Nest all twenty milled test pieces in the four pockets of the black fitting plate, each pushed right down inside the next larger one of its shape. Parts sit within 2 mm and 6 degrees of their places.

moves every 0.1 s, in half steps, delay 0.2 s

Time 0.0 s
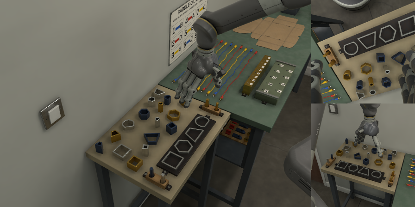C540 R542689494500600500416500445152t500408676i530590678m500590678r470590678e613569447

hold
B501500504
B504500514
B507500528
B511500541
R497500497 B514501552
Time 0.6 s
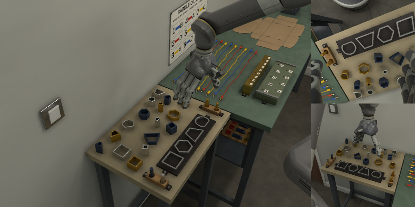C540 R536689489500600500419500441152t500408676i530590678m500590678r470590678e610569446

B516501561
B518501568
B519501571
B519501573
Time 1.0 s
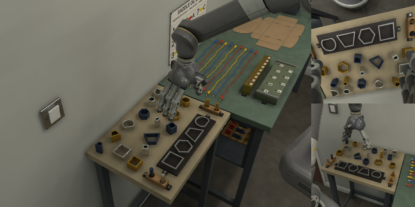C540 R516689470500600500432500426152t500408676i530590678m500590678r470590678e598569443

B519501572
R501500498 B518501567
B516501560
B513501551
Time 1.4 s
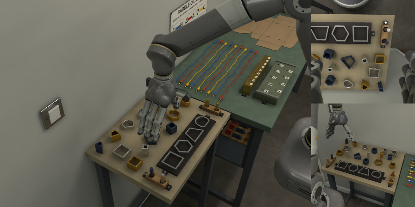C540 R501689448500600500448500415152t500408676i530590678m500590678r470590678e585569436

B510501540
R501498503 B507500526
B504500512
R502500505
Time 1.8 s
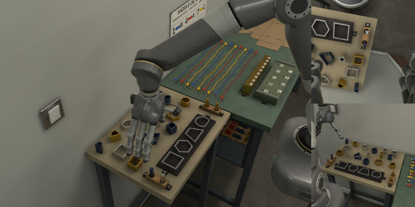C540 R493689432500600500459500409152t500408676i530590678m500590678r470590678e578569430

hold
hold
hold
hold
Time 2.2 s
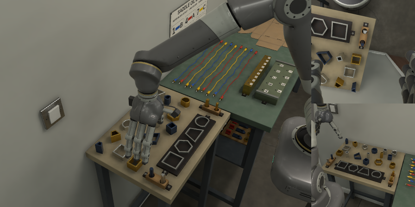C540 R493689432500600500459500409152t500408676i530590678m500590678r470590678e578569430

hold
R500498500e503504499
Re505510498
Re510514498
Re510516498
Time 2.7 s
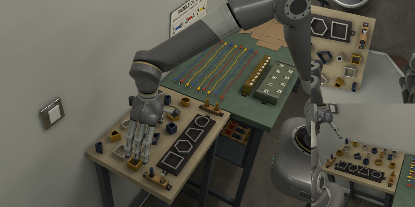C540 R493689432500600500459500409152t500408676i530590678m500590678r470590678e579570430

Re512520499
R500498500e512524497
Re513528495
Re515530496
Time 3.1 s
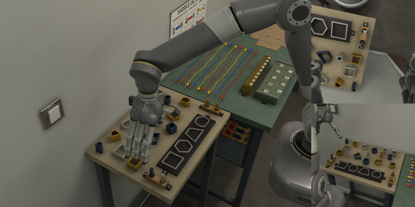C540 R493689432500600500459500409152t500408676i530590678m500590678r470590678e581575430

Re514532498
Re512534497
Re512534497
Re512534497
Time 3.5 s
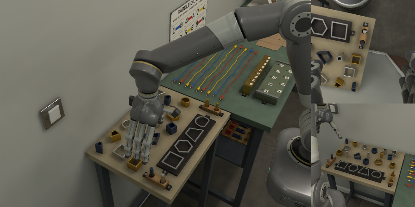C540 R493689432500600500459500409152t500408676i530590678m500590678r470590678e584582429

Re511534496
Re510536498
Re510536498
Re510536498
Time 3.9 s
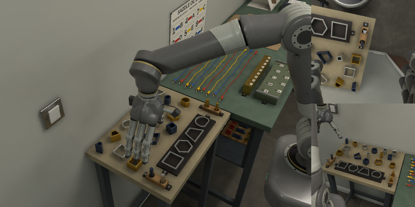C540 R493689432500600500459500409152t500408676i530590678m500590678r470590678e587589428

Re508536497
Re505532498
R500502500e503526497
Re503520499
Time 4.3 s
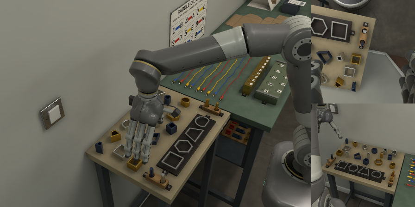C540 R493689432500600500459500409152t500408676i530590678m500590678r470590678e589597428

Re503516499
hold
R500502500
hold
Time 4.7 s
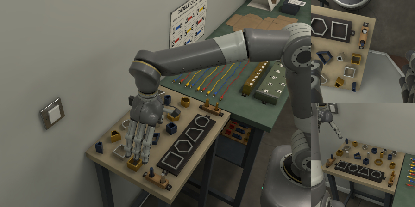C540 R493689432500600500459500409152t500408676i530590678m500590678r470590678e590600427

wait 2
Ri500501500r500501500
Ri500507497r500507497
Ri500517491r500517491
Ri500522487r500522487
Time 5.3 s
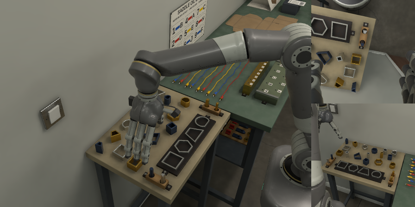C540 R493689432500600500459500409152t500408676i530592678m500590678r470592678e590600427

Ri500517490r500517490
Ri500516489r500516489
Ri500511492r500511492
Ri500510492r500510492
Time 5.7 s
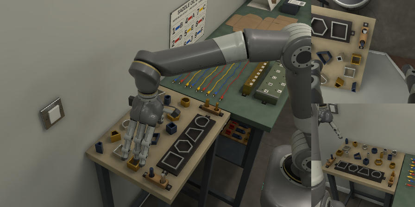C540 R493689432500600500459500409152t500407676i530617663m500590678r470617663e590600427

hold
R499500502t500505500m500495500
R497504505t500512500m500488500
R494508508500502500500t500511500m500489500
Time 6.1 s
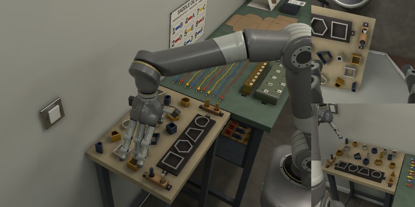C540 R493689432500600500459500409152t500409676i530624657m500589678r470624657e590600427

R490510513498504499500t500510499m500490499
R486514516499504497500t500508499m500490499
R484518521499504497500t500507500m500489500
R480520524498506499500t500507500m500488500
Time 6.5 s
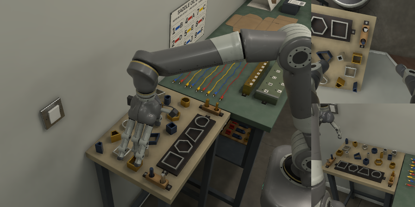C540 R491691435501600499457500410128t500422676i530625657m500573678r470625657e586601429

R479524528498508499500t500507500m500488500
R477526531499508497500t500507500m500488500
R471530535497510497500t500508499m500488500
R470532537497512497500t500508499m500488500
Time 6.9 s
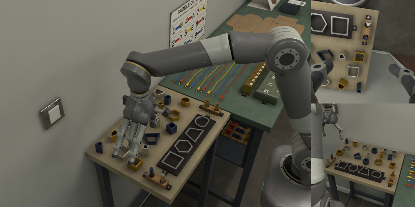C540 R486696441503600498452500412105t500430676i530625657m500559678r470625657e580605432

R469534539497512497500t500509500m500488500
R469534539496514498500t500509500m500495500
R469534539496514498500t500510500m500495500
R471532539497512497500t500510500
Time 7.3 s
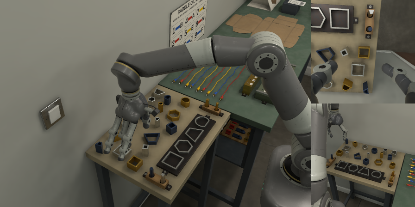C540 R478704450506600495443499418082t500441676i530625657m500546678r470625657e570612436

R472532538495512496500t500510500
R471532535496512498500t500501500
R473530534496510498500t500507500i500497503m500486498r500497503
R477528531498508499500t500504500i500500501m500499500r500499500
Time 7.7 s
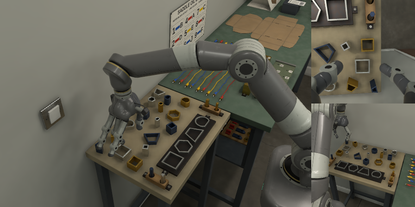C540 R473711457508599491436498423071t500449676i530625657m500543678r470625657e561620441

R479526528498508499500t500505500
R480524524498508499500t500503500i500501499r500501499
R481522522498506499500r500503497
R485520519t500502500r500503497
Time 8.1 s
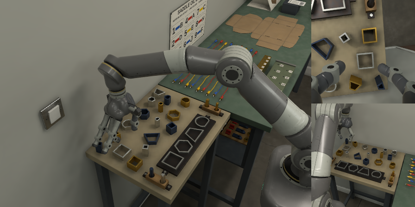C540 R468716463509599489431498427064t500453676i530624658m500541678r470620661e555628445

R488518516499502502500m500501500r500505496
R491516511499504502500r500503497
R494516508
R496514505r500505496
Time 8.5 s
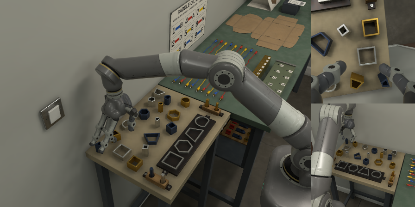C540 R465721467509599488429497429064t500455676i530623658m500542678r470621660e552633448

R499510502500500500500r500503497
R500506500
R500504500r500505496
Rr500505496
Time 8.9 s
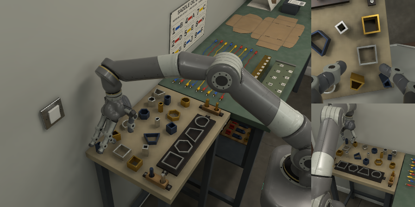C540 R464723468509599488429497430064t500455676i530623658m500542678r470619662e551635448

hold
Rr500503497
R500502500
R500510496
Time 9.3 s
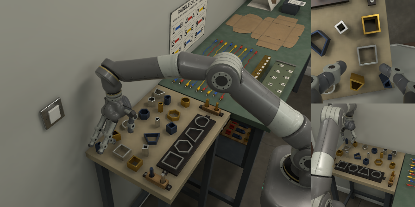C540 R464723468509599488429497430064t500455676i530623658m500542678r470624657e551635448

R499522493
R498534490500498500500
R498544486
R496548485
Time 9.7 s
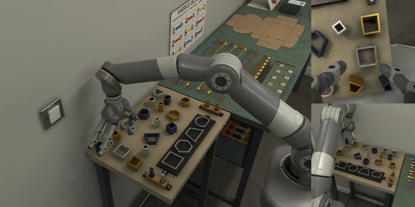C540 R464729466509599488430497429064t500455676i530623658m500542678r470625657e550636448

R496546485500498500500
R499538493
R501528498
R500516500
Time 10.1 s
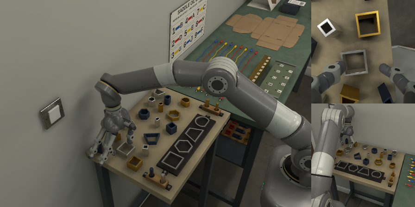C540 R463739463510599488430498428064t500455676i530623658m500542678r470625657e548639448

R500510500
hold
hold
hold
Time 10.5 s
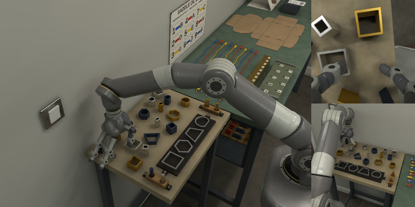C540 R463740464509599488430498428064t500455676i530623658m500542678r470625657e547640448

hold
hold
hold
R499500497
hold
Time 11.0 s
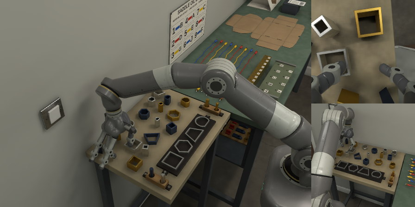C540 R463740463509599488430497428064t500455676i530623658m500542678r470625657e547640448

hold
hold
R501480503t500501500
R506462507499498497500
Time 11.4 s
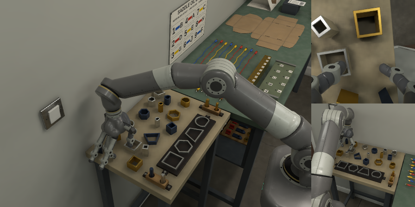C540 R463740463509599488430497428064t500455676i530623658m500542678r470625657e547640448

R523456522494486493500
R538466537489476486500
R542478543487476485500
R536492536491478487500
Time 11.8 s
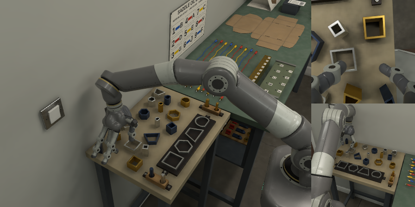C540 R468732467515598485437498422064t500455676i530623658m500542678r470625657e548639451

R526506521495486491500
R512516508498494495500
R504514502
hold
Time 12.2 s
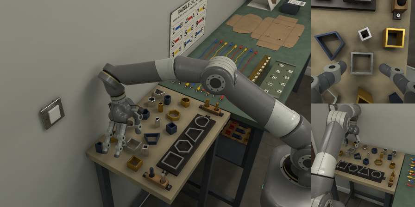C540 R473733473523596482446497416064t500455676i530623658m500542678r470625657e548642454

hold
R502500501
R499502502
R499512502498500499500
R500524500498498499500
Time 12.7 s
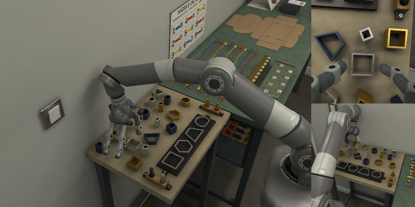C540 R473733473524596483446498416064t500455676i530623658m500542678r470625657e548642454

R500530500
R500528500
R500520500
R500512500
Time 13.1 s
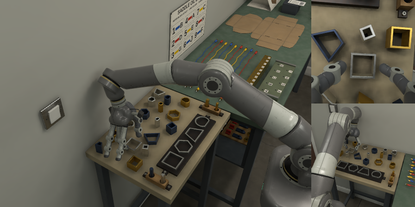C540 R473738473524595482447497415064t500455676i530623658m500542678r470625657e546645455

hold
hold
hold
Rt500505500m500495500
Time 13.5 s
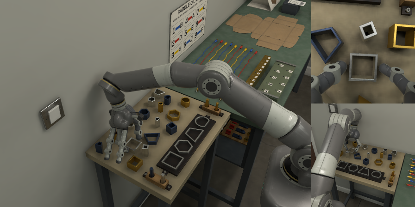C540 R473741473524595482447497415064t500455676i530623658m500542678r470625657e546646455

R500502500
Rt500505500m500495500
Rt500505500m500495500
Rt500506500m500495500
Rt500505499i500501499m500493499r500499501
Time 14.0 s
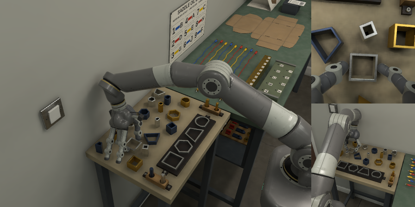C540 R473741473524595482447497415054t500460676i530623658m500538678r470625657e546646455

Rt500515496i500498501m500477493r500494505
R500496500t500525492i500495504m500461486r500493506
R500480500t500529490i500492506m500457482r500492506
R503458499t500530490i500494505m500456482r500492506
R508432497500496500500t500529490i500496503r500492506
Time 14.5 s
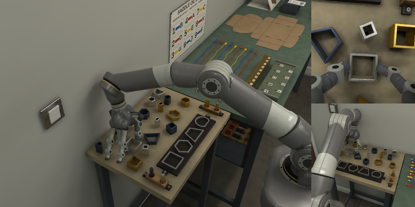C540 R473740473524595482447497415049t500463676i530616664m500536678r470619661e547645455

R518418490500486500500i500498501r500492505
R541432477500462500500r500492505
R563460463501440498500i500498501r500492505
R569484459501428498500i500495503r500492505
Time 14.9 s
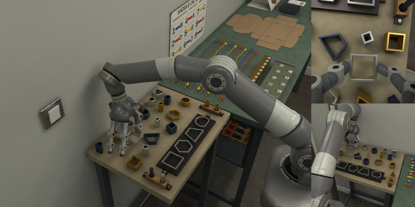C540 R476726471525596484455497411049t500463675i530609669m500536678r470609668e552635452

R564498461501424498500i500494503r500492505
R562506467501424498500i500495503r500493504
R562510467499422497500i500496502
R562512465499424497500i500495502
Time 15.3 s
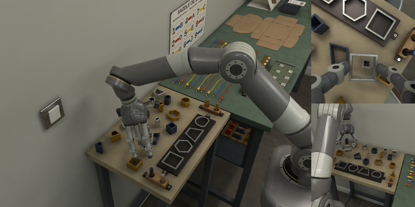C540 R491723463529596500508498400049t500463675i530603672m500536678r470600674e563620445

R562512465500426500500
R562514467500432500500i500496502
R559518468501440498500i500496502
R550524472499454497500
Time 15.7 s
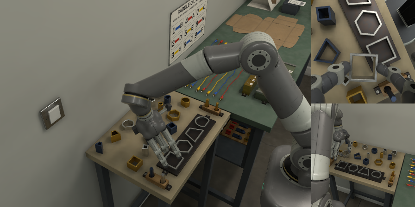C540 R505726456525596516561498421049t500464675i530598675m500536678r470597676e575610440

R541526477498466499500
R526526488500482500500
R511522494500494500500
R503514499
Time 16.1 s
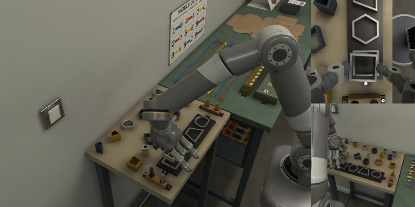C540 R515732451518595524584498446049t500464675i530595676m500536678r470597676e581606437

R502504501498500499500
hold
hold
R496504498
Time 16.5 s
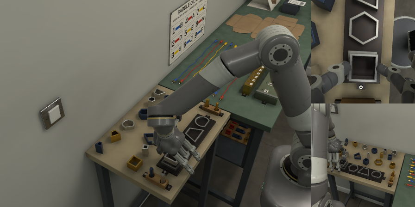C540 R516734451518595523584497446049t500464675i530595676m500536678r470597676e580606437

R494508499
R496508500
R497506501502498501500
R500506500
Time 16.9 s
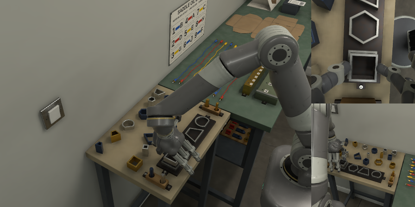C540 R515735451519595523584497446049t500464675i530595676m500536678r470597676e579607438

R503506499500500500500
R502504501
R500504500
hold
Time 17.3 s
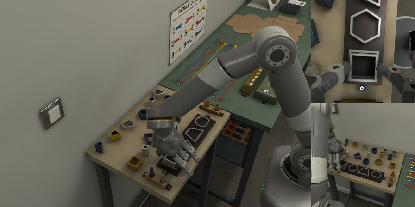C540 R515736451518595524585497447049t500464675i530595676m500536678r470597676e578607438

hold
hold
R500502500
R500506500501500498500
R500508500
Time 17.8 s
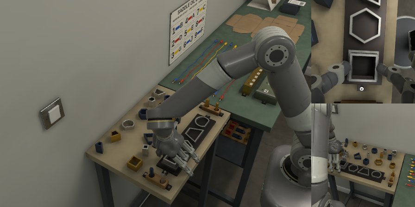C540 R515737451518595524585497447049t500464675i530595676m500536678r470597676e578607438

R500506500
hold
hold
R500500500t500522494m500466489
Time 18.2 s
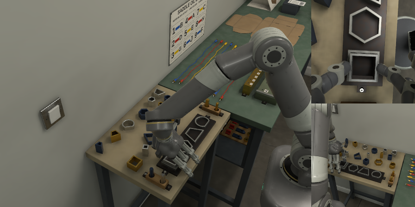C540 R515738451519595524585497447049t500463675i530595676m500536678r470597676e577608438

R500502500t500507499m500488498
Rt500499500m500501500
Rt500498500m500502500
R502498501t500497500m500502500
Rt500496500m500503500
R500498500t500493500i500515492m500505500r500513492
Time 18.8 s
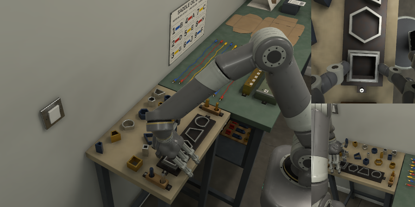C540 R515738451519595524585497447055t500461676i530595676m500539678r470597676e577608438

Ri500517491m500504500r500517490
Rt500496500i500517490r500516490
Ri500514490r500515489
R499496502t500504500i500514489m500496500r500513490
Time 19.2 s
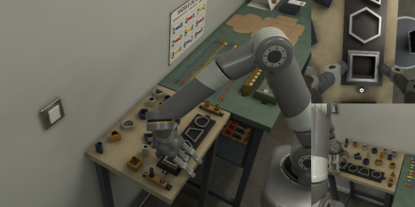C540 R515738451519595524585497447065t500455676i530611668m500543678r470612667e577608438

R499484502t500504500i500509492m500494499r500508493
R495470506499502502500t500513498i500500499m500481496r500499501
R476472529497512503500t500503500i500502498m500495500r500501499
R453480553493522506500m500503501r500502498
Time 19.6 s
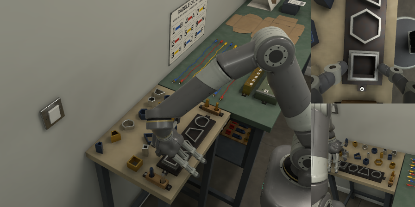C540 R514734451519595524584497446052t500460675i530622659m500535677r470622659e579607438

R438488573487532509500t500497501
R432490581485538513500i500501499
R431494583486544516500
R432496581487546518500t500499500
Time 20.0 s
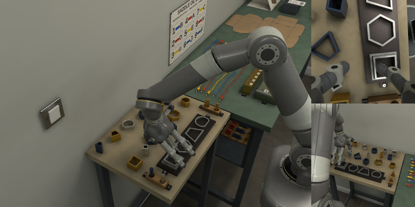C540 R500731467516598510567497426054t500461676i530624657m500538678r470624657e574612446

R432496581488548521500
R433496579489548524500
R434496577491546524500
R434498575494544522500
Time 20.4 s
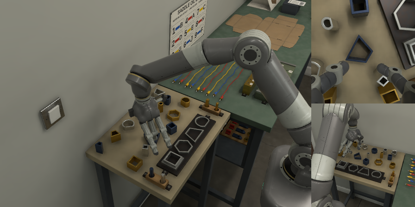C540 R485730484502600498537497407055t500460676i530624657m500538678r470624657e569620457

R439500571495538520500
R447502563499530517500
R454504552500522513500
R463508538499516511500
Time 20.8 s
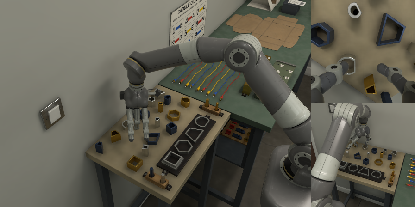C540 R473730498490599496513497401055t500460676i530624657m500538678r470624657e565628465

R478514523501510507500
R491516509
R497510501501500503500
hold
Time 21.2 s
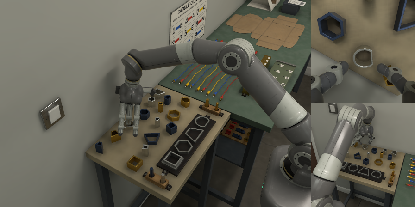C540 R467733504485599497505497400055t500460676i530624657m500538678r470624657e563633467

hold
hold
R499512497500502500500
R499524497
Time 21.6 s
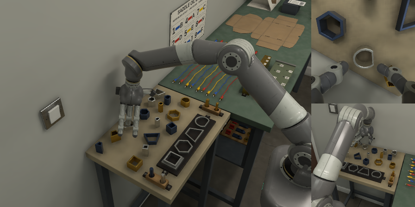C540 R467733504485599497505498400055t500460676i530624657m500538678r470624657e563633467

R500532500
R500528500
R501520498
R500512500
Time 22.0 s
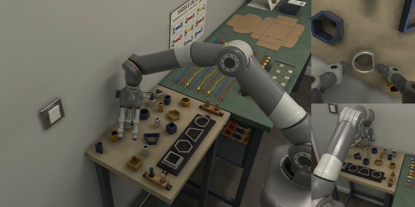C540 R467739503485599497504497400055t500460676i530624657m500538678r470624657e562635468

hold
hold
hold
R501500498t500504500m500496500
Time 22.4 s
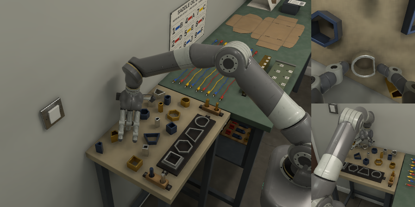C540 R467740504485599497504497400055t500460676i530624657m500538678r470624657e562635469

R501502498t500505500
R498502499m500496500
Rt500505500m500496500
R500500500t500505500m500496500
Rt500505499i500499501m500492499r500499501
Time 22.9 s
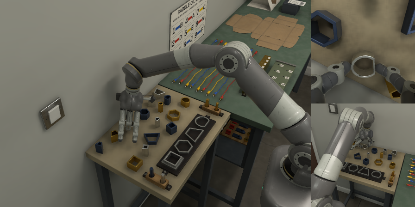C540 R467741503485599497504497400045t500465676i530624657m500534678r470624657e561635469

Rt500515496i500495504m500476493r500495504
R500498500t500525491i500493506m500461484r500493506
R500482500t500528490i500492506m500459482r500492506
R502462501500504500500t500529489i500492506m500458481r500492506
R515446500500520500500i500492506r500492506
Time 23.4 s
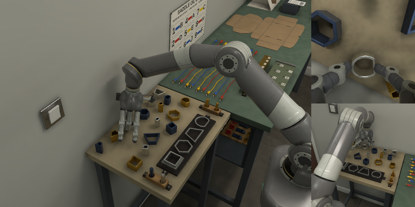C540 R467739503485599497504497400042t500466675i530618662m500531677r470618662e562635468

R531444499499538497500i500492505r500492505
R542456500501556498500t500528490i500492505r500492505
R547472499500568500500i500492505r500492505
R547484499500574500500i500492505r500492505
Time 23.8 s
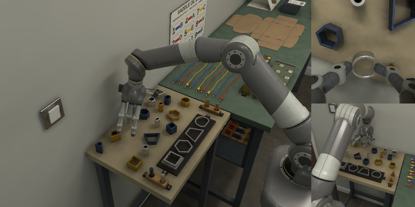C540 R474728503485599502470498405041t500467675i530607669m500532677r470607669e567625463

R546488501500574500500i500492504r500492504
R541494501500574500500i500491504r500491504
R539496501499576497500
R538496500499576497500
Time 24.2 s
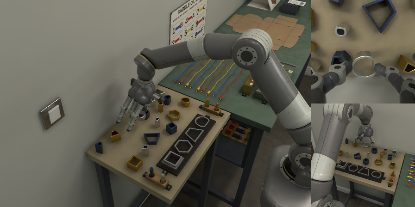C540 R483726504487599509428497431041t500467675i530598674m500532677r470598674e571617454

R535498501501574498500e494492460
R535498501500574500500
R535500501500574500500
R534500502501576498500
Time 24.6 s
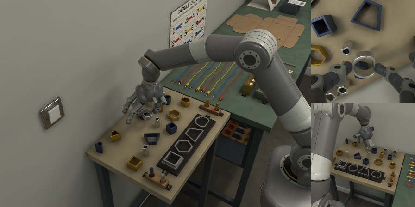C540 R491725504494599514402497482041t500467675i530595676m500532677r470595676e570615446

R532500502501576498500
R530500501501574498500
R532502502500574500500
R532502502500576500500
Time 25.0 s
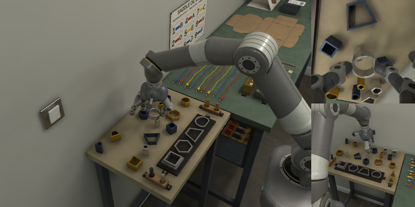C540 R499725505503599515408497539041t500467675i530595676m500532677r470595676e568615441

R532502502498574499500
R531500503498574499500
R533500504501574498500
R531500503501576498500
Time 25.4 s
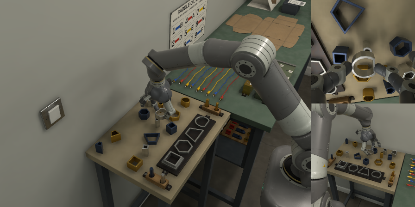C540 R506726505511599510445497583041t500467675i530595676m500532677r470595676e566616439

R531500503500576500500
R533502504500574500500
R536502503500574500500
R534500502500574500500
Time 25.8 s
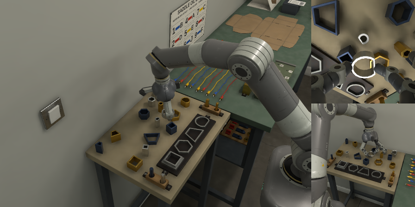C540 R514726506515599502507497600041t500467675i530595676m500532677r470595676e565617438

R534500502500574500500
R533500504500574500500
R536502503500574500500
R538502504500574500500e497500492
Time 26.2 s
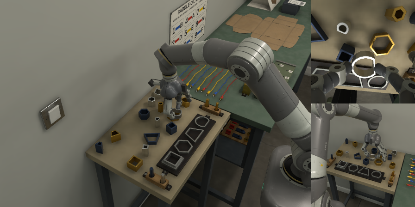C540 R522726506514599494561497579041t500467675i530595676m500532677r470595676e565617438

R538500504500574500500
R539500502500574500500
R540502503498574499500
R541502501498574499500
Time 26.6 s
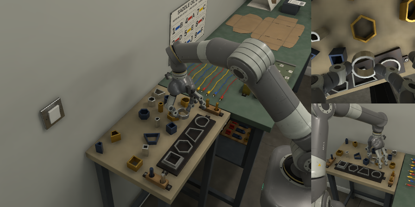C540 R529727507509599488592497540041t500467675i530595676m500532677r470595676e565616436

R541504501501574498500
R546504501501572498500
R547506502500572500500
R545508503500566500500
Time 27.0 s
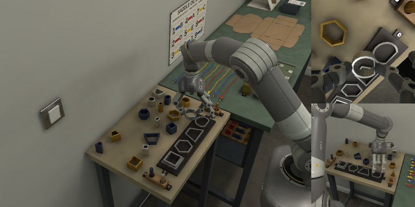C540 R538727507501599485599496483041t500467675i530595676m500532677r470595676e566615434

R541510501501558498500
R537512502501546498500
R530516501500536500500
R520520500500522500500
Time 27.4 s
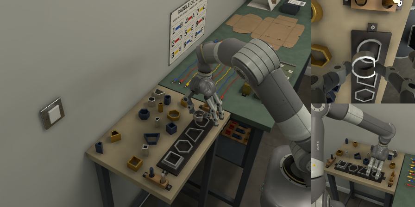C540 R548730507494599486579497439041t500467675i530595676m500532677r470595676e566614432

R509520500501510498500
R502512501
hold
hold
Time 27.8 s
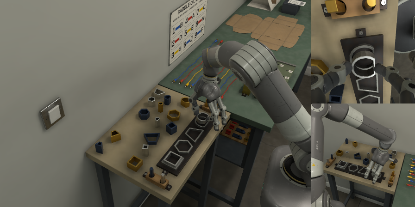C540 R550733508493599487574496433041t500467675i530595676m500532677r470595676e565616432

hold
R500506500499500502500
R500510500499498502500
R502510501
R500506500
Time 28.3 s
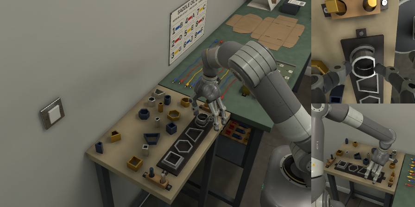C540 R550735508492599487575497434041t500467675i530595676m500532677r470595676e564616432

R500506500
R500506500
R500504500
hold
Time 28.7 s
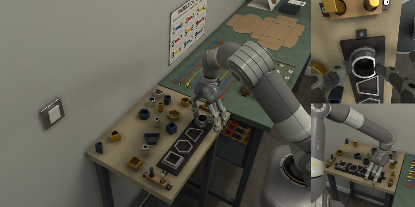C540 R550736508492599487575497434041t500467675i530595676m500532677r470595676e564617433

hold
R500502500
R501502503
hold
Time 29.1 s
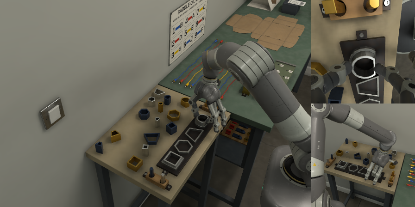C540 R550736508492599486575497434041t500467675i530595676m500532677r470595676e563617433

hold
hold
R500504500
R500506500
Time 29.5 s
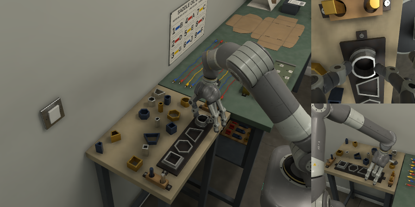C540 R550736508492599486575497434041t500467675i530595676m500532677r470595676e563617433

R500506500
R500506500
hold
hold
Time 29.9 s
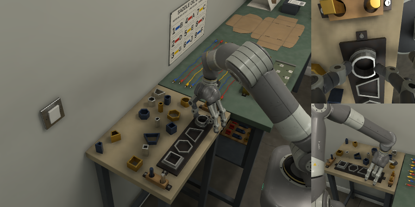C540 R550738508492599486575497434041t500467675i530595676m500532677r470595676e563617434

hold
Rt500514496m500477493
R500502500t500501500m500499500
Rt500499500m500501500
Rt500497500m500502500
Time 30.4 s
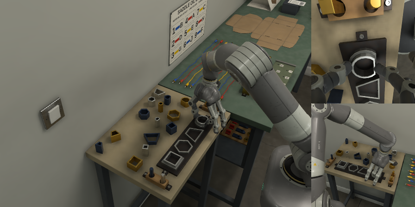C540 R550738508492599487575497434044t500466675i530595676m500534678r470595676e563618434

R500498500t500496500m500502500
R500496500t500494500i500508496m500505500r500509496
Rt500494500i500516492r500516492
Rt500496500i500522487r500517491
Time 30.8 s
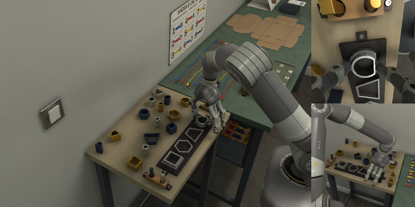C540 R550738508492599487575497434053t500461675i530599674m500537678r470600674e563617434

Ri500519488r500516489
Ri500513490r500514489
R500498500t500503501i500508493m500496500r500512491
R499482502500498500500t500504501m500495500
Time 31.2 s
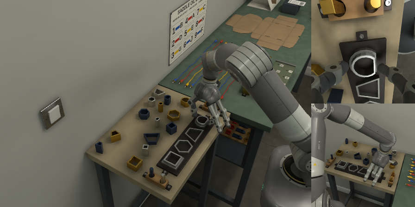C540 R550738508492599487575497434057t500459675i530621660m500539678r470617663e563617434

R496468509500492500500t500504500m500495500
R487468527503472499500t500503499m500495499
R479478545503452497500t500511498i500502498m500483496r500495504
R472486555506438496500t500503500i500505496m500495499r500499501
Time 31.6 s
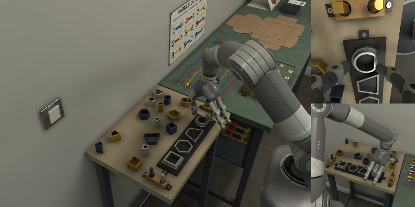C540 R548732512495599487584497446046t500463675i530620661m500533678r470625657e565616434

R474490556508428497500t500499501i500503497m500504501r500501499
R474490552507426499500i500505496
R477492551509426500500i500505496
R477494551508426502500t500499500
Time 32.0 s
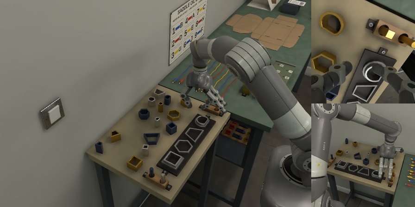C540 R543730523503600491599497490043t500465676i530620661m500532677r470624657e564619443

R477494549507426503500
R477496549507432503500
R478496547507442503500
R481500542507452503500
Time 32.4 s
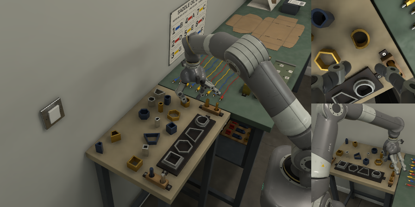C540 R538728534505600498589497545046t500464676i530625657m500533678r470625657e565620450

R485504537505462504500
R489510524503478503500
R495516511502492501500
R499512502
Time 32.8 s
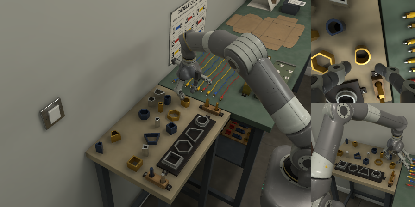C540 R535730542503600502572497569046t500464676i530625657m500533678r470625657e566622455

hold
hold
hold
R498512499499498502500
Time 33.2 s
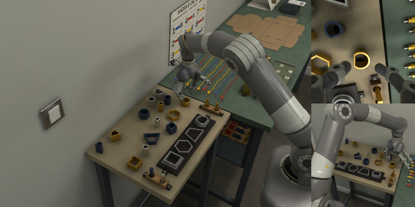C540 R535731542503600503572496569046t500464676i530625657m500533678r470625657e565623456

R498522499
R498528499
R498528499
R500522500
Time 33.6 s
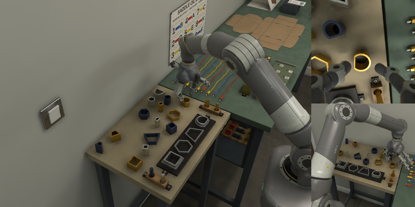C540 R534735542502600502572497570046t500464676i530625657m500533678r470625657e565624457

R500512500
hold
hold
hold
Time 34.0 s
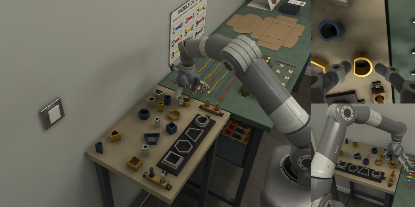C540 R534738542502600502572497570046t500464676i530625657m500533678r470625657e564626458

hold
R502500501t500505500m500496500
R502502501501500498500
Rt500505500m500496500
Rt500505500m500496500
Rt500501500m500496500
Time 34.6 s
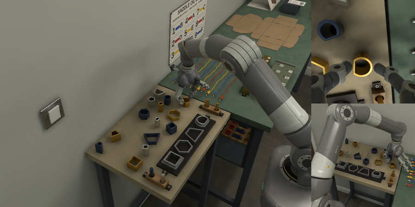C540 R534739542503600502572496570039t500468676i530625657m500530678r470625657e563626457

Rt500501500m500499500
Rt500511497i500497503m500484495r500496503
R501498498t500522492i500493506m500469487r500493506
R503484495500496500500t500529488i500493506m500459480r500493506
R505470489500490500500i500492506m500460481r500492506
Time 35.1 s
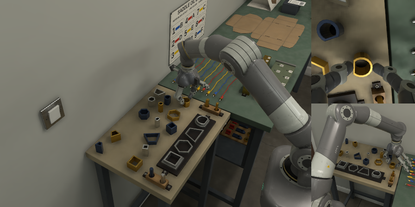C540 R534739542503600503572496570034t500470676i530624658m500528678r470622659e563626457

R512470475500472500500t500528489i500492506m500459481r500492506
R518476460500452500500i500492506r500492506
R521480455500436500500i500492505r500492505
R522482453498428499500i500492505r500492505
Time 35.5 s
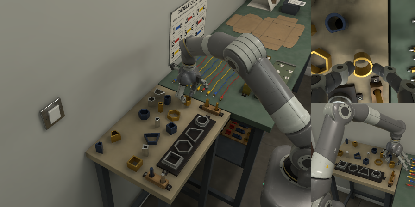C540 R536734538502600503560496580032t500472675i530614666m500527677r470613666e569619453

R521486455498426499500i500492505r500492505
R520488456500424500500i500492504r500492505
R520488456500424500500
R520488456499426497500
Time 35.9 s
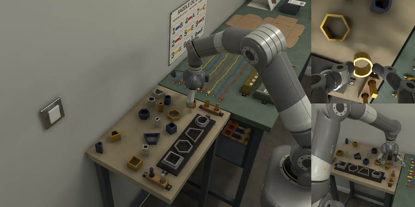C540 R541730527500600504501496600032t500472675i530603673m500527677r470602673e580609449

R520488456499426497500i500495502
R520490456498426499500
R520492456498432499500
R520492461498442499500
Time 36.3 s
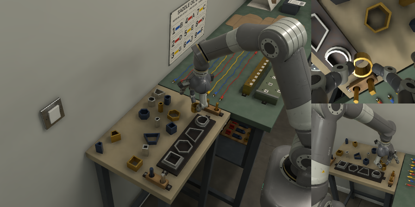C540 R546728517498600503446496584032t500472675i530596675m500527677r470599675e591603445

R517496464498452499500
R514500469500462500500
R509508480500478500500
R505512489498490499500
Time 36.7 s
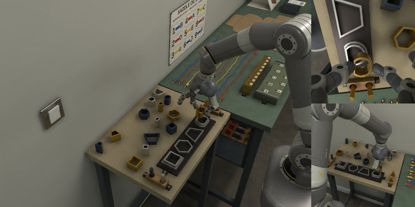C540 R549727510497600502420496560032t500472675i530595676m500527677r470599675e598600442

R503510495
hold
R500498500
hold
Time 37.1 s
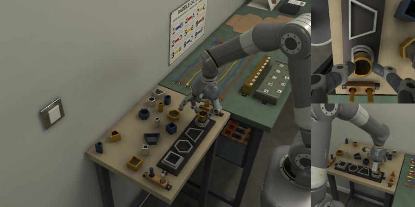C540 R550729508497600502415497553032t500472675i530595676m500527677r470599675e598600442

hold
hold
R501502498
R503506499501502503500
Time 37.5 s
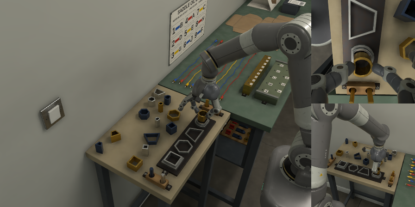C540 R550729508497600502416497554032t500472675i530595676m500527677r470599675e597600442

R503506499
R503504499
R500504500
R500506500
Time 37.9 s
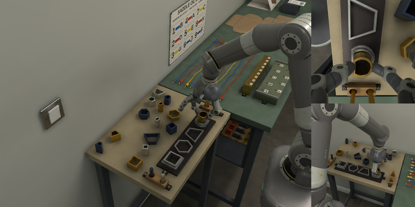C540 R550730507496600502416496554032t500472675i530595676m500527677r470599675e598600442

R500504500
R500504500
hold
hold
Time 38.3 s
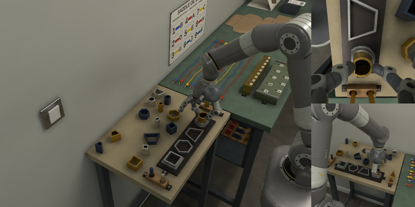C540 R550731507496600502416496554032t500472675i530595676m500527677r470599675e597600443

hold
R501502498
R501508498
R501512498
R500514500
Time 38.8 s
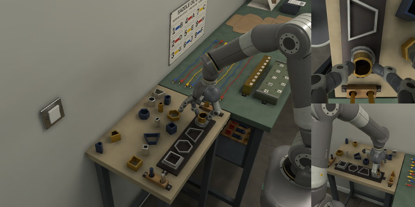C540 R550733507496600502416496554032t500472675i530595676m500527677r470599675e597601443

R500512500
R500508500
hold
hold
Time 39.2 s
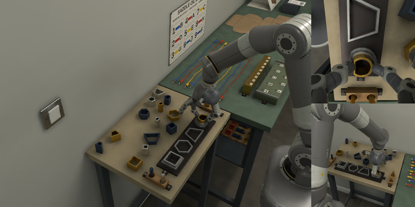C540 R550735507496600502416496554032t500472675i530595676m500527677r470599675e595601444

hold
R500502500t500514496m500478493
Rt500501500m500499500
Rt500499500m500501500
Rt500498500m500502500
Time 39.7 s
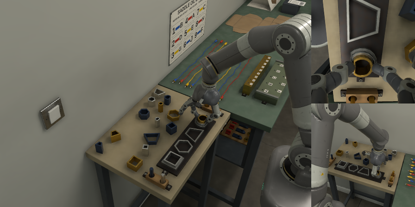C540 R550736507496600502416496554035t500471676i530595676m500529678r470599675e595602444

R500498500t500496499m500502499
R500496500t500493500i500508496m500505500r500507496
R500496500i500516491m500505500r500515491
Ri500517490r500519487
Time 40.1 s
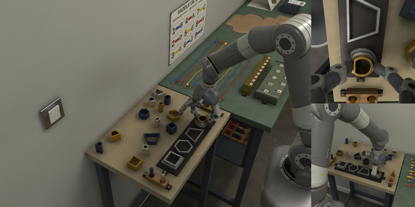C540 R550735507496600502416496554044t500466675i530599674m500533678r470602673e595601444

Ri500516490r500516488
Ri500512491r500511491
R500498500t500498500i500510492m500501500r500507494
R499484497i500507494
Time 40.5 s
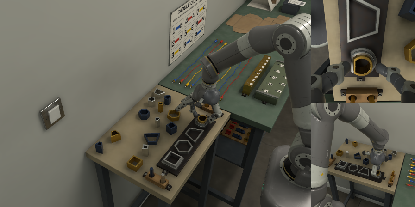C540 R550735507496600502416496554049t500463676i530617663m500535678r470620661e595601444

R493470492i500505496r500502498
R470472475
R442482454r500501499
R420490435
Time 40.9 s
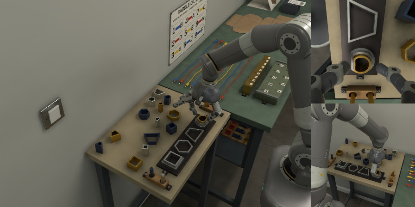C540 R546730503496600502416495554051t500462676i530625657m500536678r470624657e597600441

R411492426
R408494422498498499500
R408498422
R405498423
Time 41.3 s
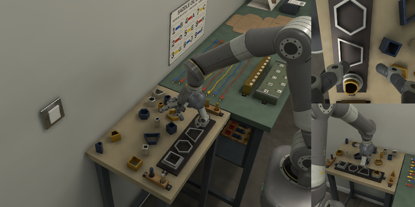C540 R526728487497600502416496554051t500462676i530625657m500536678r470624657e592601437

R406496422
R408496422500500500500
R406498422
R407500424e448524474
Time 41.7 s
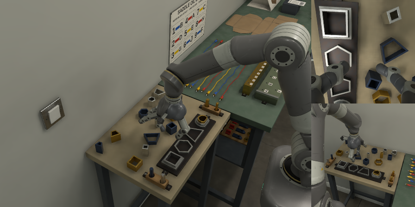C540 R508728472497600502416497554051t500462676i530625657m500536678r470624657e583604433

R409498425499498502500
R419500432
R430502441
R442506454
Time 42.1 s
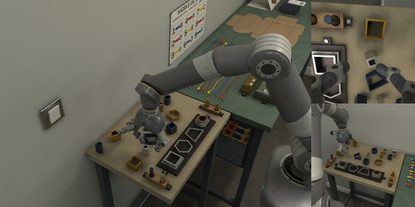C540 R488728456498600502416497553051t500462676i530625657m500536678r470624657e572610428

R455508464
R475512478
R491516491500500500500
R498510499
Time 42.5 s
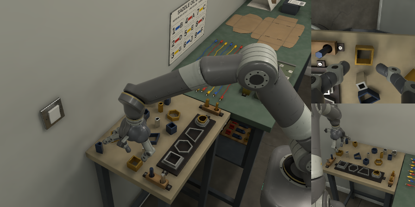C540 R478730447498600502415497553051t500462676i530625657m500536678r470624657e565614425

hold
hold
hold
hold
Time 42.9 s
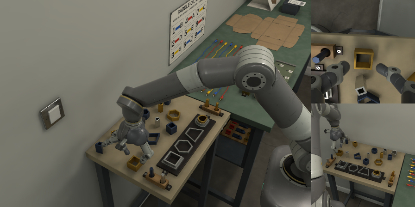C540 R478731447498600502415497553051t500462676i530625657m500536678r470624657e564615425

R499512502
R497524503499502502500
R497530501
R500528500
R502520501
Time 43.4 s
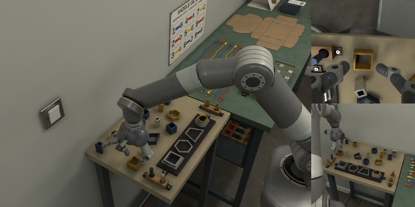C540 R478735447497600501416497554051t500462676i530625657m500536678r470624657e563616425

R502512501
hold
hold
R500500500
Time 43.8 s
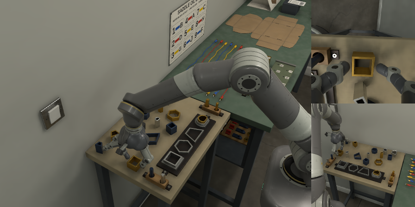C540 R478738447497600501416497554051t500462676i530625657m500536678r470624657e561617426

hold
Rt500504500m500496500
R500500500501500498500
R500502500501502498500t500504500m500496500
Rt500504500m500496500
Rt500504500m500496500
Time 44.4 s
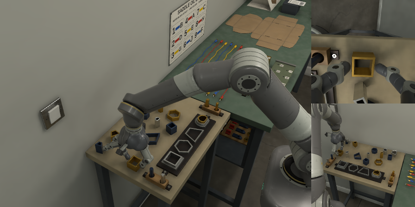C540 R478738447498600501416497554045t500464676i530625657m500533678r470624657e561618425

Rt500504499i500499501m500494498r500500501
Rt500514496i500495505m500477493r500495504
Rt500524492i500493506m500463485r500493506
R502496501t500528490i500493506m500459482r500492506
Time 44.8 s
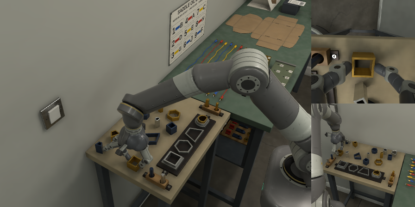C540 R478739447498600502416497555040t500467675i530624658m500530677r470623658e561618425

R506482501500504500500t500529490i500492506m500459482r500492506
R514468502500512500500i500492506r500492506
R532468502500530500500i500492506r500492505
R549474503500550500500i500492505r500492505
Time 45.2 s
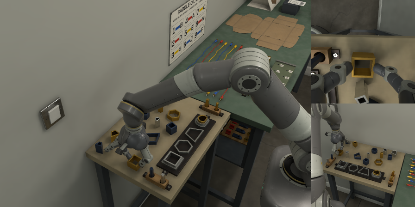C540 R480735448498600502421497561038t500468675i530613667m500529677r470612666e563616425

R557478504500564500500i500492505r500492505
R557480504501572498500i500494504r500492505
R557484506501576498500i500494504r500492504
R555486505501578498500i500496502r500491504
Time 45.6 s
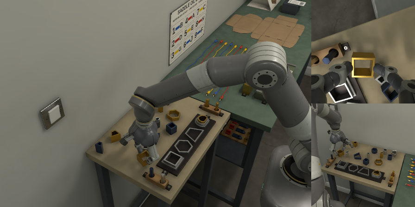C540 R491731449499600503454497589038t500468675i530605672m500529677r470604672e572609421

R555486505500578500500i500499500
R555488505500574500500
R553490505499568497500i500498501
R551490504499562497500
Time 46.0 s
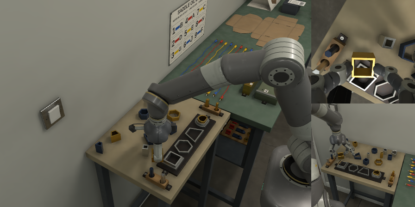C540 R503728450500600503511497599038t500468675i530602673m500530677r470595675e580605417

R547494504501550498500
R540498505501540498500
R525506503501524498500
R513512501500510500500
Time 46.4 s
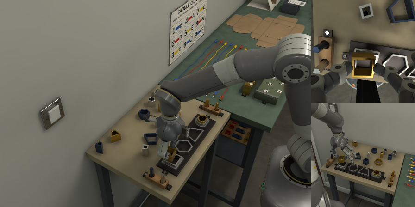C540 R514727451502600502549497587038t500468675i530599675m500530677r470595676e586602416

R506510501
hold
R500498500501500498500
hold
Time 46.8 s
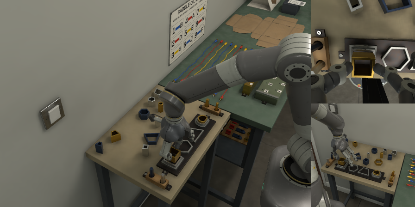C540 R515729451502600502553497584038t500468675i530599675m500530677r470595676e587601416

hold
R502504501499500502500
R502508501
R500508500
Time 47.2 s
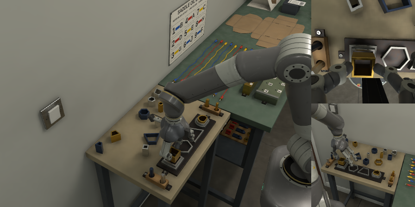C540 R515730451502600502554497584038t500468675i530599675m500530677r470595676e586602416

R501508498
R501506498
R502504501
R500502500
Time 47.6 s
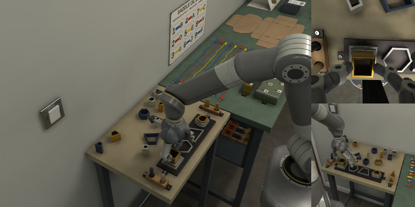C540 R515731451502600502554497584038t500468675i530599675m500530677r470595676e585602416

hold
hold
hold
R502502501
R501506503
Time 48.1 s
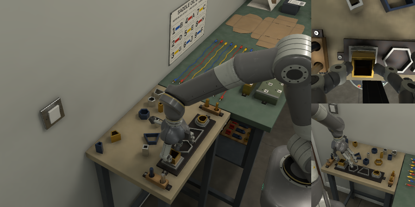C540 R515732451502600502554497584038t500468675i530599675m500530677r470595676e585602416

R499512502
R500514500
R500512500501502503500
R500506500
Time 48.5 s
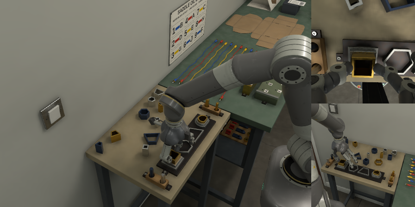C540 R515735451502600502554497584038t500468675i530599675m500530677r470595676e583603416

R502502501500500500500
hold
hold
R500498500
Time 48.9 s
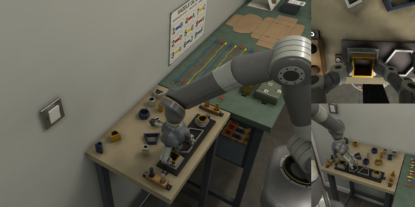C540 R516735451501600503554497584038t500468675i530599675m500530677r470595676e583603416

R500500500t500521493i500499500m500468488
Rt500507498m500488497
R500500500t500499500i500501500m500501500
Rt500498500i500501500m500502500
Rt500497500m500502500
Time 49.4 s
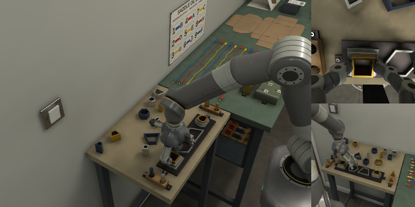C540 R515736451501600503554497584042t500466676i530600675m500532678r470595676e583603416

R500498500t500496500m500503500
R500496500t500494500i500512493m500506500r500513493
Ri500518488m500505500r500520489
Ri500517488r500518490
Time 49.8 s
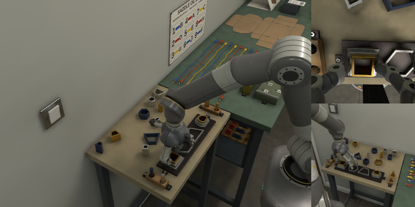C540 R515735451501600503554497584049t500463676i530602674m500535678r470598674e583603416

Ri500514489r500513491
Rr500511491
R502498501t500504500i500506495m500496500r500509492
R500482504i500503497m500495500r500506495
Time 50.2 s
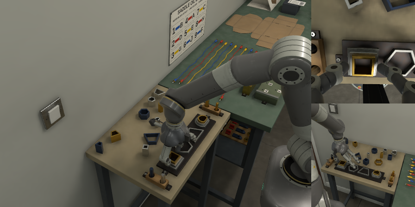C540 R515735451501600503554497584055t500460675i530622659m500538678r470620660e583603416

R500468513500502500500t500504500m500495500r500503498
R501466547500508500500t500504500m500496500
R500474581500514500500t500506499i500499501m500490498r500498502
R500484610501522498500t500502500i500501500m500499500r500499500
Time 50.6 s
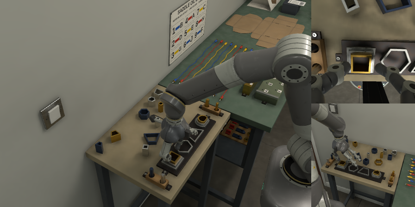C540 R516729458501600503558497582044t500465675i530624657m500532678r470625657e585602417

R501488622501528498500t500507499i500498502m500490498r500498502
R500490615500526500500t500500501i500500499m500503501r500501499
R501492604500524500500i500501499r500501499
R500498586500518500500i500503497
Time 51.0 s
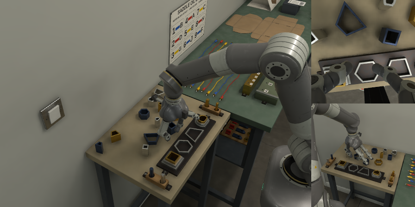C540 R515726483502600502572497569035t500468675i530621661m500527677r470624658e578606424

R500504566502512501500
R501512540i500504496
R501516518502502501500m500501500
R500510504
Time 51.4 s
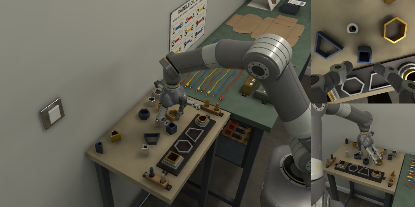C540 R516728496503600502577497563040t500467676i530621661m500531678r470624657e572610430

hold
hold
R500500500
R498502499
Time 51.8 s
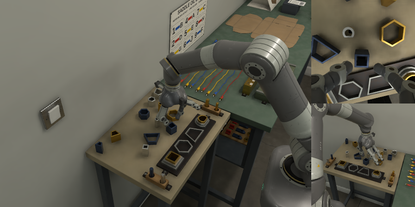C540 R516729496502600502577497563041t500467676i530621660m500531678r470624657e571610431

R498512499
R499522497
R499528497
R498528499
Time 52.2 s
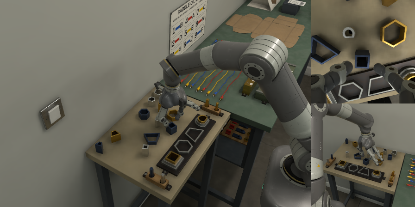C540 R515732496503600502577496563041t500467676i530621660m500531678r470625657e570611431

R500520500
R500512500
hold
hold
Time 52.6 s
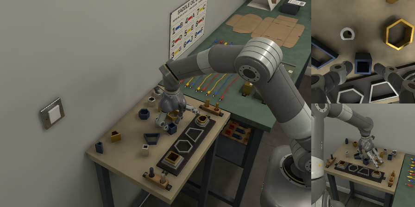C540 R515736496503600502578496563041t500467676i530621660m500531678r470625657e568613431

hold
R500500500t500505500i500504497m500495500
R500502500500498500500
Rt500505500m500495500
Rt500505500m500495500
Rt500501500m500499500
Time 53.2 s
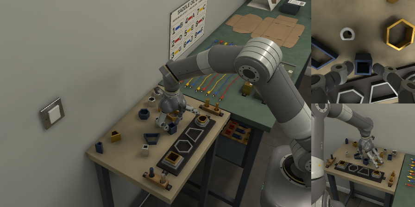C540 R515736496503600502577496564033t500471676i530624658m500527678r470625657e568613432

Rt500511496i500497503m500484494r500497503
Rt500521492i500493506m500468487r500494505
R501496498t500528487i500493506m500459479r500493506
R501482494t500527488i500492506m500460480r500492506
R499468482500498500500t500528488i500492506m500459480r500492506
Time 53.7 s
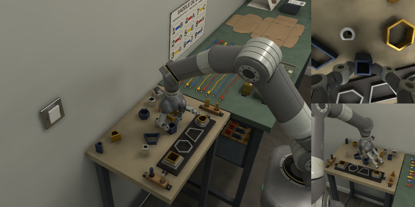C540 R515736496503600502577496564028t500473675i530620661m500525677r470621660e568613431

R500464452500492500500i500492506r500492506
R500464419501484498500t500527489i500492505r500492505
R502466395501478498500i500492505r500492505
R501468384498474499500i500493504r500492505
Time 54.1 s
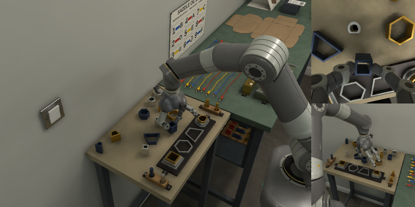C540 R515730488502600503574497567027t500474675i530611668m500525677r470611667e575608426

R501474388498474499500i500493504r500492505
R500478399499476497500i500494503r500492504
R501486417499482497500
R501494435498488499500i500496502r500495502
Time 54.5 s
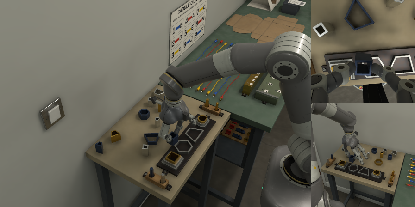C540 R515724464502600503560496580027t500474675i530602673m500525677r470602673e587601418

R501504459i500496502r500497501
R500512480500498500500
hold
R500502500
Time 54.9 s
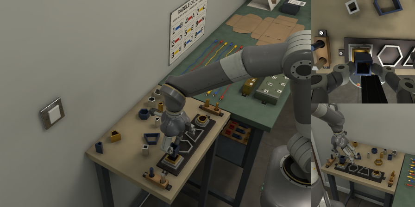C540 R516724451502600504553496584027t500474675i530597676m500525677r470595676e590600416

R500498500498500499500
hold
hold
R500504500502500501500
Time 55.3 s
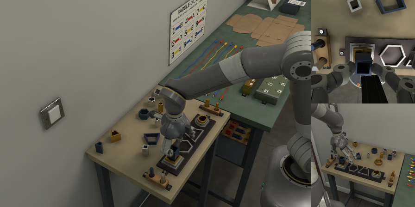C540 R515724451502600503553496585027t500474675i530596676m500525677r470595676e589600416

R499508502
R500508500
R500506500
R500506500
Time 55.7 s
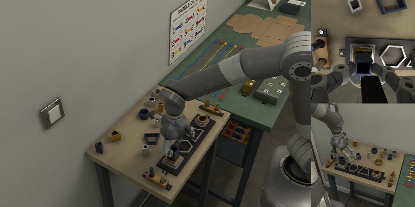C540 R515726451502600504553496585027t500474675i530596676m500525677r470595676e588601416

R500506500
hold
hold
hold
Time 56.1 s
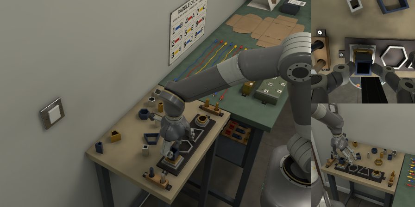C540 R515727451502600504553496585027t500474675i530596676m500525677r470595676e588601416

R500504500502500501500
R500512500
R500520500
R500524500
R500518500
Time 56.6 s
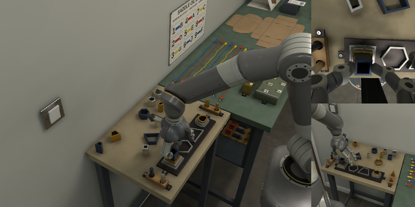C540 R515729451502600505553495584027t500474675i530596676m500525677r470595676e586602415

R500510500
R500504500
hold
hold
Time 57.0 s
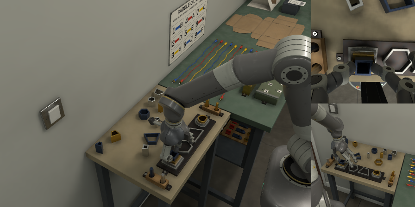C540 R515733451502600505553495585027t500474675i530596676m500525677r470595676e584603415

hold
R500500500t500514495m500478492
R500502500t500501500m500499500
Rt500498500m500501500
Rt500497500m500502500
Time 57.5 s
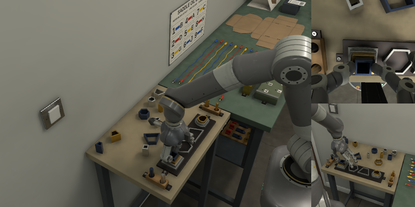C540 R515733451502600505553495584030t500473675i530596676m500527678r470595676e584603415

R500496500t500496500m500502500
R500496500t500494500i500508496m500505500r500509496
Rt500494500i500517490r500519490
Ri500520487r500520488
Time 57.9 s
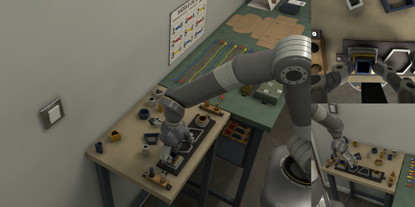C540 R515733451502600505553495584037t500469675i530598675m500529678r470597675e584602415

Ri500516489m500502500r500516489
Ri500513490r500512491
R500496500t500504500i500509493m500495500r500509492
R497480501500498500500
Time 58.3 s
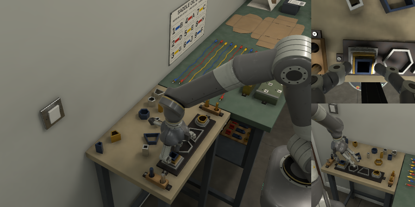C540 R515733451502600505553495584045t500465675i530619662m500533678r470619661e584602415

R489466506500494500500m500495500
R460466519500482500500t500504501m500496500
R431474530498468499500t500502500m500495499r500504496e454522503
R415482536499458497500t500511497i500497503m500482494r500502498e439532507
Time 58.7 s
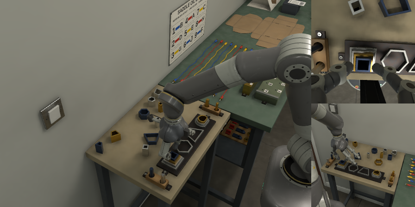C540 R509726454501600505545495589034t500470676i530625657m500527678r470619662e585602416

R415486536501456498500t500503499i500499500m500495499r500505495
R428492533500464500500t500500501i500501499m500505502r500508493
R442500526499474502500i500503497
R464512516499484502500r500505496
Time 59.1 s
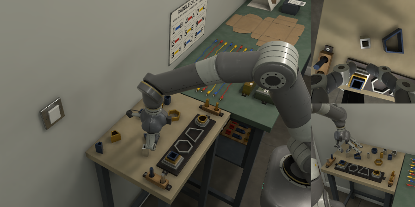C540 R492724461501600505516495599025t500473675i530621660m500522677r470622660e572610419

R483518508m500502500
hold
R500502500
R502500501
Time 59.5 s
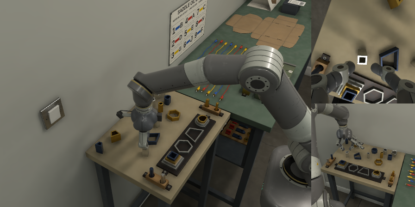C540 R488726462501600504511495599030t500472676i530622659m500526678r470624657e567613421

hold
hold
hold
R498510499
R496522498
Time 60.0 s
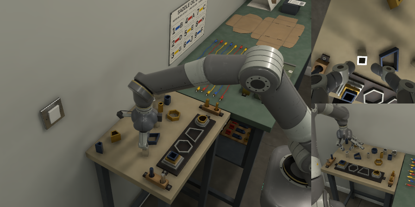C540 R488726463500600505512495599030t500472676i530622659m500526678r470624657e567613421

R498530499
R500528500
R502520501
R500510500
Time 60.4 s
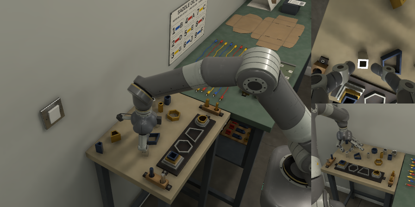C540 R488732462501600505512495599030t500472676i530622659m500526678r470624657e565615421

R500504500
hold
hold
hold
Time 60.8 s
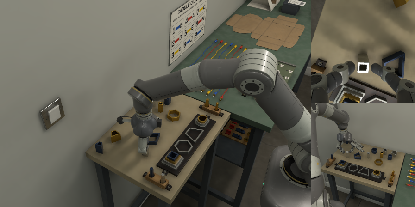C540 R488734462500600505512495599030t500472676i530622659m500526678r470624657e564615421

Rt500506500i500503497m500495500
R503502499
Rt500506500m500495500
R500502500t500506500i500503497m500495500
Rt500505498m500493498
Rt500515494i500499500m500477491r500497503
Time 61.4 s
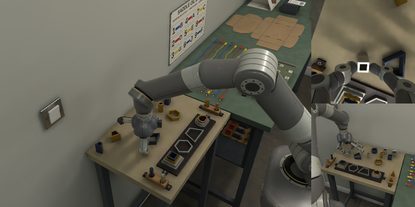C540 R488734462500600505512495599020t500478676i530621660m500521679r470624657e564615421

Rt500524489i500497503m500463481r500493506
R502496501t500527487i500494505m500459477r500493506
R505482498500502500500t500528487i500494505m500459477r500492506
R516466494500506500500t500527487i500493505r500492506
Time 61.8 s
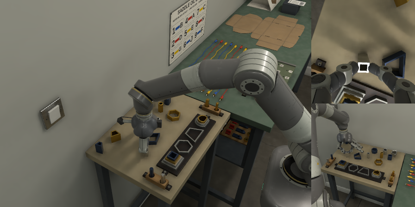C540 R488734462501600505512495599017t500480675i530617664m500520678r470619662e564615421

R543454483500518500500i500494504r500492506
R568452472500532500500i500496503r500492505
R581454467500540500500i500495503r500493505
R582460465500542500500
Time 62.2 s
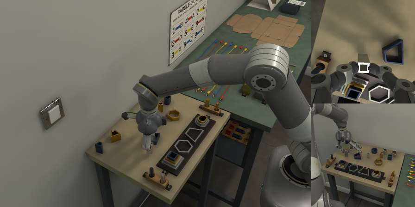C540 R497725459501600505526495597017t500480675i530609669m500520678r470609669e574608418

R571472469499536497500i500498501r500496502
R559482477499528497500i500497501r500501499
R537498486499516497500i500497502r500502499
R519510491499508497500i500496502r500498501
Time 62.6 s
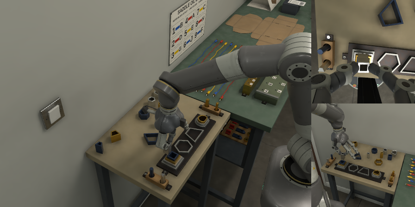C540 R513718452501600504551496586017t500480675i530605672m500520678r470604672e591600416

R506510496i500496502r500497502
Ri500498501r500499500
Ri500498501r500499500
hold
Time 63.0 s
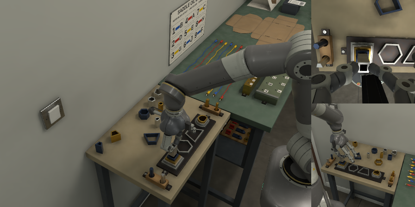C540 R515720451502600504554496584017t500480675i530600674m500520678r470604673e592600416

R500502500i500498501r500496502
R501506498503498499500r500495502
R501508498505498498500
R501508498i500499500r500496502
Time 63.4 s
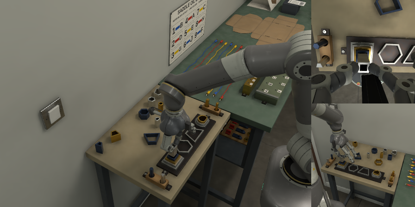C540 R515721451503600505553494585017t500480675i530599675m500520678r470599674e591600416

R500506500r500496502
R500506500i500498500
R500506500i500497501
hold
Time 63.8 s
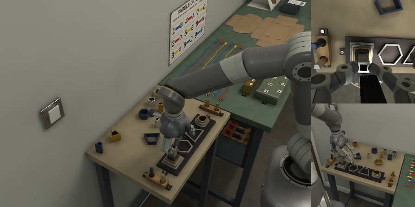C540 R515722451503600506553493585017t500480675i530596675m500520678r470595676e590600415

hold
hold
R503504499
R503512499499502502500
R500520500
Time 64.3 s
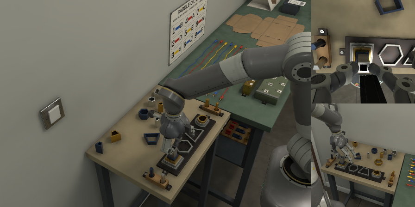C540 R516723451503600506553493585017t500480675i530595676m500520678r470595677e590600415

R500526500500500500500
R500526500
R500522500
R500516500
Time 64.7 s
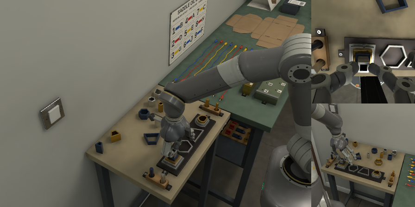C540 R515729451503600506553494584017t500480675i530595676m500520678r470595677e587602414

R500512500
hold
hold
hold
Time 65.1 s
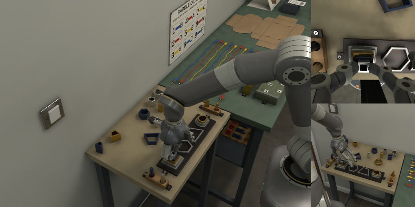C540 R515731451503600506553494584017t500480675i530595676m500520678r470595677e585602414

R500500500t500514495m500477491
R500502500t500499500m500499500
Rt500499500m500501500
Rt500498500m500502500
R500498500t500497500m500503500
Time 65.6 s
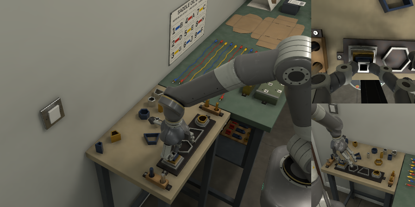C540 R515731451503600506553494584020t500478676i530595676m500522678r470595677e585602414

R500496500t500493500i500508496m500506500r500509496
Rt500492500i500519490r500517491
Rt500495500i500520488m500503500r500517490
Ri500516489r500514490
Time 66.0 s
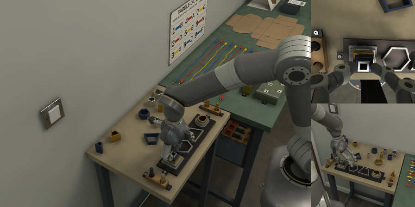C540 R515731451503600506553494584033t500471676i530608670m500528678r470607671e586602414

Ri500512491r500512491
R502498501t500496500i500509493m500504500r500511491
R501484503t500488500m500512500r500508494
R501470512t500486500i500502498m500514500
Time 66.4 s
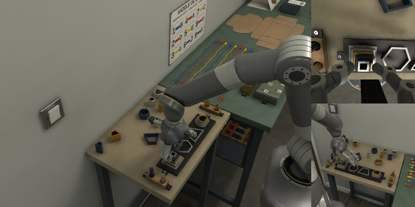C540 R516730451503600506553494584038t500468676i530623658m500530679r470621660e586602414

R501476545500502500500r500502498
R503488579498506499500i500501499
R504500605497510501500i500503497
R507504620497512501500
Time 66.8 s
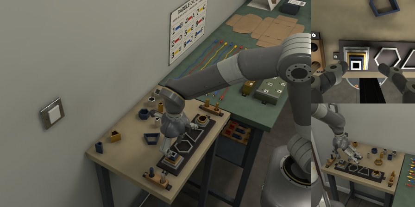C540 R516726463503600505556494583062t500457676i530622659m500542679r470624657e586602417

R507506624497512501500
R507508624499512502500
R507510622499514502500
R507508620499514502500
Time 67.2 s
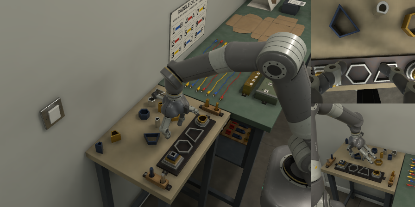C540 R517727487503600503563496578063t500456676i530622659m500542678r470624657e577607427

R504510610502510501500
R505512595502508501500
R504512577501506503500
R504512559501504503500
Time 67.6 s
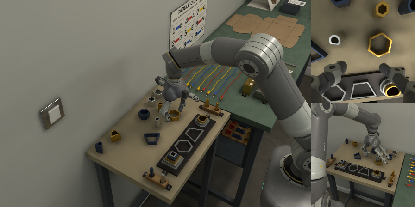C540 R519730513503600502569497572063t500456676i530622659m500542678r470624657e568614439

R504516535
R502518514500502500500
R500510504
R499504502
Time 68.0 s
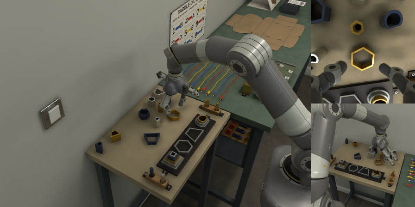C540 R519733520502600501570498571063t500456676i530622659m500542678r470624657e565618445

hold
hold
R499510497502500501500
R500520496
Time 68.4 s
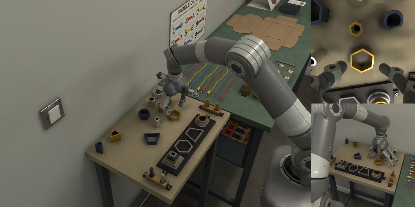C540 R519734520502600502571497571063t500456676i530622659m500542678r470624657e565619445

R500528496
R498528499
R500520500
R500510500
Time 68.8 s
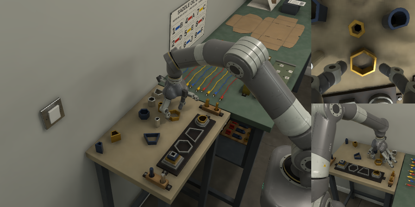C540 R519739519502600502571497571063t500456676i530622659m500542678r470624657e563620446

hold
hold
hold
R502502501t500505500i500503497m500494500
hold
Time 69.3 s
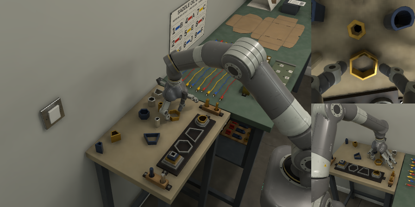C540 R519740519502600502571497571063t500456676i530622659m500542678r470624657e563621446

R502502501t500505500
Rt500505500i500503497m500494500
R500500500t500501500m500499499
Rt500511498i500501499m500483496r500497503
Rt500521494i500498501m500467489r500494505
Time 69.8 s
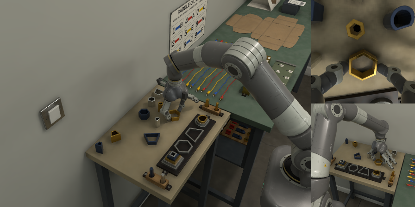C540 R519741519502600502571497571053t500460676i530621660m500537679r470624657e563621446

R500498500502498501500t500530490i500495504m500456482r500493506
R501484494502496501500i500493505r500492506
R503470484500490500500t500530491i500495504m500456482r500492506
R506470463500470500500i500497502r500492506
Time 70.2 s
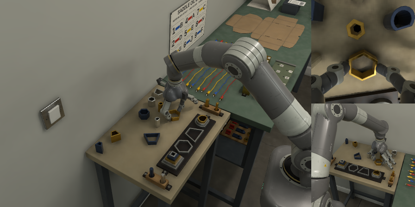C540 R519740519501600503570497572049t500463675i530612667m500535678r470617663e564620445

R509476442500452500500r500492505
R511480433500438500500i500500499r500492505
R514482432500428500500i500501499r500492505
R512486435499426497500r500492505
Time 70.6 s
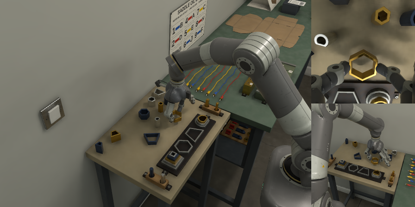C540 R521734506500600503535497594049t500463675i530605672m500535678r470606670e572612440

R511486437499426497500r500492504
R511488439498424499500
R512488440500424500500
R511490437500426500500r500497501
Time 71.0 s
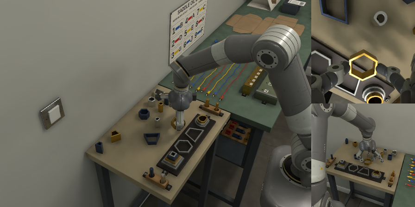C540 R523731494499600503485497599049t500463675i530603673m500535678r470598675e583605436

R510492434499426497500
R511494439499432497500
R511498443500442500500
R511504448500454500500
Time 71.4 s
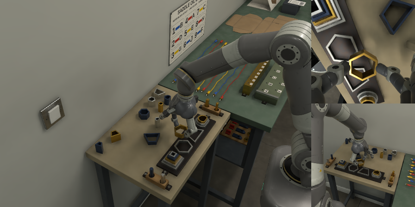C540 R526730480498600503434496575049t500463675i530603673m500535678r470595676e591600433

R508510453498464499500
R504516471498478499500
R502520490
R502514496
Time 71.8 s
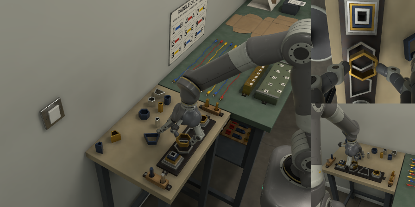C540 R527733470497600502415496553049t500463675i530603673m500535678r470595676e595599431

hold
R500498500500500500500
hold
hold
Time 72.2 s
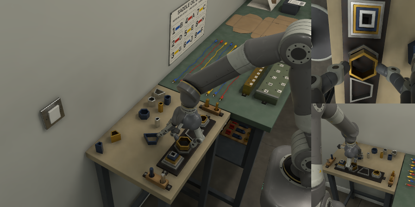C540 R528734470497600502415497553049t500463675i530603673m500535678r470595676e594599431

hold
R500502500
R498504499
R498506499497500501500
R500506500
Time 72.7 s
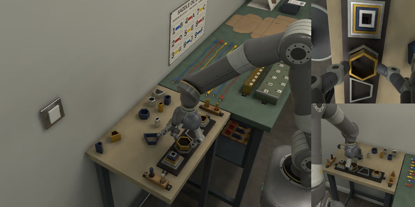C540 R527735470497600502415497553049t500463675i530603673m500535678r470595676e593600431

R502506501500500500500
R500504500
R500502500
hold
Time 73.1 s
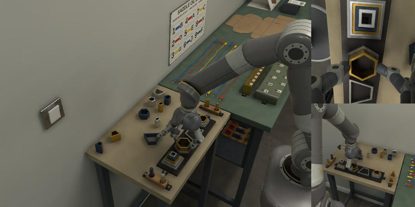C540 R527736470497600501415497553049t500463675i530603673m500535678r470595676e592600432

hold
hold
R501502498
R501506498
R500508500
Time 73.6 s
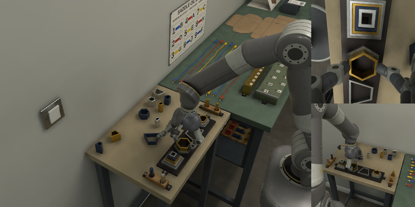C540 R527736470497600501415497553049t500463675i530603673m500535678r470595676e592600432

R500506500
hold
hold
R500500500t500522494i500504498m500465488
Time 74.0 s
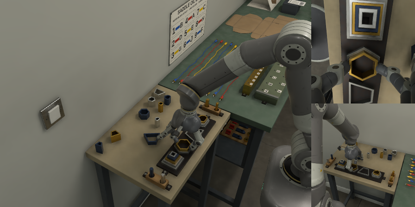C540 R527738470497600501415497553049t500463675i530603673m500535678r470595676e591601432

R500502500t500508498i500501499m500488497
Rt500499500i500499500m500501500
Rt500498500i500499501m500502500
R500498500t500497500m500502500
R500496500t500496500m500503500
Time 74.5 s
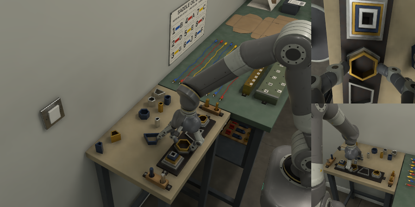C540 R527738470497600501415497553053t500461676i530603673m500538678r470595676e591601432

Rt500494500i500510493m500505500r500514493
Rt500496500i500515489m500504500r500520489
Ri500514490m500502500r500520488
Ri500511491r500515489
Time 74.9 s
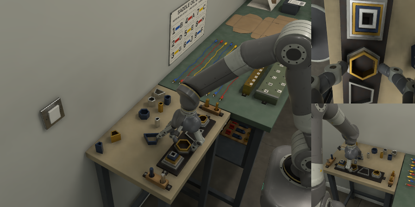C540 R527738470497600501415497553062t500456676i530611668m500542678r470607670e591601432

R500496500t500504500i500508493m500496500r500512490
R498482504m500494499r500507494
R490468513500496500500t500513498i500502498m500480496r500499501
R470470537500480500500t500503500i500504496m500495499r500501499
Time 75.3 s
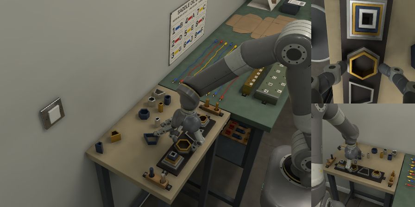C540 R527736470497600501415497553058t500458676i530620661m500539678r470623658e592600432

R447480562500462500500t500513498i500502498m500483496r500497503
R433486579500448500500t500497501i500505496m500508502r500503497
R430488585500438500500r500502498
R431490583500432500500
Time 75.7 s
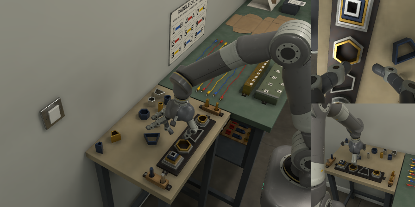C540 R515730484497600500403497523040t500466675i530620661m500529677r470622659e586603438

R431494583502430501500i500504496r500505496
R432494581502430501500
R432492581501432503500i500503497r500504497
R434494577501440503500i500503497
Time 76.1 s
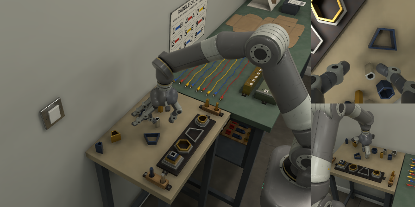C540 R502729500498600499403498476052t500461676i530621660m500536678r470624658e575614451

R440498574501448503500
R447502562502458501500
R458504549502470501500i500503497
R472512531501484503500
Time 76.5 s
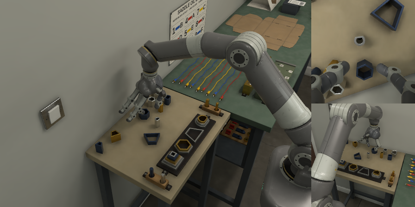C540 R488728516498600498420497440052t500461676i530621661m500537678r470624658e566627464

R489516515501494503500
R497512505i500503497
R499504502502500501500
R500500500i500503497
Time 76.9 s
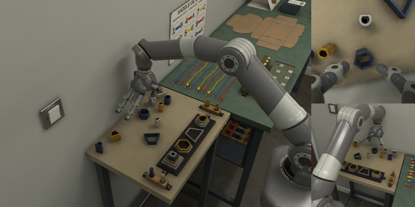C540 R485731521498600498425497433052t500461676i530619662m500537678r470624658e563633468

Ri500503497
R501502498i500506494
R499512497
R497522497
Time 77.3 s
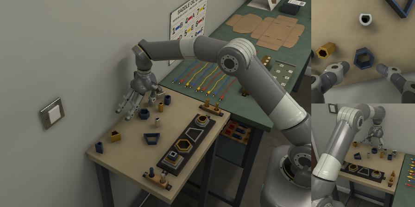C540 R485731521497600498425497434052t500461676i530617663m500537678r470624658e563633467

R497528497
R498528499
R500520500
R500510500
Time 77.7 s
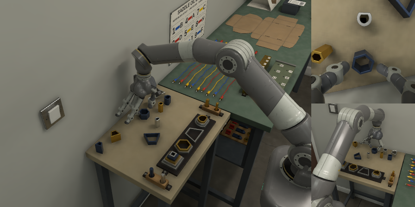C540 R484737520498600498425497434052t500461676i530619662m500537678r470624658e562635468

R500504500
hold
hold
hold
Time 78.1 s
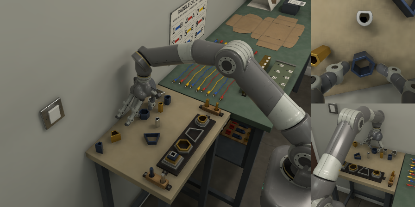C540 R484738520497600498425497434052t500461676i530619662m500537678r470624658e562635468

Rt500504500m500496500
R502502501t500505500m500495500
hold
Rt500505500m500495500
Rt500505500m500501500
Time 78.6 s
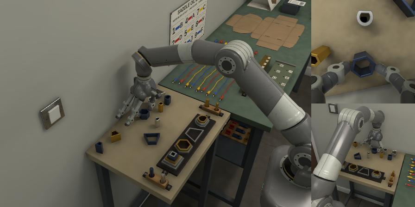C540 R484738520497600498425497434043t500466676i530619662m500533678r470624658e562635468

Rt500505499m500492498r500500499
Rt500515495i500502498m500475492r500497502
R500498500t500524491i500499501m500460484r500494505
R500482500t500527490i500495504m500458482r500493505
R501462498t500528490i500495504m500457481r500494504
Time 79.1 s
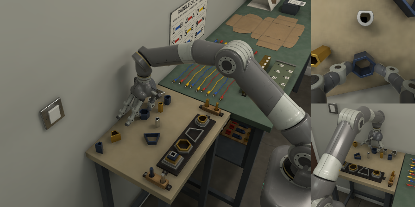C540 R484738520498600498425497434040t500468675i530617664m500531678r470617664e562635468

R507440490500502500500i500494504r500496503
R518426480501508498500i500495503r500499500
R541438453499524497500i500496502
R562460427498540499500i500494504r500501499
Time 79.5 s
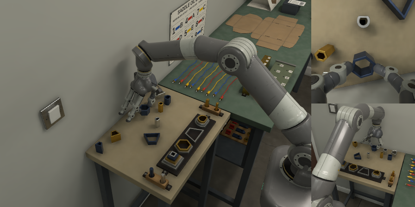C540 R486727518498600498423497436039t500468675i530610669m500530677r470607671e565629465

R570480415500550500500i500492504e551422427
R572494416500556500500
R569504417498560499500
R569506422499560497500i500494503
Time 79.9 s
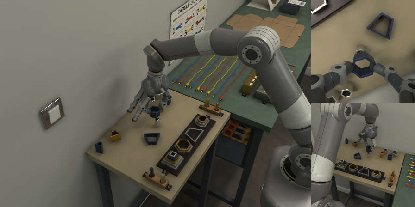C540 R502722499496600500404496473039t500468675i530601673m500530677r470603673e577612450

R569506422499558497500
R567508421498556499500
R564510428498548499500
R558510436499540497500
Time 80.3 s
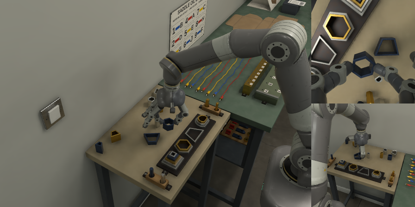C540 R517724481496600501401496517039t500468675i530596676m500530677r470603673e589602438

R545510446499530497500
R535512457499520497500
R522514475500512500500
R511516490500506500500
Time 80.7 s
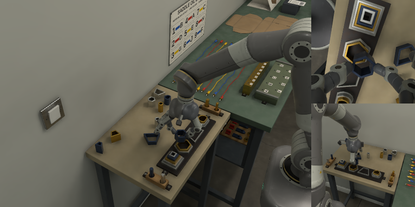C540 R526726471497600501407497535039t500468675i530596676m500530677r470603673e597598431

R503510497
hold
hold
hold
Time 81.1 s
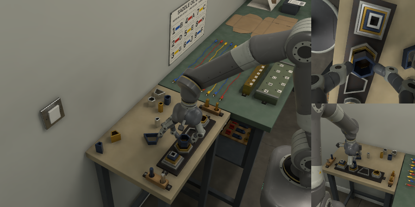C540 R527729470497600502408497538039t500468675i530596676m500530677r470603673e597598431

R499502497500502500500
R499506497499504502500
R501506498
R502504501
R500504500
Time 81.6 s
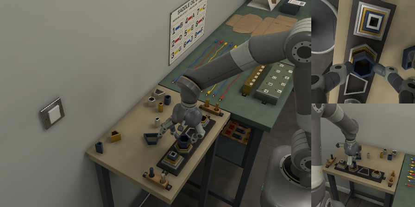C540 R527730470497600501408496540039t500468675i530596676m500530677r470603673e597599431

R500504500
R500504500
R501504498
R501502498
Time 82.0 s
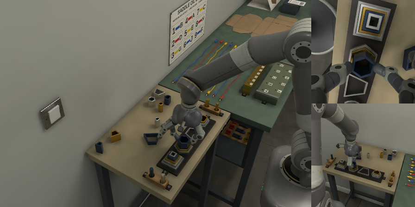C540 R527731470497600501408496539039t500468675i530596676m500530677r470603673e596599431

R500500500
hold
hold
R500504500500502500500
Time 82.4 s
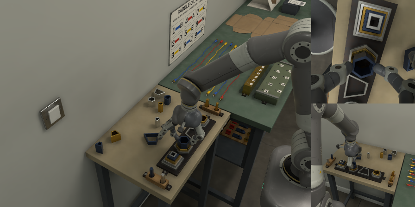C540 R527731470497600501408496540039t500468675i530596676m500530677r470603673e596599431

R502508501502502501500
R502514501
R500516500
R500512500
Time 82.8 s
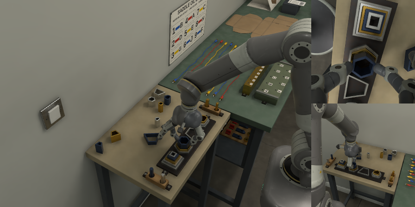C540 R528733470496600502409496540039t500468675i530596676m500530677r470603673e595599432

R500506500
R500502500
hold
hold
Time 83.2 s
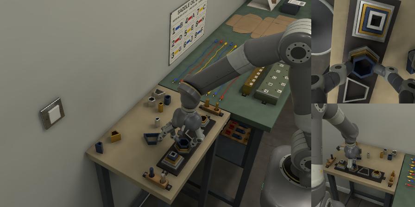C540 R527735470496600502409496540039t500468675i530596676m500530677r470603673e594600432

R500502500t500515496m500477493r500502499
Rt500499500m500499500r500501500
R500502500t500498500m500501500
Rt500497500m500502500
R500498500t500497500m500503500r500499501
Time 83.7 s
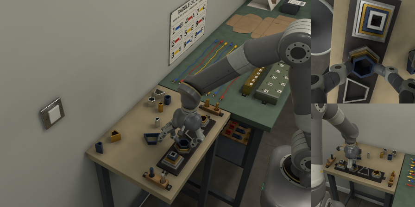C540 R527736470496600502409496540043t500466676i530596676m500532678r470604673e593600432

Rt500493500i500508496m500506500r500506496
R500498500i500517490r500512492
Ri500520487r500516488
Ri500516489r500513490
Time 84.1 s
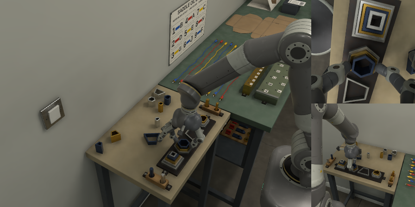C540 R527735470496600502409496540053t500461676i530603672m500538678r470607671e594600432

Ri500512491r500507495
R499496502t500504500i500510493m500495500r500509492
R498482504
R495468511500494500500t500504500m500495500
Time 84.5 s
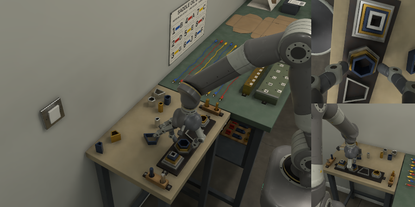C540 R527735470496600502409496540056t500459675i530620661m500539678r470617664e594600432

R483470536500480500500t500504500m500496500r500503497
R470482565498464499500i500499500m500494499r500501500
R459490585499450497500t500512498i500495504m500481495r500495504
R456492592500438500500t500503500i500501500m500495499r500500501
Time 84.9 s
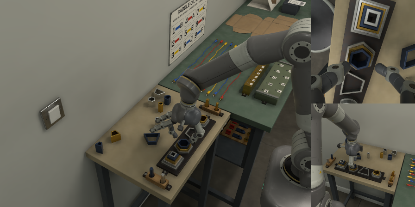C540 R524729478496600501404496526044t500464676i530624657m500532678r470624657e593600435

R459492589500432500500t500500501m500505501r500502499
R461494585500432500500
R459496585499432502500
R460496583499430502500
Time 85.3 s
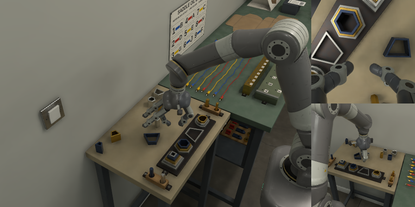C540 R515728495497600499402497483036t500468676i530624657m500528677r470625657e584607447

R460496583502430501500t500499500
R458496582502430501500r500502498
R458496582502430501500
R459496585501434503500
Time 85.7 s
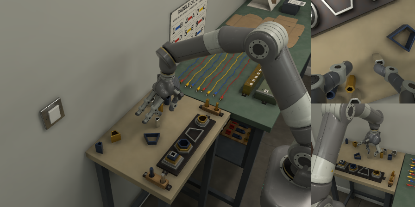C540 R506727513498600497424496435041t500467676i530625657m500531678r470623659e577617461

R462498582499442502500
R463500575502450501500
R466504564502460501500
R475508550502472501500
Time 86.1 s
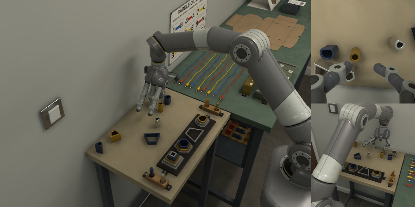C540 R498726531499600495463495407042t500466676i530625657m500531678r470623659e570632475

R485514533502484501500
R491516514502492501500
R496510505
hold
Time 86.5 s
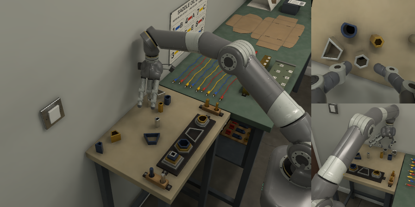C540 R493728541500600496482496402042t500466676i530625657m500531678r470623659e566642480

hold
hold
R499510497
R499522497
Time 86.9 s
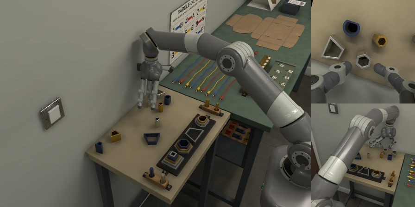C540 R493729541500600497482497402042t500466676i530625657m500531678r470623659e566642480

R499528497
R500528500
R500520500
R500510500
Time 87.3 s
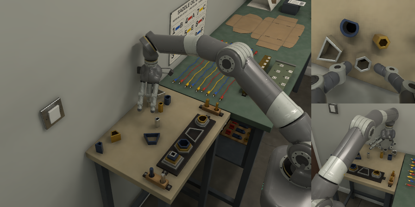C540 R492734541500600496482496402042t500466676i530625657m500531678r470623659e566644481

hold
R501500498
hold
R500500500
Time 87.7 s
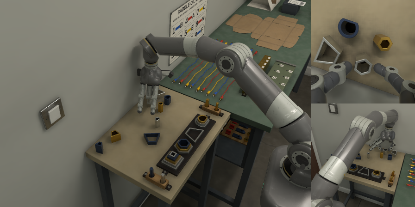C540 R492736541500600496482497402042t500466676i530625657m500531678r470623659e566644481

Rt500505500m500497501r500502498
R499502502499500502500t500506500m500496501
Rm500495500
R502502501t500506500m500494500
Rt500501500m500498500
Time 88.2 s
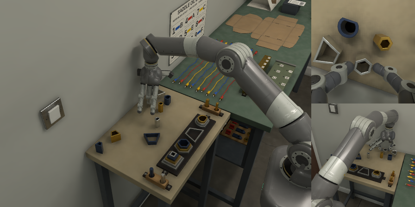C540 R492736541499600496482496402033t500471676i530625657m500528678r470622660e566644481

R500500500t500510497i500497502m500484495r500501499
Rt500520492i500493506m500468486r500498502
Rt500529487i500493506m500458478r500494505
R500496500t500528488i500492506m500459480r500492506
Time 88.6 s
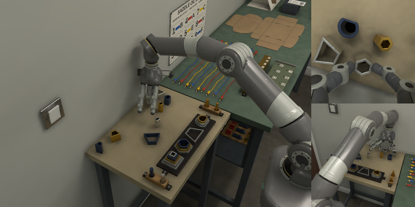C540 R492736541499600496482496402029t500473676i530620661m500525678r470620661e566644481

R500480500t500528488i500492506m500459480r500492506
R501458498i500492506r500494504
R506432492i500492505r500498501
R511418481i500492505
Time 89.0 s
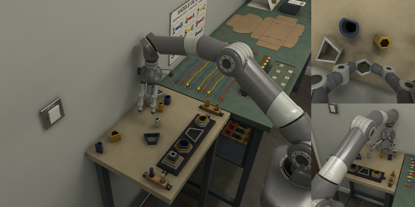C540 R492732541499600496482496402028t500474675i530612667m500525678r470608670e567642480

R522432453500496500500i500492505r500502498
R534458426500492500500i500492505
R544476408500490500500
R551490398499486497500
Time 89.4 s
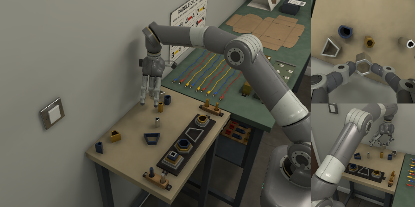C540 R498718529498600497486497401028t500474675i530601674m500525678r470602674e573628473

R556500389499484497500
R555506385498484499500
R557508381498484499500
R558510384498482499500
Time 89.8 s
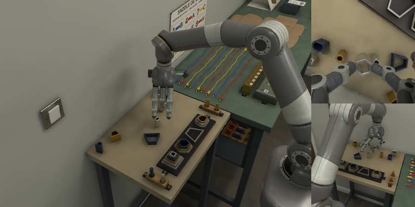C540 R510718504499600497498497400028t500474675i530599675m500525678r470602674e586611459

R555510386498484499500
R550510395499486497500
R544510410499488497500
R534512430496492498500
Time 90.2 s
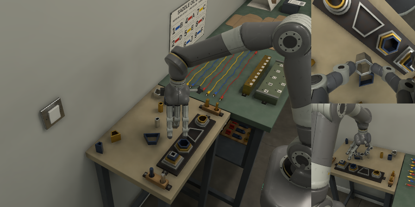C540 R521720482499600498509498400028t500474675i530599675m500525678r470602674e597601445

R526514448496496498500
R513518471498498499500
R504516486
R502508496
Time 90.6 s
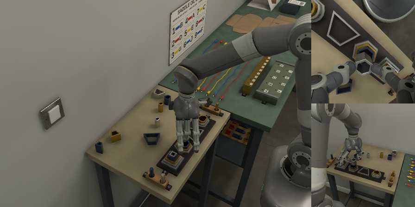C540 R527724470500600497513497401028t500474675i530599675m500525678r470602674e601599439

hold
hold
hold
hold
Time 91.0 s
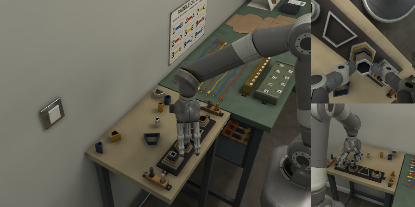C540 R527724470500600496513496401028t500474675i530599675m500525678r470602674e601599439

R500504500498504499500
R500508500498506499500
R499510502
R500508500500502500500
R500506500
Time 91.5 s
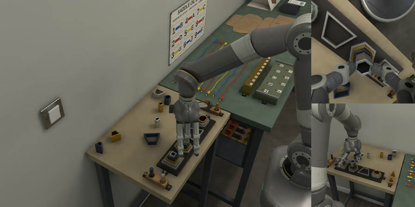C540 R527726470500600495510495401028t500474675i530599675m500525678r470602674e600599440

R500504500
R500502500
hold
R500500500
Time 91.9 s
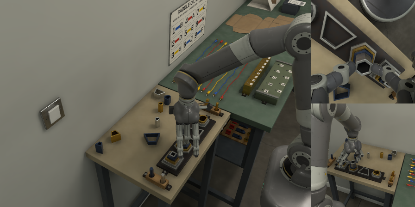C540 R527727470500600496510496401028t500474675i530599675m500525678r470602674e600599441

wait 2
R500506500
R500512500
R500520500
R502526501
R502522501
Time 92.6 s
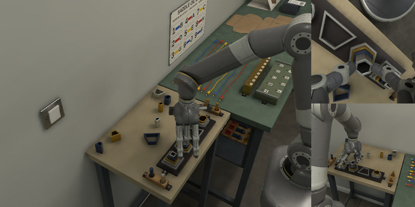C540 R527729470500600496510496401028t500474675i530599675m500525678r470602674e598600442

R500512500499500502500
R500504500
hold
hold
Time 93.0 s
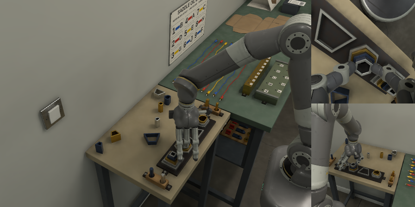C540 R527733470500600495510495401028t500474675i530599675m500525677r470602674e597601443

R500502500t500514495m500478492r500503498
R500504500t500501500m500499500r500501500
Rt500498500m500501500
Rt500497500m500502500r500501499
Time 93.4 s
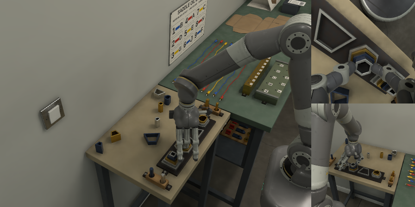C540 R527733470500600495510495401030t500473675i530599675m500526678r470601675e597601443

R500498500t500496500m500502500
R500496500t500495500i500507496m500504500r500507496
Rt500495500i500514491r500515490
Ri500515491r500517488
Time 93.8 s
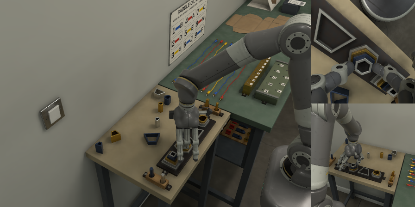C540 R527733470500600495510495401039t500468676i530602673m500530678r470606672e597601443

Ri500514490r500514489
Ri500513490
R500498500t500496500m500504500r500505495
R500484500t500493500i500506495m500507500r500505496
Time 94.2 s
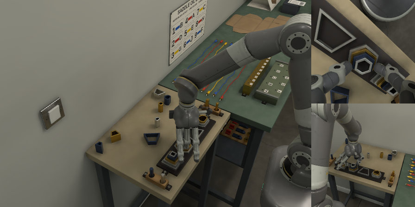C540 R527733470500600495510495401043t500466676i530618663m500532678r470619662e597601443

R493472501
R468474512501502498500r500503497
R439486523i500501499r500504496
R415498531501504498500r500504496
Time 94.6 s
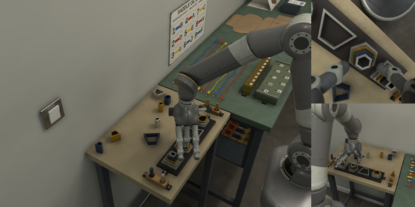C540 R524728471500600496509496401055t500460676i530624658m500538678r470621660e597601443

R407504534r500503497
R413508531502504501500r500503497
R423512528504504502500i500502498e442536520
R439512523r500503497
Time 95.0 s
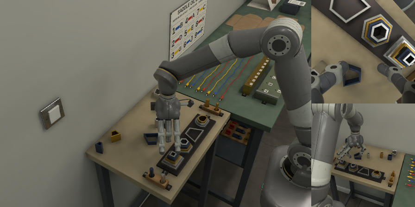C540 R505729478501600496506496400056t500459676i530623659m500539678r470619662e584609451

R453514516r500503497
R473518510r500506494
R491518505
R500510500
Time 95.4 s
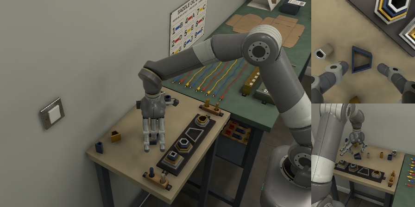C540 R495732482501600497506497400056t500459676i530623659m500539678r470617663e575615454

hold
R500500500
hold
R500502500
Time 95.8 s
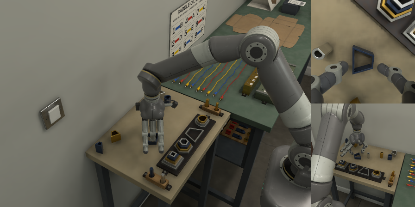C540 R494733482500600497506497400056t500459676i530623659m500539678r470619662e575615454

R498510499
R496522498
R496528498
R498526499
R500518500
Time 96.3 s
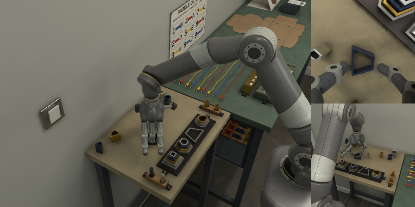C540 R494738482500600497506497400056t500459676i530623659m500539678r470619662e573617455

R502512501
hold
hold
hold
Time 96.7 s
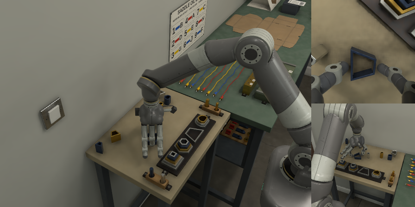C540 R494741482500600497506497400056t500459676i530623659m500539678r470619662e572618456

R500500500t500505501i500502498m500495500
R500502500
Rt500505500m500494500
Rt500506500m500494500
Rt500502499m500498499
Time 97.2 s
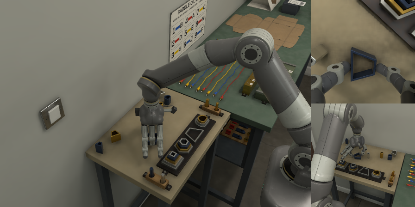C540 R494741482500600497506497400047t500464676i530622660m500534679r470619662e572618456

Rt500512497i500501499m500483495r500504497
Rt500522493i500497502m500467488r500501500
R503496499t500529489i500494505m500457481r500496503
R506484501500506500500i500493506r500492507
R513470501500514500500t500529490i500494504m500457482r500492506
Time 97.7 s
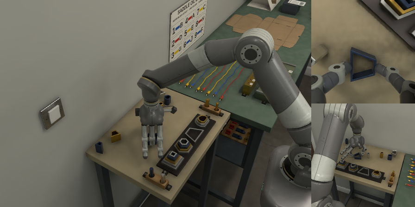C540 R494741482500600497506497400044t500466675i530616664m500533678r470619662e572618456

R529470504500532500500i500495503r500495504
R545476508500550500500i500495503m500457481r500495503
R554482507501566498500i500493504r500497502
R556484508501574498500i500492504
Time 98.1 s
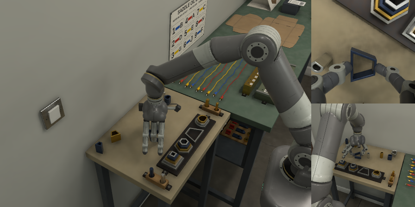C540 R500735483499600497482497402043t500466675i530609669m500533678r470609669e578613453

R552486506500578500500
R550488506500578500500i500494503r500503498
R548490507499576497500i500493503
R548490507499578497500
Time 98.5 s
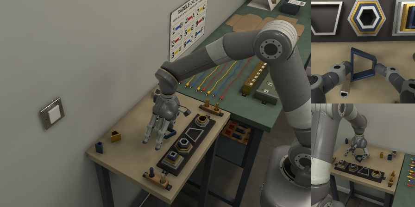C540 R512732484498600498430497429043t500466675i530601673m500533678r470605672e585607447

R547490508500578500500
R548490507500578500500
R550490506501578498500
R550492506501576498500
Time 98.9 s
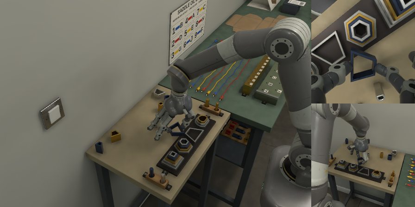C540 R522730486497600499402497481043t500466675i530595676m500533678r470605672e590603442

R549496507500570500500
R548498507500562500500
R543504507501550498500
R537510506501540498500
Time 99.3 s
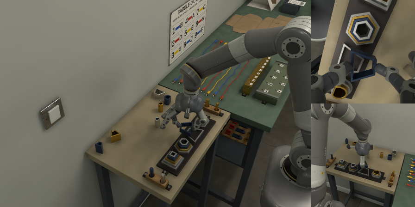C540 R533729487498600501406497535043t500466675i530595676m500533678r470605672e596600438

R523516502500524500500
R511518501500510500500
R504512500
R500504500
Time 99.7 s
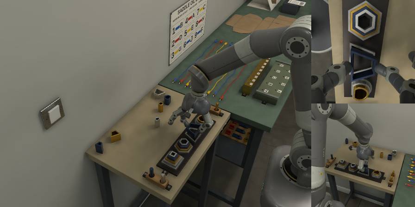C540 R539733488498600502415497553043t500466675i530595676m500533678r470605672e597599437

hold
hold
R502504501499500502500
R504510502498502504500
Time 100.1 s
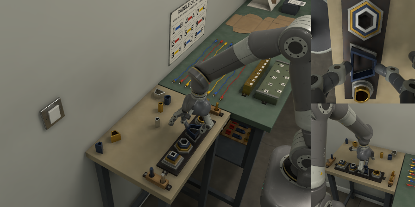C540 R539733488498600502415498553043t500466675i530595676m500533678r470605672e596600437

R504510502
R500506500
R500506500
R500506500
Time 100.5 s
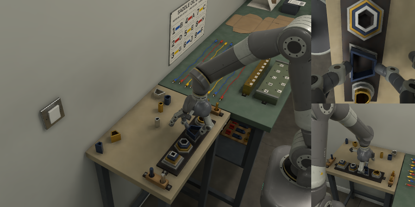C540 R539735488497600501416497554043t500466675i530595676m500533678r470605672e596600438

hold
hold
R500504500
R500508500498498499500
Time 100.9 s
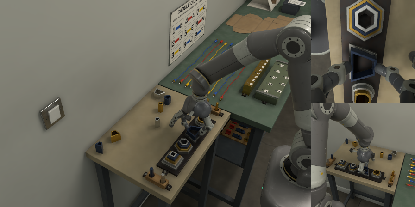C540 R539736488497600501416497554043t500466675i530595676m500533678r470605672e595600439

R500508500
R500506500500500500500
hold
hold
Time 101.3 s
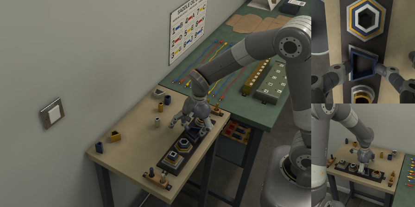C540 R539738488497600500415497553043t500466675i530595676m500533678r470605672e594601440

hold
R500500500t500515496m500477493r500501499
R500502500t500501500m500499500r500501500
Rt500499500m500501500r500501500
Rt500497500m500502500
R500498500t500496500m500502500
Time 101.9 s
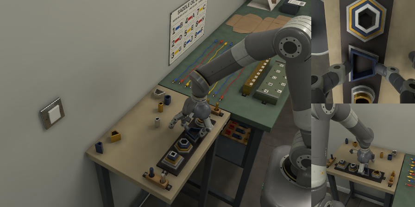C540 R539738488497600500415497553046t500465676i530595676m500534678r470604673e594601440

R500496500t500494500i500508496m500505500r500505497
Rt500494500i500519490m500505500r500512491
Ri500520488m500503500r500509494
Ri500518488r500513490
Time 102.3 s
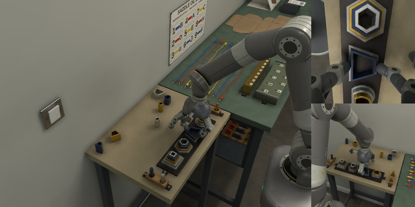C540 R539738488497600500415497553055t500460675i530599674m500538678r470607671e594601439

Ri500512491r500510492
R500498500t500504500i500509493m500496500r500508493
R498482504m500495500
R492468512500494500500t500504500m500495500
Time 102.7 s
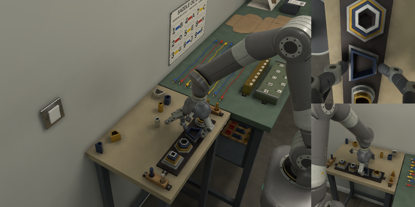C540 R539738488497600500415497553059t500458675i530621660m500540678r470622660e594601439

R477470540503480499500m500496499
R460480572503466497500t500511498i500497502m500483496r500500499
R449488591503452497500t500503500i500499500m500495499r500503497
R447490597505442498500t500511498i500498502m500486497r500501499
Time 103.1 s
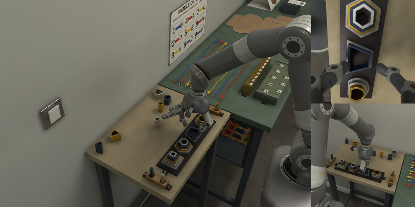C540 R534732497498600502409497540044t500463675i530624658m500531677r470621661e592602442

R447492597509436500500t500497501i500503498m500509502r500505496
R446494594508432502500
R448494593508432502500
R452494595509434504500m500504501r500504496
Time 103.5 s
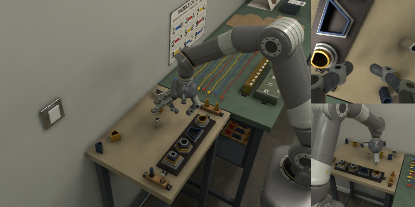C540 R522730518497600504400498493041t500466675i530624657m500530677r470621660e584610455

R450494594508434506500r500503497
R450494594506436505500
R451496592506442505500r500504496
R454500585506450505500
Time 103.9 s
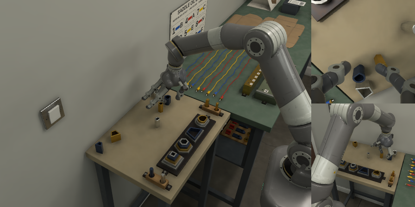C540 R511728539492599506416497445047t500464676i530624658m500534678r470622659e580620469

R463502571505462504500
R470506556505474504500
R480512535503486503500
R491516516501494503500
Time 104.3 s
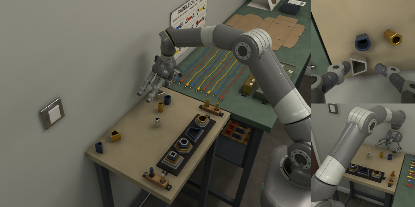C540 R503729555488599506437497422047t500464676i530624658m500534678r470622659e576634481

R497512505
R499504502
hold
hold
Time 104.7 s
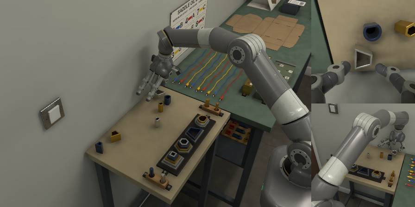C540 R501731557486599506439497421047t500464676i530624658m500534678r470622659e576637484

R499510497502498501500
R497522497
R498528499
R500526500
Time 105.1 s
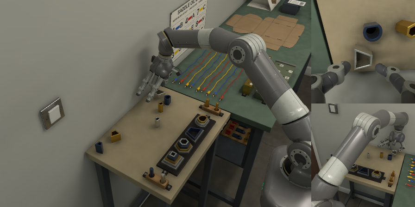C540 R501734557486599507440497420047t500464676i530624658m500534678r470622659e575637484

R500518500
R500510500
hold
hold
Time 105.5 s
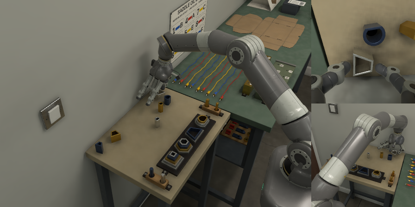C540 R501738557486599507440497420047t500464676i530624658m500534678r470622659e575638484

hold
R501502498t500505500m500495500r500503498
R500504500
Rm500495500
Rt500505500m500495500
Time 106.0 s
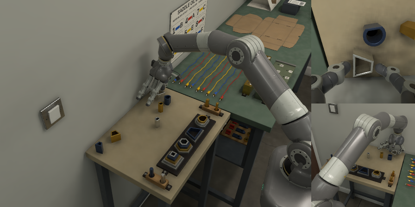C540 R501738557486599507440497420043t500466676i530624658m500532678r470623658e575638484

Rt500500501m500499500
Rt500510497i500499501m500484495r500497503
Rt500520493i500495504m500469488r500493506
R500498500t500528488i500492507m500459480r500493506
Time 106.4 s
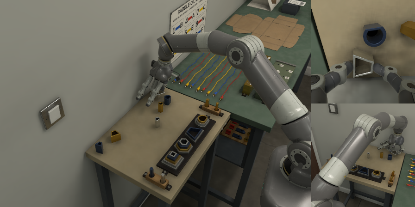C540 R501738557486599507440497420037t500469676i530624658m500529678r470624657e575638484

R501482498i500492506m500460481r500492506
R502462496t500528489i500492506m500459481r500492506
R511444481500508500500i500492506r500492506
R523436460500518500500i500492505r500492505
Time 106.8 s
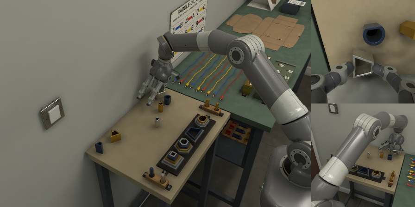C540 R501735557486599507440497420034t500471675i530614666m500528677r470615665e576637484

R535444433500532500500i500493505r500492505
R547464412498548499500r500492505e525416417
R551482404498556499500i500496502r500492505
R550492406498560499500i500501499r500494503
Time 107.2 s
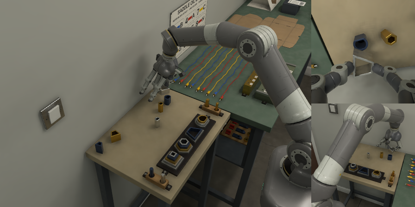C540 R508724543487599510422497437034t500471675i530607671m500527677r470605672e581620470

R551496409498564499500i500502499r500497501
R550498411499564497500i500498501r500498500
R547500412499564497500i500497502r500497501
R545502411498564499500i500499500r500496502
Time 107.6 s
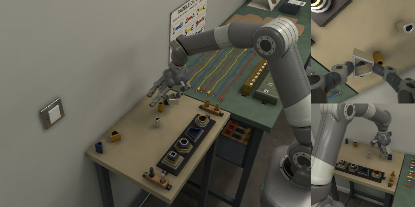C540 R521722521494599515401496486034t500471675i530605672m500527677r470598675e587607452

R548502410498562499500i500499500
R548502410499560497500
R543504416497552497500i500496502
R539510425497544497500i500495502
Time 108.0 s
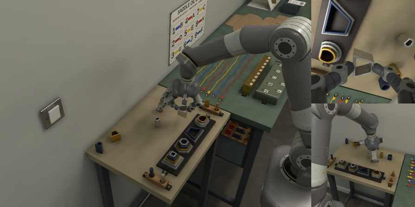C540 R531723503500599516404495528034t500471675i530603673m500527677r470595676e593601438

R535516439498534499500
R526520453498522499500i500496502
R515522472499512497500i500496502
R505522489
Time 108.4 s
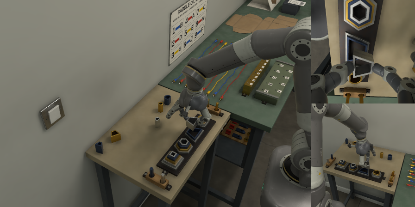C540 R539727489505599515415496553034t500471675i530597675m500527677r470595677e599598432

R501512498
hold
R500500500
hold
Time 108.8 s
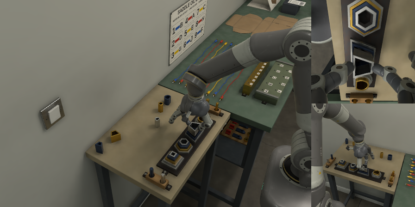C540 R539729488506599515416497553034t500471675i530595676m500527677r470595677e597599433

hold
hold
R500502500499500502500
R500506500
R502506501
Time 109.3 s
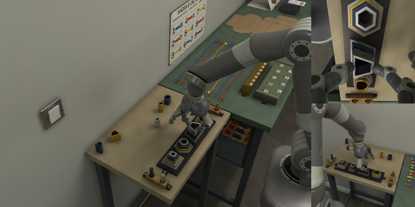C540 R539729488505599514416497553034t500471675i530595676m500527677r470595677e597599433

R502506501
R500506500
R500506500
hold
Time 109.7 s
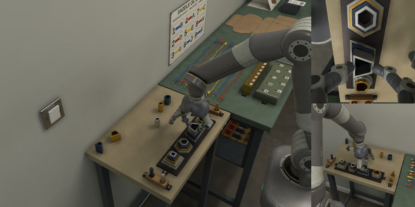C540 R539731488505599514416497553034t500471675i530595676m500527677r470595677e596599433

hold
R500500500
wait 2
R500504500
R500508500502500501500
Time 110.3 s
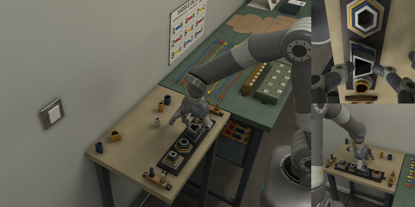C540 R539731488505599514415497553034t500471675i530595676m500527677r470595677e596599433

R500514500
R501516498
R500512500
R500508500
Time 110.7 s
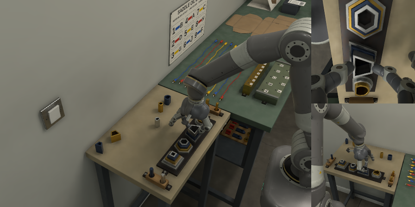C540 R539734488505599515416496553034t500471675i530595676m500527677r470595677e594600434

hold
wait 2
R500500500t500514496m500478493
R500502500t500501500m500499500
Rt500498500m500501500
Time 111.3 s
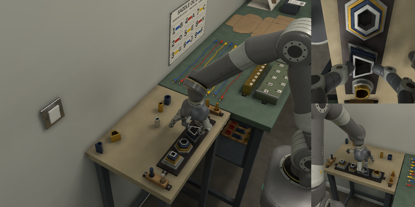C540 R539735488505599515416496553034t500471675i530595676m500528677r470595677e594600434

Rt500497500m500502500
R500498500t500497500m500502500
R500496500t500494500i500509496m500506500r500509496
Ri500517491r500517491
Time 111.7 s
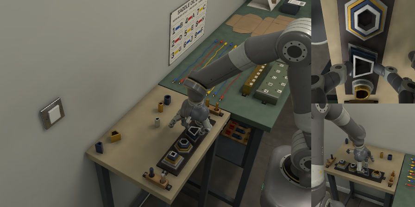C540 R539736488505599515416496553040t500468675i530595676m500531678r470595677e594600434

Ri500521487r500521487
Ri500518487r500518487
Ri500512491r500512491
R500496500t500503501i500509492m500495500r500509492
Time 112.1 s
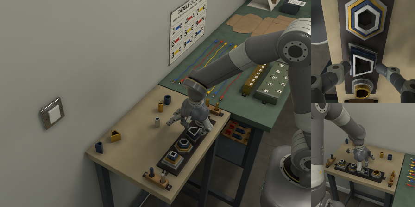C540 R539735488505599515416496553050t500463675i530613666m500536678r470613666e594600434

R499482502t500506501m500494500
R494470508500506500500t500507499i500500499m500489497r500500499
R479470528497522501500t500503500i500503497m500497500r500503497
R461478546497538503500t500505500m500496501
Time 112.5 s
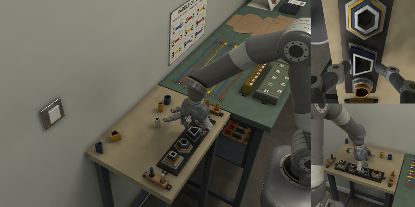C540 R538732489505599515417496555040t500467676i530620661m500530678r470620661e595599433

R451484559496554505500t500510498i500504497m500487497r500504497
R449486562496564505500t500502500i500505495m500498500r500505495
R450488561496568505500t500507498i500504497m500490497r500504497
R451490559497568505500t500499501i500503497m500505502r500503497
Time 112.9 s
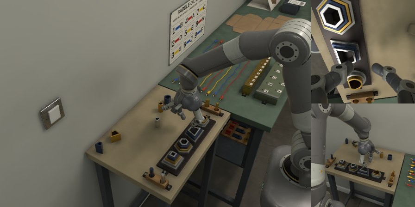C540 R530728499506599510438496579025t500473675i530621661m500521676r470621661e585604439

R454492556498568508500
R455492554500568509500
R454492556501568507500
R453494555501566507500t500499500
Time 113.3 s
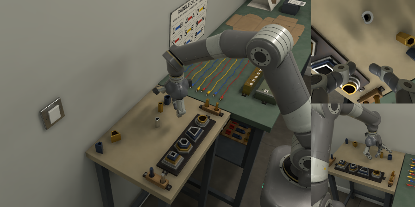C540 R520726511506600504488496599027t500473675i530624657m500524678r470624657e574612445

R455496554501558507500
R460496550504550506500
R465498543505540504500
R470504537503530503500
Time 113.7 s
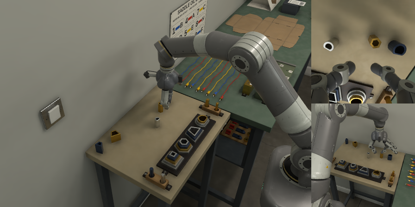C540 R508724525504600503539496592030t500472676i530624657m500525678r470624657e565621451

R480512524501518503500
R492516512
hold
R501502498502500501500
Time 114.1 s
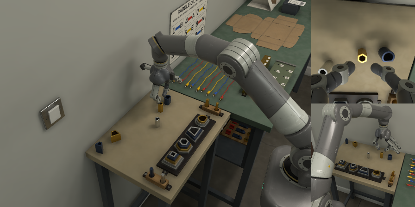C540 R504726530503600503553496585030t500472676i530624657m500525678r470624657e560627454

hold
hold
R498510499
R496522498
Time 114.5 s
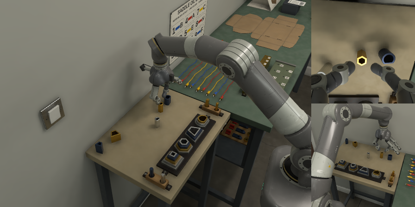C540 R504727530503600504553495585030t500472676i530624657m500525678r470624657e560627454

R497530497
R498528499
R500520500
R502510501
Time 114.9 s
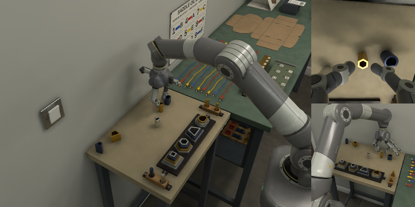C540 R503732530503600504553495585030t500472676i530624657m500525678r470624657e559629455

hold
R500500500
hold
hold
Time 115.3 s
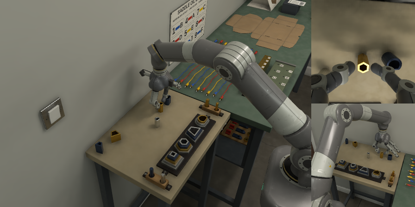C540 R503734530502600504553495585030t500472676i530624657m500525678r470624657e559629455

R503502499499502502500t500504500m500496500
R503504499m500495500
Rt500504500m500495500
Rt500504500m500495500
Rt500504500m500501500
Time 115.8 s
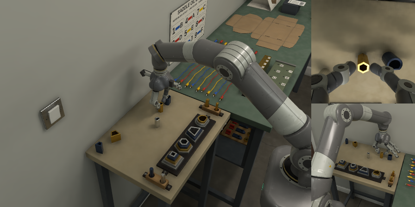C540 R503734530502600503554496584023t500475676i530624657m500522678r470624657e559629455

Rt500504499m500493498
Rt500513495i500495505m500477490r500495505
R501498498t500523490i500493506m500462481r500493506
R503484495t500526487i500493506m500460477r500493506
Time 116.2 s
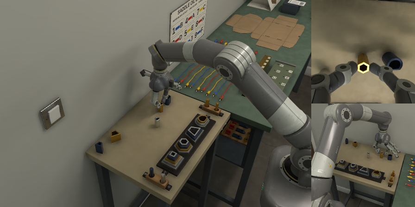C540 R503734530502600503554496584020t500478676i530624657m500521678r470624657e559629455

R506470487502502501500t500527487i500492506m500460478r500492506
R515468463500508500500i500492506r500492506
R526472435500514500500t500526488i500492506r500492506
R532472411501520498500i500492505r500492505
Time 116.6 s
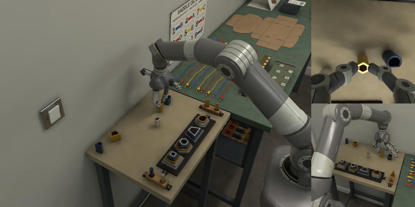C540 R504730527501600504555496583017t500479675i530615665m500519677r470615665e561624451

R541470398499526497500i500492505r500492505
R543474392498528499500
R543476392498530499500i500494504r500494504
R541476391499530497500
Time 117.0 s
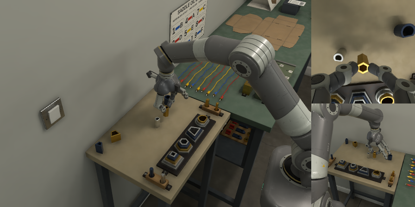C540 R512724507502600504568496573017t500479675i530605671m500519677r470605671e571611436

R540478395499530497500
R537482405499526497500i500500499r500500499
R533486418499520497500
R526492433499514497500i500500499r500500499
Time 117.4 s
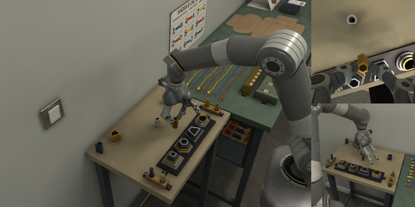C540 R522719482502600503584496554017t500479675i530600674m500519677r470600674e586602424

R520498447499510497500i500496502r500496502
R512506468i500494503r500494503
R505512485498502499500
hold
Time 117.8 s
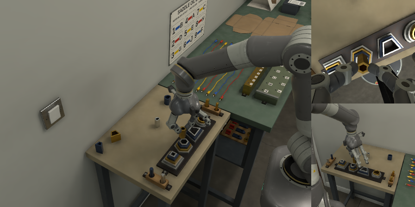C540 R527719470503600503588496547017t500479675i530598675m500519677r470598675e594599421

R501502498
hold
hold
R502502501498500499500
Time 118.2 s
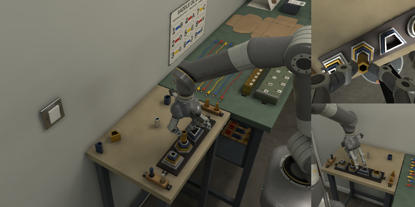C540 R527720469504600502588496547017t500479675i530595676m500519677r470595676e594599421

R504506502
R504506502
R502504501
R500504500
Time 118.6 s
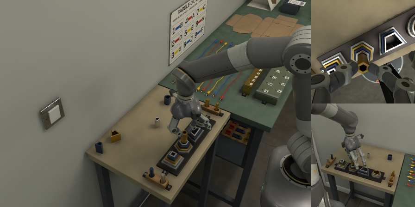C540 R527721470504600502588496547017t500479675i530595676m500519677r470595676e593599421

R500504500
R500504500
R500504500
R500504500
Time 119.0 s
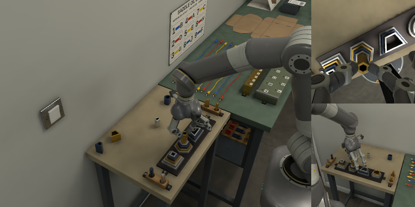C540 R527722470504600502588496547017t500479675i530595676m500519677r470595676e592599421

hold
hold
hold
R500504500502500501500
R500510500
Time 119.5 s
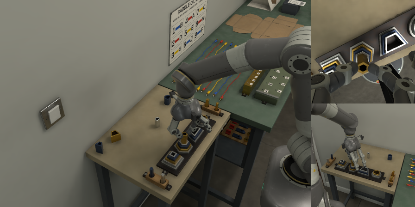C540 R527723470504600502588496547017t500479675i530595676m500519677r470595676e592599421

R500518500
R500524500
R500524500
R502522501
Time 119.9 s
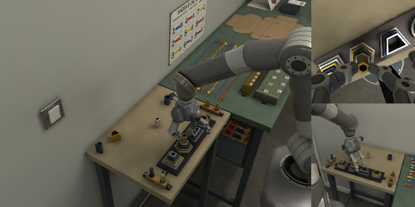C540 R527728470504600502588496547017t500479675i530595676m500519677r470595676e590600421

R502516501
R500510500
hold
hold
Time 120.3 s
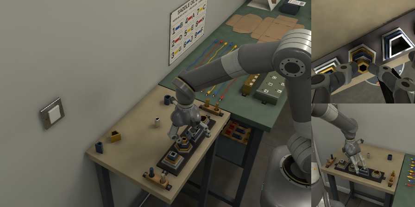C540 R527731470504600502588496547017t500479675i530595676m500519677r470595676e587601421

hold
R500500500t500514495m500478491
R500502500t500499500m500499500
Rt500498500m500501500
Rt500498500m500502500
R500498500t500497500m500503500
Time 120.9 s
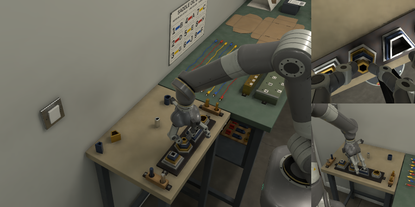C540 R527731470504600502588496547020t500477675i530595676m500520678r470595676e587601421

R500496500t500494500i500508496m500506500r500508496
R500496500t500494500i500517491r500517491
Rt500496500i500519489r500519489
Ri500515490m500502500r500515490
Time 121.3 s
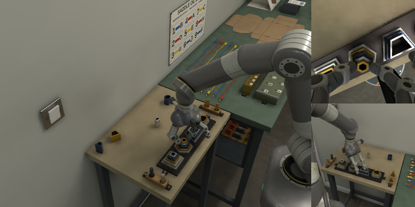C540 R527731470504600502588496547031t500472675i530603673m500526678r470603673e587601421

Ri500511492r500511492
R500498500t500498500i500510492m500502500r500510492
R497484501500502500500m500502500r500507494
R488470503498506499500
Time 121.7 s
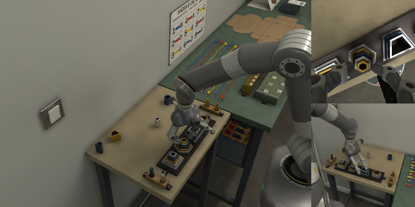C540 R527730470504600502588496547034t500470676i530620662m500527678r470619662e587601421

R461472508495518497500i500502498
R431484517489532495500r500502498
R412496519483546494500i500502498
R409500522478556494500i500503497
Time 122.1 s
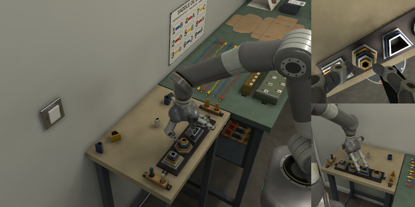C540 R521725471505600499593496538037t500469676i530623659m500529678r470623659e581604421

R410500523477560498500r500503497
R413500522477562503500
R417502521476562504500
R422502521476562509500i500504496
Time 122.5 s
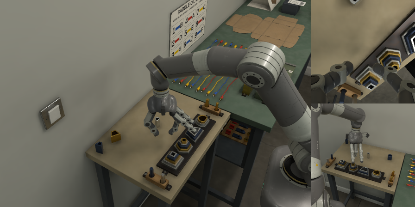C540 R501725475505598481600495497038t500468676i530622659m500529678r470623659e562617428

R422502521477562511500
R421502519480564515500
R419502518482564516500
R419502518484560517500
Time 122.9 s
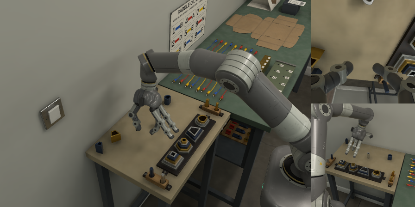C540 R483725479487593466588495452038t500468676i530622659m500529678r470622659e554626435

R424504518487554518500
R429506516490548517500
R438508511493538515500
R447510509497528512500
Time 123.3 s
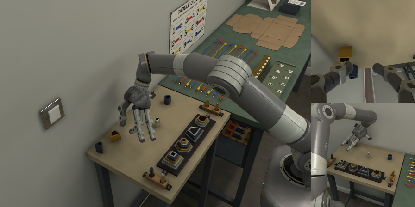C540 R463726483460586467557495418038t500468676i530622659m500529678r470622659e550631435

R468514507498516508500
R487516505500508504500
R497512503
hold
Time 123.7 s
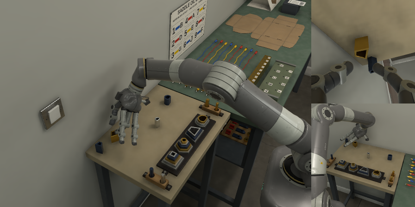C540 R455728484452583471546495411038t500468676i530622659m500529678r470622659e548634435

hold
hold
R500510500
R498522499
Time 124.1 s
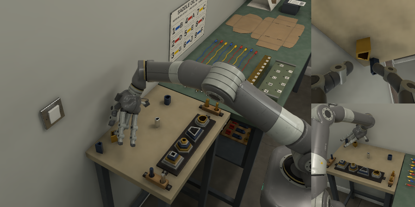C540 R455729484451583472545496411038t500468676i530622659m500529678r470622659e548634435

R498528499
R500526500501500503500
R502520501
R500512500
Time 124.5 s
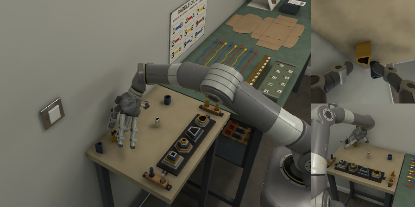C540 R455734484451583472545496411038t500468676i530622659m500529678r470622659e547636435

R500504500
hold
hold
hold
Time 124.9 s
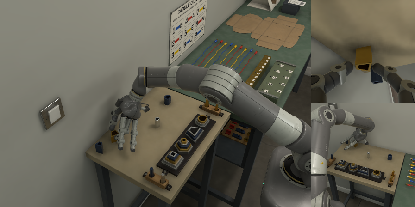C540 R455736484451582472545497411038t500468676i530622659m500529678r470622659e546636435

R499502502499500497500t500504500i500503498m500495500r500502498
hold
Rt500504500m500494500
R500500500t500504501m500498500r500503497
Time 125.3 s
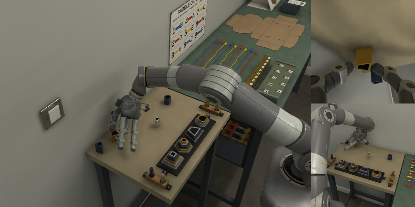C540 R455737484452583472545496411032t500471676i530623658m500526678r470622660e546637436

Rt500504500m500500499
Rt500501500m500497499
Rt500509497i500497503m500481494r500502498
R503498499t500519492i500493506m500466486r500498501
R507486499t500527488i500493506m500458478r500495504
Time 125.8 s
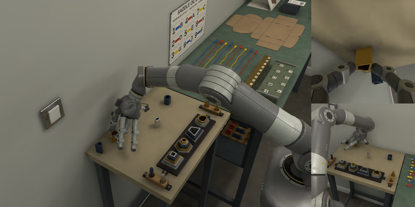C540 R455737484451583472545496411027t500474676i530624657m500524678r470620661e546637436

R519470502500498500500i500492506m500460479r500494505
R548466505500494500500t500527488i500492506m500459479r500495503
R581470506500488500500i500492506r500496502
R604474508500482500500i500492505r500497502e542450508
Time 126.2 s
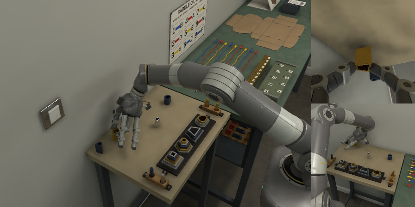C540 R462731485452583471548496412024t500475675i530613666m500522678r470610668e549632435

R619476509498478499500i500492505r500492505
R624478509498474499500i500492505r500492505
R626478509498472499500i500492505r500495503
R626478509499472497500r500497501
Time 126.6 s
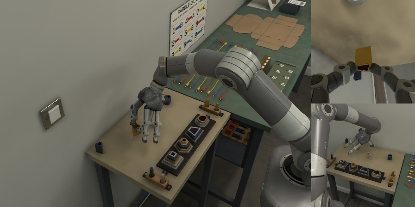C540 R488726486457582463562497421024t500475675i530604672m500522678r470603673e560621438

R626480509499472497500
R623480510499472497500i500499500r500497501
R623482510497474497500r500496502
R613486508496476498500i500499500r500495502
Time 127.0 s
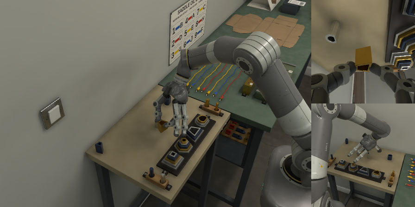C540 R512723488464583457574497433024t500475675i530599675m500522678r470600674e572612442

R600492507498480499500i500497501
R581502506499486497500
R562510504499490497500i500497501r500499501
R537518502
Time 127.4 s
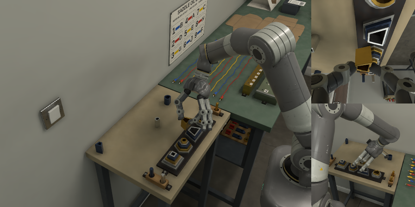C540 R536721489471583451583496445024t500475675i530596676m500522678r470595676e581608446

R514520502
R504512500
hold
hold
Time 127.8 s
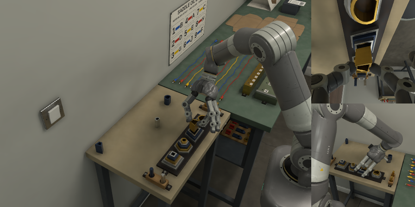C540 R539725490472582450584496446024t500475675i530595676m500522678r470595677e581609448

R500500500
hold
hold
R500502500501498498500
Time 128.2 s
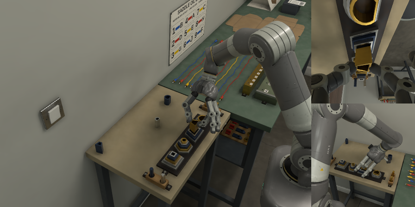C540 R540725490473582450584496446024t500475675i530595676m500522678r470595677e580609448

R499506497499496497500
R499506497
R500506500
R502504501
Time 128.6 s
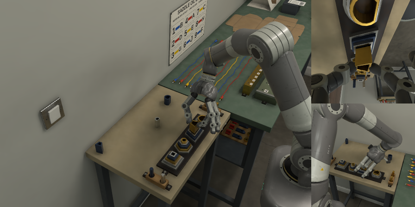C540 R539726489475583450585494448024t500475675i530595676m500522678r470595677e579610448

R500504500
R500504500
R500504500
hold
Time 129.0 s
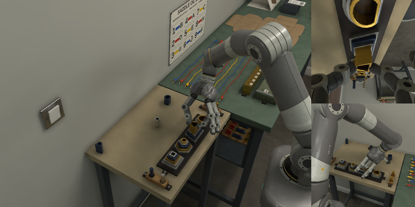C540 R539727489475583450585494448024t500475675i530595676m500522678r470595677e579610448

hold
hold
R502506501
R502514501503502499500
R502520501
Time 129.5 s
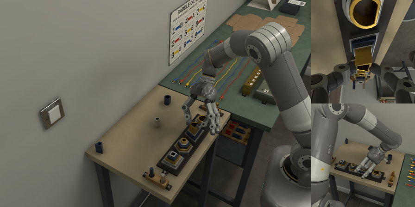C540 R540728489475583450585494448024t500475675i530595676m500522678r470595677e578611449

R501522498
R500520500
R499512502
R502504501
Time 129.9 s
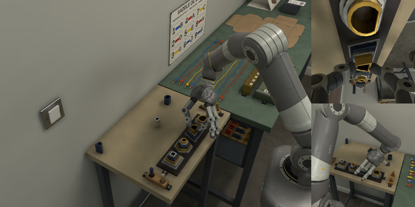C540 R540733489475583451585495447024t500475675i530595676m500522678r470595677e576612450

hold
R500500500
hold
R500500500t500521492m500468486
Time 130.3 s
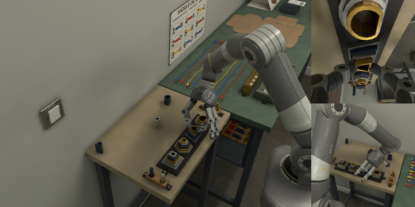C540 R540734489474583451585495447024t500475675i530595676m500522678r470595677e576613450

Rt500507498m500488497
R500500500t500499500m500501500
Rt500498500m500501500
R500500500t500497500m500502499
R500498500t500496500m500503499
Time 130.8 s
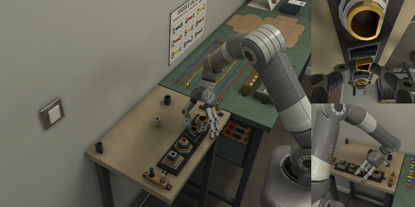C540 R540734489474583451585495447028t500474675i530595676m500524679r470595677e576613450

R500496500t500493500i500514493m500507500r500514492
Ri500520489m500506500r500521488
Rt500497500i500522486r500520487
Ri500515489r500514490
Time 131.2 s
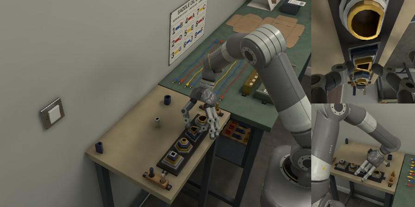C540 R539733489474583451585495447038t500468676i530602673m500529678r470602673e576612450

Ri500510492r500509493
R502498501t500503500i500507494m500498500r500509492
R501484503t500506499i500502498m500490498r500505495
R497470507t500502500i500502498m500498500r500503497
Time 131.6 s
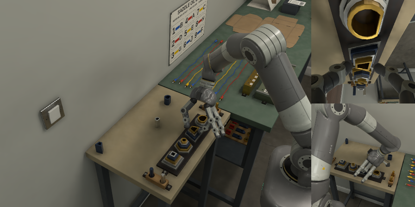C540 R540733489475583451585495447041t500467676i530622659m500531678r470621660e576612450

R483470532506498496500t500508498i500499501m500488497r500499501
R467480562515494491500t500499501i500502499m500503501r500502499
R453488582521494488500
R448490593525494485500
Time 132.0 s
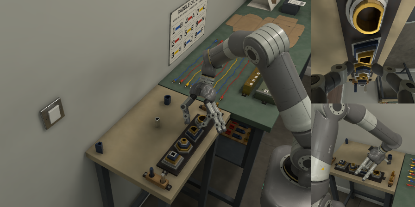C540 R537728495477585454585495448028t500472675i530623658m500523676r470623658e575613450

R449492596529492485500
R449496597532492484500t500499500
R448496595533492486500
R449498591533492486500
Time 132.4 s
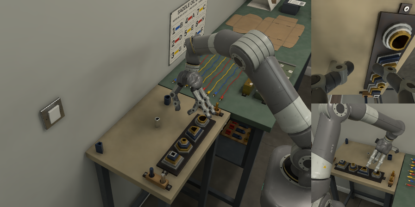C540 R527726515489595470587494452036t500469676i530625657m500528678r470625657e565622453

R454500585529494489500
R459502576524494491500
R466504564519496493500
R475508550513498495500
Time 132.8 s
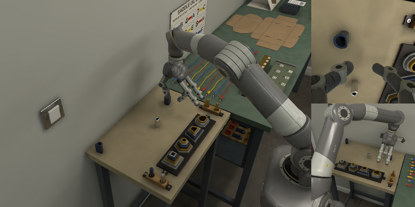C540 R515726537501600492590495456036t500469676i530625657m500528678r470625657e556633457

R486514531
R493518515504500502500
R498512504
hold
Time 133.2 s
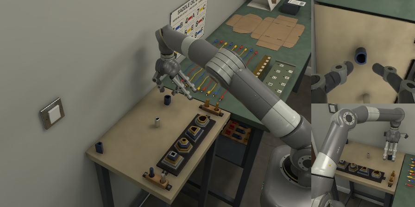C540 R512728545504600497590495457036t500469676i530625657m500529678r470625657e553639461

hold
hold
R499512502503498499500
R497524501
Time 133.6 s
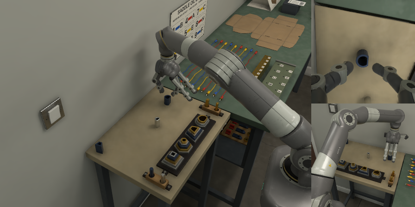C540 R512729545503600498590496457036t500469676i530625657m500529678r470625657e553639460

R498528499
R500526500
R500520500
R500512500
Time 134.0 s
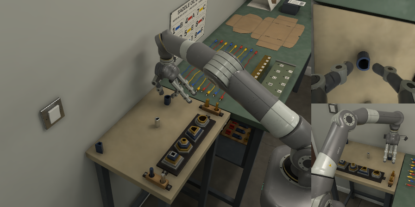C540 R511734545504600499590496458036t500469676i530625657m500529678r470625657e552641460

hold
hold
R500500500
hold
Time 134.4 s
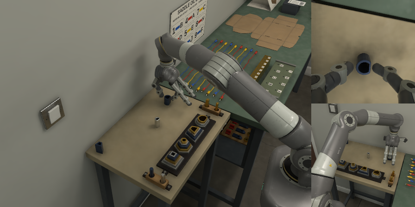C540 R511736545504600499590496458036t500469676i530625657m500529678r470625657e552641460

Rt500504500m500496500
R500500500t500505500
R500502500t500505500m500495500
Rt500505500m500495500
Rt500505500m500500501
Rt500505499m500493498r500499501
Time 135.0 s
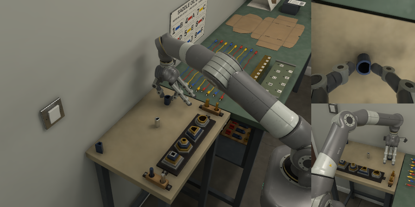C540 R511736545504600499590496458027t500474676i530625657m500524678r470625657e552642460

Rt500515494i500496503m500476490r500496504
Rt500524489i500493506m500462481r500492506
R501498498t500527487i500493506m500459478r500492507
R504484495t500527488i500492506m500458479r500492506
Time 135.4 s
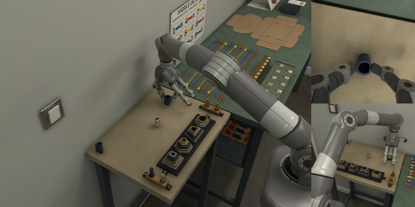C540 R511736545504600499590496458023t500477675i530620661m500523677r470619662e552642460

R511470490i500492506r500492506
R531468470499502502500t500526489i500492506r500492506
R555470448500504500500i500492505m500458478r500492505
R572470430500506500500i500492505r500493504
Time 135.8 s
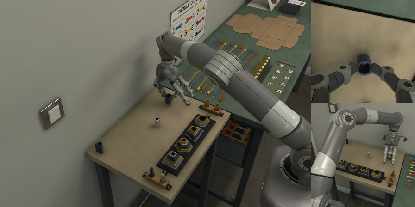C540 R516731540503600499590497457023t500477675i530611668m500523678r470611668e554636457

R581470420498508499500i500493504r500497502
R584474418499510497500i500493504r500495503
R585478420499510497500
R576482425499508497500i500496502r500498501
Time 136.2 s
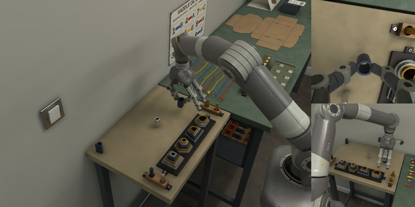C540 R534725523502600499587498451023t500477675i530602673m500523677r470604673e563619441

R567486436499506497500i500497501r500499500
R555492448497504497500
R543496458497504497500i500497501r500498501
R527504475i500497501r500496502
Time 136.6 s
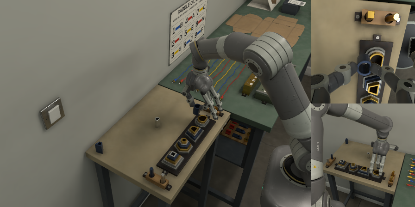C540 R546723511502600499585497448023t500477675i530598675m500523677r470601674e576607430

R513512491
R503510497
hold
hold
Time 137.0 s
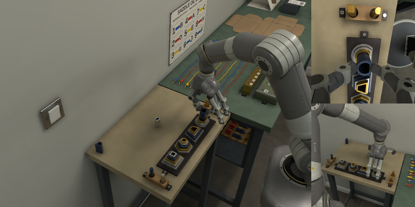C540 R550725507503600498585496447023t500477675i530595676m500523677r470598675e578606429

Rr500498500
hold
Rr500498501
R500500500500502500500
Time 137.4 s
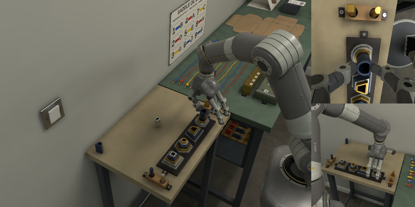C540 R550725507504600498585496447023t500477675i530595676m500523677r470596676e578606429

R499504502498506499500
R499504502498508499500
R499504502
R500502500
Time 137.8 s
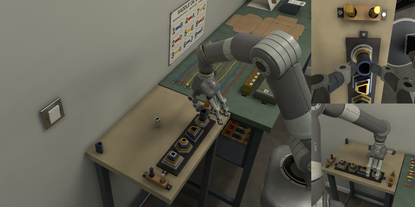C540 R550726508504600497583495444023t500477675i530595676m500523677r470595677e577607429

R500504500
R500506500
hold
R500504500
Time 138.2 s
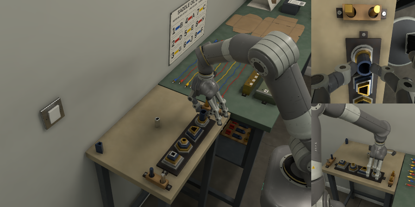C540 R550727508504600497582495444023t500477675i530595676m500523677r470595677e576607429

R500502500
hold
hold
R501504498501500498500
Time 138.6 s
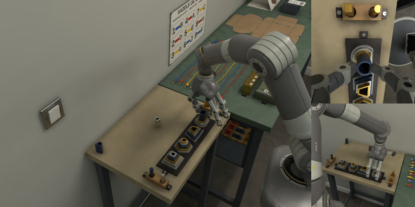C540 R550727508504600497582495444023t500477675i530595676m500523677r470595677e576608430

R501512498
R500520500
R500524500
R500520500
R500512500
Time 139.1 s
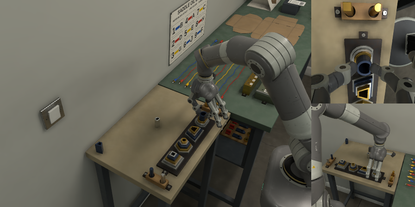C540 R550731508505600498582495444023t500477675i530595676m500523677r470595677e573609430

hold
hold
hold
R500500500t500513495m500477491
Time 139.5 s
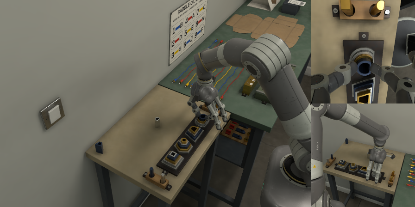C540 R550733508505600498582495443023t500477675i530595676m500523677r470595677e572610431

R500502500t500499500m500499500
Rt500499500m500501500
Rt500498500m500502500
R500496500t500497500m500503500
R500496500t500493500i500508496m500505500r500508496
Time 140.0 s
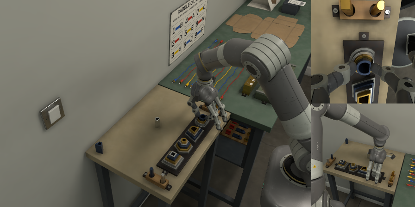C540 R550733508505600498582495444027t500475675i530595676m500525678r470595677e572610431

Rt500493500i500517491r500517491
R500498500t500495500i500517490r500518489
Ri500516489r500515490
Ri500514490r500512491
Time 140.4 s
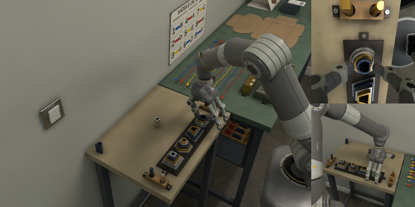C540 R550733508505600498582495443039t500468676i530609669m500530678r470609669e572610431

R500498500t500504500i500512491m500495500r500511491
R502484501500498500500t500510500
R502470505500492500500i500502498m500495500r500504496
R505468518500476500500t500504500m500495500r500502498
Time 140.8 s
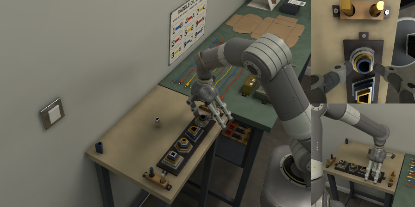C540 R550732508505600498582495444036t500469676i530624658m500528678r470622660e573609430

R511476529500456500500m500499500
R512482536498442499500t500506498i500498502m500488496r500498502
R513484539498432499500t500502500i500500499m500497500r500501500
R512488536500430500500t500507498i500498502m500489496r500498502
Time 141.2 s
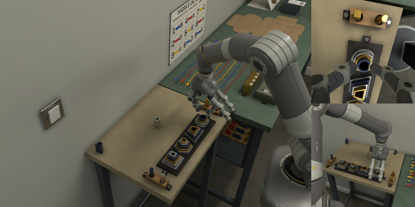C540 R552725513505600499596494472022t500476675i530624657m500522677r470624657e578607434

R511490534500428500500t500499501i500500499m500503502r500501499
R512490532501428498500i500504496
R511490534500428500500i500504496r500504496
R512490532500430500500i500503497
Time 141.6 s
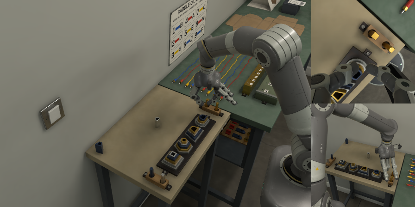C540 R554723520506600501598494520015t500479675i530621660m500517677r470622660e582606439

R514490533500432500500i500503497
R512492532500438500500r500504496
R510496531500446500500i500503497
R509500528500456500500
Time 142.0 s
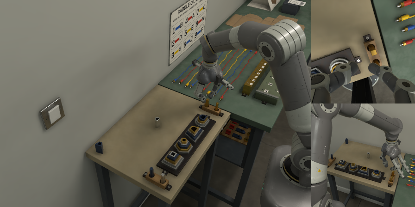C540 R557721528505600504574494567020t500478676i530620661m500520678r470622660e586605444

R509502524500466500500i500503497
R508508517500480500500i500503497
R503514508502492501500i500503497
R499512502i500506494
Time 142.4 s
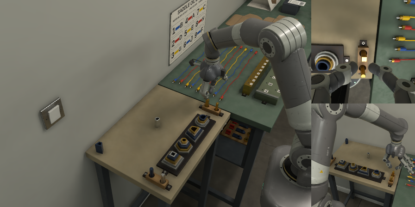C540 R559722534504600505549494587020t500478676i530618663m500521678r470622660e587606449

R501504498500500500500
hold
hold
R499510497500506500500
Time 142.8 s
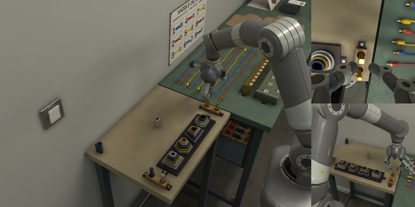C540 R559723534503600505548494588020t500478676i530618662m500521678r470622660e586606449

R499522497501512503500
R498530499501510503500
R500528500
R500520500
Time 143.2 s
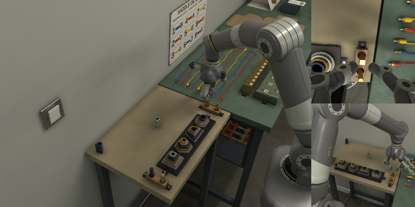C540 R559726534503600506553494585020t500478676i530619662m500521678r470622660e585607450

R500510500
hold
hold
hold
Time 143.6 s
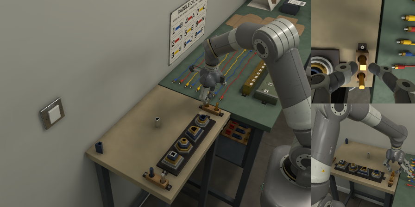C540 R559730534503600506553494584020t500478676i530619662m500521678r470622660e584608451

R501502498t500504500m500495500r500503497
R501502498499500497500
Rt500504500m500494500
Rt500504500m500494500
Rt500504500m500494499
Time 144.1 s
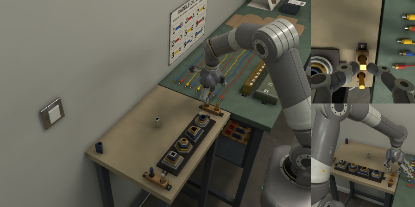C540 R559731533504600505553494584011t500481676i530619662m500516679r470621660e583608451

Rt500504498i500505495m500492496r500503497
Rt500515493i500502498m500476488r500500499
R500498500t500524488i500499501m500463478r500497503
R500482500t500526486i500495504m500461476r500494505
R497464497t500526487i500495504m500461476r500494505
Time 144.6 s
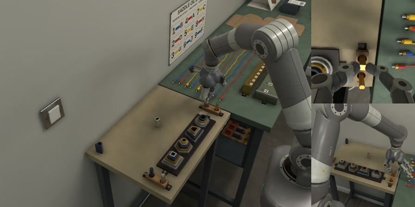C540 R559731533504600505553494584007t500483675i530618663m500513678r470618663e583608451

R488452474i500494504r500493505
R474448451i500495503
R457456421500500500500i500496502r500496503
R447470401i500494504r500495503
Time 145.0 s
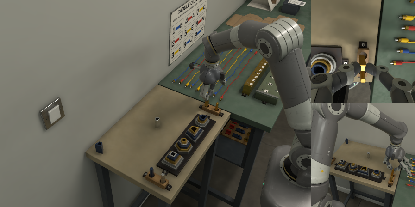C540 R556721528503600506553494584006t500484675i530610669m500513677r470610669e588604445

R442480392i500492505r500497502
R441484389
R442486387i500497501r500498501
R442486387
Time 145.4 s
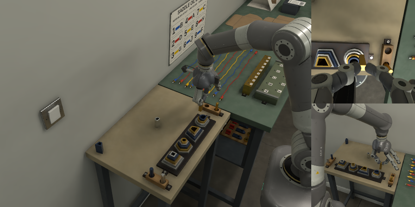C540 R544716505503600506554493584006t500484675i530602673m500513677r470607671e595599433

R441486389i500498501
R440486391i500496502r500498501
R442488392
R443488394r500497501
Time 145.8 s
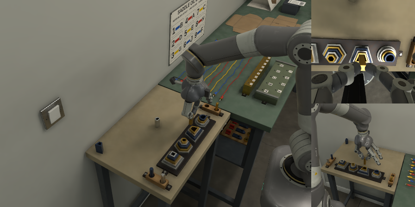C540 R531713480503600506554493584006t500484675i530600674m500513677r470604672e599597426

R449492401i500498501r500497501
R454498413i500498501r500497501
R464508430r500496502
R473514448r500495502
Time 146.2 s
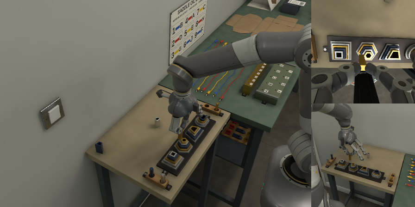C540 R520711461504600506553493584006t500484675i530597676m500513677r470600674e598597421

R485518471
R493520490
R498512499
hold
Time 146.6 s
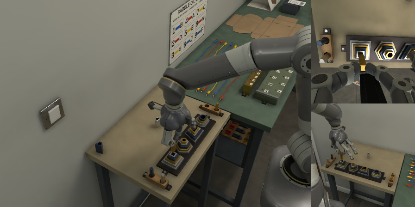C540 R515714451504600506553493584006t500484675i530596676m500513677r470595676e595598419

hold
hold
hold
R503504499501500498500
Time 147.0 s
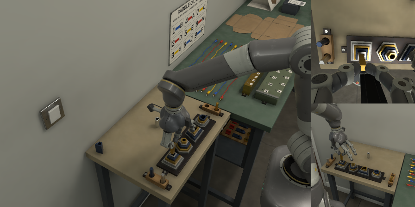C540 R515715451503600505553494584006t500484675i530596676m500513677r470595676e595598419

R503506499503500497500
R503508499
R500506500
R500506500
R500506500
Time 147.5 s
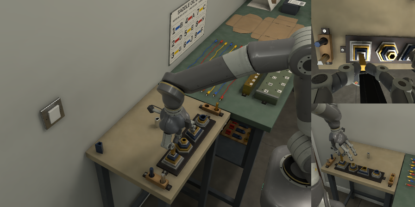C540 R516717451505600507553492584006t500484675i530596676m500513677r470595676e594599419

R502506501
R502506501
hold
hold
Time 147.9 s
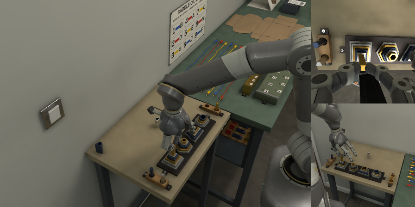C540 R516718451505600507553492584006t500484675i530596676m500513677r470595676e593599419

hold
R500506500
R498514499
R498522499
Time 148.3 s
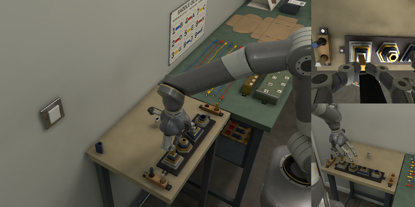C540 R516719451505600507553492584006t500484675i530596676m500513677r470595676e592599419

R500528500
R500532500
R500528500
R500520500
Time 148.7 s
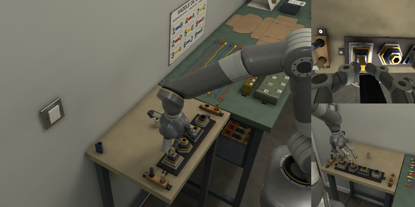C540 R515725451505600507553492584006t500484675i530596676m500513677r470595676e589600419

R501512498
R500506500
hold
hold
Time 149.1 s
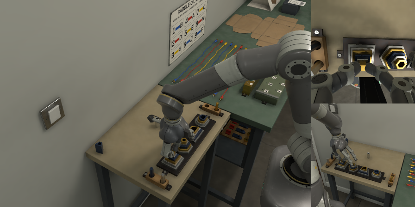C540 R515729451505600507553492584006t500484675i530596676m500513677r470595676e587601419

R500500500t500519491m500469483
Rt500507498m500489496
Rt500499500m500501500
R500500500t500498500m500502500
R500498500t500497499m500502499
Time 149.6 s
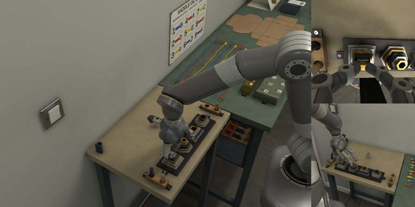C540 R515729451505600507553492584010t500482675i530596676m500515678r470595676e587601419

R500496500t500496499m500503499
Rt500494500i500514492m500506500r500514493
Rt500496501i500520488r500520489
Rt500497501i500520487r500522486
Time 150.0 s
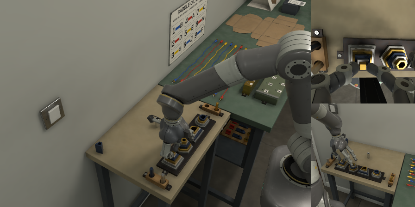C540 R515728451505600507553492584017t500479674i530599675m500519677r470598675e587601419

Ri500515489r500515489
R500496500i500511491r500511491
R499482497500498500500t500503499i500505496m500493498r500505496
R491466491500494500500t500501500i500503497m500499500r500504497
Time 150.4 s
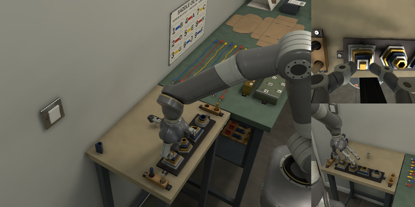C540 R515728451505600507553492584023t500476675i530621660m500522678r470621660e587601419

R470466471500478500500t500505498i500499501m500491497r500499501
R447476452500460500500t500500501i500501499m500502501r500501499
R436486442498450499500t500503499i500499501m500494498r500499501
R438492443497448501500t500498502i500501499m500504502r500502498
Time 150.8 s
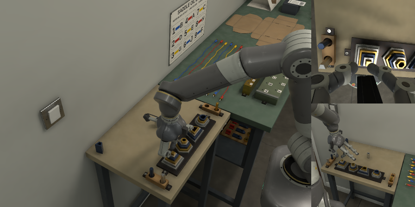C540 R507721443503600508534492594015t500479675i530623658m500517677r470623658e588601417

R447498452497456501500t500499501m500504501r500501499
R458504458497468501500
R472512474497482501500i500501499r500503497
R487516490499492502500r500503497
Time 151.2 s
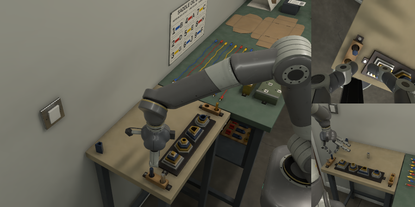C540 R496721433501600507504493600019t500478676i530624657m500520678r470622659e582604415

R496510498
R501504498
hold
hold
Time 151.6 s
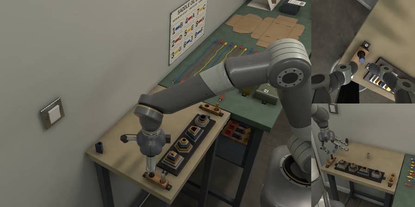C540 R495723432500600507503493600020t500478676i530625657m500521678r470622659e580605415

R499512502500502500500
R497522501498504499500
R497528501
R499528502
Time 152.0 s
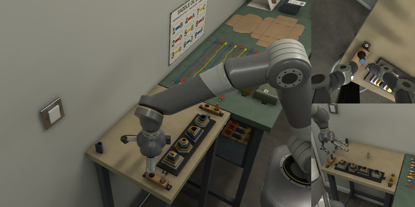C540 R495727432501600506504494600020t500478676i530625657m500521678r470622659e578606415

R502520501
R500510500
R500504500
hold
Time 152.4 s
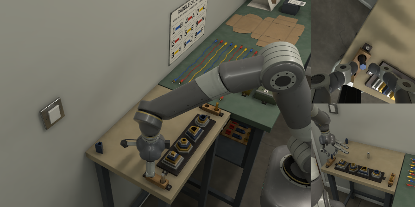C540 R495730432501600506504494600020t500478676i530625657m500521678r470622659e576607415

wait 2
R500500500t500505500m500496500r500503497
R500500500501500503500
Rt500505500m500496500
R500500500t500505500m500495500r500503497
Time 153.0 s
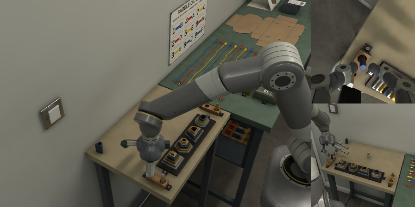C540 R495731432500600506504494600016t500479676i530625657m500519678r470622660e576607415

Rt500505500
Rt500504498i500499501m500493497r500503497
Rt500514493i500494505m500478489r500500499
R500498500t500523488i500493506m500464480r500497503
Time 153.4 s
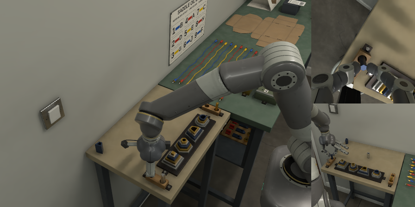C540 R495730432499600506504494600010t500484676i530625657m500517679r470621660e576607415

R500482500t500526486i500492506m500461477r500494505
R503462503i500492506r500494505
R520450523i500492506r500493505
R541446545i500492505r500494504
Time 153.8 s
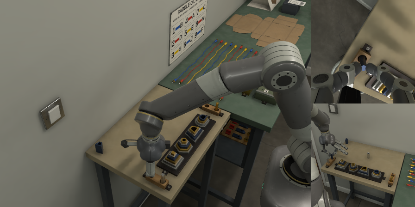C540 R495728432499600506504494600006t500485675i530617663m500515677r470616665e578605415

R560448570i500492505r500496503
R572450582501500498500i500492505r500495503
R578454589i500492505r500496502
R578460589i500492504m500461477r500498501
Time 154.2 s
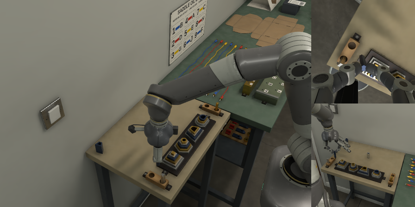C540 R507715446499600506504494600006t500485675i530606671m500515677r470608670e592599420

R573472584i500493503r500497502
R563488573i500494502r500495502
R547510555i500496502r500497502
R533528539r500498501
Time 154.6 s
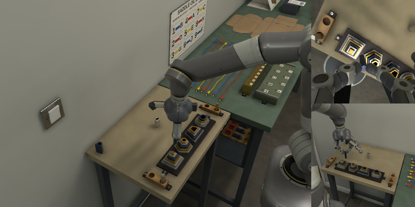C540 R523709464499600506504494600006t500485675i530596675m500515677r470603673e604596424

R517532521r500497501
R506526507r500499500
R500512500r500498501
Rr500496501
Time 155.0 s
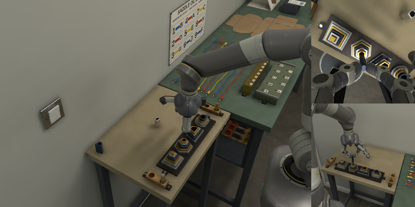C540 R527715470500600506504494600006t500485675i530594676m500515677r470599675e603596425

hold
hold
R501506498502500501500
R500510496504498502500
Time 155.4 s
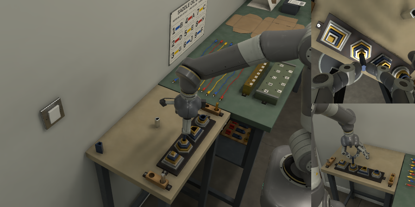C540 R527715470500600507504493600006t500485675i530594676m500515677r470595676e603596425

R499508497
R500506500
R500508500
R500508500
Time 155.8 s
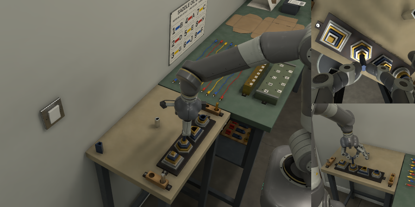C540 R527717469499600508503492600006t500485675i530594676m500515677r470595676e602596425

hold
hold
hold
R500506500
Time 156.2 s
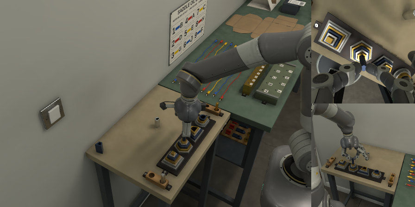C540 R527719469499600508504492600006t500485675i530594676m500515677r470595676e602596425

R500514500
R500522500503502499500
R500528500
R500532500500500500500
R500530500
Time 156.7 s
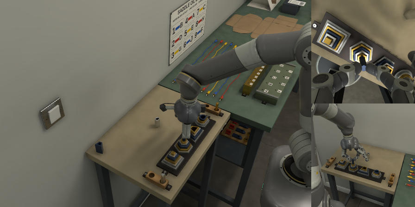C540 R527723469500600509504491599006t500485675i530594676m500515677r470595676e599597425

R500520500
R502512501
hold
hold
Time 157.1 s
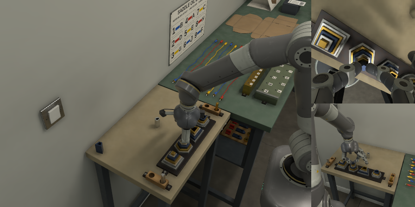C540 R527728469500600509504491600006t500485675i530594676m500515677r470595676e596598425

hold
R500500500t500519491m500469484r500499501
R500502500t500507498m500489496r500499500
Rt500499500m500501500r500500499
Rt500498500m500502500r500501500
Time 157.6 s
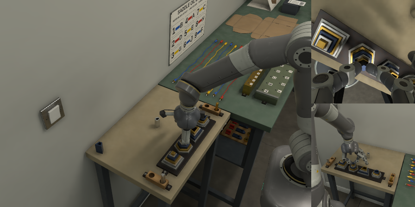C540 R527729469499600509504491600007t500485675i530594676m500515677r470595676e595598425

R500498500t500497499m500502499r500501500
R500496500t500496499m500503499
Rt500494500i500515492m500505500r500514493
Rt500494501i500517491m500504501r500517491
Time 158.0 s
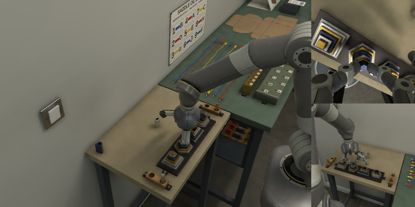C540 R527728469499600509504491600013t500482675i530594676m500518677r470596676e596598425

Ri500517490r500516490
Ri500516489r500515489
R500496500t500496500i500513490m500503500r500513490
R496482500i500509492
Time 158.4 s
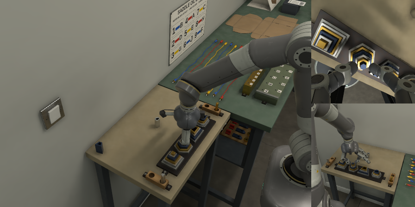C540 R527728469499600509504491600022t500477675i530612667m500522678r470612666e596598425

R487470500499500502500t500497500i500505496
R454474499500504504500r500502498
R420484496500510509500i500501499
R392494494500516513500
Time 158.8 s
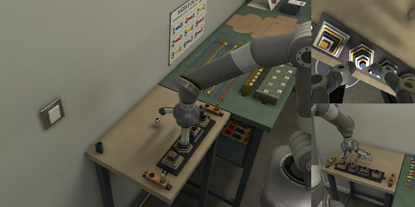C540 R523723469497600509506491599028t500473675i530625657m500525678r470624658e596598425

R380498493501518518500i500501499
R377498494502520521500i500503497
R375500493503522523500
R375502493504522524500i500504496e440534481
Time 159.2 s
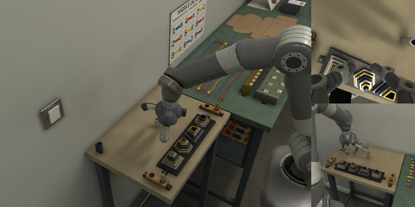C540 R497722468488599510520492598029t500473675i530622660m500525678r470624657e583603425

R375502493506522525500e438538476
R375500493506522525500
R377500494507520523500
R386504494507518519500
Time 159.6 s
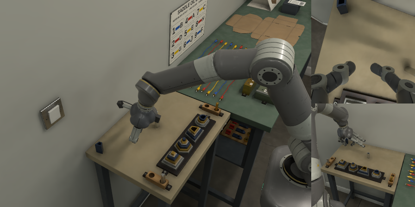C540 R473723467476596516536494593029t500473675i530621660m500525678r470624657e568612420

R398506493506514516500
R416508496505510513500
R436508499504508511500
R461514499
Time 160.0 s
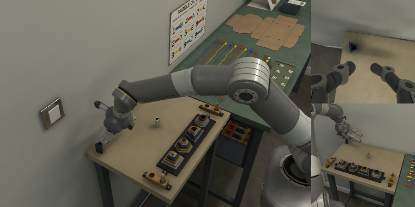C540 R447724465467591524548495587029t500473675i530621660m500525678r470624657e555623416

R483516499
R495510502501500503500
R501504503
hold
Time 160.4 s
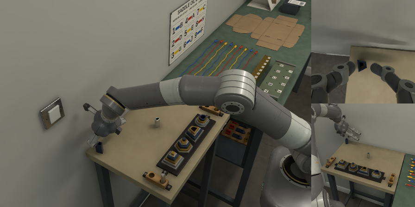C540 R441727465465590525550495586029t500473675i530621660m500525678r470624657e551628415

hold
R500510500501500503500
R498522499
R498530499
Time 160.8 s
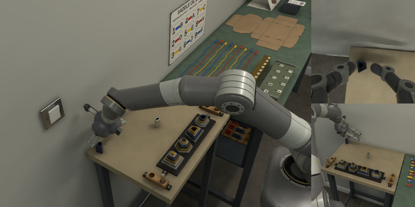C540 R442728465464590526550495586029t500473675i530621660m500525678r470624657e552627415

R500530500
R502520501
R500510500
R500504500
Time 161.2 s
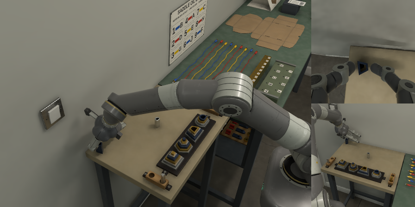C540 R441733465464590526550495586029t500473675i530621660m500525678r470624657e550630415

hold
hold
R500500500500502500500t500503500i500503497m500496500
R500502500t500504500
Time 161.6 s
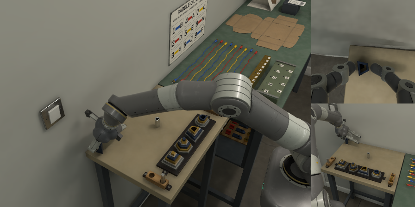C540 R441734465464590526551495586028t500473675i530621660m500525678r470624657e550630415

Rm500496500
Rt500504500m500496500
R502500501t500504500m500496500
Rt500504500m500501500
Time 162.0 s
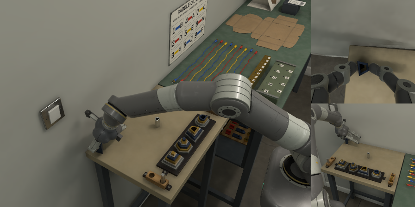C540 R441734465464590526551495586020t500477675i530620661m500520678r470624657e549630415

Rt500504498m500492497r500499501
R502498501t500514494i500501499m500476489r500495504
R508486502500498500500t500523489i500497503m500462480r500493506
R520470505500494500500t500525488i500494505m500461479r500492506
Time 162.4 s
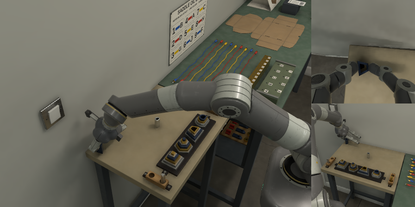C540 R442734465464590526551495586016t500479675i530620661m500519677r470623658e550630415

R551466513500486500500t500526488i500493505r500492506
R585472521500476500500i500493505r500492506
R602478527500466500500i500494504r500492505
R606482527498460499500i500493504r500492505
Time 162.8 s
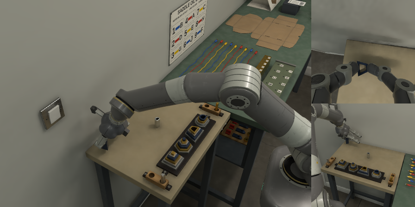C540 R452729468461589522541495591014t500480675i530612667m500517677r470613666e559619419

R599484524498460499500i500493504r500492505
R589486521499462497500i500494504r500492505
R584488519499462497500i500493504r500492504e568470544
R580490522498462499500i500495502r500492504e563474540
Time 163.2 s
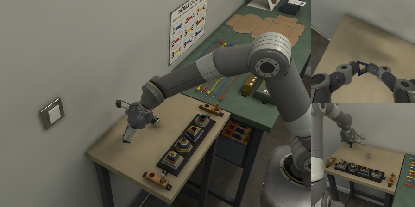C540 R474725473457589511513494599014t500480675i530604672m500517677r470603672e578607433

R583490525498462499500i500498501r500494503
R583488525498460499500i500498501r500496502
R588488525498458499500i500497501
R594486526498454499500
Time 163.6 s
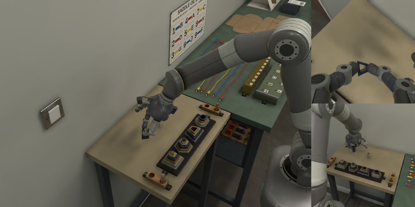C540 R493723477455589498483494598014t500480675i530600674m500517677r470596676e592601441

R602486527497452497500
R612486530497450497500i500498501
R612486530498452499500
R606488529498458499500
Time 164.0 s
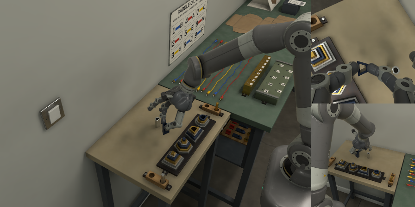C540 R515720483460590483450494586014t500480675i530596676m500517677r470595676e604599443

R592492525499468497500
R576498522497476497500
R552506515496484498500
R529514509498490499500
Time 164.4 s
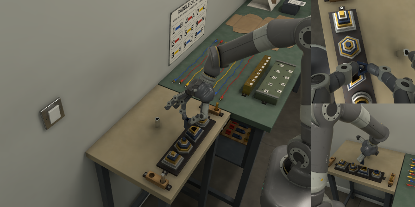C540 R536718488465590473429494571014t500480675i530595676m500517677r470595676e610598444

R514514504
hold
hold
hold
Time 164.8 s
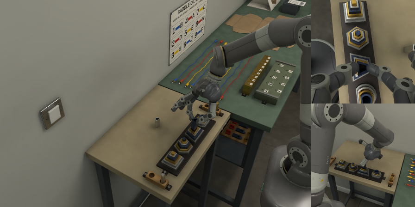C540 R540721489467590471426494567014t500480675i530595676m500517677r470595676e610598446

hold
R497502501497494497500
R497504503496488494500
R496504505
R497504501
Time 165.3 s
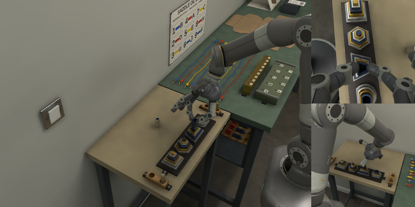C540 R540721489470590468423497564014t500480675i530595676m500517677r470595676e608599448

R501502498500500500500
R500504500
R499506502
R500504500
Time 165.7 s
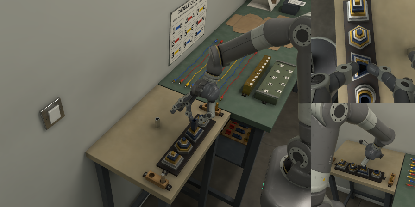C540 R539722489471590468423498563014t500480675i530595676m500517677r470595676e607600449

hold
hold
R500500500
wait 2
R502504501
R503512499499500502500
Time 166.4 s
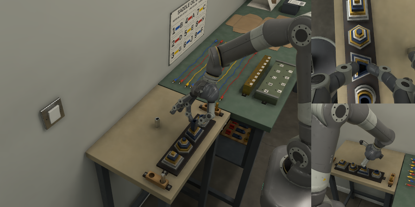C540 R539723489471590468423498563014t500480675i530595676m500517677r470595676e607600450

R503520499
R500524500
R500526500
R501524498
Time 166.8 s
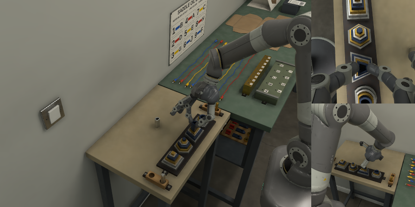C540 R540727489470590467423497563014t500480675i530595676m500517677r470595676e606601452

R500518500
R500510500
R500504500502500501500
hold
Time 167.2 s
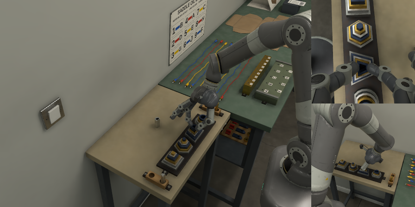C540 R539731489470590467423497563014t500480675i530595676m500517677r470595676e605602454

hold
R500500500t500520491m500471486
R500502500t500507498m500490497
Rt500499500m500501500
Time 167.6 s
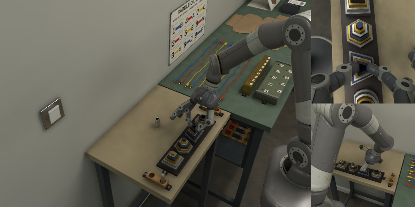C540 R539731489470590468423497563015t500480675i530595676m500517677r470595676e605602454

Rt500498500m500502500
R500498500t500497500m500502500
R500496500t500496500m500503500
Rt500494500i500515492m500505500r500514493
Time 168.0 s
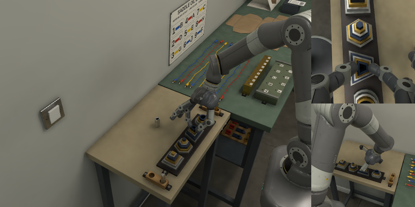C540 R539731489470590468423497563021t500476675i530595676m500521677r470595676e605602454

Ri500519489m500505500r500520489
Ri500519489m500504500r500522486
Ri500516489r500515489
R500496500t500503501i500512490m500497501r500512491
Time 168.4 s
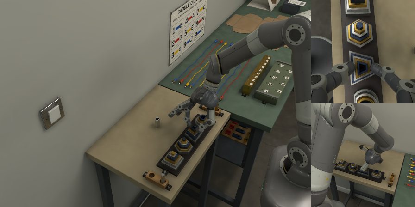C540 R539731489470590468423497563031t500471675i530615665m500526678r470616664e605602454

R499482497i500508493
R494468489501500498500t500504500m500496500
R479468460504498495500t500502500m500499500
R461476427510496493500t500507498i500498502m500489496r500498502
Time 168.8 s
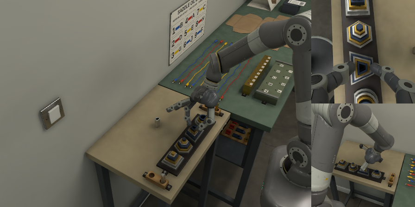C540 R539727488470590468423497564026t500474676i530624657m500523678r470624657e606601451

R448482403516496490500t500503500i500499500m500497500r500501500
R442484392519494487500t500508497i500497502m500489496r500498502
R440488386520494485500t500500501i500501499m500503502r500501499
R438488386522494486500t500499501
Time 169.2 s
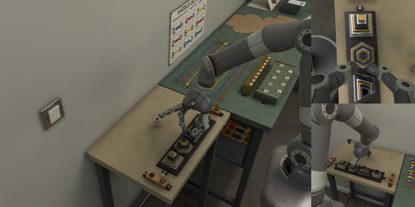C540 R529723469478595477421496561014t500479675i530622658m500516677r470624657e607597438

R440488386524494487500
R441490389521494488500
R446494398518496489500m500501500
R451496411515496491500
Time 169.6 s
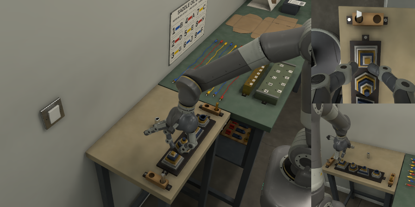C540 R514721441491599495417495556018t500478676i530624657m500520678r470623659e602597430

R461500427511496494500
R470504442508498497500
R483510466
R493516486
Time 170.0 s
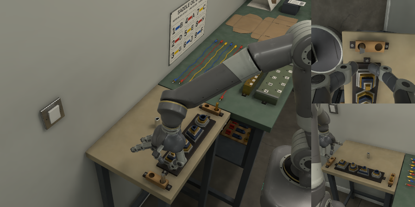C540 R507721428495600503416494554019t500478676i530624657m500520678r470623659e594599427

R499512497500498500500
hold
hold
R500498500
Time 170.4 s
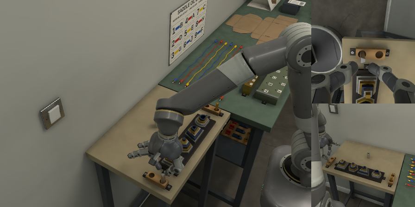C540 R506723426495600503415494553019t500478676i530624657m500520678r470623659e592600427

R500500500
R498510499499502502500
R498522499
R498526499
R498526499
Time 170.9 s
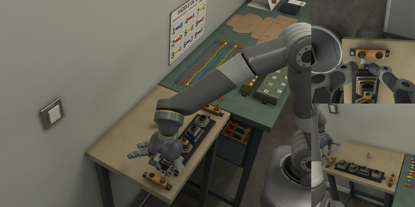C540 R506725425494600503416494554019t500478676i530624657m500520678r470623659e591600428

R500518500
R502510501
hold
hold
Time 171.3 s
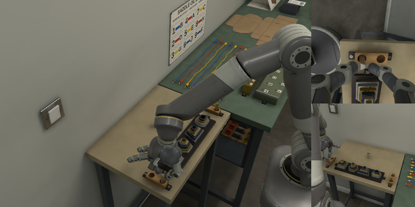C540 R505730425494600503416494554019t500478676i530624657m500520678r470623659e588601428

hold
R500502500
R499504502500498500500
R499504502
hold
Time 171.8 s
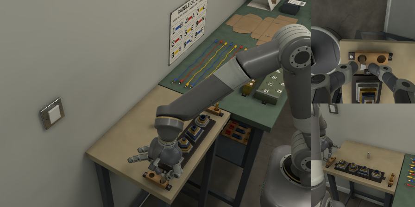C540 R505730425494600503416494554019t500478676i530624657m500520678r470623659e588601428

hold
R501500498502500501500t500504500m500495500
R501502498t500505500
Rt500505500m500495500
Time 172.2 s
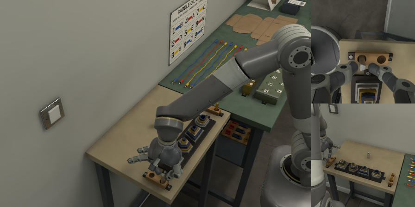C540 R505730426494600503415493553017t500479676i530624657m500519678r470623659e588601428

Rt500505500m500494500
Rt500502500m500498500
Rt500509496i500497502m500485493r500499500
Rt500519491i500493506m500470484r500496503
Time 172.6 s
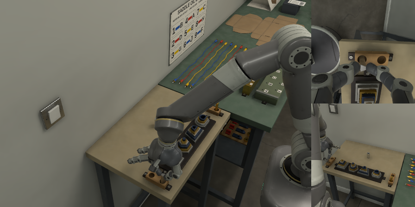C540 R505731425494600504415493553009t500483676i530624657m500515679r470623659e588601428

R500498500t500527485i500492506m500460475r500493505
R500482500t500526486i500492506m500461476r500494505
R501464503i500492506m500461476r500496503
R508446512i500492505m500460476r500498501
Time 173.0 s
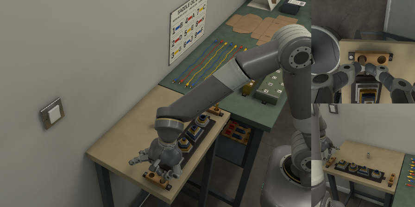C540 R505728425494600504415493553005t500485675i530615664m500513677r470611668e589601428

R516434527t500525487i500492505r500498501
R532440559i500492505
R546454587501500498500i500492505
R552470601i500492504r500504498
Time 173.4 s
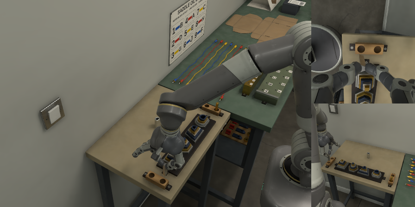C540 R511715435494600504415493553005t500485675i530605671m500513677r470604673e599597427

R555482605i500491504
R557488606
R557492606
R557494606i500498501r500499501
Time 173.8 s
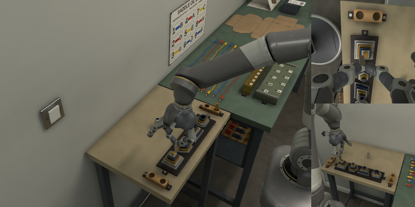C540 R523711458494600504415493553005t500485675i530596675m500513677r470608670e608595427

R554494602
R548498592
R543504579r500501500
R534512564
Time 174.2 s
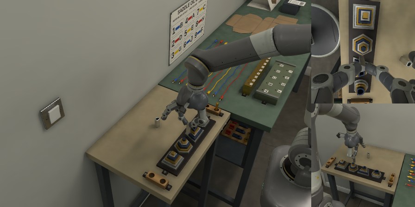C540 R534711479494600503415493553005t500485675i530595676m500513677r470607671e612595429

R525516547
R514520526
R504520511
R502512501
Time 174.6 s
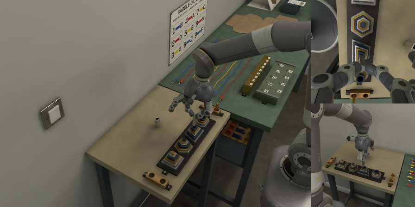C540 R539714488494600503415493553005t500485675i530595676m500513677r470607671e610595432

hold
hold
hold
R498504499501502503500
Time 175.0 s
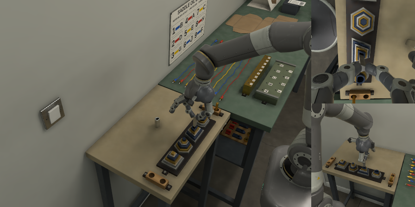C540 R539715488494600504415493553005t500485675i530595676m500513677r470607671e610596433

R498508499503502503500
R500508500503500503500
R500508500
R500506500
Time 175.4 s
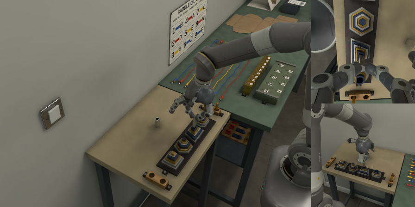C540 R539717488492600505416491553005t500485675i530595676m500513677r470607671e610595432

R500506500
R500506500
R500506500
R500504500
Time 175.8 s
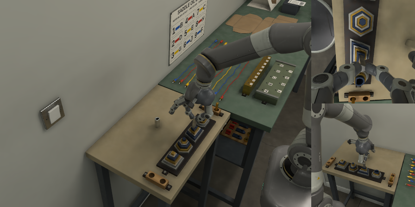C540 R539718488492600505416490553005t500485675i530595676m500513677r470607671e609596433

hold
hold
R502506501
R502514501500498500500
R502524501
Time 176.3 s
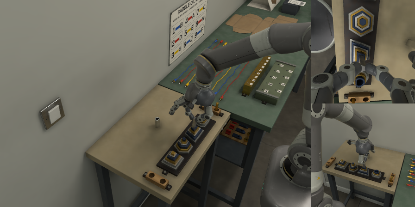C540 R539719488492600505416490553005t500485675i530595676m500513677r470607671e609596433

R502530501
R500532500
R500528500
R500520500
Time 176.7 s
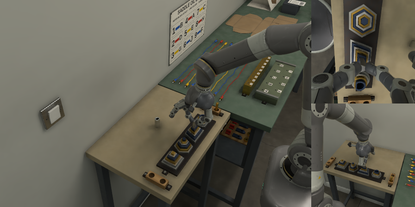C540 R539724488492600505416491553005t500485675i530595676m500513677r470607671e606597436

R501512498
R501506498
R500502500
hold
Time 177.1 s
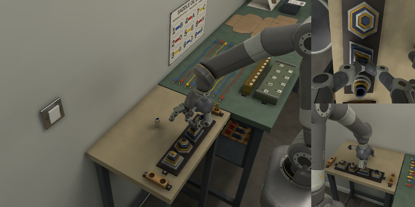C540 R539729488492600505416491553005t500485675i530595676m500513677r470607671e605597437

hold
R500500500t500513495m500478490
R500502500t500501500m500499500r500501500
Rt500499500m500501500
Rt500498500m500502500
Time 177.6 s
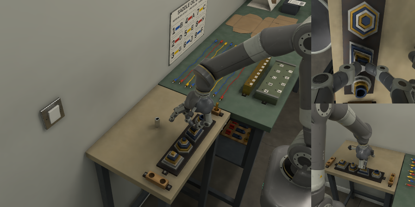C540 R539729488492600505416491553007t500484675i530595676m500514678r470607671e605597437

R500498500t500496499m500502499r500500501
R500496500t500494500i500509496m500505500r500505497
Rt500493500i500516492m500506500r500510492
Rt500496501i500517491m500504500r500512491
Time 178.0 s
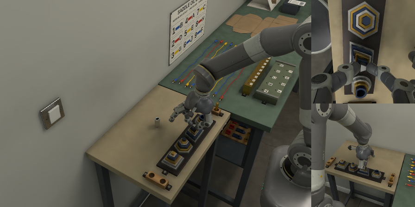C540 R539729488492600505416490553014t500481675i530596675m500518678r470607671e605597437

Ri500516489r500508494
Ri500514489r500506495
R500496500t500497500i500511491m500503500r500511491
R497482501
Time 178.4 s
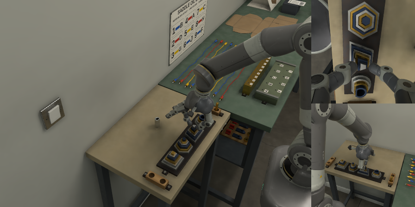C540 R539728488492600505416490553022t500476676i530617663m500521678r470614666e605597437

R489470504498502499500r500509492
R459474517498506499500i500502499
R427484530498512499500
R402494541497518497500r500504496
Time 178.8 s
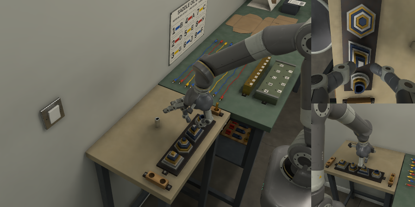C540 R535723490492600505417491554027t500474676i530624657m500524678r470622659e604597437

R391498545497522497500
R395502542499522497500e424544551
R408504537498518499500e434544542
R427506530500514500500r500503497e444540531
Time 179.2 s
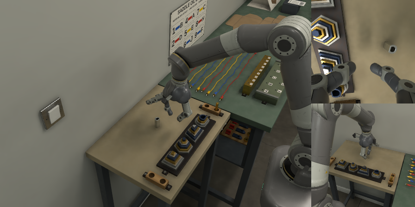C540 R513723499496600504426495567027t500474676i530625657m500524678r470622660e587606448

R443510522500508500500e457532522
R466516513499504502500
R486518507501502503500
R497512501r500503497
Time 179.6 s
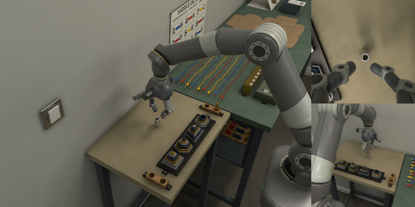C540 R500726504497600503431496572027t500474676i530625657m500524678r470621661e577613454

hold
hold
Rr500503497
hold
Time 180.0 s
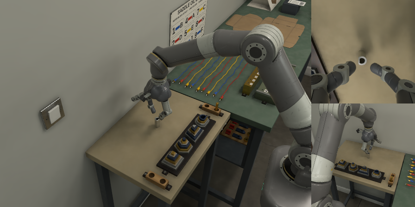C540 R500727504497600503431495572027t500474676i530625657m500524678r470619662e576614454

R500510500r500503497
R500522500r500503497
R500528500r500503497
R498526499r500503497
R500520500
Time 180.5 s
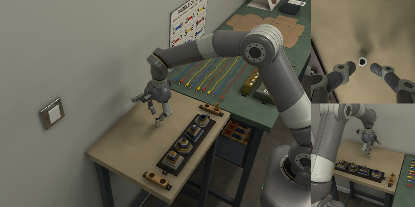C540 R500731504497600503431495572027t500474676i530625657m500524678r470617664e575615454

R500512500r500505496
Rr500506495
Rr500505496
Rr500505496
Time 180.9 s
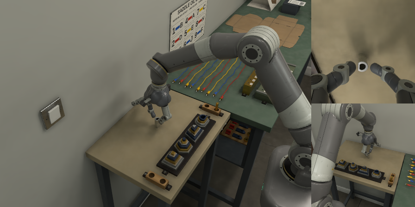C540 R500734504497600503431495572027t500474676i530625657m500524678r470618663e574616455

Rr500505496
Rt500504500m500496500r500505496
R500502500t500505500m500495500
hold
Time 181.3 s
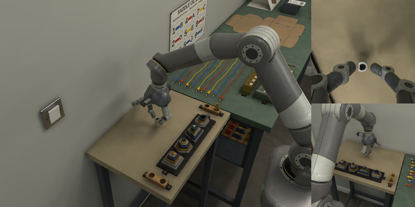C540 R500734504497600503431495572026t500474676i530625657m500524678r470623659e574616455

R500502500t500505500m500495500
Rt500505500m500495500
Rt500504499m500493498
Rt500514494i500497503m500477490r500498501
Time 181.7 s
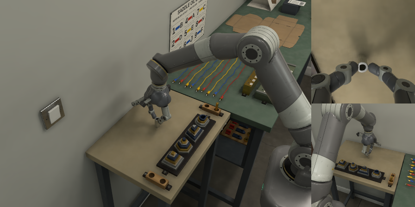C540 R500734504497600503431495572017t500479676i530625657m500519679r470623659e574616455

Rt500523489i500493506m500464480r500495504
R500498500t500526487i500492507m500460477r500492506
R504484500500498500500t500527487i500492506m500460477r500494505
R514472502i500492506r500496503
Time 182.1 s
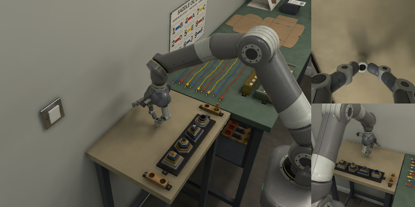C540 R500734504497600503431495572013t500481675i530618663m500518677r470612667e574616455

R540468503500496500500i500492506r500498501
R568468505500492500500i500492505
R593468508500488500500i500494504r500498501
R608468506500484500500r500495503
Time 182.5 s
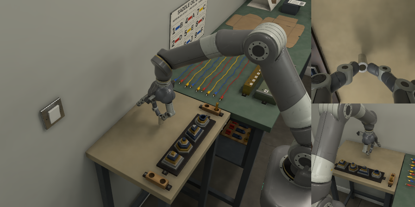C540 R511727505496600504428495569013t500481675i530608670m500518677r470608670e582610453

R611470507498482499500i500495503r500494503
R611472507499482497500i500496502r500495503
R600478508499486497500r500496502
R587482507498488499500i500498501r500496502
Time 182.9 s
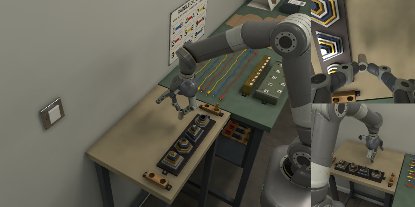C540 R535720506495600503419494559013t500481675i530603673m500518677r470603673e598601447

R570488506499492497500i500497501
R556494504499494497500r500497501
R534504502i500497501r500497501
R517512501i500496502r500497501
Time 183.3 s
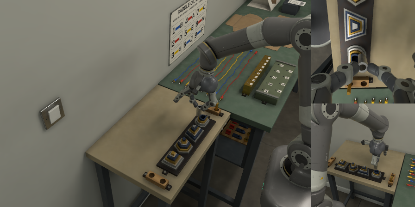C540 R548718507495600502416495554013t500481675i530600674m500518677r470599675e607598442

R504510502i500495502r500497501
hold
hold
hold
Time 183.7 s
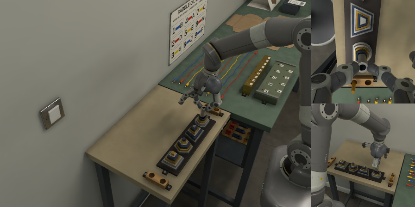C540 R550720507496600502416495554013t500481675i530594676m500518677r470595676e607598442

R503504499502504501500
R504506500502508501500
R503506499502506501500
R500506500
R500504500
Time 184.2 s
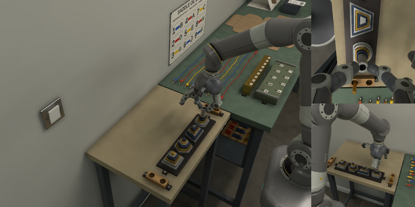C540 R551721507495600503418494557013t500481675i530594676m500518677r470595676e607598442

R500504500
R500506500
R500506500
hold
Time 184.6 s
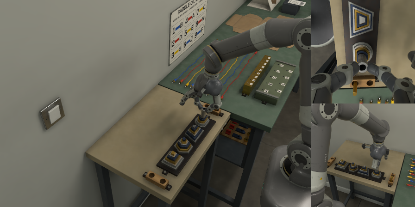C540 R551722507495600504418494557013t500481675i530594676m500518677r470595676e607598442

hold
hold
R500504500
R500510500
R500520500
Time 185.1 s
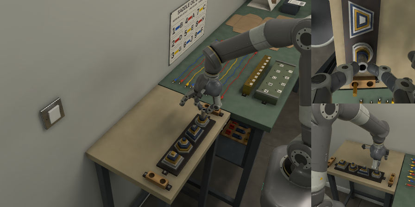C540 R551723507495600504418494557013t500481675i530594676m500518677r470595676e607598443

R500526500
R500526500
R500522500
R500518500
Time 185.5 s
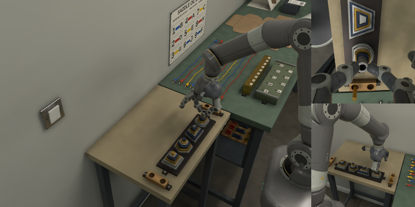C540 R551727507495600503418494557013t500481675i530594676m500518677r470595676e605599445

R500510500
R500504500
hold
hold
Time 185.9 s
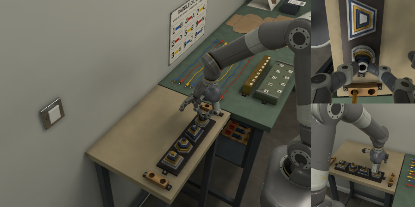C540 R551731507495600504418494557013t500481675i530594676m500518677r470595676e604600446

Rt500513495m500478491
R500502500t500499500m500499500
Rt500499500m500501500
Rt500498500m500502500
R500498500t500497499m500503499
R500496500t500494500i500509496m500506500r500509496
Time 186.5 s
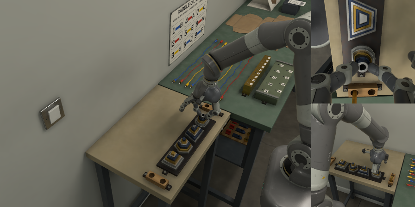C540 R551731507495600504418494557018t500479675i530594676m500520678r470595676e603600446

Rt500494500i500517491r500517491
Ri500517491r500517490
Ri500516489r500516489
Ri500514489r500514490
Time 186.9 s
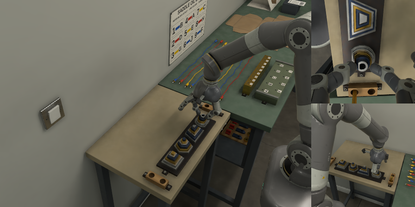C540 R551731507495600504418494557028t500474675i530606671m500525678r470606670e604599446

R500496500t500503500i500512490m500496500r500512491
R502482501m500495500
R508468506t500504501m500495500
R529464529t500504501m500497500
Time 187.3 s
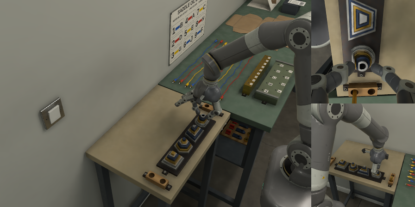C540 R551730507495600504418494557028t500473675i530622659m500524678r470624658e604599445

R549468551499498502500t500503499i500500501m500494498r500499500
R560476565t500510496i500496504m500483494r500497503
R562482566500498500500t500501500i500501500m500500501r500501499
R554492556i500501499m500505502
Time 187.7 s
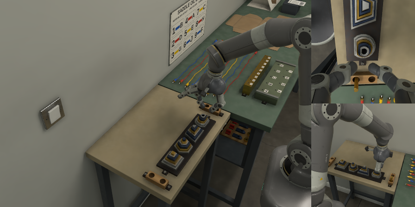C540 R558723515494600504417493556017t500478675i530624657m500518677r470623658e608598445

R543498544500498500500
R525510527i500501499
R510516511i500503497
R502512501
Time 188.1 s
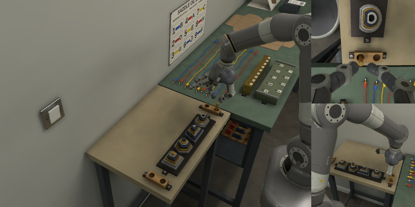C540 R569721527494600503417493555017t500479676i530622659m500519678r470625657e609599450

hold
R500500500
hold
hold
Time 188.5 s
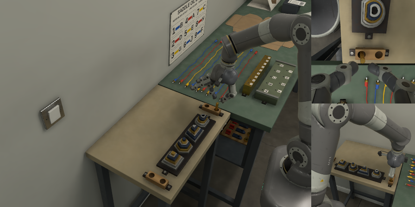C540 R570723527494600503417493555018t500478676i530622659m500519678r470625657e609600450

hold
R498510499501498498500
R496522498
R496528498
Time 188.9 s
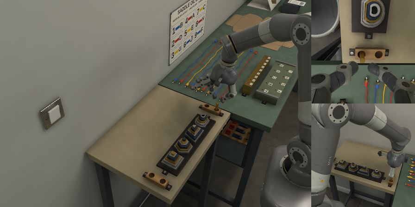C540 R570724527495600504416494554018t500478676i530622659m500519678r470625657e609600451

R498528499
R500520500
R500510500
R501504498
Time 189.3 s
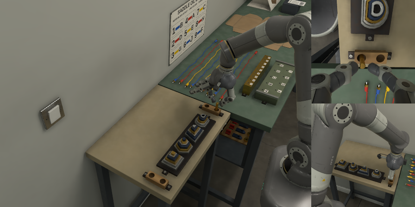C540 R569730527495600503416494554018t500478676i530622659m500519678r470625657e607601453

hold
hold
hold
R501500503500498500500t500505500i500502498m500495500
R501502503
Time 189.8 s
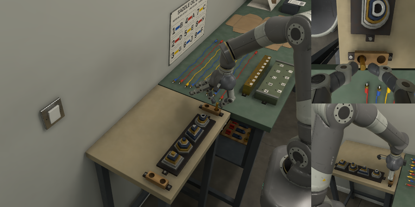C540 R569730527495600504416494554018t500478676i530622659m500519678r470625657e607601453

Rt500505500m500495500
Rt500505500m500495500
Rt500501500m500499500
Rt500510496i500501499m500484493r500496503
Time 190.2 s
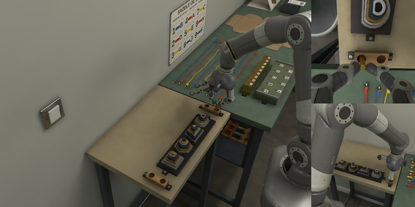C540 R569730527495600504416494553008t500483676i530621660m500515679r470625657e607601454

Rt500519490i500498502m500469483r500493506
R500498500t500526485i500494505m500460475r500493506
R500480500t500525486i500492506m500462476r500492506
R497460497t500525487i500492506m500461477r500492506
R479448475i500494505r500492506
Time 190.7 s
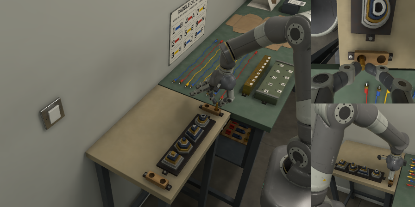C540 R569729527495600504416494553004t500486674i530616665m500513677r470617663e607601453

R457444454i500494504r500492505
R443452438i500496503m500461476r500492505
R438462434i500498501r500492505
R444474441r500492505
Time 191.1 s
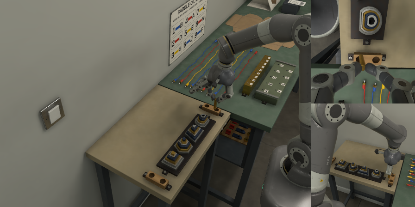C540 R561718518495600504416493553004t500486674i530606671m500513677r470607670e610598444

R455484450
R470500469
R486510487499498502500
R495510496
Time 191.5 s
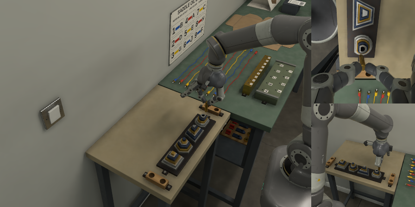C540 R552714508495600504416494553004t500486674i530603673m500513677r470600675e610596439

hold
hold
hold
R502504501501506503500
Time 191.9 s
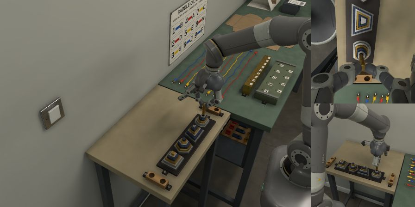C540 R551715507494600504415493553004t500486674i530603674m500513677r470599675e609597439

R502506501502512505500
R503506499503508503500
R500506500
R500506500
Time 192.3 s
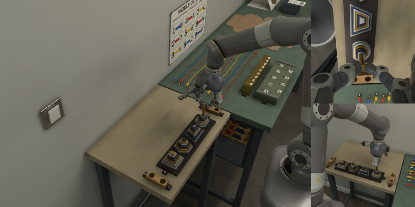C540 R551716507492600505418491557004t500486674i530603674m500513677r470599675e610596438

R500506500
R500506500
R500506500
hold
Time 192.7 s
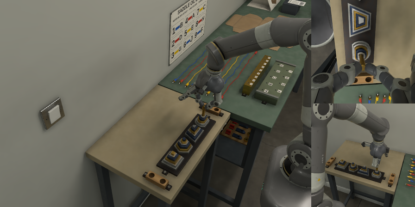C540 R551718507492600505418491557004t500486674i530603674m500513677r470599675e610597439

hold
hold
R501506498
R499514497502500501500
R499522497
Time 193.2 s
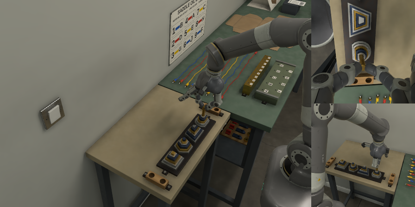C540 R551719507492600505418491557004t500486674i530603674m500513677r470599675e609597439

R500528500
R502532501
R500530500
R500520500
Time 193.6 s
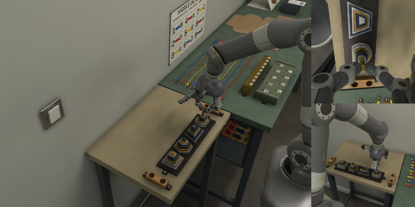C540 R551724507492599506418490557004t500486674i530603674m500513677r470599675e607598442

R500512500
hold
hold
hold
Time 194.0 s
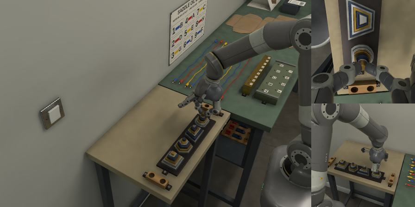C540 R551728507492600506418490557004t500486674i530603674m500513677r470599675e606598443

R500500500t500513495i500503498m500478490
R500502500t500499500i500501500m500499500
Rt500499500m500501500
Rt500498500m500502500
R501498498t500497499i500500501m500503499
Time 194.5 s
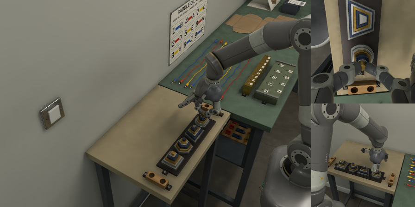C540 R551729507492599506418490557007t500484675i530603674m500514678r470599675e606598443

R500496500t500495500i500506496m500505500r500507496
R500496500t500495500i500513491m500505500r500514491
Rt500496501i500509494r500515491
Ri500514489m500502500r500514490
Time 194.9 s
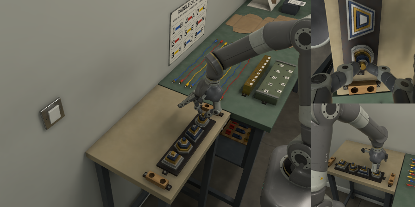C540 R551728507492599506418490557015t500480675i530605672m500519678r470602673e606598443

Rt500498500i500508493r500512490
R500498500t500495500i500506495m500505500r500509492
R500484500t500487500m500513500r500507494
R502466496498500499500t500479500i500506495m500520500
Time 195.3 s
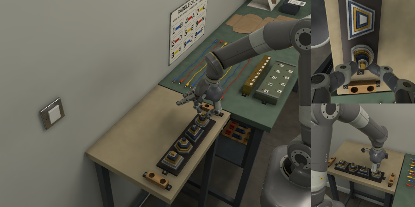C540 R551728507492599506418490557021t500477675i530614666m500521678r470619661e606598443

R505458480495500496500t500478500m500521500
R506460463493500490500m500514500
R508468453492500490500i500505496
R508470455492500490500i500505496
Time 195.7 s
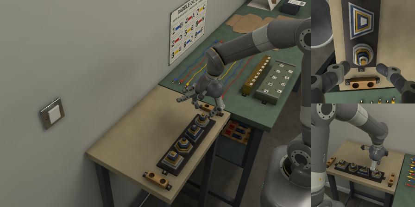C540 R552721504494600504418493557062t500457676i530616665m500542678r470625657e609596438

R504450471i500505496
R500426491i500505496
R501424498i500505496
R500438500
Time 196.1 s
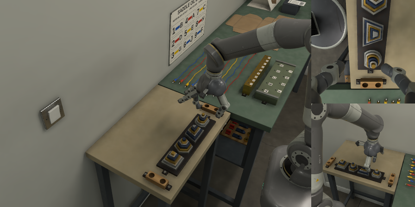C540 R553708496499600500418499557072t500451676i530621660m500546678r470625657e614595432

R499456502
R499470502
R500486500
hold
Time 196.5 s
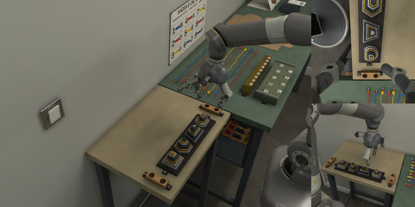C540 R553698496499600500418499557072t500451676i530624657m500546678r470625657e617594429

hold
hold
hold
hold
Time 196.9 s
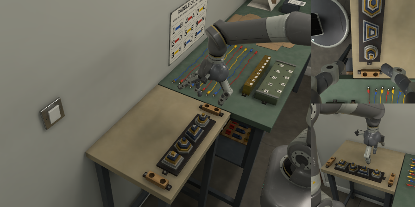C540 R553697496500600500418500557072t500451676i530625657m500546678r470625657e617594429

hold
hold
hold
hold
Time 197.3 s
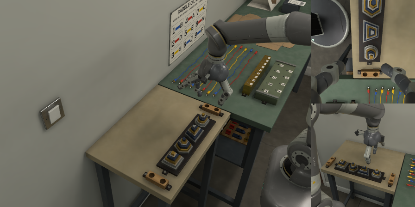C540 R553697496500600500418500557072t500451676i530625657m500546678r470625657e617594429

hold
hold
hold
hold
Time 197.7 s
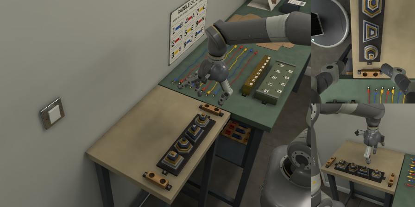C540 R553697496500600500418500557072t500451676i530625657m500546678r470625657e617594429

done
